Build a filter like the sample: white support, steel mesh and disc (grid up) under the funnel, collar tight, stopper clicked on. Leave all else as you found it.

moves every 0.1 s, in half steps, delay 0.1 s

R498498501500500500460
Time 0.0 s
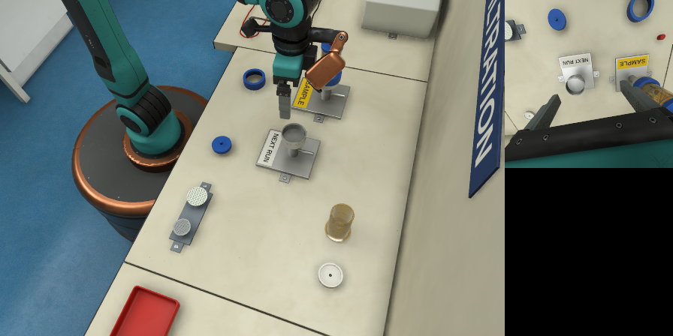C559 R508651384500600500525500597110

R499498492500500500460
R500500478500500500464
R502504450499500498500
R503508421499502496500
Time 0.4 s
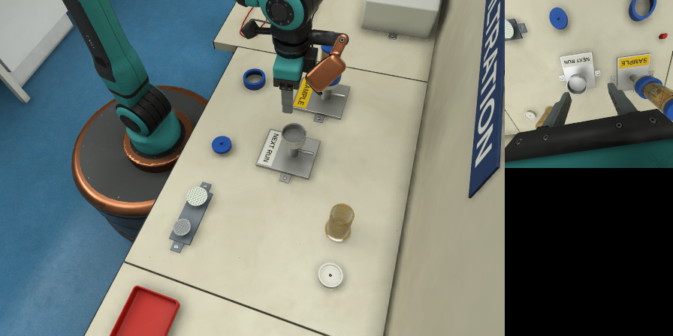C559 R509651382500600500525500597068

R504514395494504490500
R505518382491506482500
R505520376485508474500
R506520375482512466500
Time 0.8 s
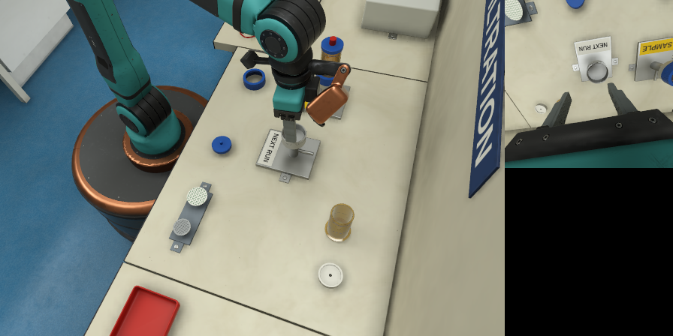C559 R510655361509600496528501596068

R508522374481512462500
R509522376480512461500
R510524378481512462500
R512526379483512462500
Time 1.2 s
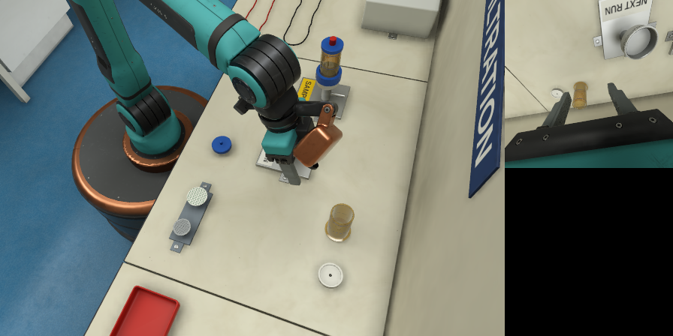C559 R512659339530594485535504593068

R513530381484512459500
R516534382484512459500
R519538385485512461500
R525542389487510462500
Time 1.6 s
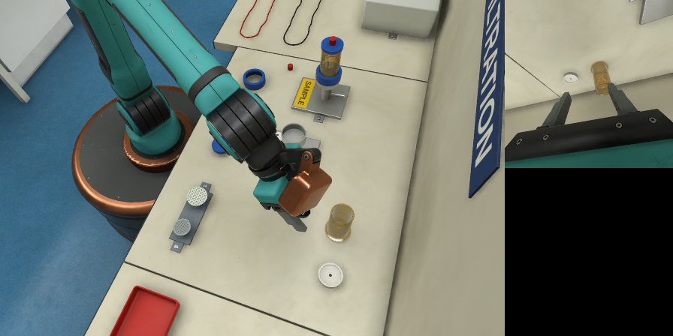C559 R514664320548584476542503591068

R531556399490508470500
R537564414493506477500
R538562438
R534550465
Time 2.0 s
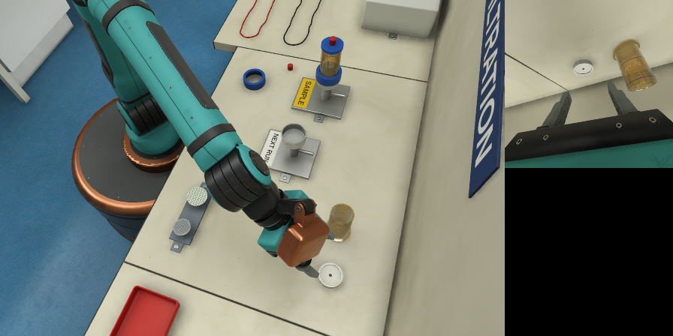C559 R520675303560574469546499589068

R521530487
R508514499
hold
hold
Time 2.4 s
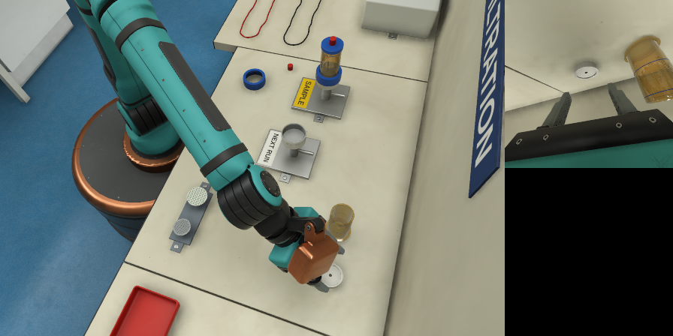C559 R524680300561573469546500589068

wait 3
R499494503
R500492504
hold
hold
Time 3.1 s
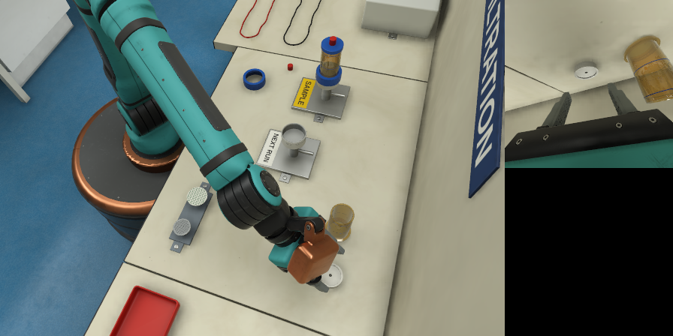C559 R524680300561573469546500589068

hold
R499512503
R501526504
R505540502
R506540500
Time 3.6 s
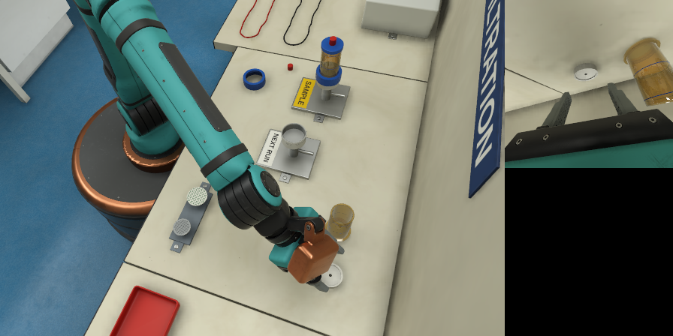C559 R524683300561573469546500589068

R504534500
R503524501
hold
R501502502
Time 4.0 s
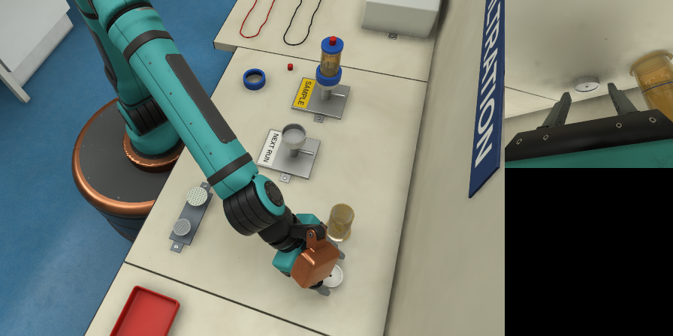C559 R525689300561573469546500589068

hold
R498496501500500500472
R498496501
hold
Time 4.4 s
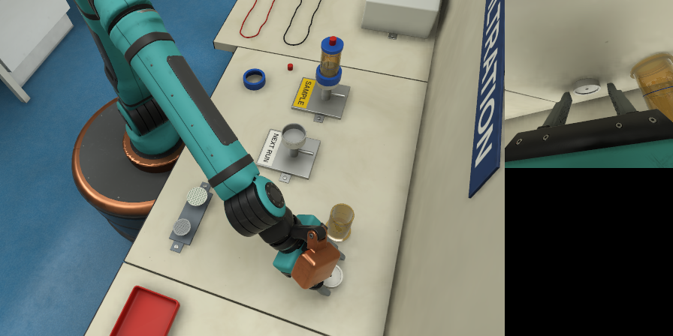C559 R525689300561573469546500589056

hold
hold
R499496503497500499492
hold
hold
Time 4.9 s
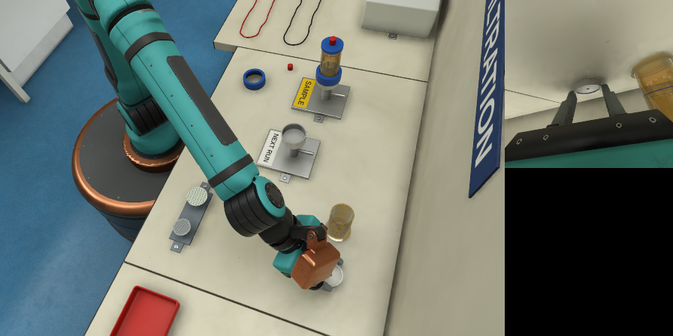C559 R525689300561573468546500589047

R499496503500500500500
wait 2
R498488501
R496480506
R480468521
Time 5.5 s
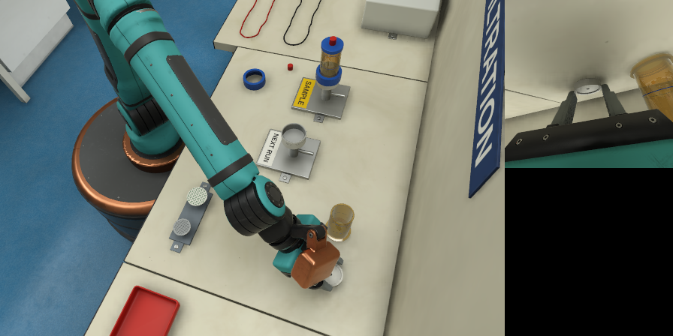C559 R525689300561573468546500589047

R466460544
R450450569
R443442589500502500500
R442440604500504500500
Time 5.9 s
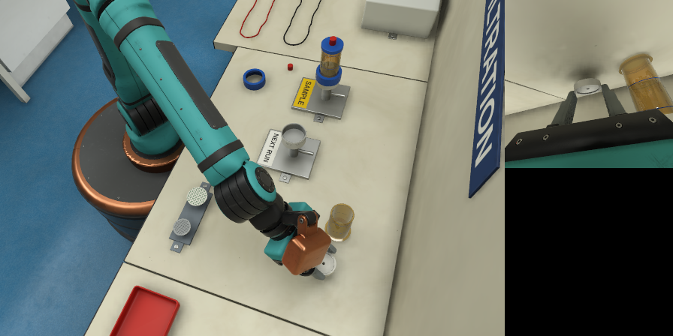C559 R521683305561573468546500589047

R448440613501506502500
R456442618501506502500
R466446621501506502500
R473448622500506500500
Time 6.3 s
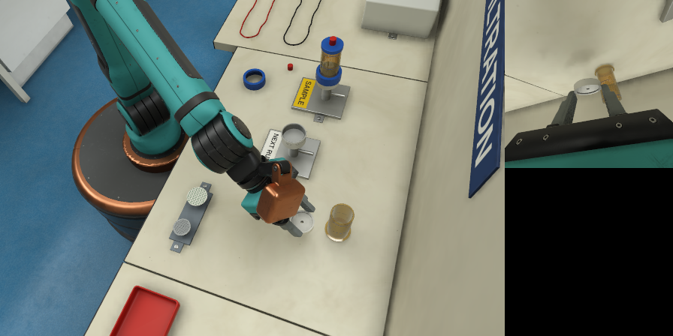C559 R511672327559573466550500587047

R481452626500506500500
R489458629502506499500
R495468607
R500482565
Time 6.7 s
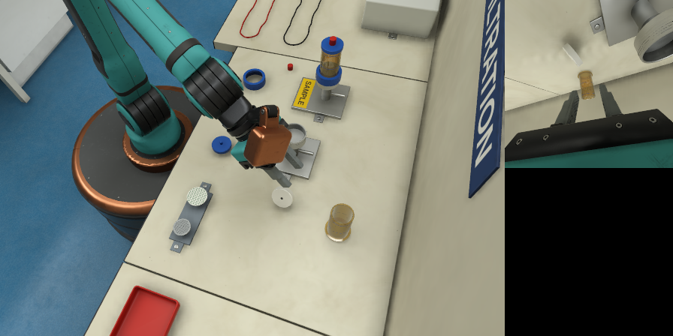C559 R508665346558573464553500585039

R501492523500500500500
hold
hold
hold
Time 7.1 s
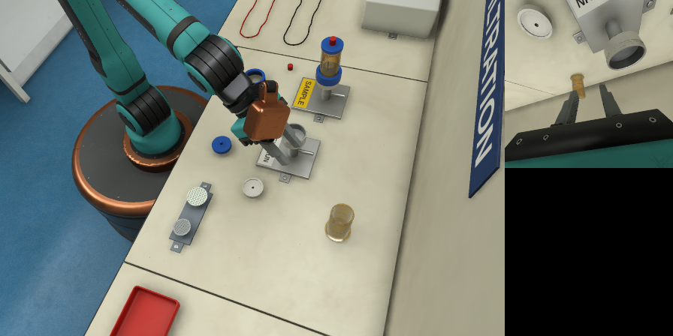C559 R508663354558573463553500584039

hold
R485504495500502500529
R470514488501506502500
R443532482504516505500
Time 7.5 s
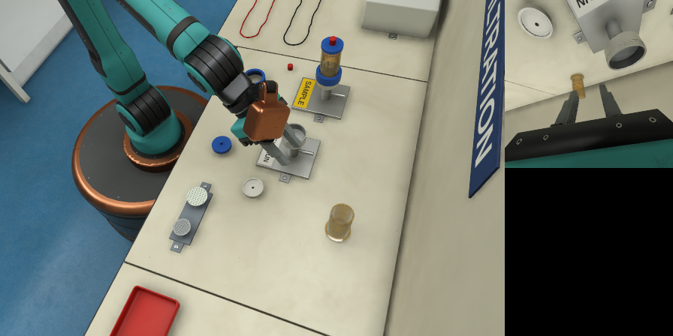C559 R507663354558573463554500584045

R424548481506528509500
R411560488508534510500
R410564495508534510500
R427556501505526507500
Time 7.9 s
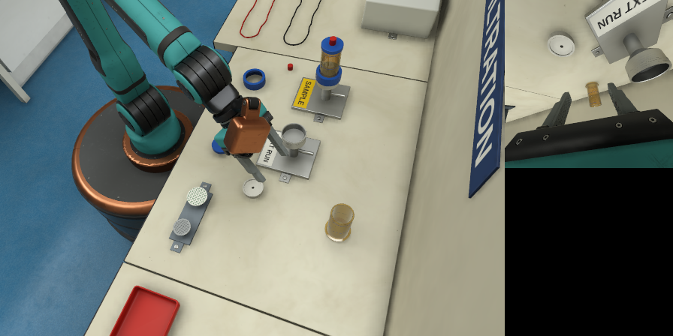C559 R496671350550576458564500577068

R449544503
R474526504
R488510503
hold
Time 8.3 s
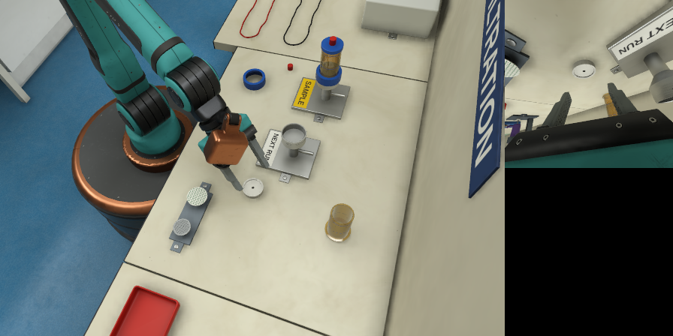C559 R486679351543578455573500569068

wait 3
R498498501
R497498499
hold
hold
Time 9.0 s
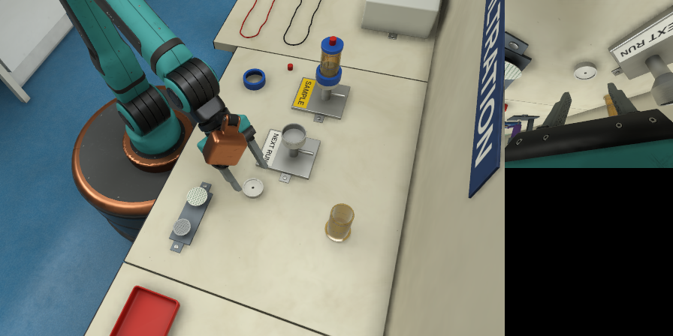C559 R486680350543578455573500569068

hold
R500514500
R504528499
R505542496
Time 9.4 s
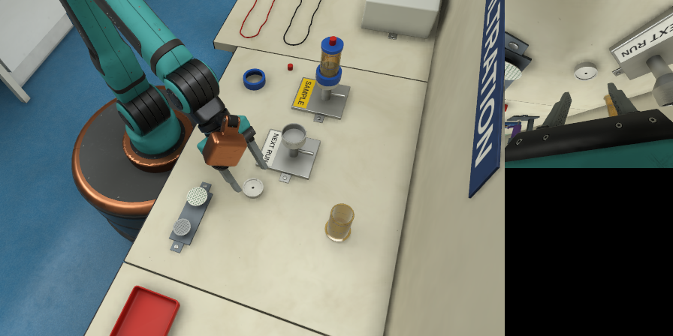C559 R486682350542578455573500569068

R505544496
R503538497
R501524497
R499510498
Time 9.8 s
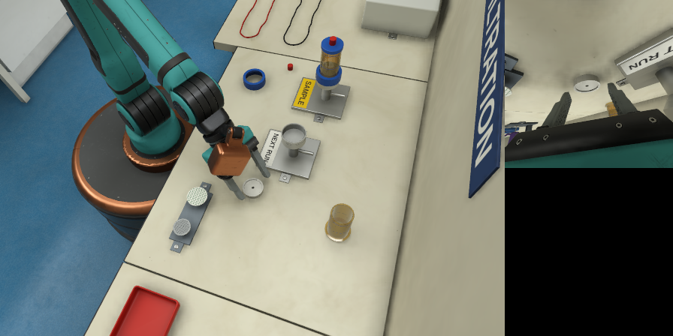C559 R487689349542578455573500569068

hold
hold
R499498503500500500472
hold
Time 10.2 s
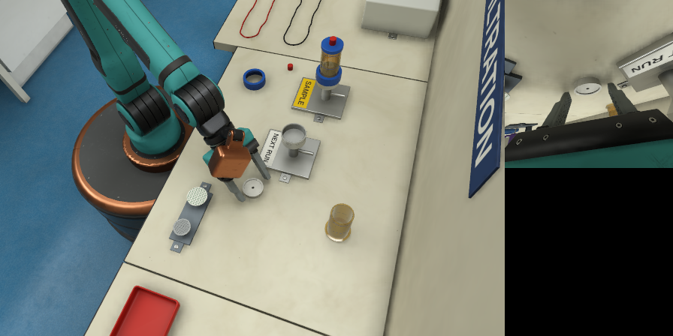C559 R487689349543578455573500569068

hold
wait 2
R500498500500500500492
hold
hold
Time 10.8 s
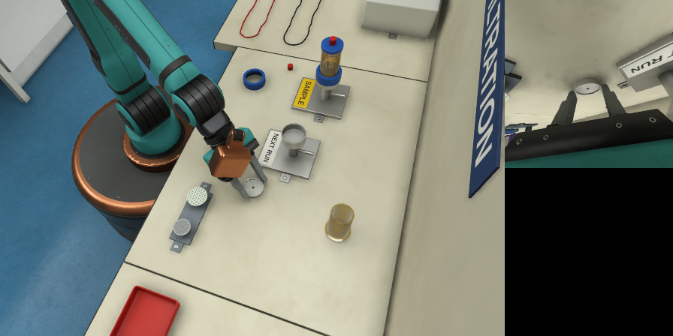C559 R487690349542579455573500569047

R498498501
hold
R498496501
R498484501
R501464502
R508434510500496500500
R518408519500490500500
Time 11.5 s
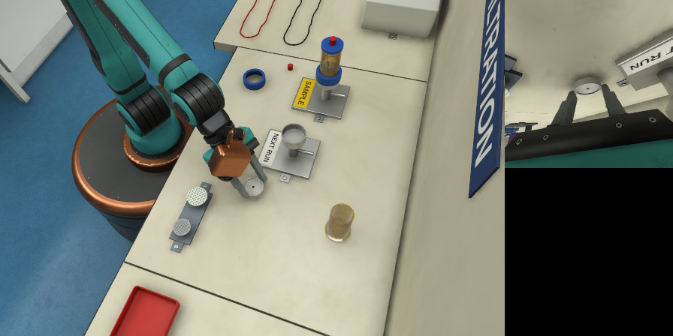C559 R487686349542579455573500569047

R533396534500484500500
R548396546500480500500
R565410560500478500500
R575426569501478497500
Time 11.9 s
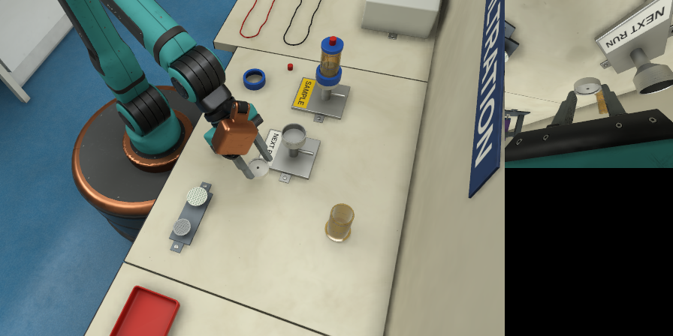C559 R492671354545579458567501574047

R582452577501480497500
R580476576501482497500
R563500561500486500500
R540514540
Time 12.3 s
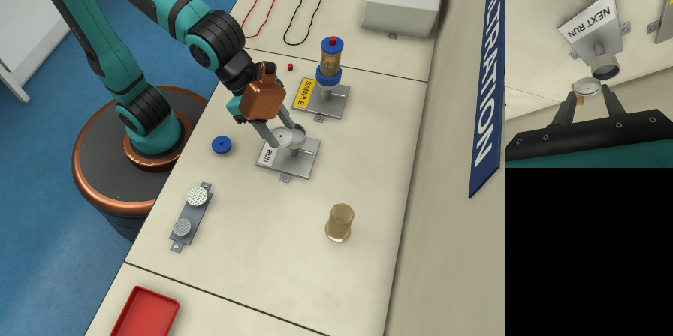C559 R507661368551579465557500582047

R517514521
R506508509
hold
hold
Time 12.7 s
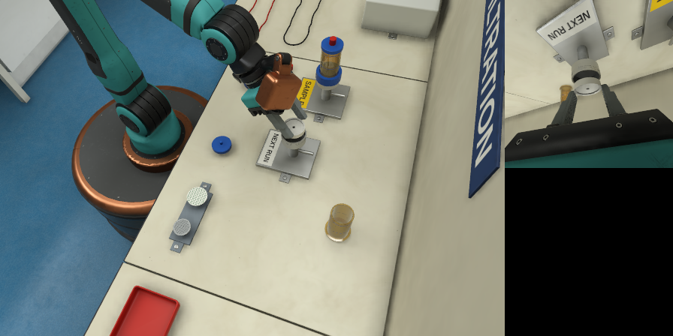C559 R511664372551579466555500584047

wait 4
R498502501
R498508501
R498510501
R498508501
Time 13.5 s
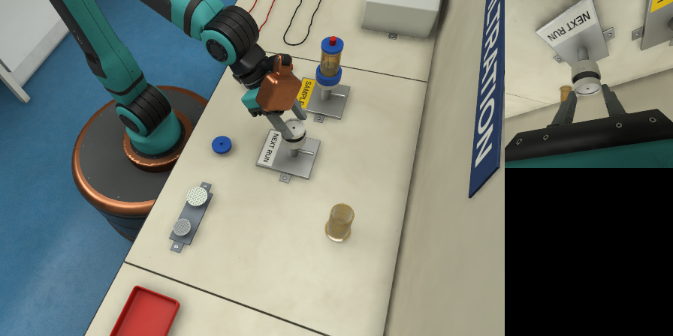C559 R511664372551579466555500584047

R498506501
R498508501
R500508500
R500508500
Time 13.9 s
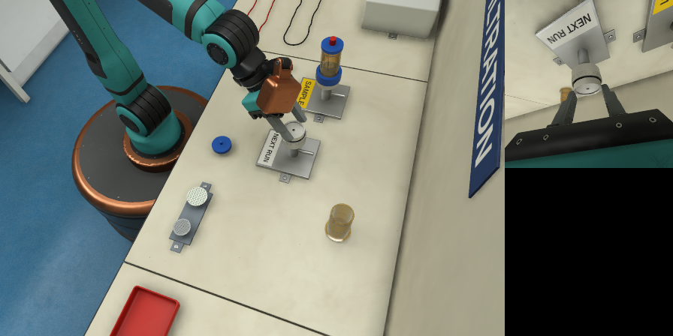C559 R511667372551579466555500584047

hold
R498502501
hold
hold
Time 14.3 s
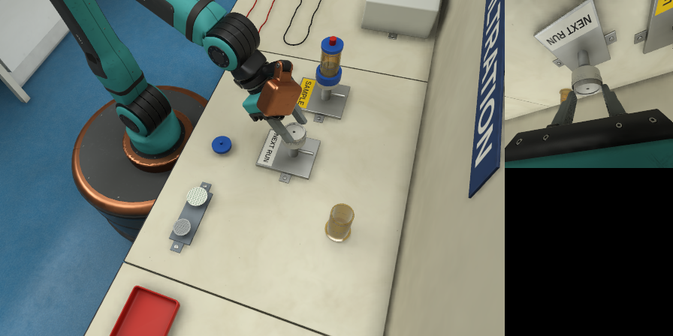C559 R511668371551579466555500584047

hold
R499498503500500500511
hold
hold
hold
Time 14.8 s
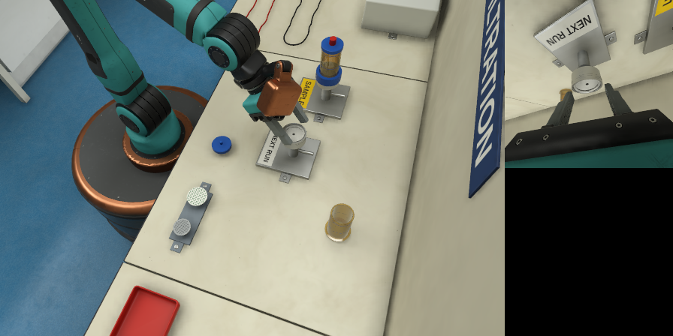C559 R511668372551579466555500584058

hold
hold
R492486501
R483476500
R458470486499504498500
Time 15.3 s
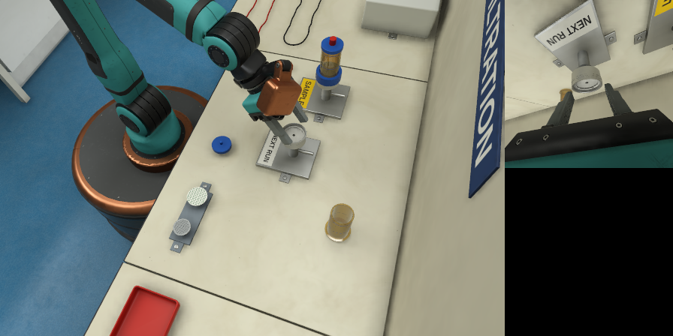C559 R510666372551579466555500584058

R432474469499508498500
R408484448500516500500
R397492435500522500500
R393500426500528500500
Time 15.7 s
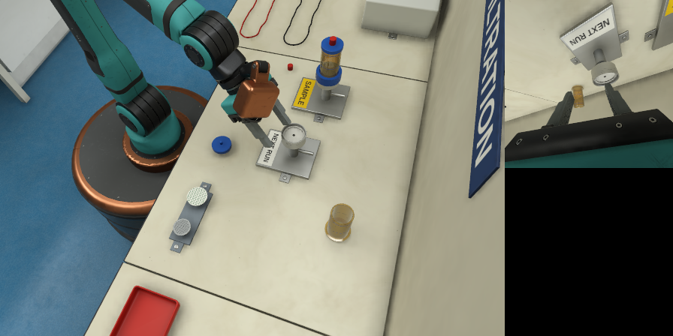C559 R497663364549579462561500579058

R390502423500532500500
R390506423500534500500
R392510422499534503500
R392514422499534503500
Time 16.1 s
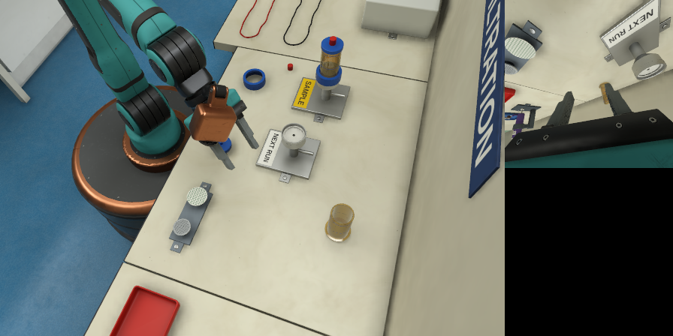C559 R478664351542579454575499566058

R392516422499534503500
R393520420498534501500
R396526421498532501500
R403536424498528501500
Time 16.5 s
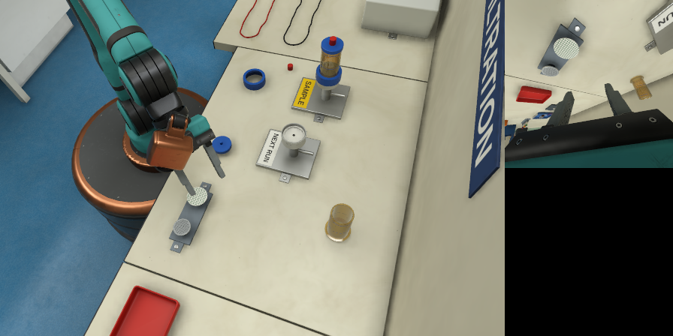C559 R462667339533579448585499552058

R413544431501522502500
R438546447501514502500
R463538465
R485524484498504501500
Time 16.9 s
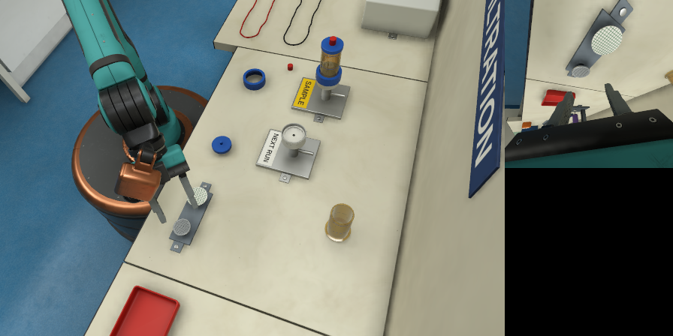C559 R449675327526579445591499542058

hold
hold
hold
hold
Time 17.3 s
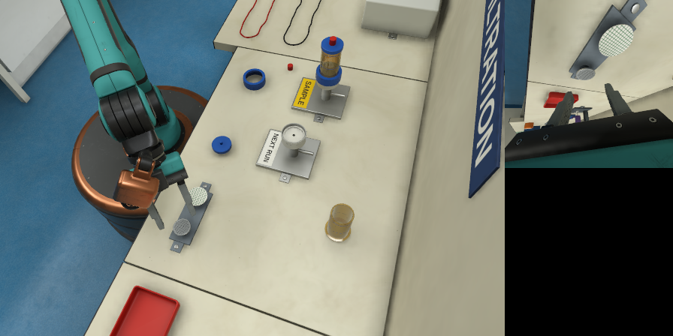C559 R448677326525579444591500541058

R497512499
R499528496
R500540494
R502542493
R500532494
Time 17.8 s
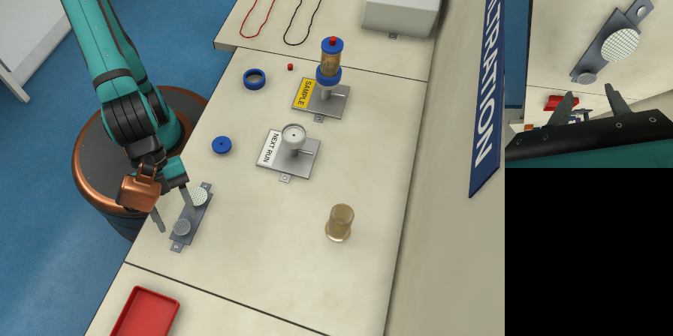C559 R448682325525579444591500541058

R499522496
R497510499
hold
hold
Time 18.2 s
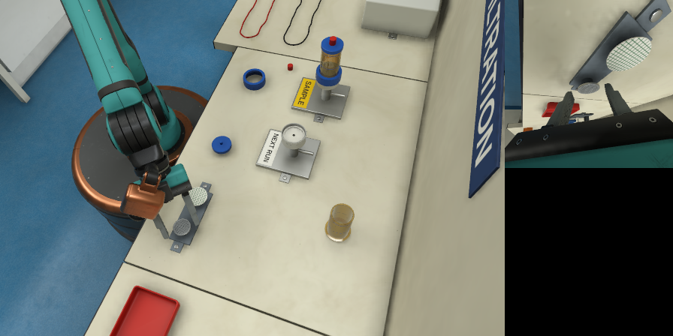C559 R448686324525579444591500541058

R501498502500500500478
hold
hold
R498496501
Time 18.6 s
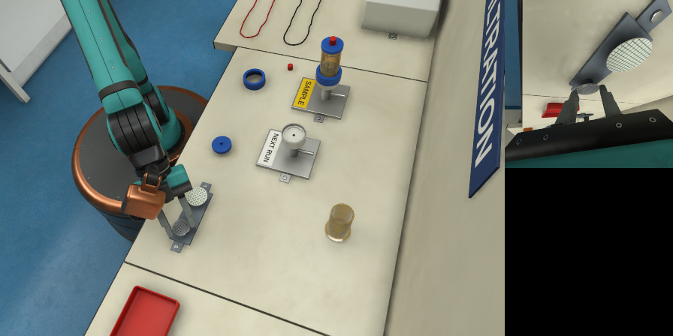C559 R448686324525579444591500541038

hold
R498496501500500500497
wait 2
R499482503
R502464506
R520436518500496500500
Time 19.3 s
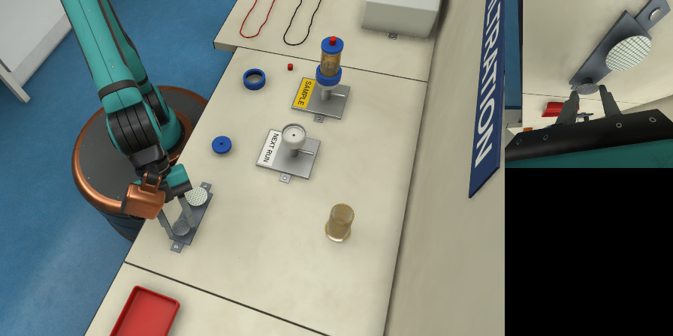C559 R448685324525579444591500541038

R542420535500490500500
R568418553500482500500
R586430565500474500500
R598446573499470498500
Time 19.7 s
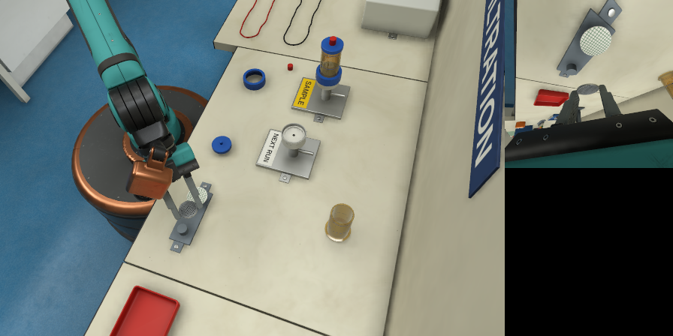C559 R456672330529579446588500547038

R604458577499468498500
R607466580499468498500
R608470582500468500500
R608476584502468499500
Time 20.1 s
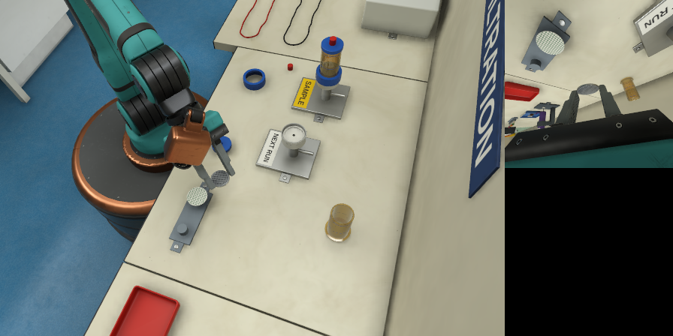C559 R477665345539579452577501564038

R608480584502468499500
R610486583501466497500
R608492584501468497500
R605500581501472497500
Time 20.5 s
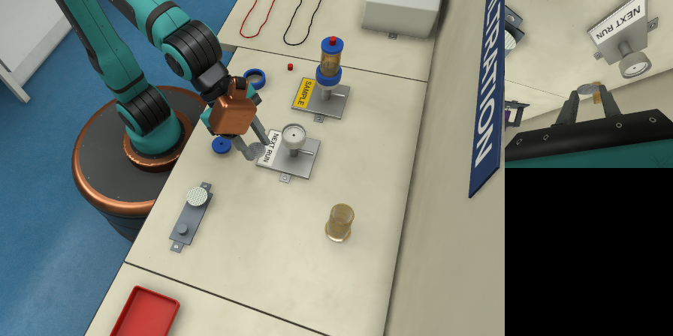C559 R493662358546579459565501576038

R599508577502478499500
R577518558502486499500
R550522538
R523518519
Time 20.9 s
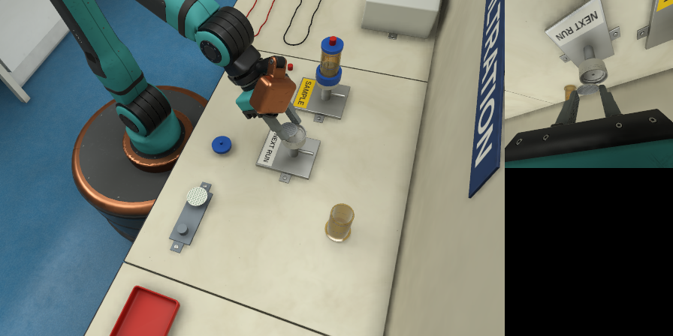C559 R509664370551579465556501583038

hold
hold
hold
hold
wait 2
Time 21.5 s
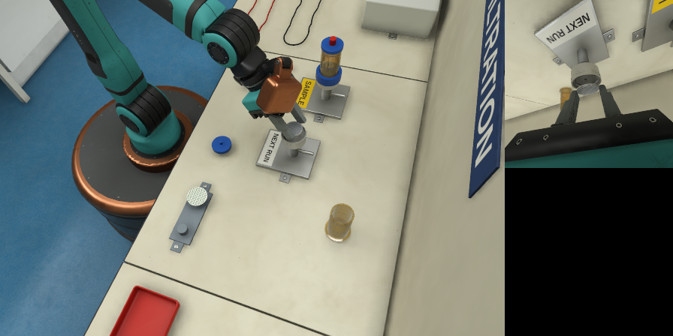C559 R511666372551579466555500583038

hold
R498500501
R497504499
R497508499
R497508499
R498506501
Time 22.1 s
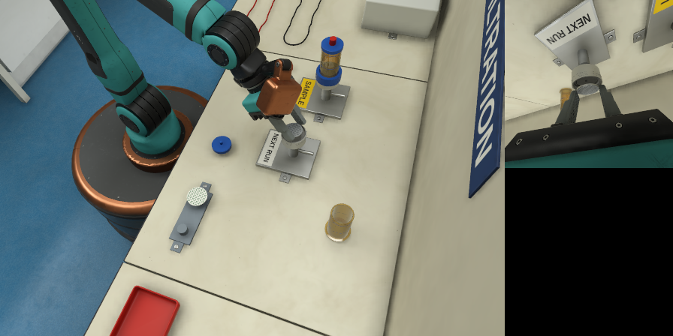C559 R511667371551579466555500583038

R498504501500500500512
hold
hold
hold
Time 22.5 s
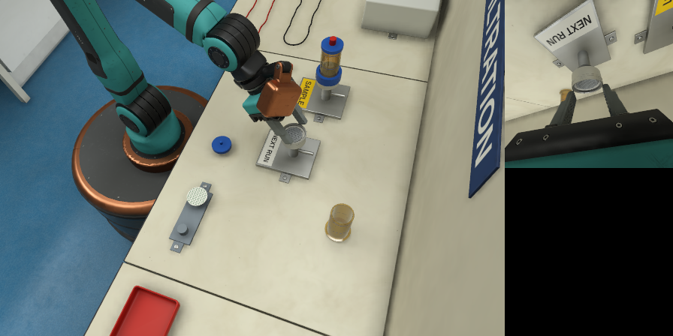C559 R511668371551579466555500583050

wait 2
R491484504499500498516
R478474504
R445470496
R413482481500502500500
R387498465500512500500
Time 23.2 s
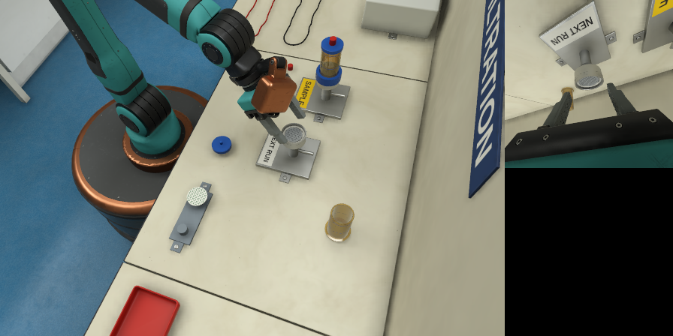C559 R508665371552579466555500583066

R376514452500524500500
R375524444498536501500
R372530439499542503500
R374532436499546503500
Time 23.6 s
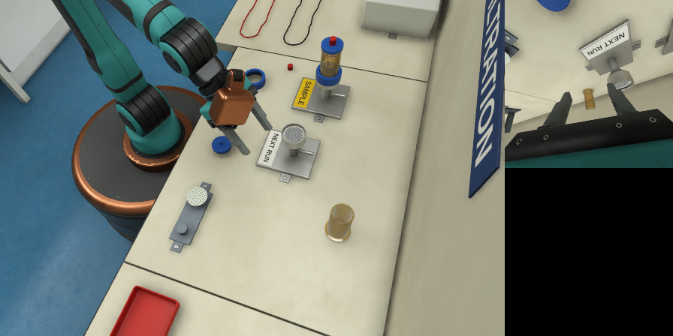C559 R485667363547578459567499575066

R377534433501546502500
R381536433500540500500
R390536434499530503500
R411532445499518503500
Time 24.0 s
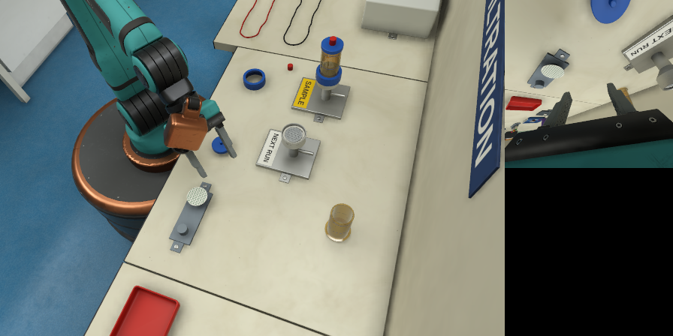C559 R464673351535579449583499556066

R441524459
R467514476
R486506491498502501500
hold
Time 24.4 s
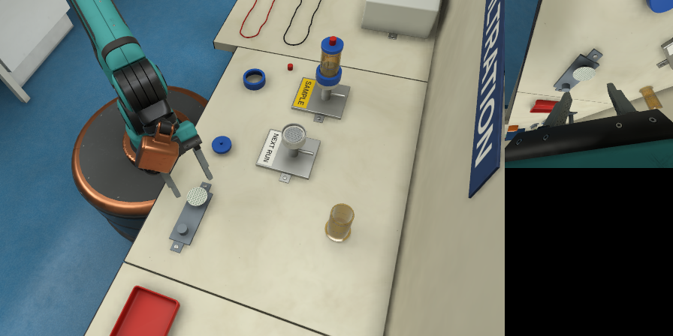C559 R454677345532579447586500551066

hold
hold
R501512497
R502526495
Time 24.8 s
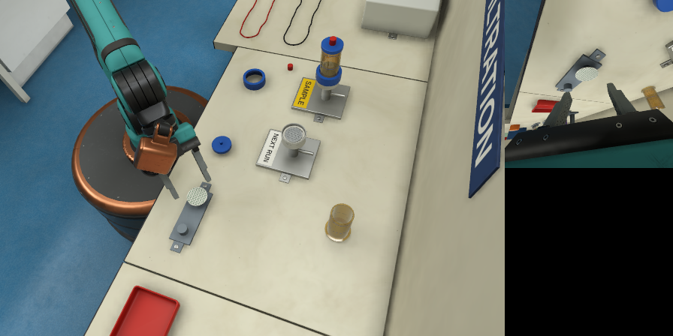C559 R454678344531579447586500551066

R503540492
R503540492
R502534495
R501524497
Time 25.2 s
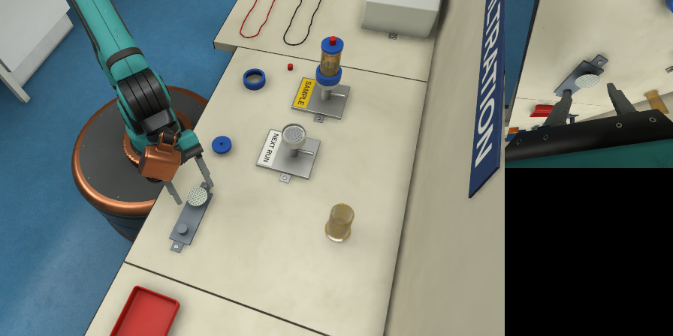C559 R455684343531579447586500551066

hold
hold
R498498501
R498498501500500500479
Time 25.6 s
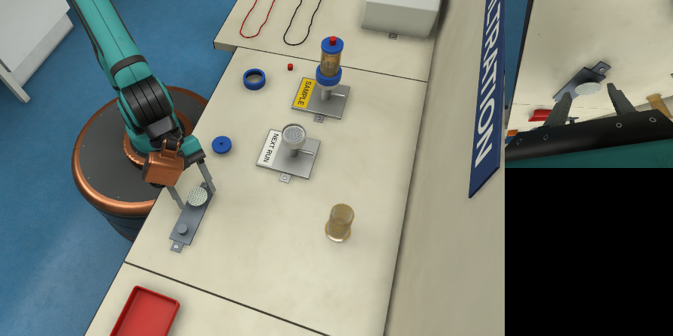C559 R455687343531579447586500551066

hold
hold
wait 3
R498484501
R503466503
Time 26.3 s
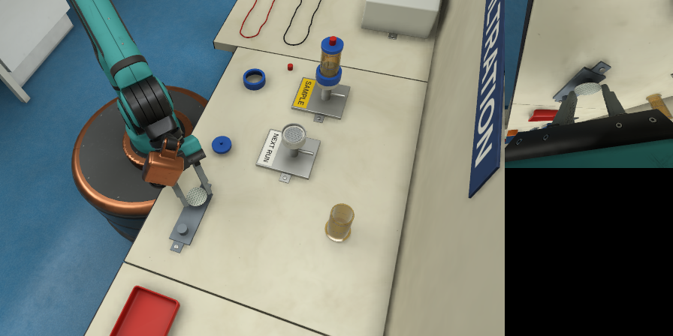C559 R455687343531579447586500551046

R520440512500496500500
R543424522500490500500
R568422536500482500500
R589430545500476500500
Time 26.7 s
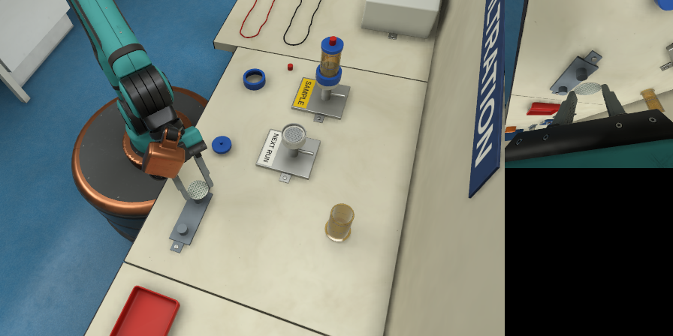C559 R460677345533579448584501554046

R600444553502472499500
R608456556502470499500
R612464559501468497500
R614470560499468498500
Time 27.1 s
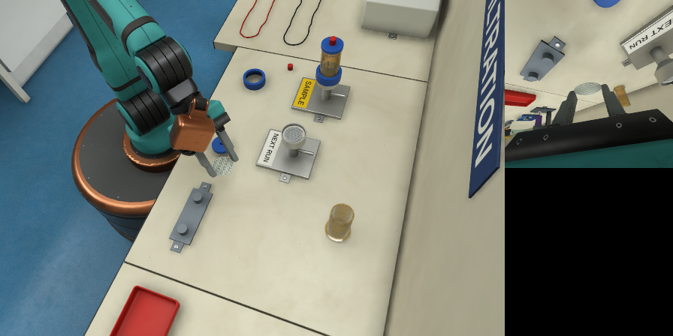C559 R475668353539579453576501565046

R615476562499470498500
R615482562501470497500
R612490559501474497500
R605498553501478497500
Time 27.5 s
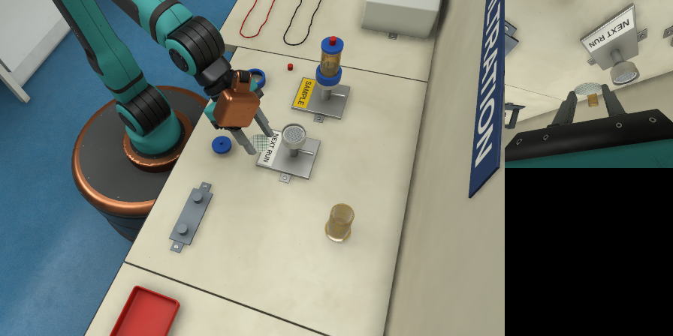C559 R495664363547579460563501577046

R579508542500486500500
R552516529
R523514515
R509508505501498497500
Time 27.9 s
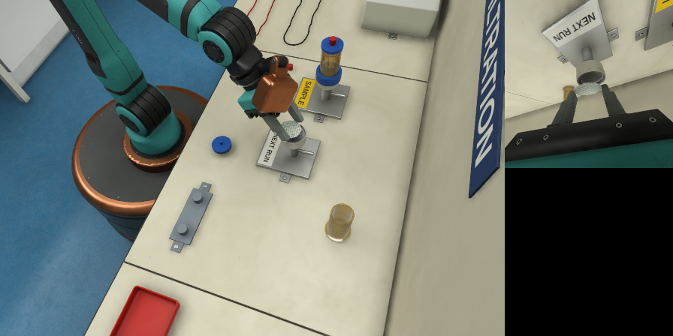C559 R510665371551579465555501583046

hold
hold
hold
hold
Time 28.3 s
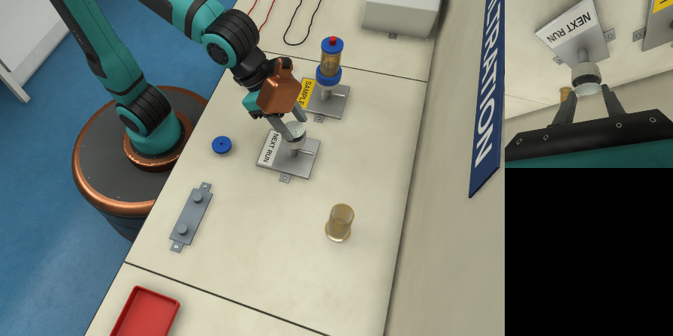C559 R511666371552579466555500584046

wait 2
R498502501
R498506501
R498508501
R498508501
R499506503
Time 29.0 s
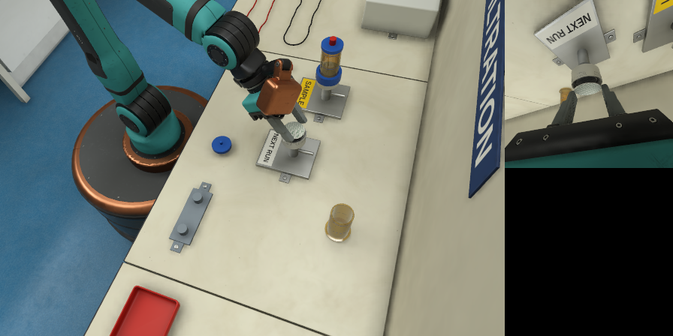C559 R511667371552579466555500584046

R499504503500500500510
hold
hold
hold
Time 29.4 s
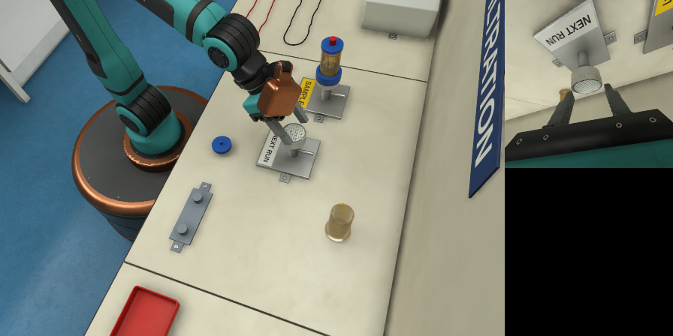C559 R511668372552579466555500584056

hold
hold
R494486500500500500514
R490476497
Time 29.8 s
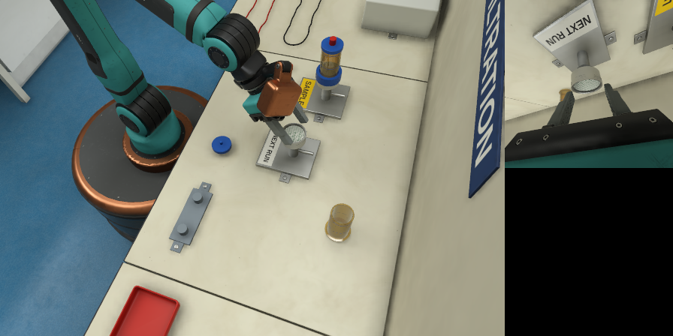C559 R511668372552579466555500584066

R496470474499502498500
R508474443497506497500
R522486408496510495500
R529498388494512491500
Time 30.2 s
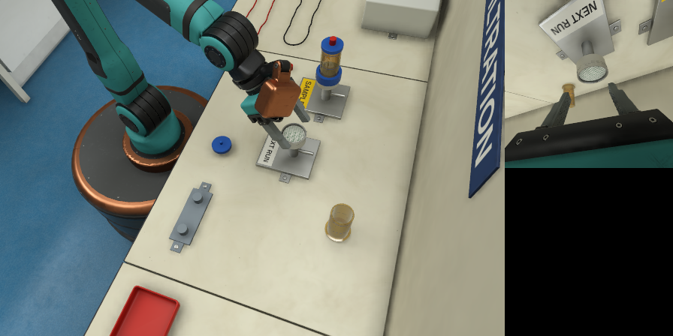C559 R512664364552578464557500582070

R533508377492514490500
R535514376492516490500
R539518381492516490500
R538522390492514490500
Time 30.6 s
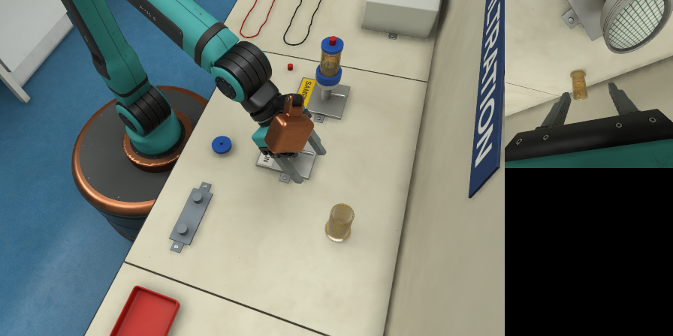C559 R518665345552574458563500578070

R532522417
R524520446
R514510475497502499500
R505504491
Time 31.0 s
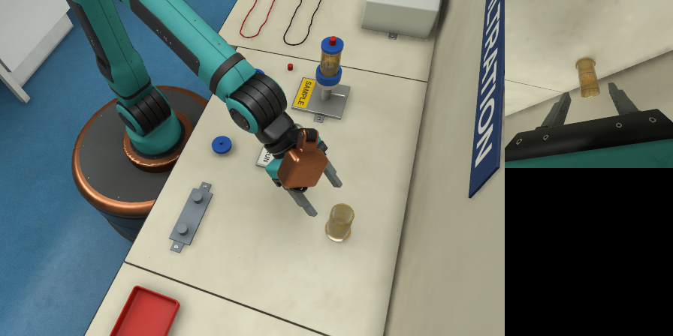C559 R523670330553571453567500575070

hold
hold
hold
R507508495
R516518487
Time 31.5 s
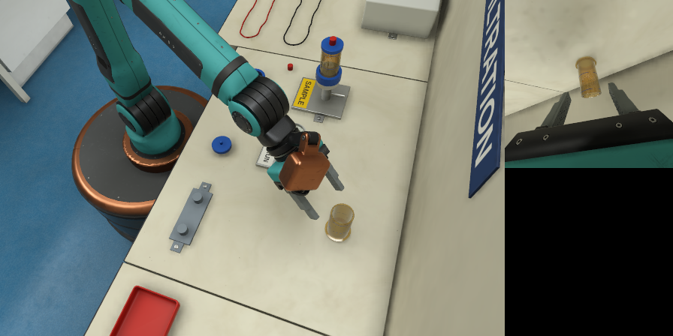C559 R524670330552571452567500574070

R527534476
R532540472
R530542473
R525534477
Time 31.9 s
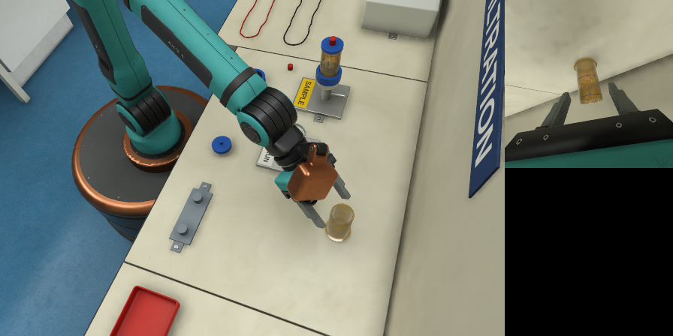C559 R529676326552571453567500574070

R518522484
R512512491
R505504496
hold
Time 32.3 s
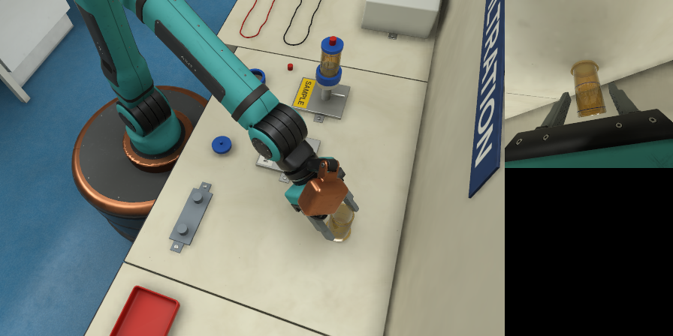C559 R532681323552571453567500574070

hold
R499496503500500500468
hold
hold
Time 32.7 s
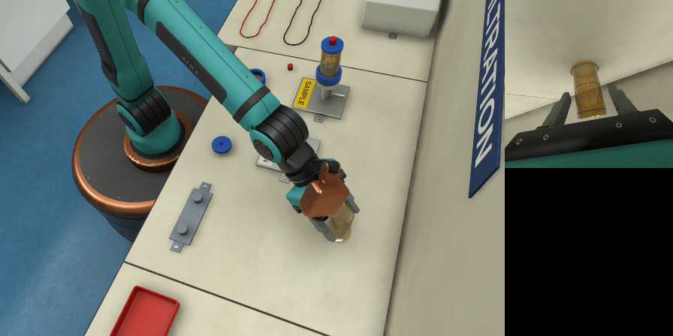C559 R532681322552571453567500574058

hold
hold
R498498501499500498493
hold
hold
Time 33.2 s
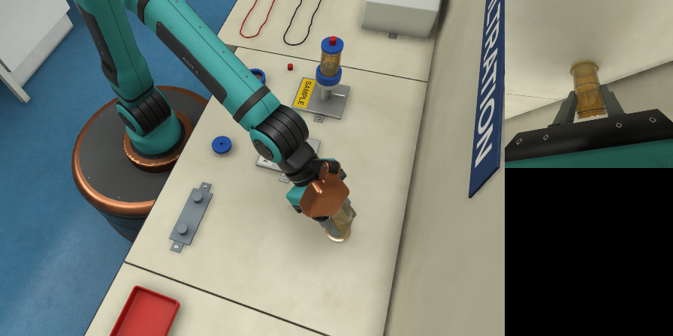C559 R532681322553570452567500574044

hold
R499482503
R497462508
R490430523498498501500
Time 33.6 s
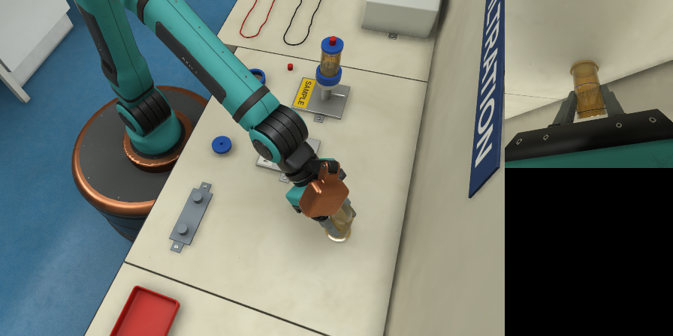C559 R532680322553570452567500574044

R480410547500496500500
R469408573500492500500
R462416595500490500500
R455432608500488500500
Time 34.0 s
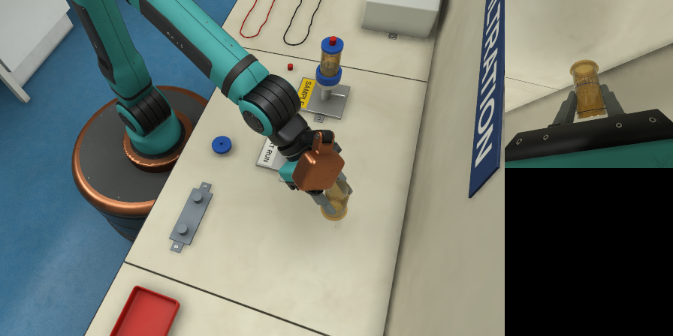C559 R528664333554570454564500577044

R453444615500488500500
R450454619500488500500
R451462620501488502500
R449470621501488502500
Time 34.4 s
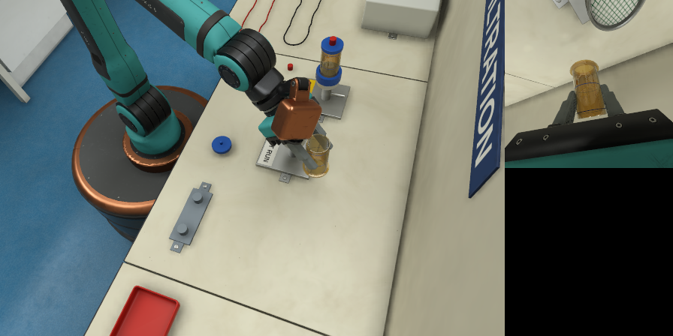C559 R520657350557570457560500580044

R451480616502490499500
R461496591
R474508560502496499500
R488512529
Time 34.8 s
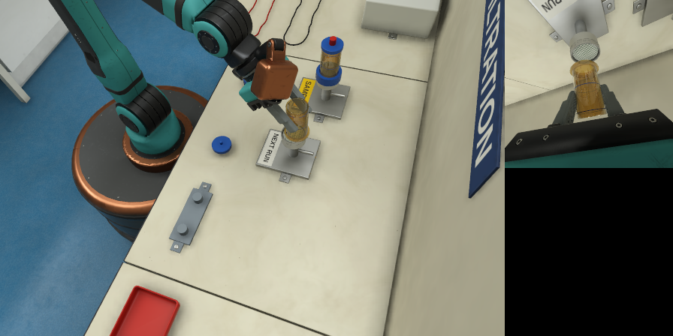C559 R512654370559570461555500583044

hold
R497500503500500500500
hold
hold
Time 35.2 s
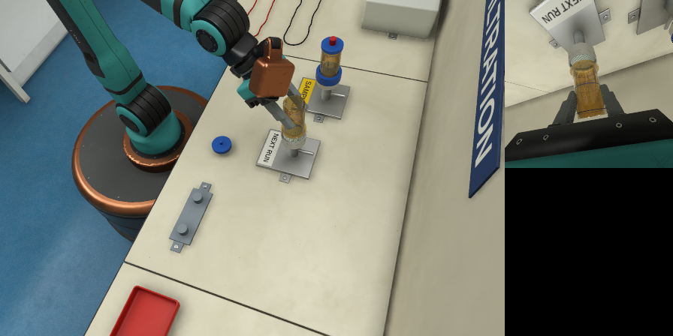C559 R512655371559571461555500584044

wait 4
R499502498
R499508498
R499510498
R498510501
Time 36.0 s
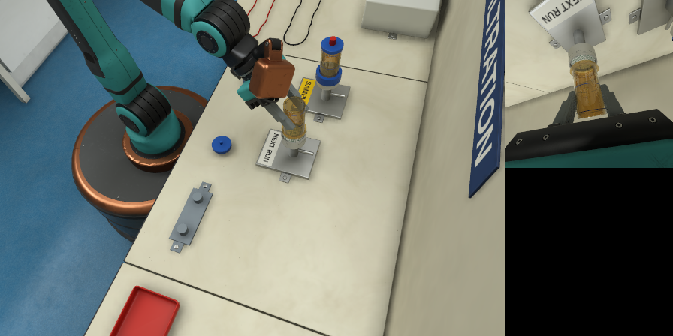C559 R512656371559570461555500584044

R498508501
R498508501
R498508501
R498506501
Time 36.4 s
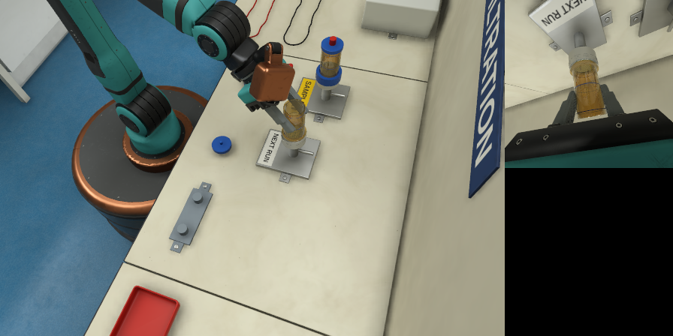C559 R512658371559571461555500584044

R498504501
hold
R498500501
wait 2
R498500501500500500518
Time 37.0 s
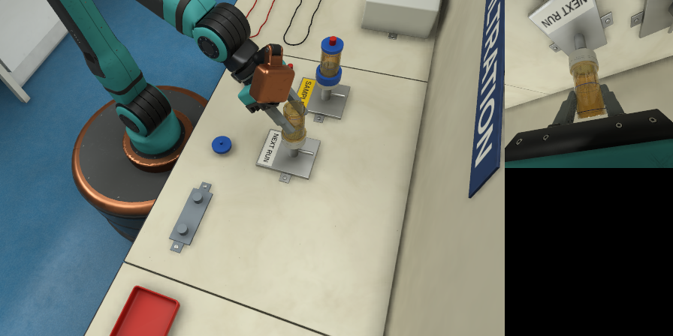C559 R512659371559570461555500584044

hold
hold
hold
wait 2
R488486507
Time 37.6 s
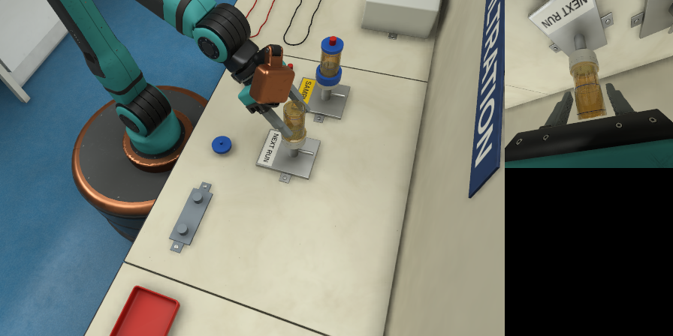C559 R512659371559570461555500584062

R478472515500500500518
R463454525
R454446535498498501500
R452458553498492507500
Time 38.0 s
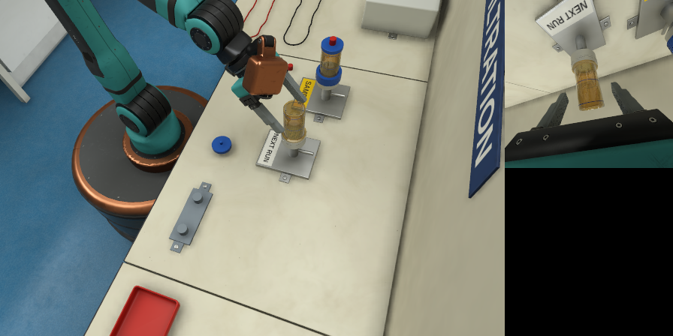C559 R508655374559571461555500584080

R456478573495482515500
R463504592491462532500
R466520604488442546500
R467528608485426553500
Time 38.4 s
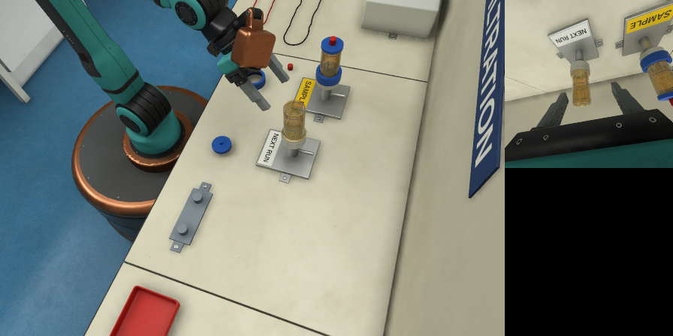C559 R500652387556576466542509590080

R468532605485420555500
R469534602487416555500
R471536600491414553500
R472538597492412550500
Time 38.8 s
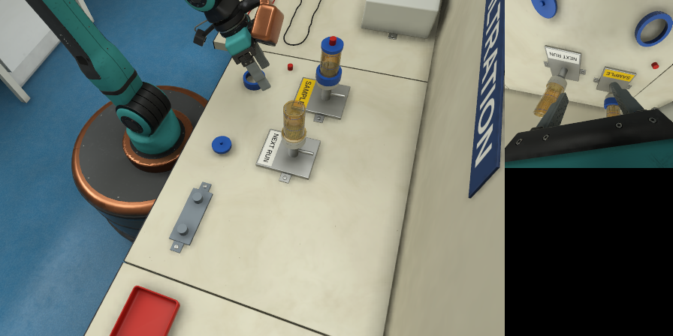C559 R494658407538591483483524596080

R471540595495412547500
R472544593497410546500
R473548588501410545500
R473562584502416542500
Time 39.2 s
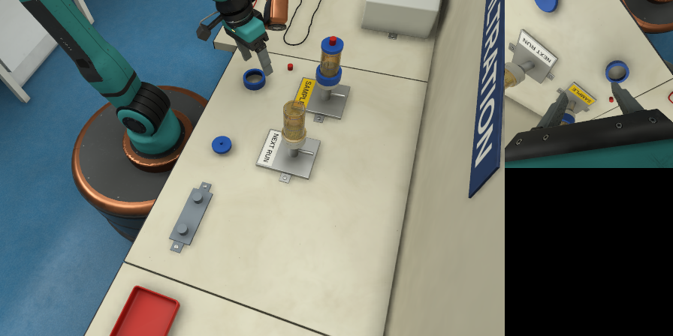C559 R489666423517598495431516571080

R474572577503426535500
R482568557503448525500
R489554532503470514500
R494532513
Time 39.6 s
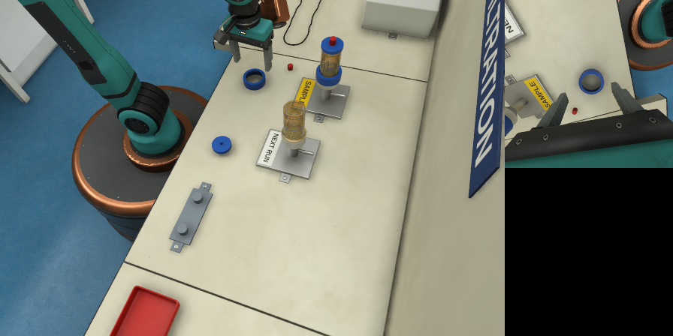C559 R486677434501600499410501543080

R498516505
hold
hold
hold
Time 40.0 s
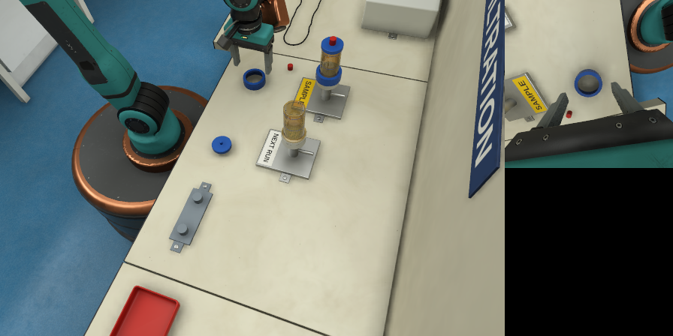C559 R486680434500600499409500541080

R498512501
R499528498
R499544498
R500548500
R498538501
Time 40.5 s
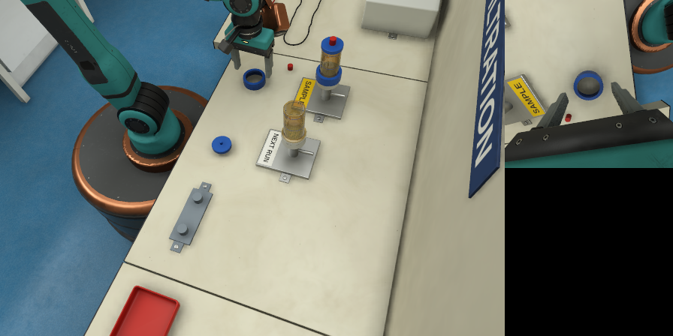C559 R486684434500600499409500542080

R498526501
hold
hold
hold
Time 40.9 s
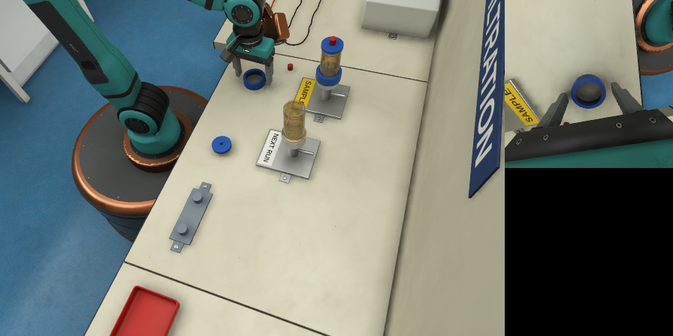C559 R486690434500600500409500542080

R498498501500500500469
hold
hold
hold
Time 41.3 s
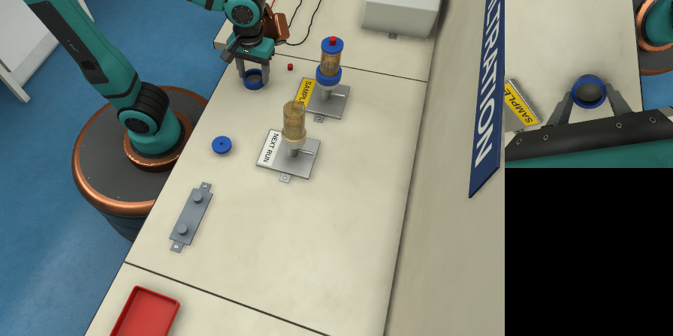C559 R486690434500600500409500542059

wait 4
R500482500
R501462497
R505428485
R511404472500498500500
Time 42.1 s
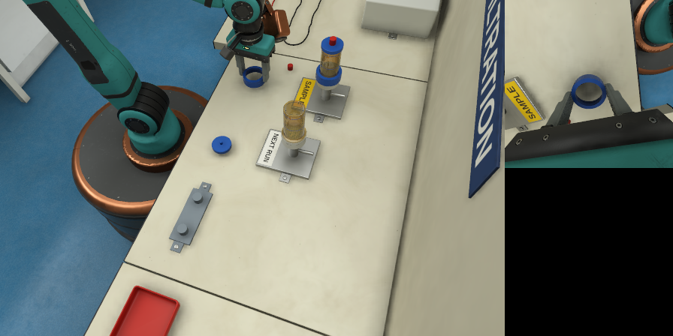C559 R486686434500600500409500541059

R520390451500488500500
R527392433500474500500
R534402418500454500500
R539410407500436500500
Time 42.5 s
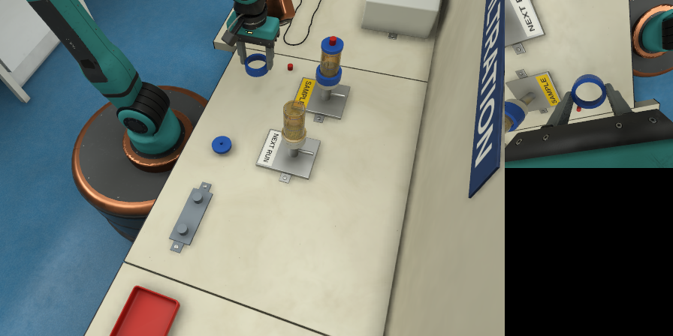C559 R490668425501600500405500533059

R541416402498426501500
R541420398498422501500
R542426393498420501500
R541432391498420501500
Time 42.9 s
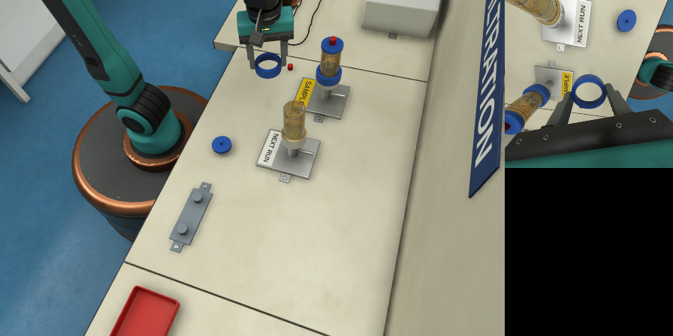C559 R499652406500600501401501483059

R542438389498420501500
R541444387498422501500
R538458384498432501500
R532474386498448501500
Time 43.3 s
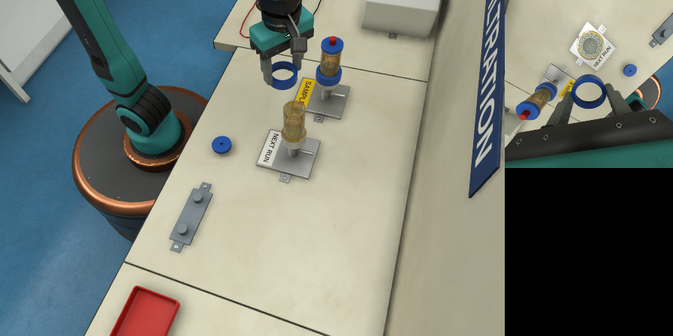C559 R506642386500600501420500440059

R522496409498470501500
R511512440498486501500
R504516473
hold
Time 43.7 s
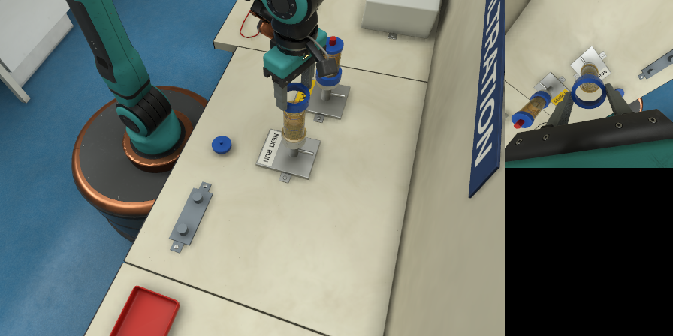C559 R509642373500600500429500430059

hold
hold
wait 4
R498504501
R498510501
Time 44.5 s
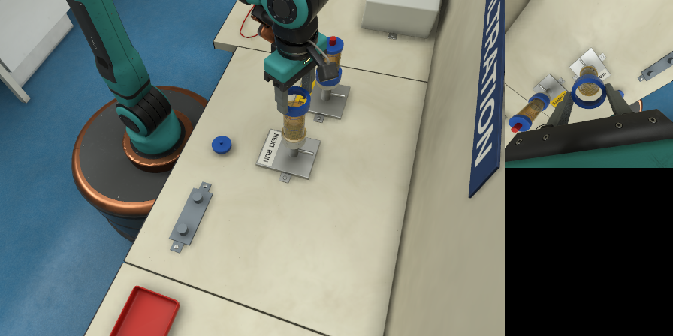C559 R510643373500600500429500430059

R498520501
R499524503
R497526503
R497524503
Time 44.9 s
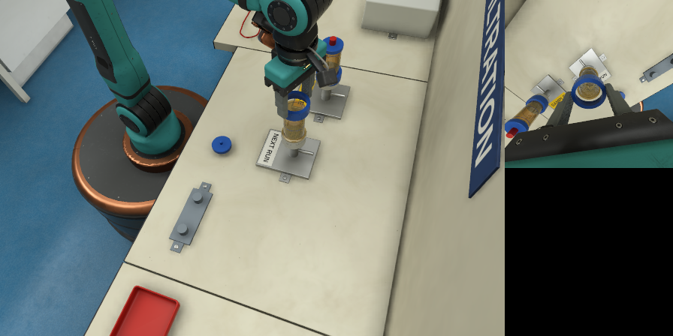C559 R510648373500600500429500430059

R498522501
R498520501
R498524501
R499528503
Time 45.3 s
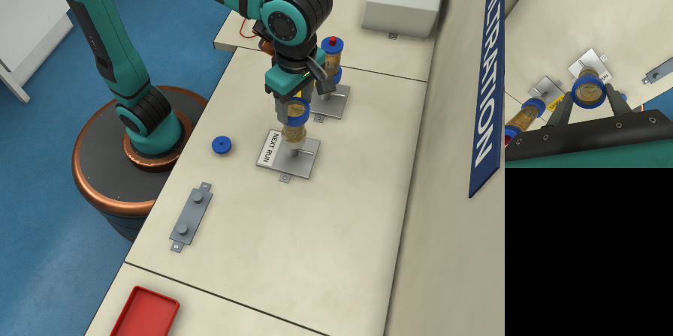C559 R509651372500600500429500430059

R499540503
R499550503
R498556501
R498552501
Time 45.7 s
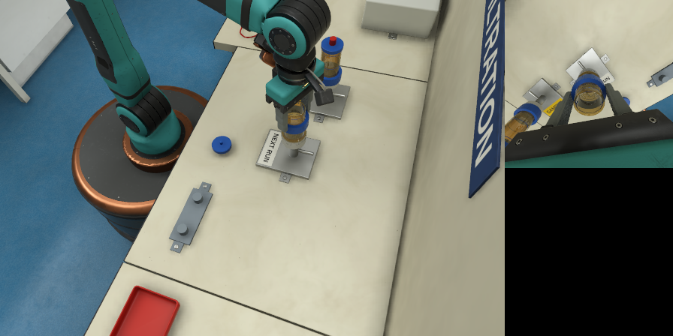C559 R509659373500600500429500430059

R498540501
R498528501
R499518503
R499512503
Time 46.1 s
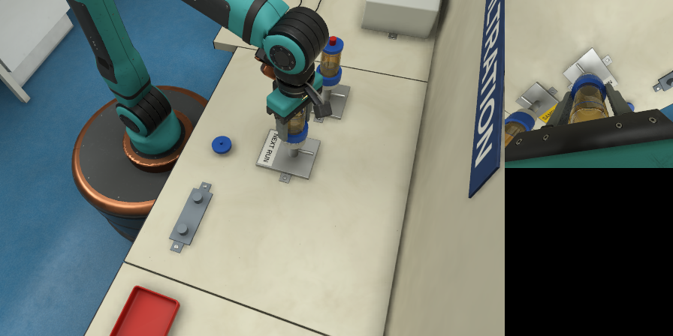C559 R509667372500600500429500430059

R499506503
R498504501
hold
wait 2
R500502500500544500500
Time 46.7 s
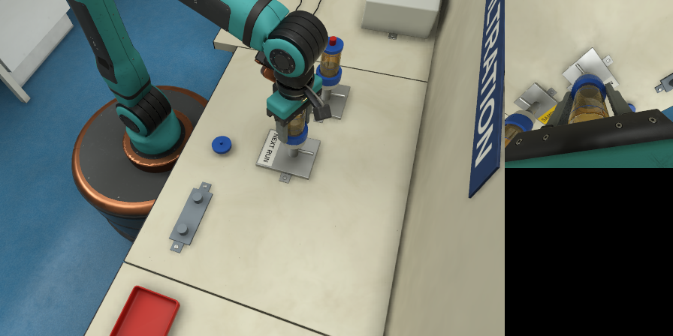C559 R509668373500600500429500430059

R500502500499590498500
R500502500499626498500
R498502501499634498500
R498502501499636498500
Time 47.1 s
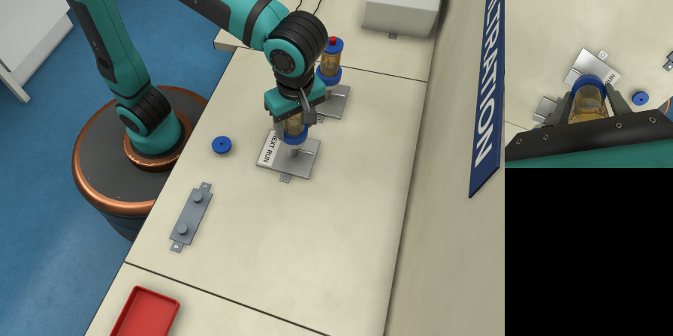C559 R509668373500600500403500474059

R498502501499636498500
R498502501499636498500
R498502501499634498500
R498502501499634498500
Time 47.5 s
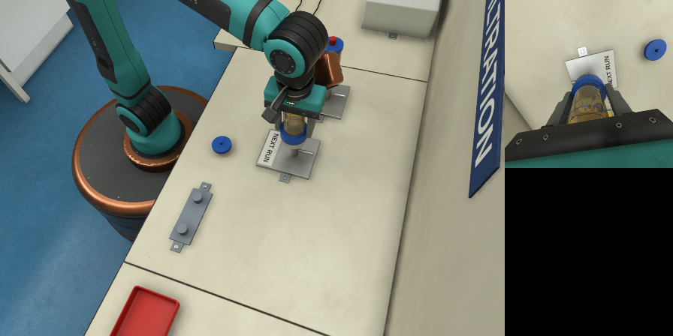C559 R509668373500600500410500544059

R498502501499634498500
R498502501499636498500
R498502501500636500500
R498502501498636501500
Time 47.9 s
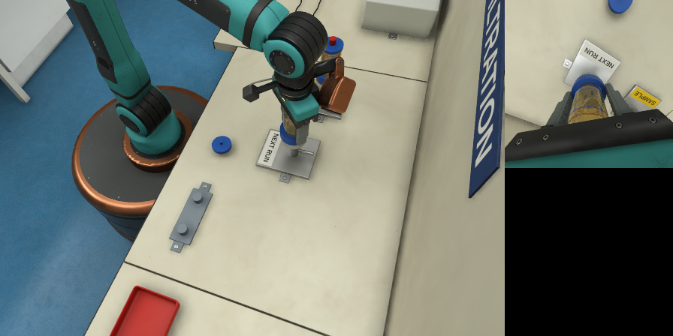C559 R509668373500600500480500598059

R498502501498636501500
R498502501500636500500
R498502501500636500500
R498502501500634500500
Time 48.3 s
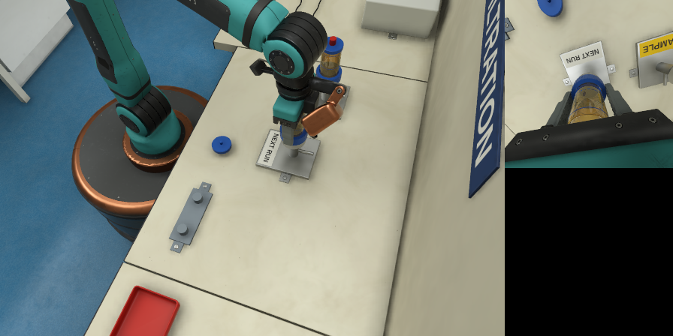C559 R509668373500600500549500587059

R498502501500634500500
R498502501500634500500
R498502501500636500500
R498502501500636500500
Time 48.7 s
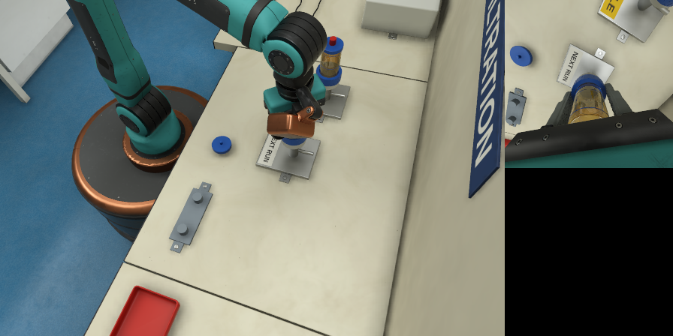C559 R509668373501600500599499515059

R498502501500636500500
R498502501500636500500
R498502501500636500500
R498502501500636500500
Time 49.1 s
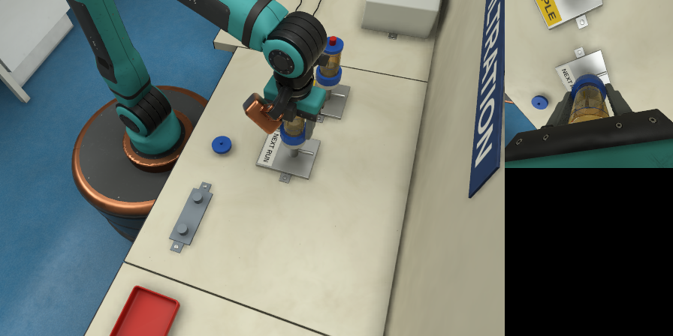C559 R509668373500600500584499446059

R498502501500634500500
R498502501502630499500
R498502501502622499500
R498502501500602500500
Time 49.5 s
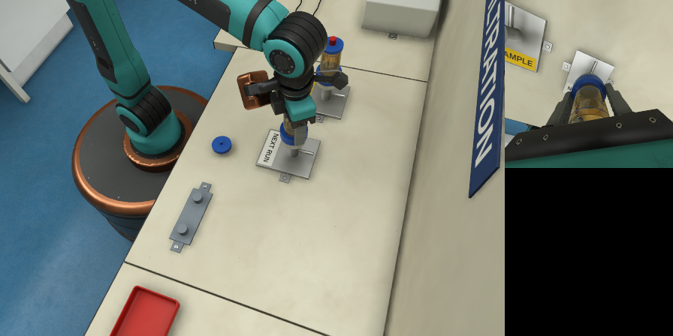C559 R509668373500600500519500402059

R498502501500578500510
R500500500500550500500
hold
R499496503502480499500
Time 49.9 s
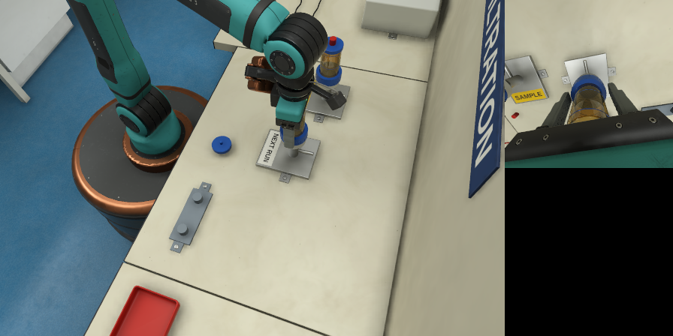C559 R509669372500600500467499405069

R499498503500430500500
R499498503500390500500
R498498501500370500500
R498496501500366500500
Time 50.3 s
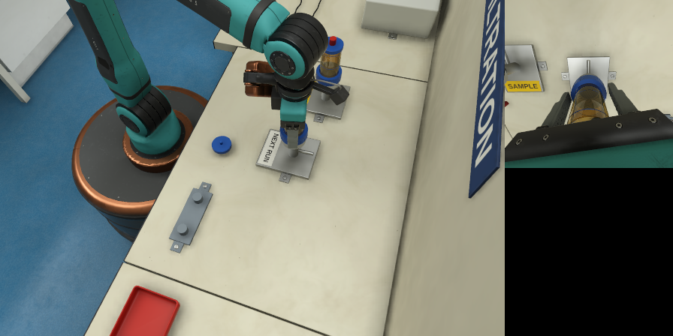C559 R510668373500600500507500400069

R498496501500366500500
R499496503500366500500
R499498503500366500500
R499498503500366500500
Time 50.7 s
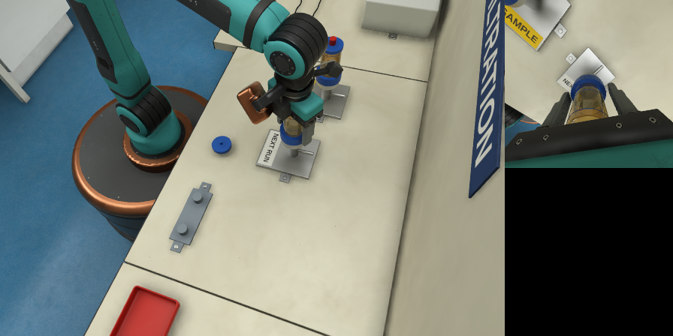C559 R510668373500600500578500437069

R498498501499366498500
R498498501499366498500
R498498501499366498500
R498498501500366500500
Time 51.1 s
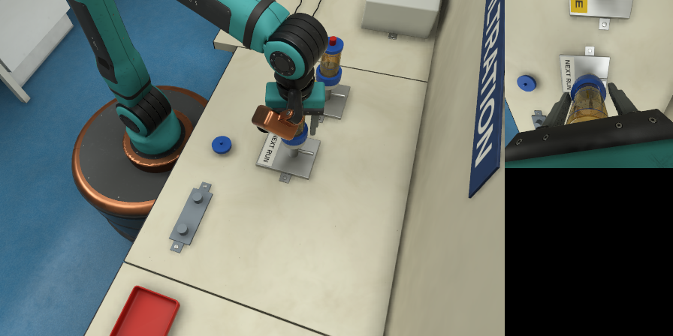C559 R510668372500600500599500513069

R499496503500366500500
R499496503500366500500
R499496503499366498500
R498498501499366498500
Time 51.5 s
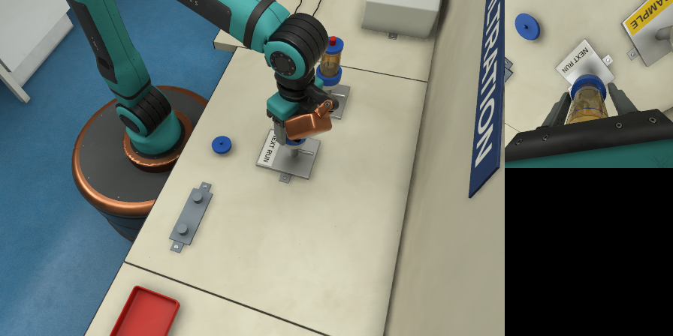C559 R510668373500600500566500575069

R498498501500366500500
R498498501500368500500
R498498501500368500500
R498496501500366500500
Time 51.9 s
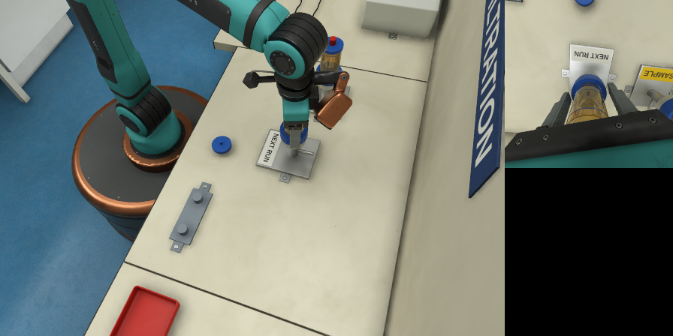C559 R510668372500600500481500598069

R498496501500366500500
R499498503500366500500
R499498503500366500500
R499498503500366500500
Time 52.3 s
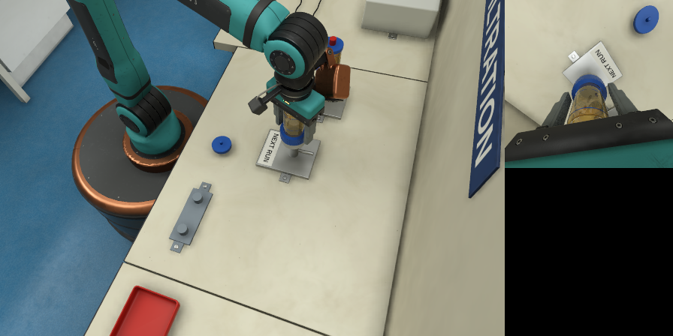C559 R510668372500600500421500562069

R498496501500366500500
R498498501500368500500
R498498501500376500500
R498498501500390500500
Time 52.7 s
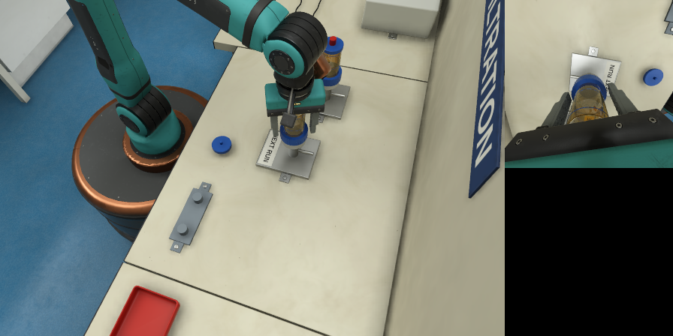C559 R509668373500600500401500485069

R498498501500414500500
R499498503500440500480
R499498503500468500500
hold
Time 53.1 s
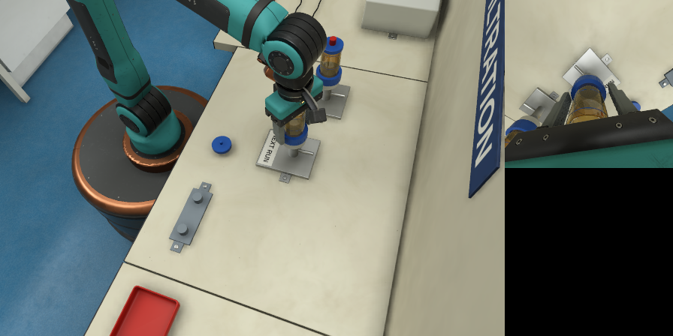C559 R509668373501600500427500432059

hold
hold
hold
R498498501500544500500
R498498501500590500500
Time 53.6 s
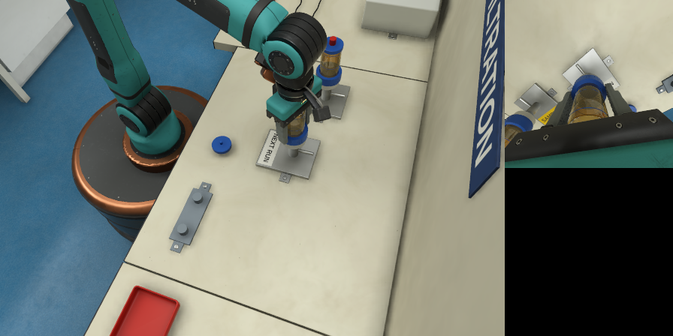C559 R510668373501600500429500430059

R498498501500626500500
R498498501500632500500
R498498501500634500500
R499498503500634500500
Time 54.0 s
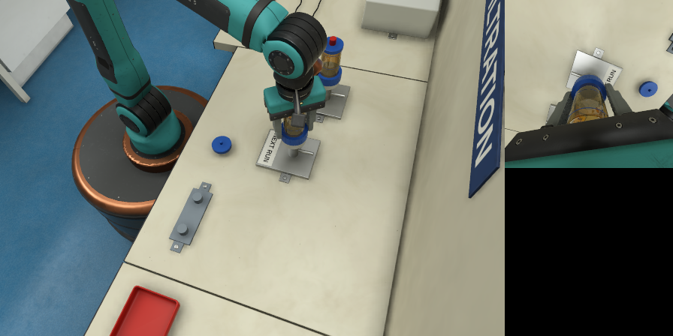C559 R509668372500600500401500485059

R499498503500634500500
R499498503500634500500
R499498503502634499500
R498498501502634499500
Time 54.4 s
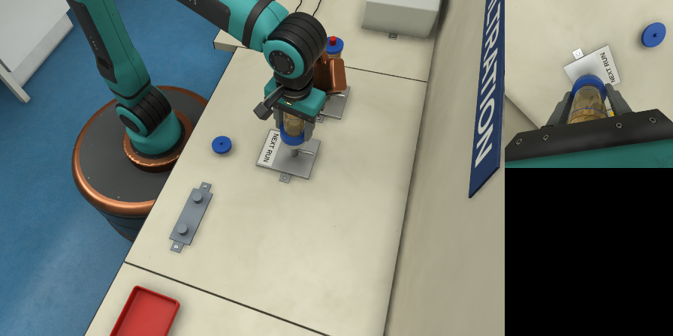C559 R509668373500600499421500561059

R498496501502634499500
R500496500500634500500
R500496500500634500500
R501496502500634500500
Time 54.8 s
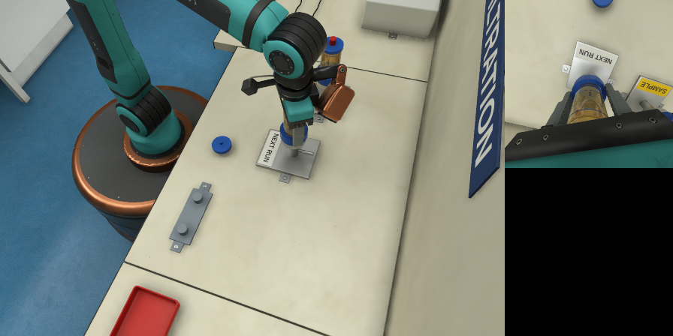C559 R509668373500600500501500600059

R500496500500634500500
R500496500500634500500
R500496500499634498500
R500496500499634498500
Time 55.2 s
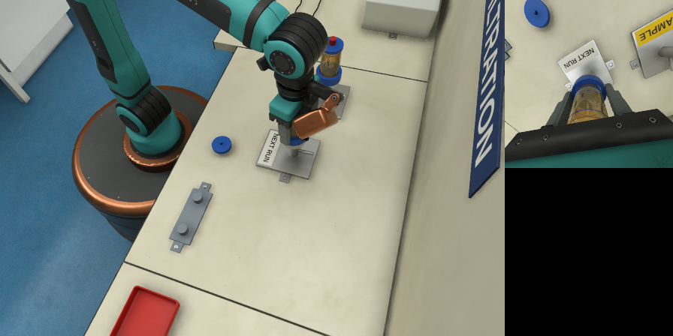C559 R509668373500600500566500575059

R500496500499634498500
R500496500499634498500
R500496500499634498500
R500496500499634498500
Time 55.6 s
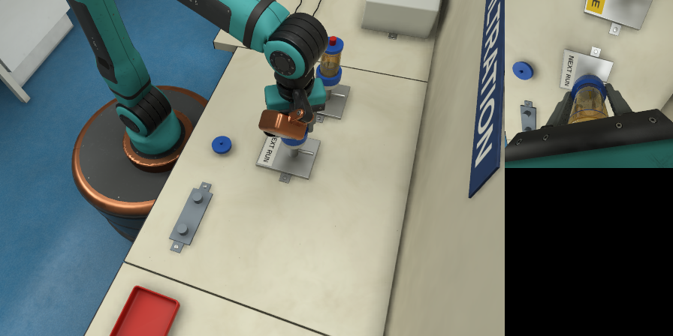C559 R509668373500600500600500504059

R498496501499634498500
R498496501499634498500
R498496501499634498500
R498496501499634498500
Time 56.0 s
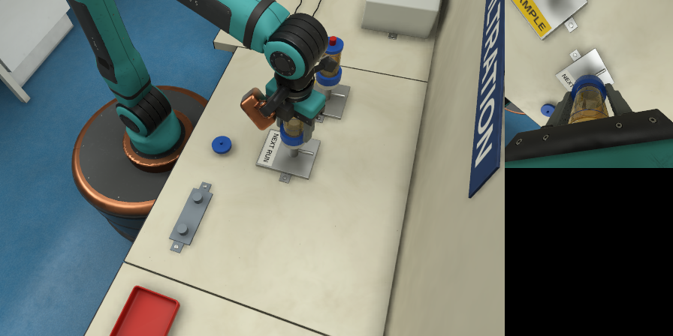C559 R509669373500600500564500423059

R498496501497630499500
R498496501498620501500
R498496501498600501500
R498496501498578501510
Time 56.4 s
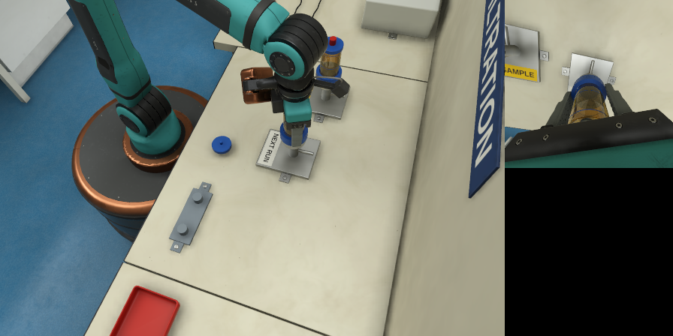C559 R510669373500600500500500400059

R498496501498550501500
hold
R498498501500480500500
R498498501500428500500
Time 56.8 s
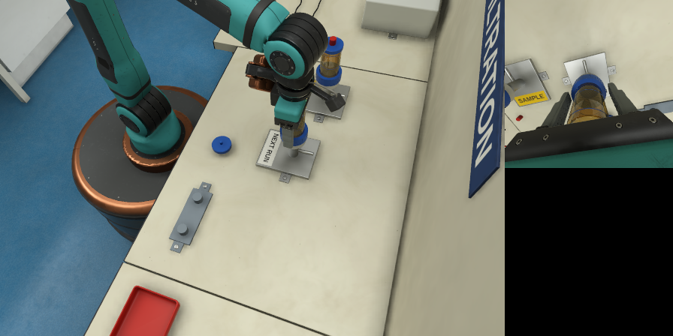C559 R509668373500600500464500407069

R498498501500388500500
R499498503500370500500
R499498503500366500500
R499498503500366500500
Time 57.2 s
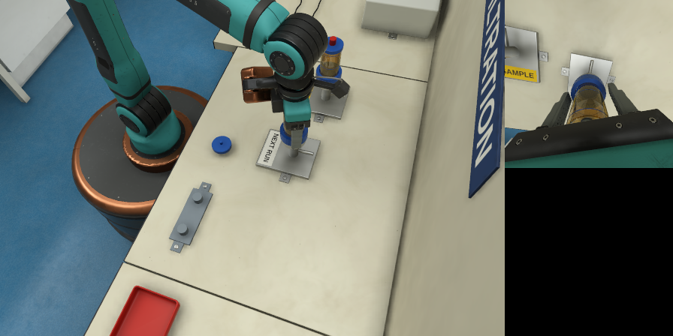C559 R509668372500600500517500402069

R498498501500366500500
R498498501500366500500
R498498501499366498500
R499496503499366498500
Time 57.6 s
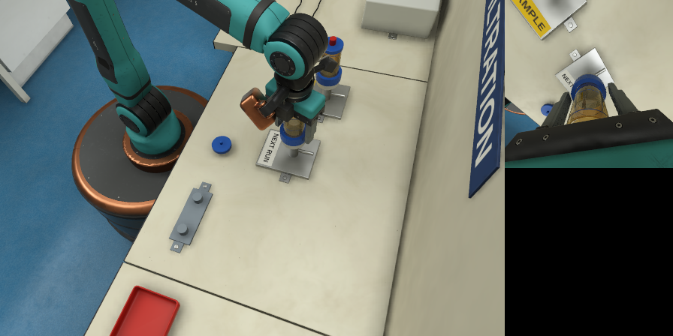C559 R509669372500600500584500445069

R499496503499366498500
R499498503498366501500
R498498501498366501500
R498498501500368500500
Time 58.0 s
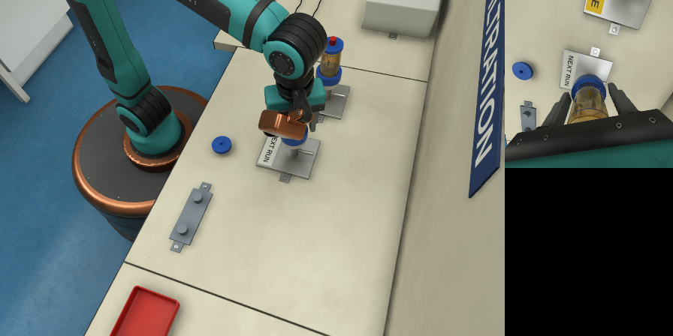C559 R509668373500600500597500523069

R498498501500368500500
R498498501500366500500
R499498503500366500500
R499496503500366500500
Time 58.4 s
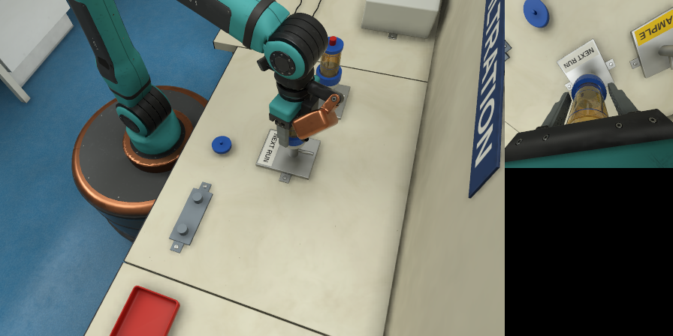C559 R509669372500600500550500587069

R499498503500366500500
R498498501500366500500
R498498501502366499500
R498498501502366499500
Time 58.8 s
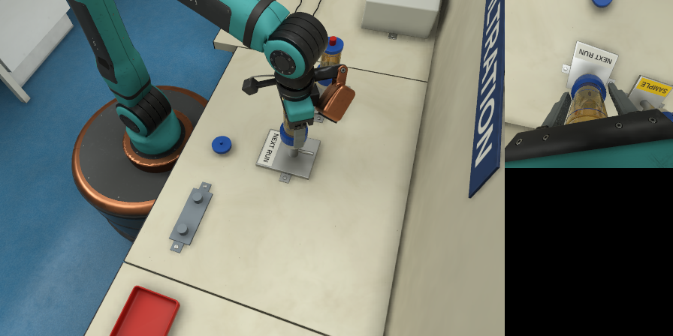C559 R509668373500600499471500596069

R498498501500366500500
R498498501500366500500
R498496501500366500500
R499496503500366500500
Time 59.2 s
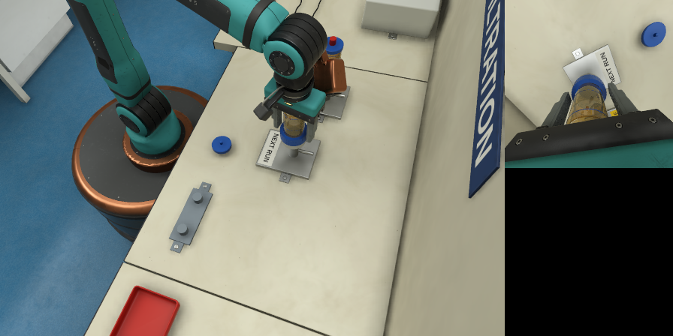C559 R509669373500600500410500544069

R499498503500370500500
R499498503500376500500
R500498500500390500500
R500498500500414500500
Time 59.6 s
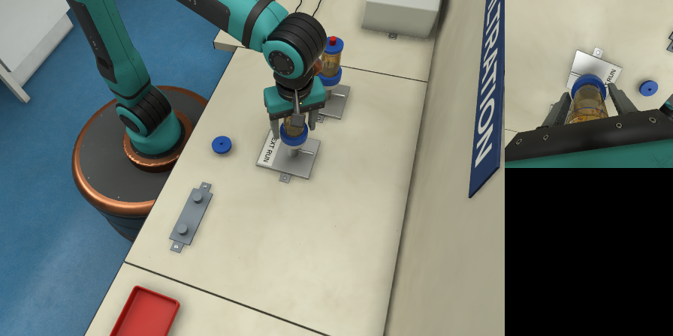C559 R509668373500600500409500459069

R498498501500440500480
R498498501500468500500
R498498501500486500500
hold
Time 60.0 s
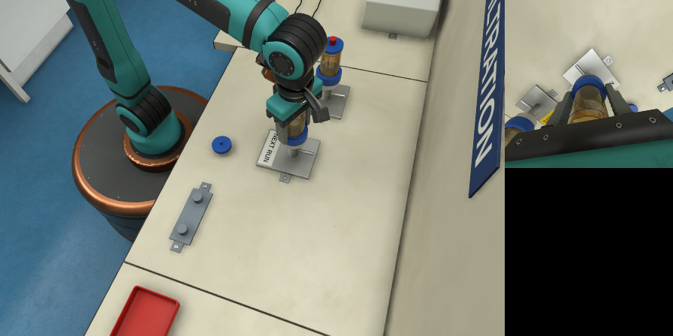C559 R510668372501600500428500431059

hold
hold
R499498503500546500500
R499498503500590500500
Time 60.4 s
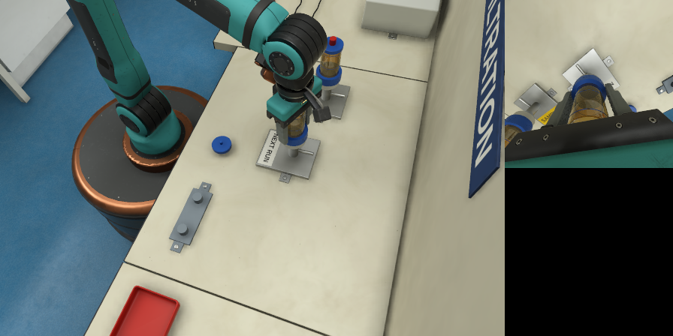C559 R510668372501600500429500430059

R499498503500626500500
R499498503500632500500
R499498503500634500500
R499498503500634500500
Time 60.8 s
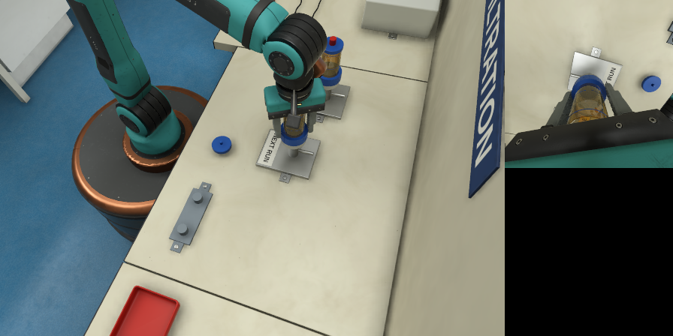C559 R509669372500600500400500495059

R499498503500634500500
R499498503500634500500
R499498503500634500500
R499498503500634500500
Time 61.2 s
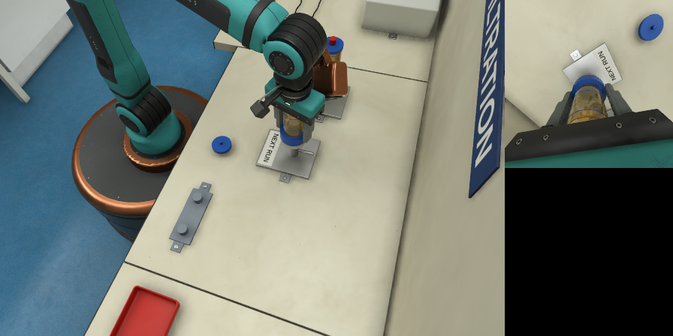C559 R509669372500600500435500576059

R501498502500634500500
R501498502500634500500
R501498502500634500500
R501498502499634498500
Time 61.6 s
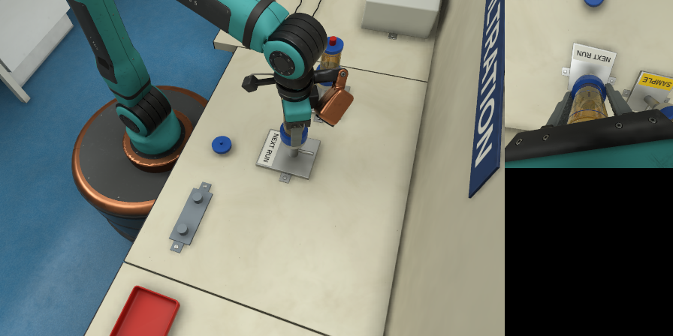C559 R509669373500600500511500599059

R500498500499634498500
R500498500499634498500
R500498500499634498500
R500498500499634498500
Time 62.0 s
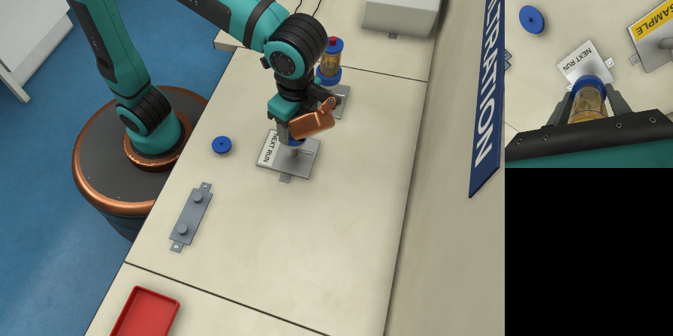C559 R509669373499600500573500568059

R500498500499634498500
R500498500499634498500
R500496500499634498500
R500496500499634498500
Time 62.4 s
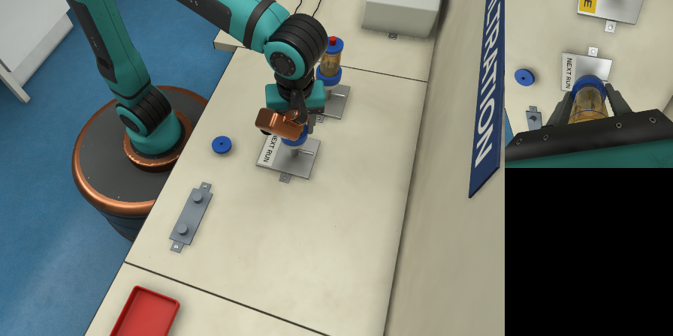C559 R509669373500600500600500493059

R500496500499634498500
R498496501497634499500
R497496499497634499500
R497496499498634501500
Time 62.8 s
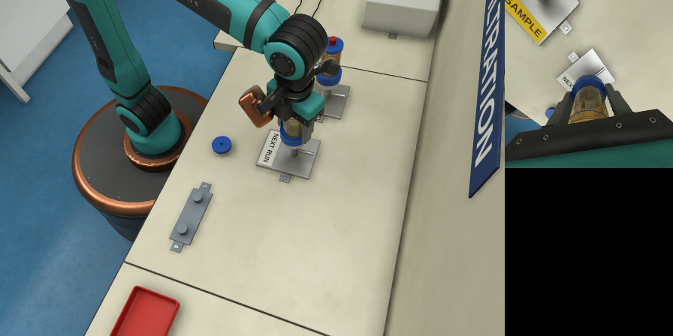C559 R510669373500600500555500417059

R498496501498630501500
R498496501498620501500
R498496501498600501500
R498496501498578501510
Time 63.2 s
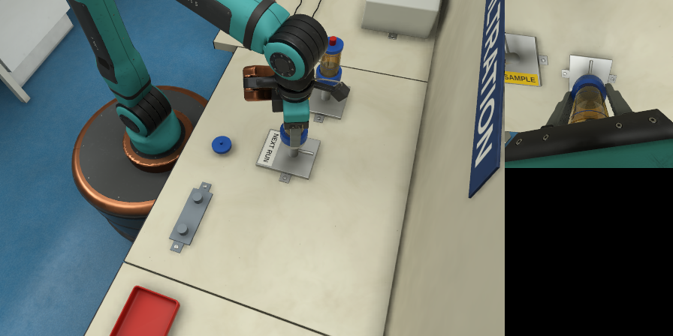C559 R510669373500600500492500400059

R498496501498550501500
hold
hold
hold
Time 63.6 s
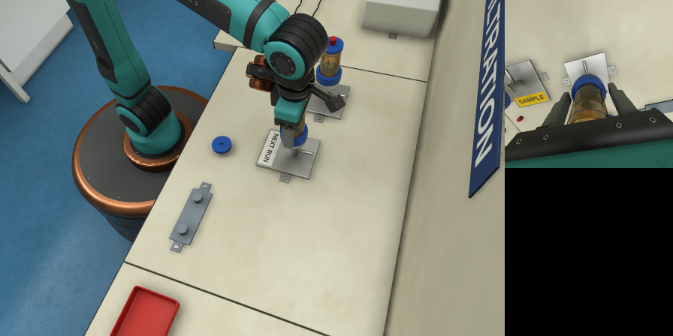C559 R510669372500600500464500407069

R498498501500470500500
R498498501500426500500
R498498501500386500500
R499498503500368500500
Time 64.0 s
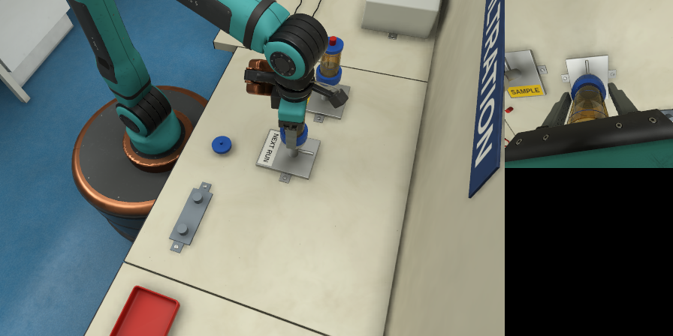C559 R510669372500600500498500400069

R499498503500362500500
R499498503500362500500
R498498501500362500500
R498498501500362500500
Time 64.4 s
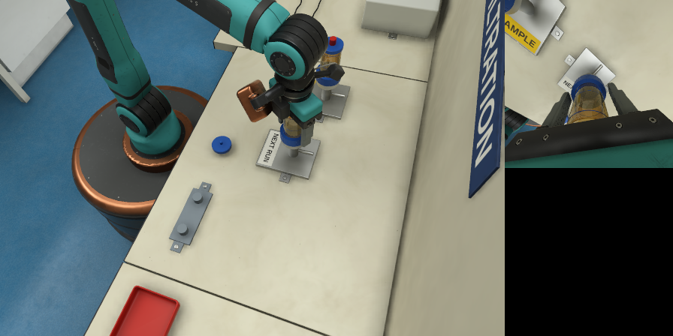C559 R510669373500600500565500424069

R498498501500362500500
R499498503499362498500
R499496503499362498500
R499496503499362498500
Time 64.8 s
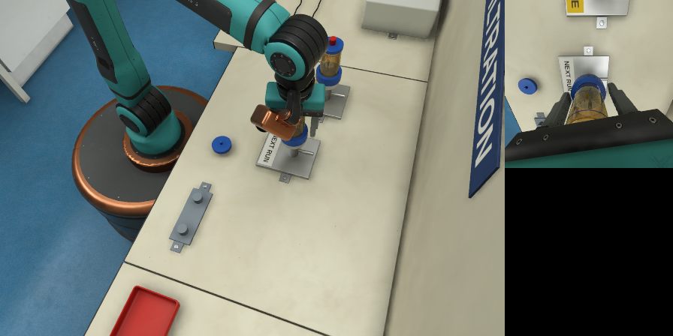C559 R510669373500600500600500509069

R498498501500362500500
R498498501500364500500
R498498501500370500500
R498496501499382498500
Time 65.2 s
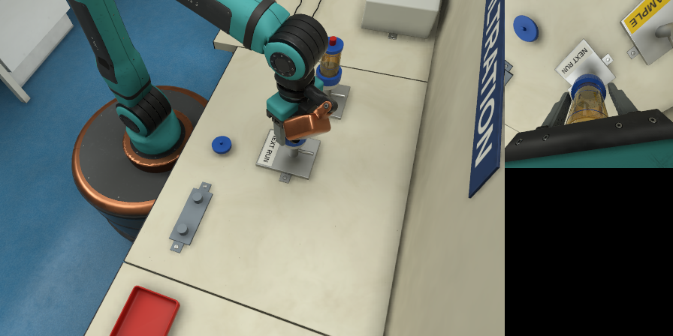C559 R510669372500600500561500579069

R498498501499404498500
R498498501500428500480
R499498503500454500500
hold
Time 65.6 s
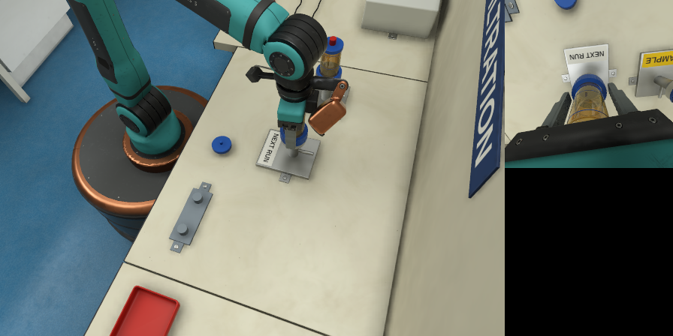C559 R510669373500600500516500599059

hold
R498498501
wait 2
R498498501500546500500
R498498501500594500500
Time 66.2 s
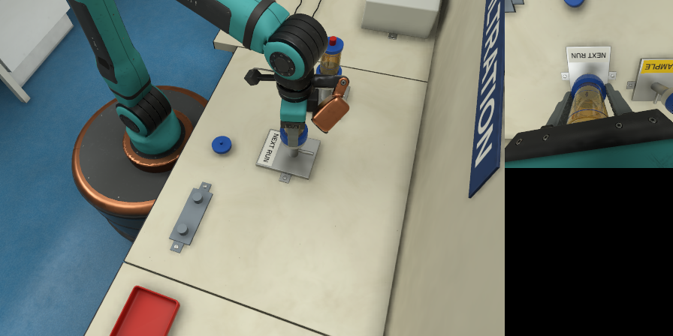C559 R510669373500600500513500599059

R498498501500630500500
R498498501500636500500
R498498501500636500500
R498498501500638500500
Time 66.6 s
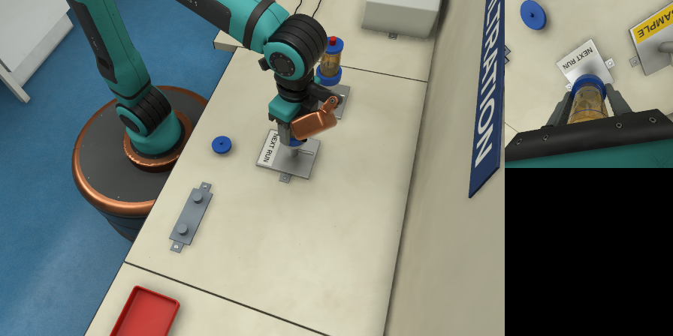C559 R510669373500600500570500572059

R498498501500638500500
R498498501500638500500
R499498503500638500500
R499498503500638500500
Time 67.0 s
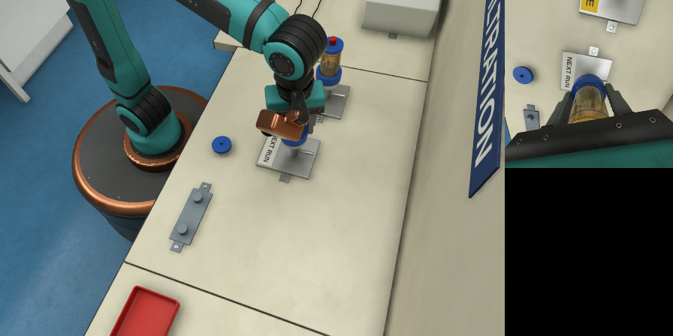C559 R509669372500600500599500486059

R499498503500638500500
R499498503500638500500
R498498501500640500500
R498498501500640500500
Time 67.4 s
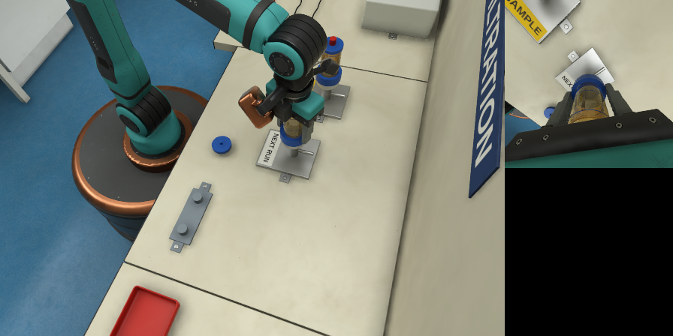C559 R509669373500600500565500424060

R498498501500632500500
R498498501499616498500
R498496501499592498500
R498496501500570500500
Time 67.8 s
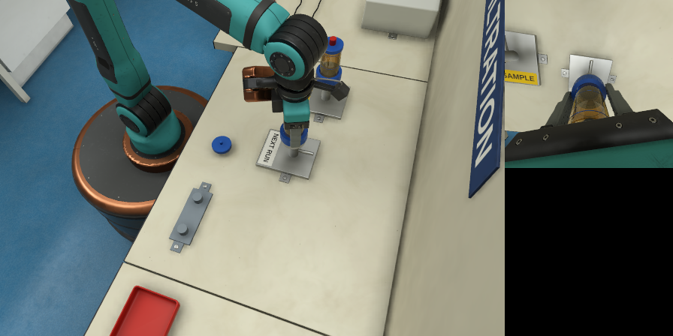C559 R509669373500600500487500401060

R498496501500542500500
hold
hold
hold
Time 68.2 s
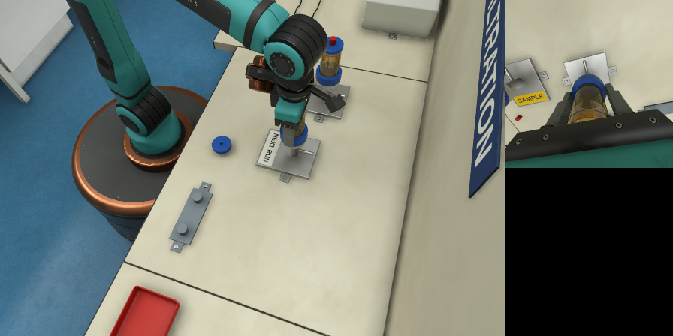C559 R509669373500600500465500406059

R498498501500504500513
hold
hold
hold
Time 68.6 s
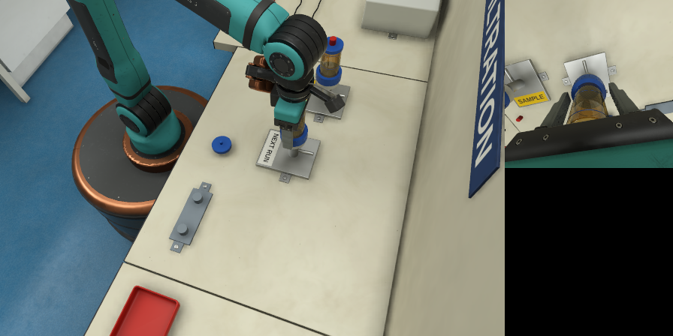C559 R509669373500600500464500407072

hold
hold
R499480503500492500500
R499462503500482500500
R499442503499454498500
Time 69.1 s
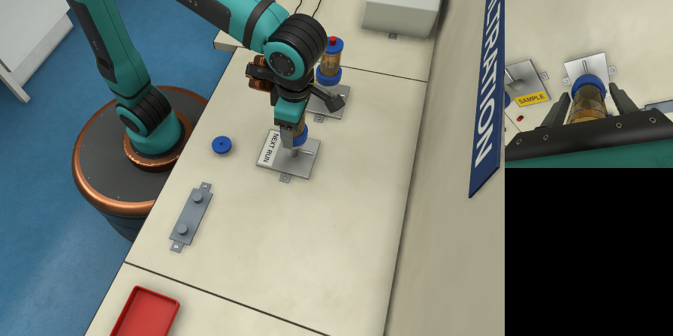C559 R509668373500600500466500406072

R498434501500428500500
R498434501500408500500
R498438501498402501496
R499444503498400501500
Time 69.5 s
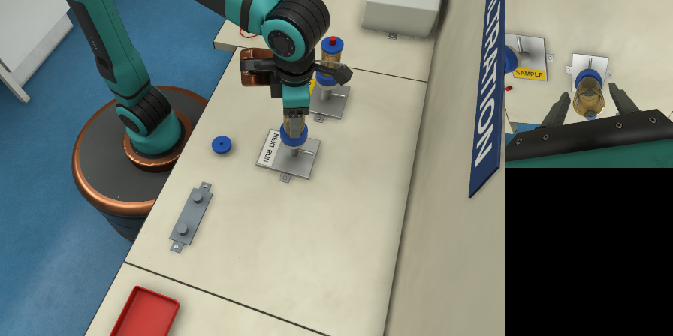C559 R509656372500600500515500401071

R499446503500398500500
R494448502500398500500
R488448503499398498500
R476454505497398497500
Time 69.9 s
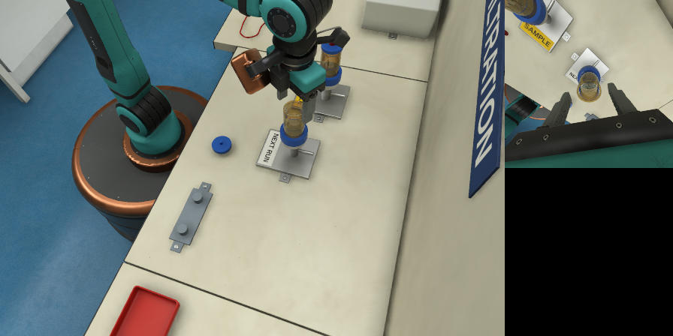C559 R509648373500600500564500423068

R466464507493398494500
R458482508491398493500
R454496509486398493500
R452508510484400491500
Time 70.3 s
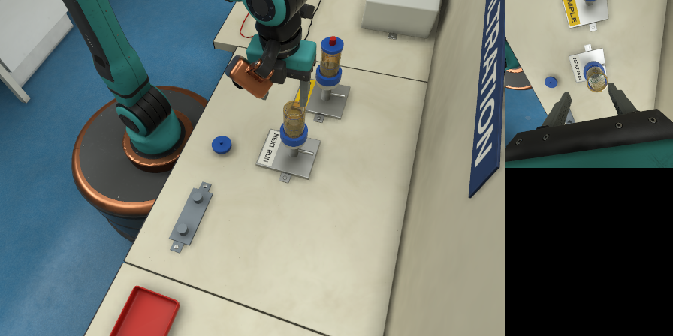C559 R503643373504600497597495475068

R454516509479400491500
R454522509477402492500
R456524509474402493500
R452530510470404495500
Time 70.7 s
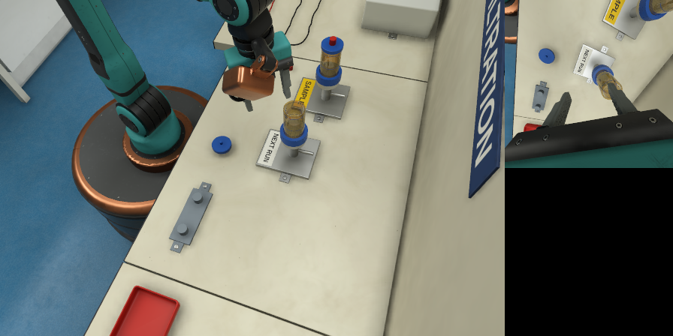C559 R496646375513599490593491536068

R449538512467412492500
R436554517462440485500
R423570518462470474500
R414582521463494465500
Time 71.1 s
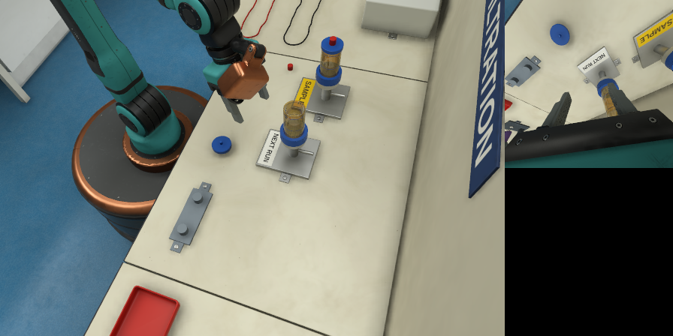C559 R486654377526594479566499575068

R413590519466506464500
R419596519473510470500
R429598515480510478500
R446584511489506487500
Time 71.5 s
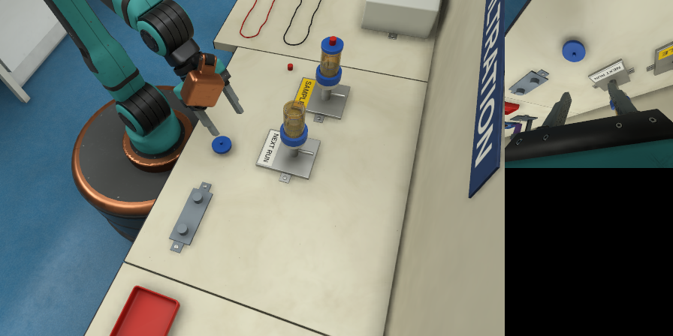C559 R472670380543582462567500574068

R463562504
R481534501
hold
hold
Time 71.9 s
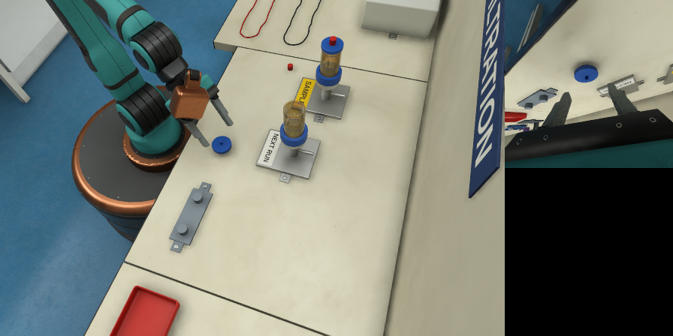C559 R466681381545579458568500573068

hold
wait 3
R501500497
hold
hold
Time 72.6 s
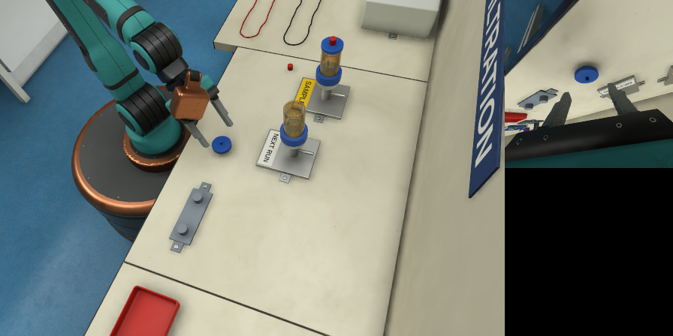C559 R466681381545579458568500573068

hold
hold
R500514500
R503528497
R505542496
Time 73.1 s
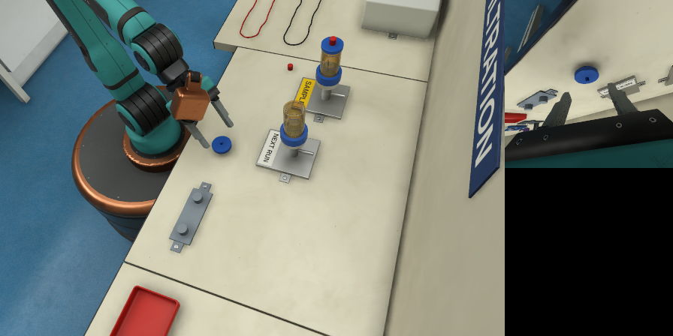C559 R466683381545579458568500573068

R506544493
R505536496
R503524497
R501512497
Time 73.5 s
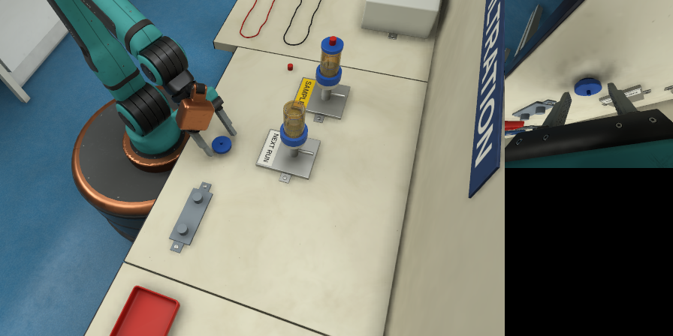C559 R467689380545579458568500573068

hold
hold
R498498501500500500472
hold
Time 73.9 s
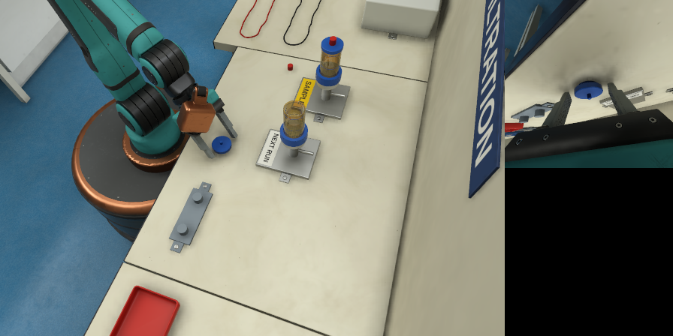C559 R467690379545579458568500573060

hold
hold
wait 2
R500482500500500500490
R500462500
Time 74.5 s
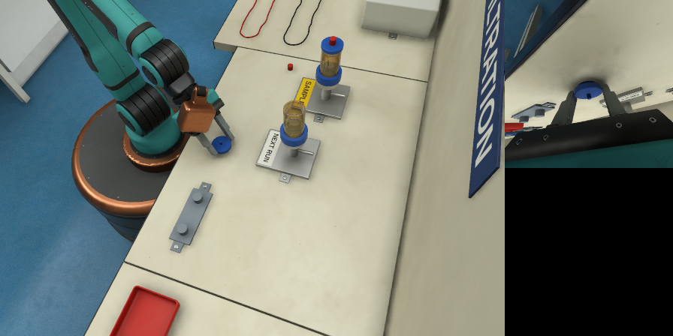C559 R467690380545579458568500573048

R506428498500498500500
R512402497500496500500
R526384494500494500500
R538378493500492500500
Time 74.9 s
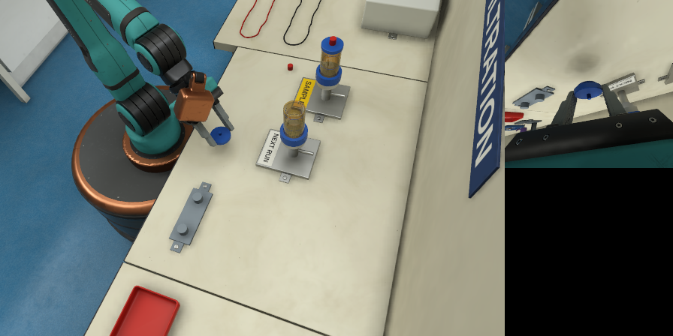C559 R469675379546579459567500574047

R554382489500490500500
R568386486499488498500
R581398483499488498500
R591406479499488498500
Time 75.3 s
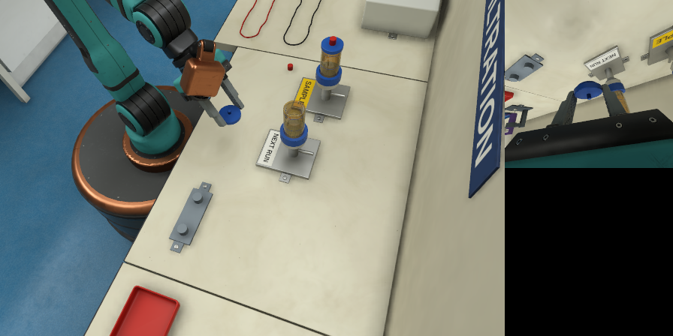C559 R478657377548579461563500578047

R599418478500488500500
R607430477500490500500
R612450479499490498500
R610470480
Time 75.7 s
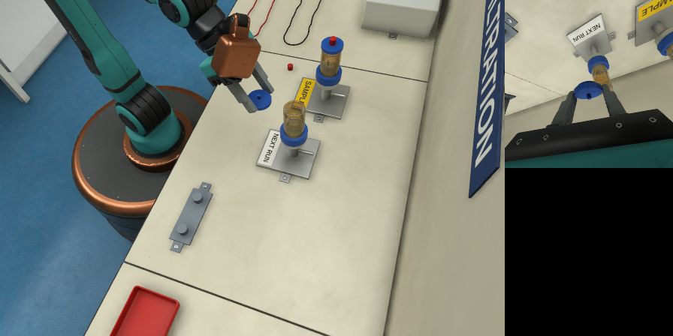C559 R496643374550579465557501582047

R585496488499494498500
R554512494
R522516500
R507508502
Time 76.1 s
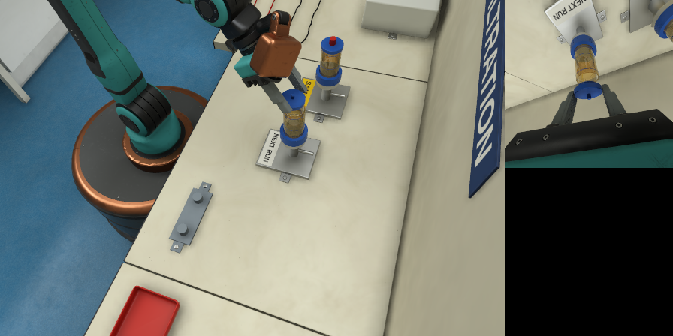C559 R511643371551579466555500584047

hold
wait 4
R496496501
hold
hold
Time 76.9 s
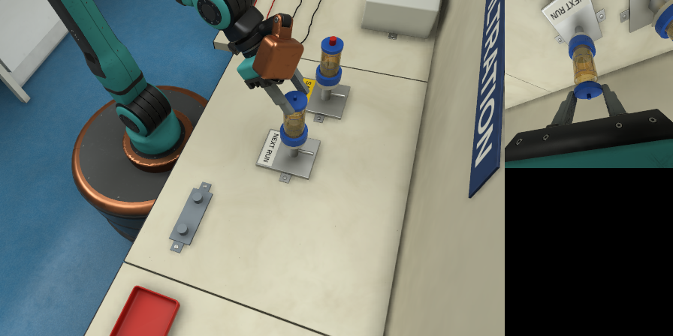C559 R511644372552579466555500584047

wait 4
R498504501
R498510501
R498514501
R498512501
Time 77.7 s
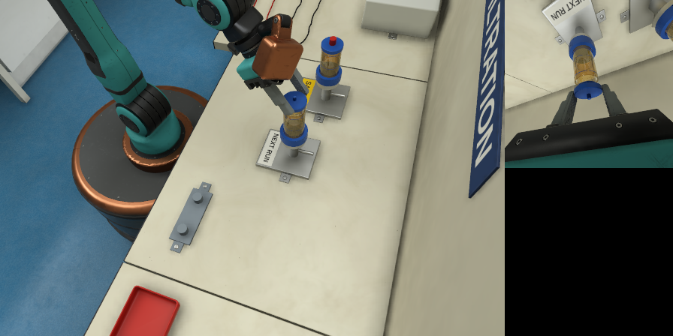C559 R511644372552579466555500584047

R498508501
R498508501
R498508501
R498510501
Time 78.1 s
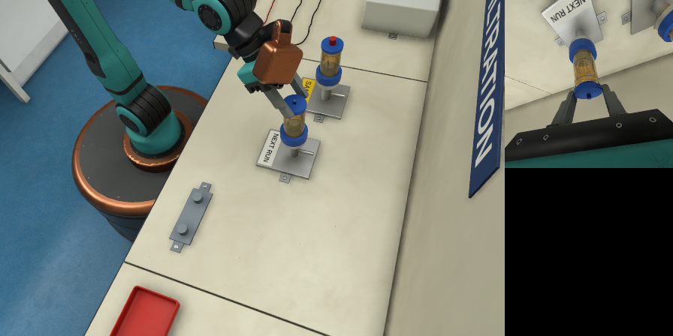C559 R511647372552579466555500584047

R498508501
hold
hold
R498502501500500500513
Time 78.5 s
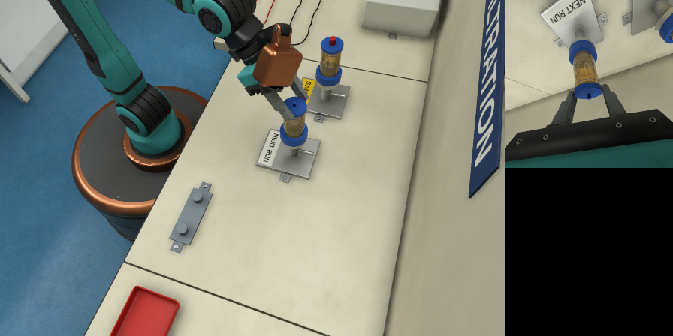C559 R511648372552578466555500584047

hold
hold
hold
R498496501
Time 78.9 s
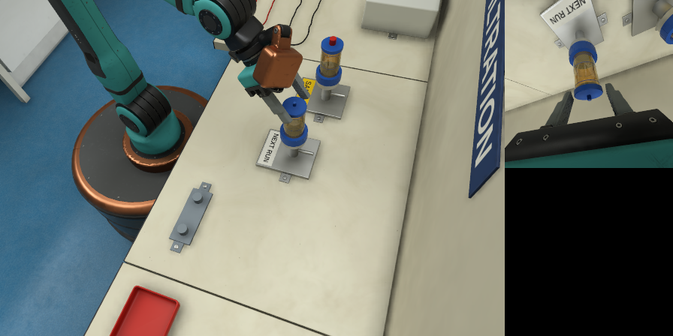C559 R511649371552579466555500584060

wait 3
R493482505
R487466511
R482456537500498500500
R482462568500496500500
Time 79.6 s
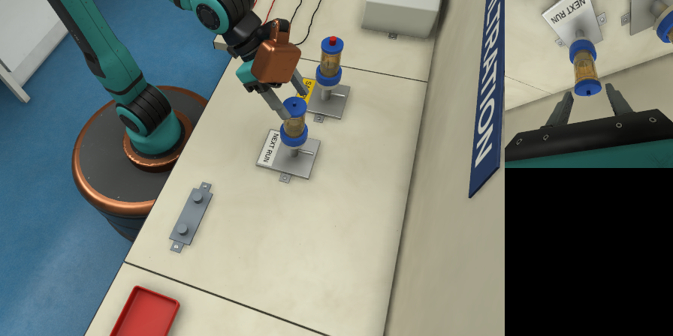C559 R509644373552579466555500584060

R486486600500490500500
R488512621500484500480
R493538630500478500500
R495550629500474500500
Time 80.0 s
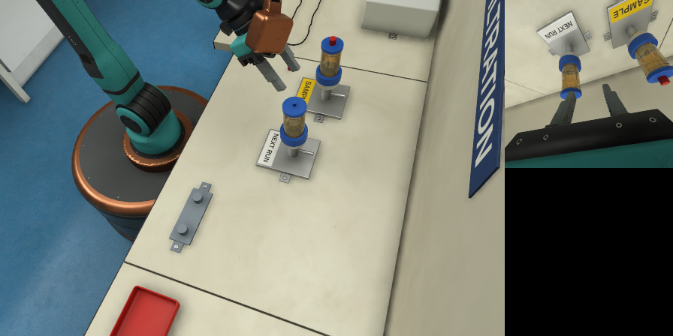C559 R507645392554578470548501588040

R497558628502474499500
R498564626503472501500
R500568625503472501500
R503574621502472499500
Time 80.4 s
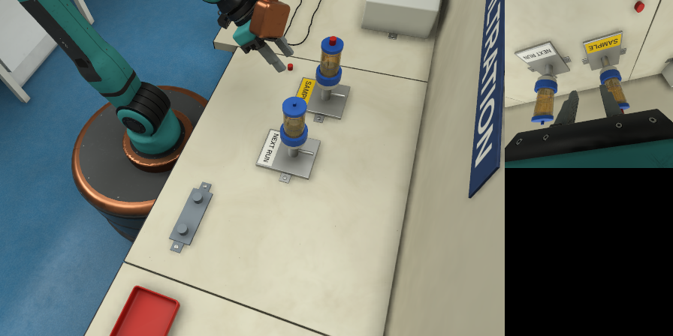C559 R507656414558579479533501594040

R504578619502474499500
R506582614502476499500
R510584608502480499500
R515586597502486499500
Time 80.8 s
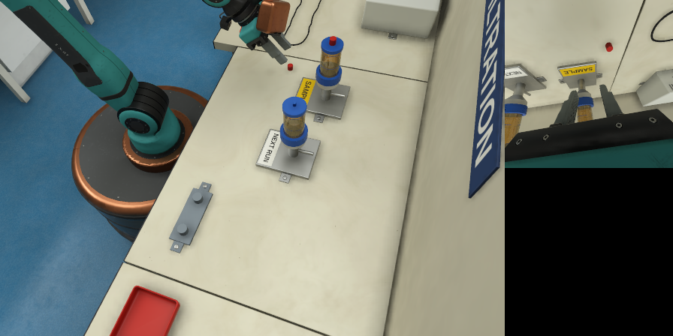C559 R508668432560578486521501598040

R514572574
R514554551
R508530527
hold
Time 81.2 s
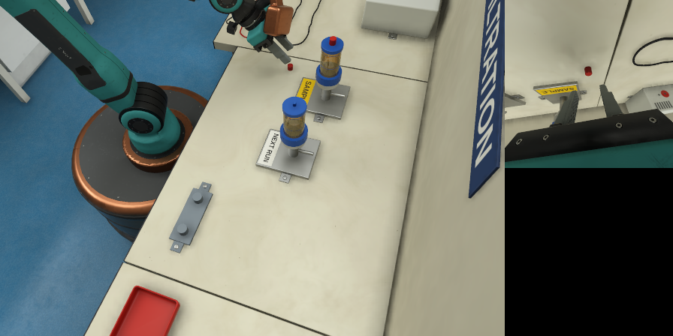C559 R511680444561578489517500599040

hold
R498498501500498500500
hold
hold
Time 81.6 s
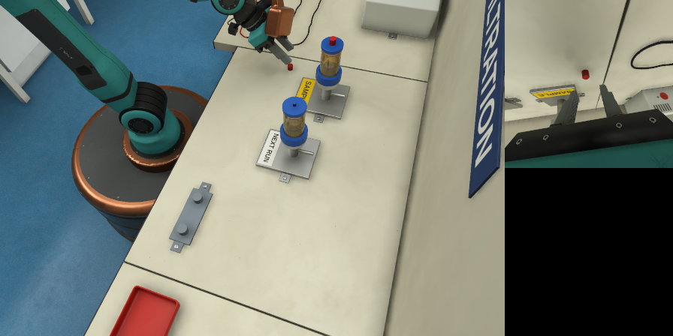C559 R511681445561579490516500599040

hold
R501512497
R505526496
R507540497
R507544497
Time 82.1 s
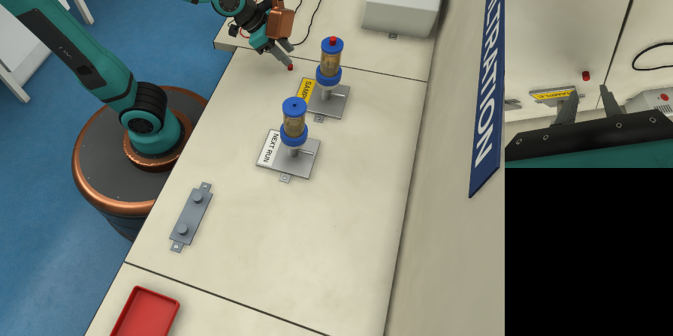C559 R511683445561579490516500599040

R506536498
R504524499
hold
R498504501
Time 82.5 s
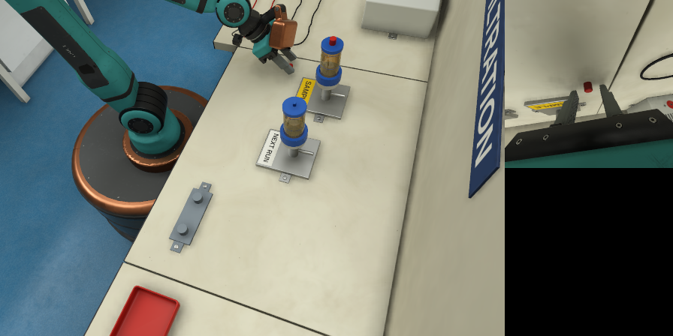C559 R513690444561579490516500599040

R498500501
R498500501500500500460
hold
R498498501
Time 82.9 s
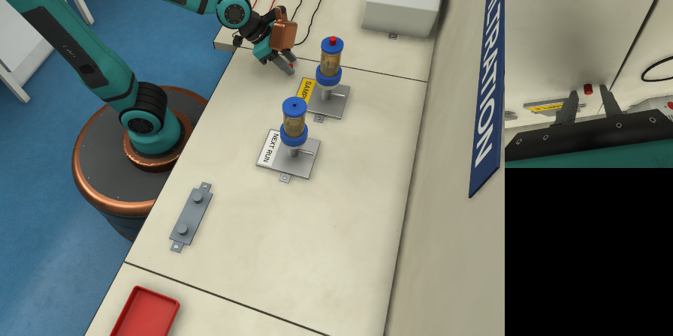C559 R513690444561579490516500599022

hold
hold
hold
R497488499
R497478497
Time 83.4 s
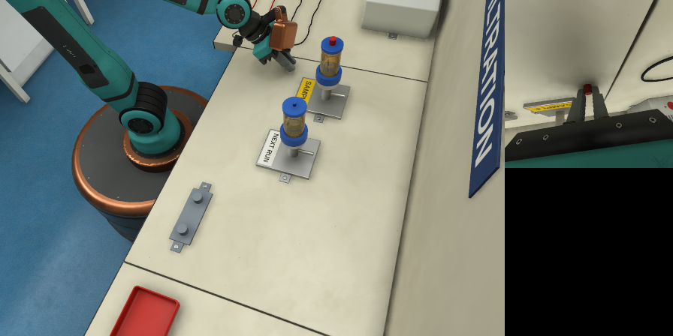C559 R513690444561579490516500599014

R489464483
R482452464
R475434441500504500500
R472420423500508500500
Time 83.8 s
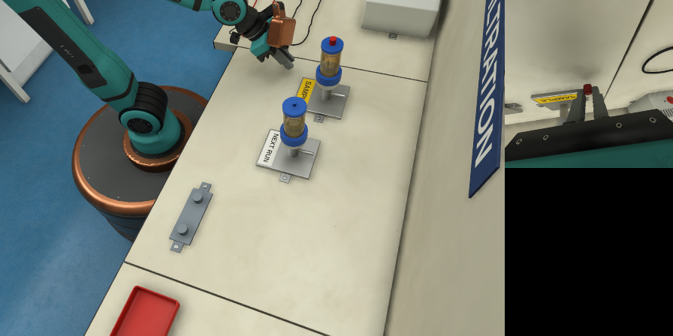C559 R511684440561579490516500599014

R475414409498514501500
R479412403498518501500
R484414399498522501500
R489414397500524500500
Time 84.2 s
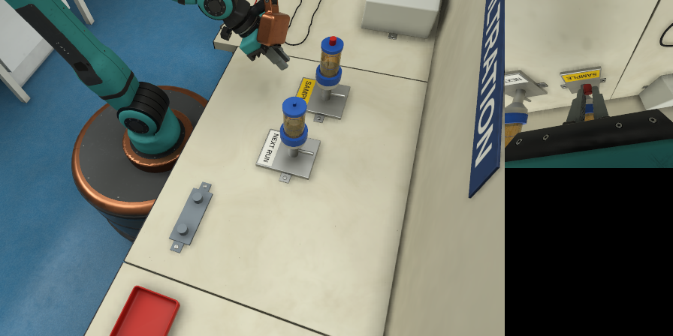C559 R507670425560579486524500597014

R495416395500526500500
R499418393497524499500
R504420391497524499500
R508422389498524501500
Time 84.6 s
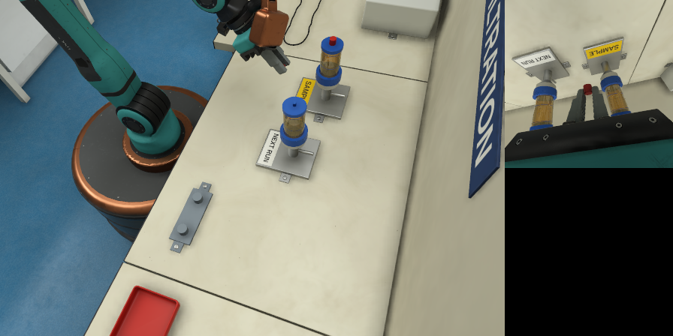C559 R507654404557579477539499592014

R513426387498526501500
R517432386498524501500
R519442385498522501500
R519452389497516499500
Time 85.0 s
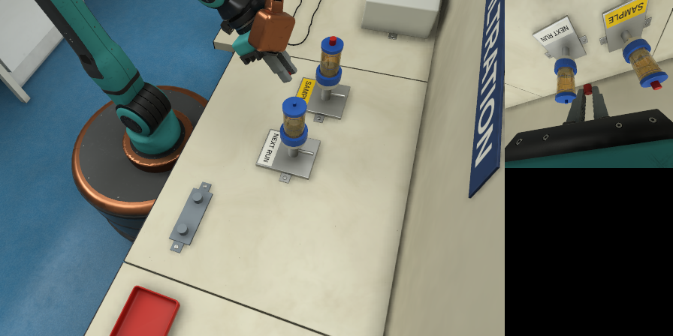C559 R509643387553579470550500587014

R512474409497510499500
R505492436
R499500466
R497502488500502500500
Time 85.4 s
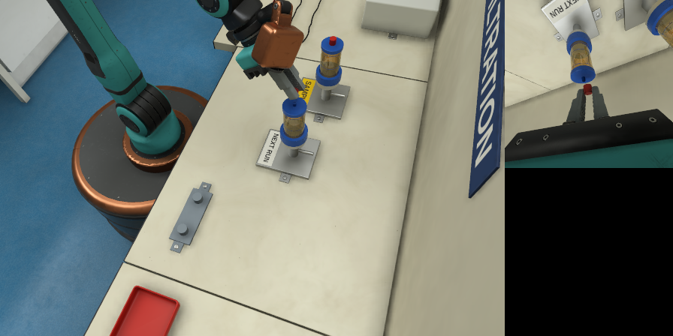C559 R511639372552579466554500584014

hold
R498498501
R498498501
hold
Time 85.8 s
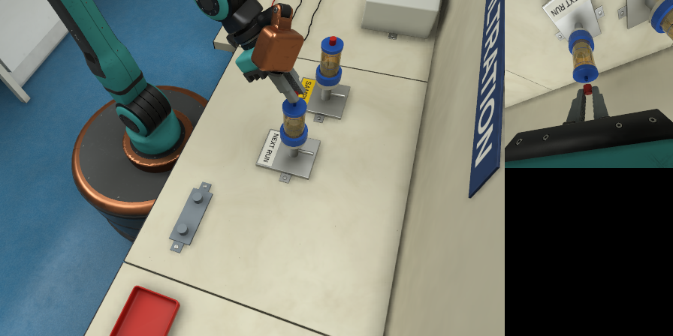C559 R511639371552579466555500583014

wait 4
R498504501
R498512501
R498514501
R498512501
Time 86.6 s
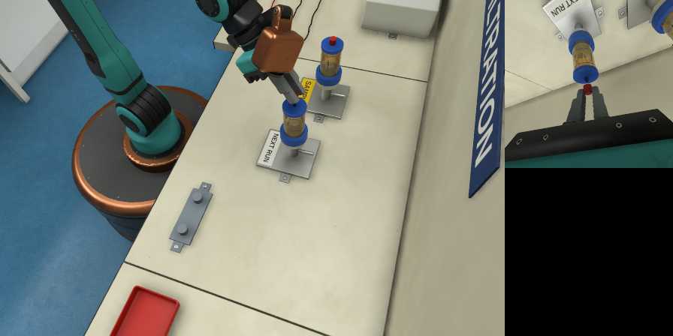C559 R511641371551579466555500583014

R498508501
R498508501
R498508501
R499508503
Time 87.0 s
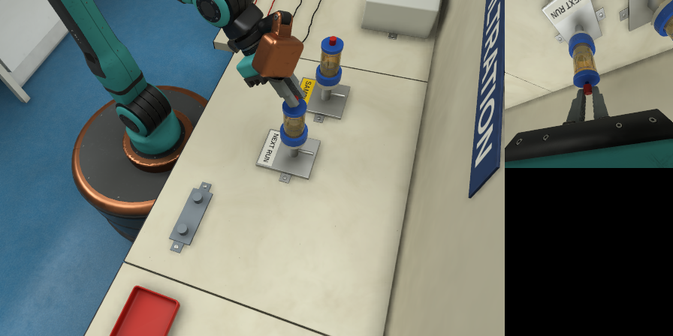C559 R511643371551579466555500583014

R499506503
hold
hold
hold
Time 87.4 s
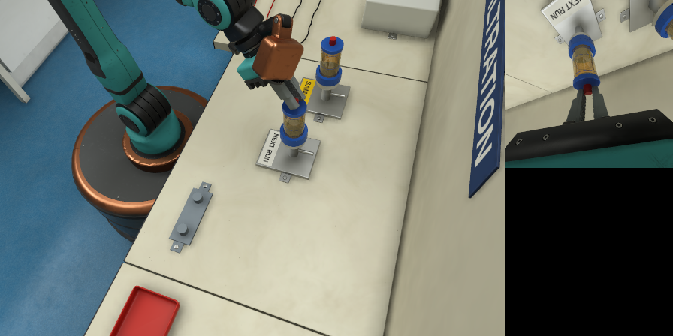C559 R511644371552579466555500583014

R498498501500500500510
hold
hold
hold
R498494501501500504500
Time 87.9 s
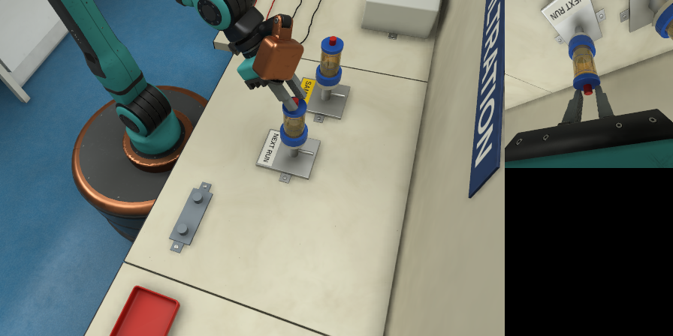C559 R511644371551579466555500583024

R498490501506500509500
R496482501514500520476
R496478501521500532500
R494478502528500543500
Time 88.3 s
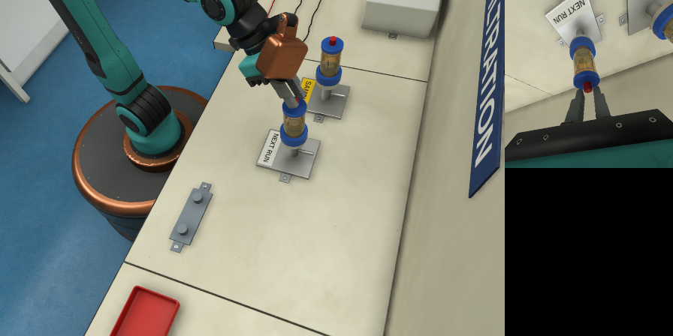C559 R511642372543586471555500583014

R495486504532500548500
R493494505534500549500
R493500505534500549500
R493504505530500544500
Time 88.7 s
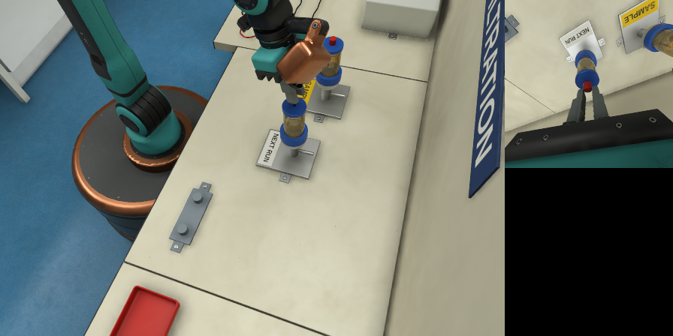C559 R510640372520597487555500583014

R493502505522500534500
R494504502513500523500
R494506502
R498510501
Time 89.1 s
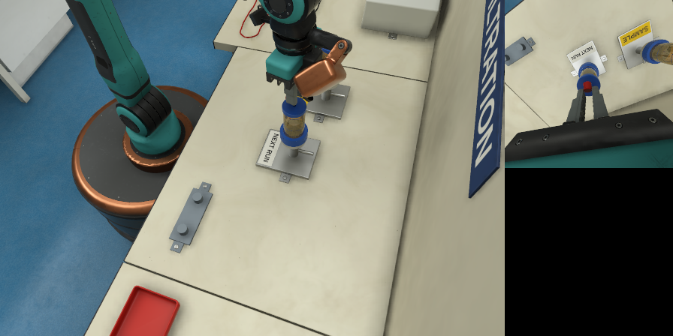C559 R509642372500600500555500583014

R499510503
R499506503
hold
hold
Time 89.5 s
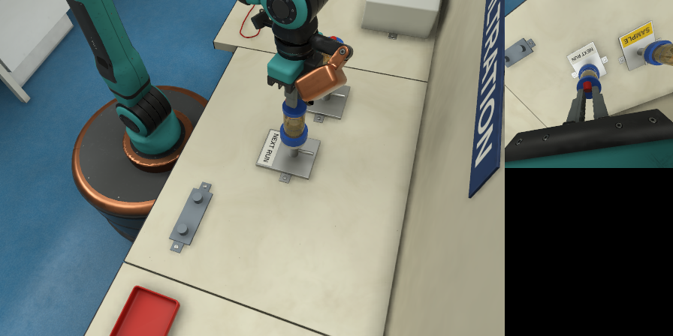C559 R509643372500600500555500583014

R498498501
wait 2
R499496503498500494500
R499492503494500490500
R498486501488500481500
R498484501481500473500
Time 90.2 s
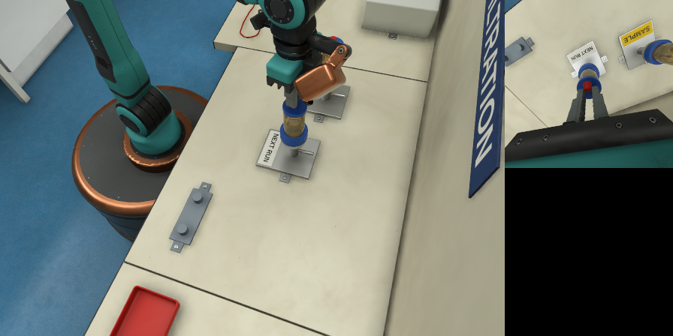C559 R510643372502600499555500583014

R500484500478500466500
R501484502475500463500
R502486499475500463500
R504488499475500463500
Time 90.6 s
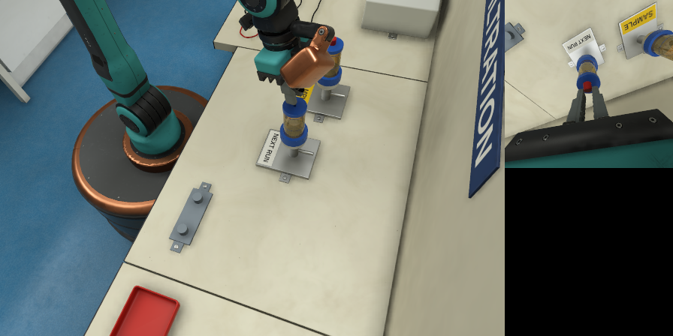C559 R510641372520597487555500583014

R504490499477500464500
R504492499478500466500
R504494499483500472500
R501496497486500480500
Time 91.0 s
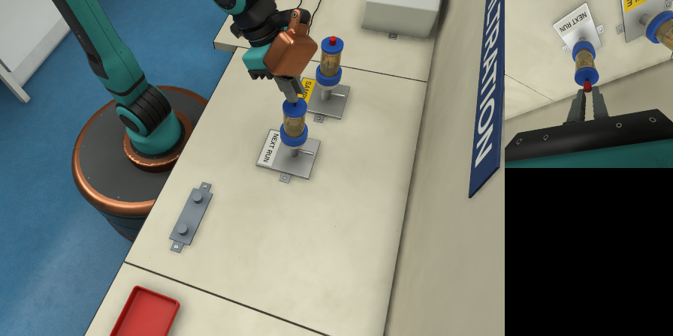C559 R511639372540588474555500583014

R500496500
R498496501496500495500
hold
R498498501
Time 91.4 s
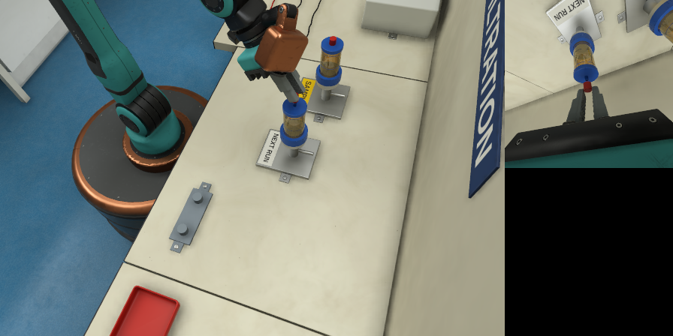C559 R511639371548582468555500583014

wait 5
R498502501
R498506501
R498508501
R498508501
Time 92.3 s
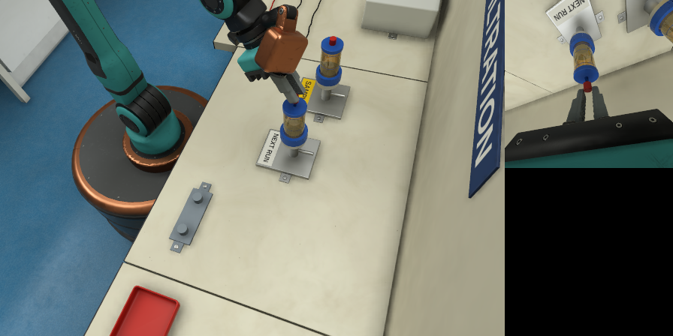C559 R511640371548582468555500583014

R498506501
R498508501
R498508501
R498508501
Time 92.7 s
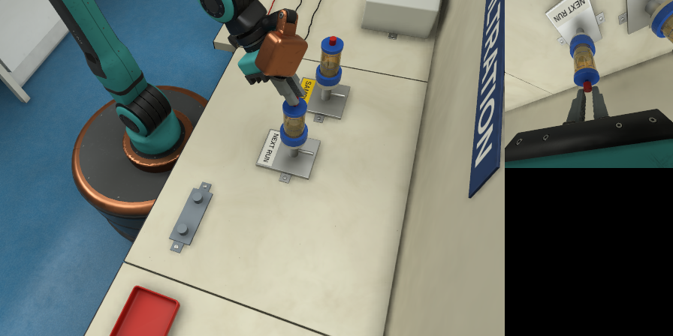C559 R511642371548582468555500583014

hold
R498502501
hold
hold
hold
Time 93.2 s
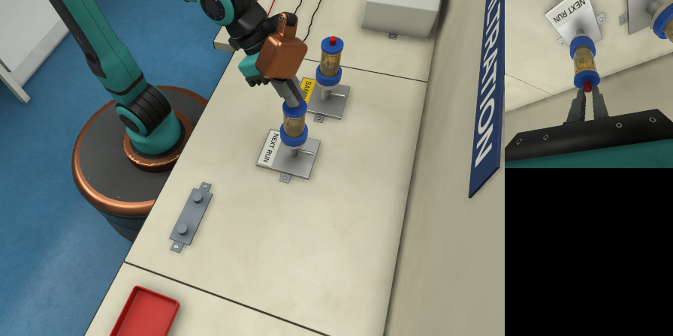C559 R511643371548582468555500583014

R498498501500500500510
hold
hold
hold
R499496503503500503500
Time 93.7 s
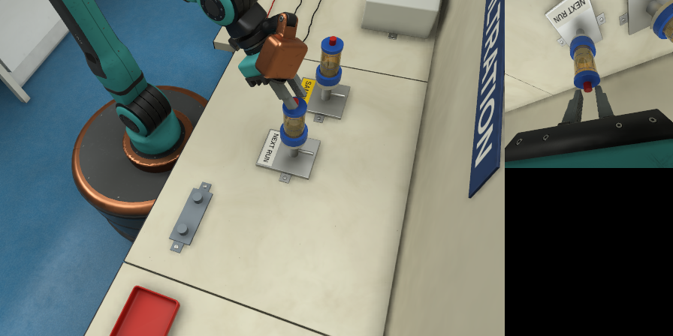C559 R511643371548582468555500583024

R499492503506500509500
R497488503511500517500
R496484501520500529500
R494486502526500539500
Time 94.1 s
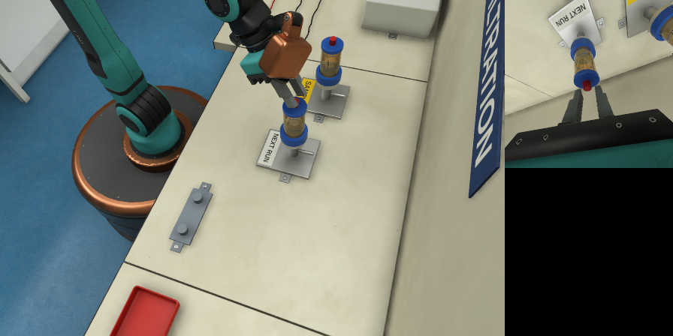C559 R511641372540588473555500583024

R494490502530500544500
R493496505531500546500
R491500506531500546500
R493502505527500541476
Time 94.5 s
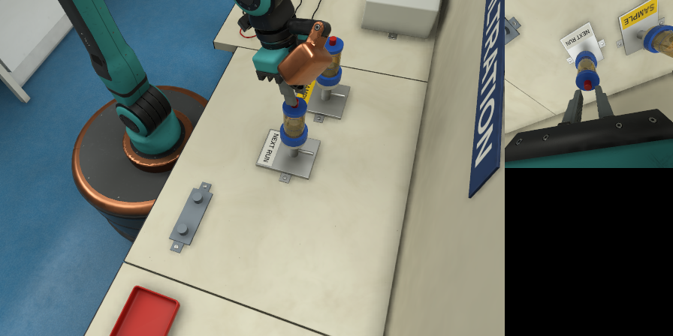C559 R510640372515598490555500583024

R494504502521500531500
R495504504513500521500
R495506504
R497508503
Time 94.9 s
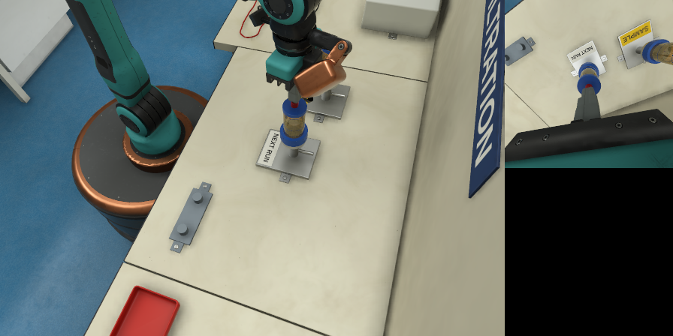C559 R509641372501600499555500583000

R498510501
R498508501
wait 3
R500510500
R498516501
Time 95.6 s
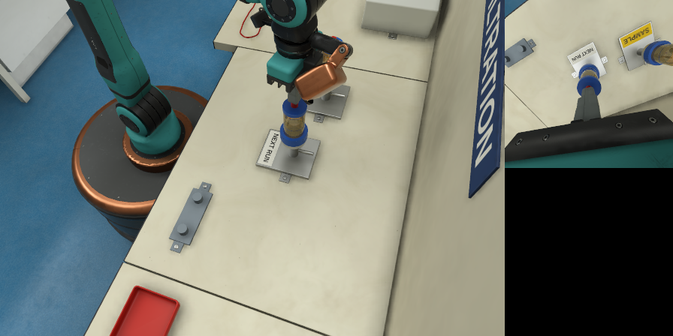C559 R509643372500600500555500583000

R498522501
R498528501
R500532500
R500534500
hold
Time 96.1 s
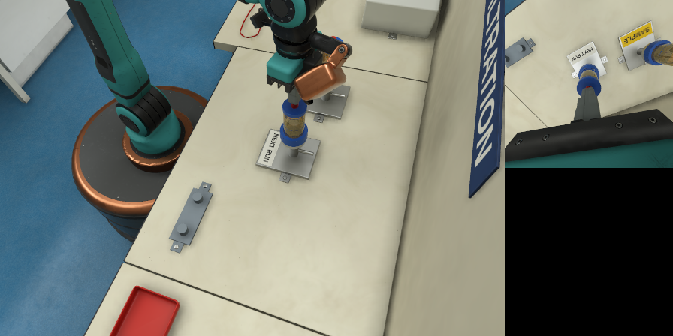C559 R509643373501600499555500583000

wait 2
R498520501
R498504501
R496484501499500498500
R494466502498500494540
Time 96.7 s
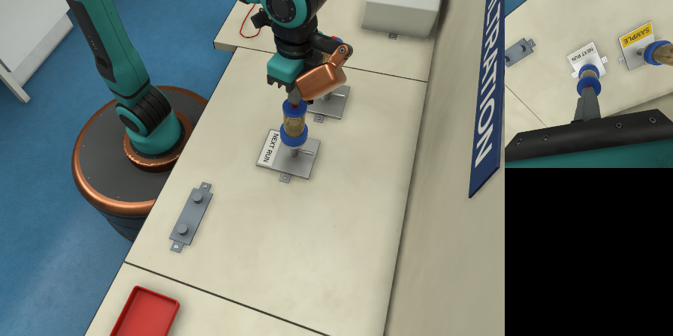C559 R509643373500600500555500583000

R491452506489500483540
R488450509480500471540
R483456511473500459540
R480460514468500452540
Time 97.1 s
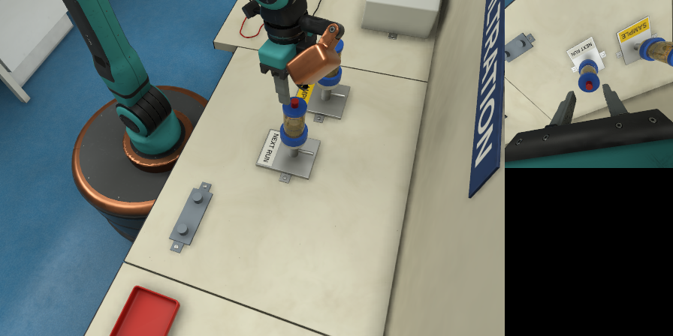C559 R508636373511599492555500583061

R476466516468500450539
R473470519468500450500
R468476521468500452500
R465482525469500454500
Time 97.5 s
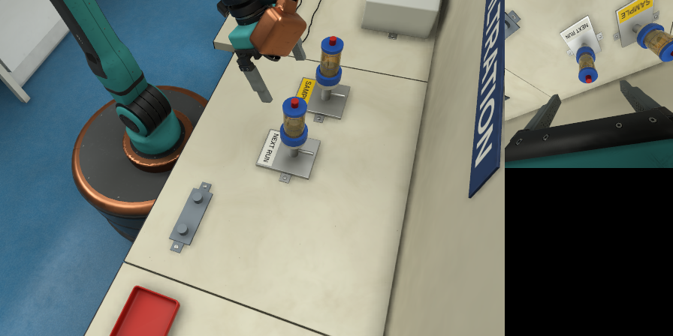C559 R504630376542587473555500583110

R463488525475500465500
R466492522484500476500
R477496513
R490498506
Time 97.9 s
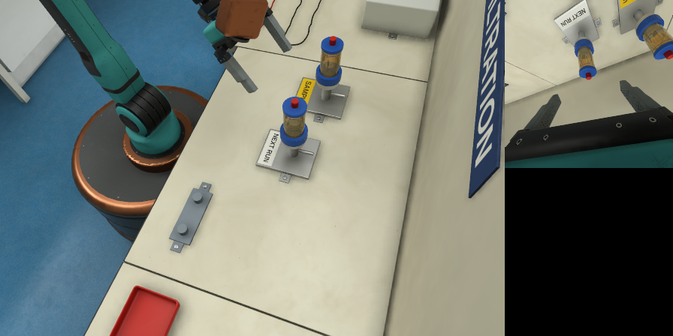C559 R498629380555575463555500583110

hold
hold
hold
hold
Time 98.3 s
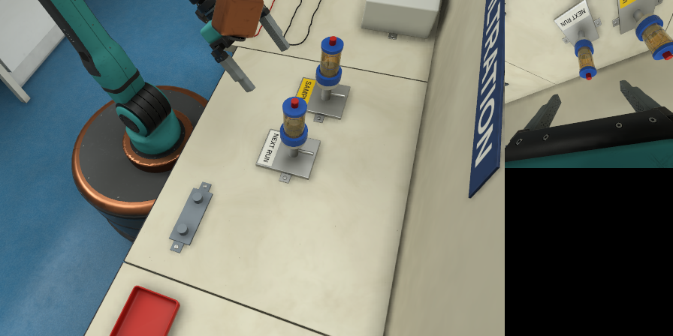C559 R498629380556574463555500583110

hold
hold
hold
hold
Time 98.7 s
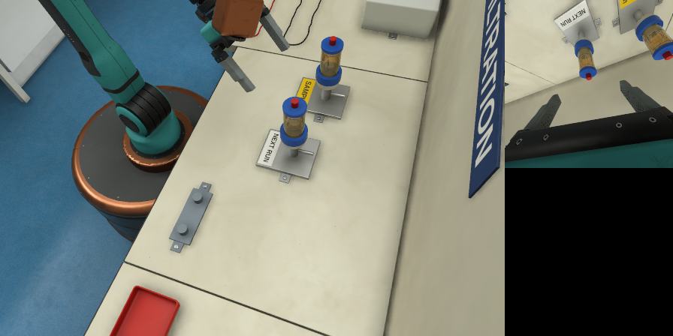C559 R498629380556574463555500583110

hold
hold
hold
hold
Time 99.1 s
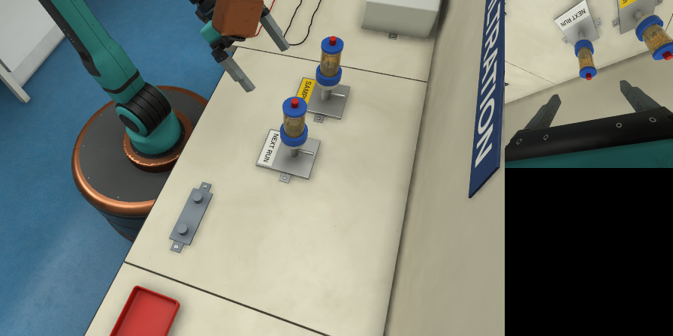C559 R498629380556574463555500583110

done
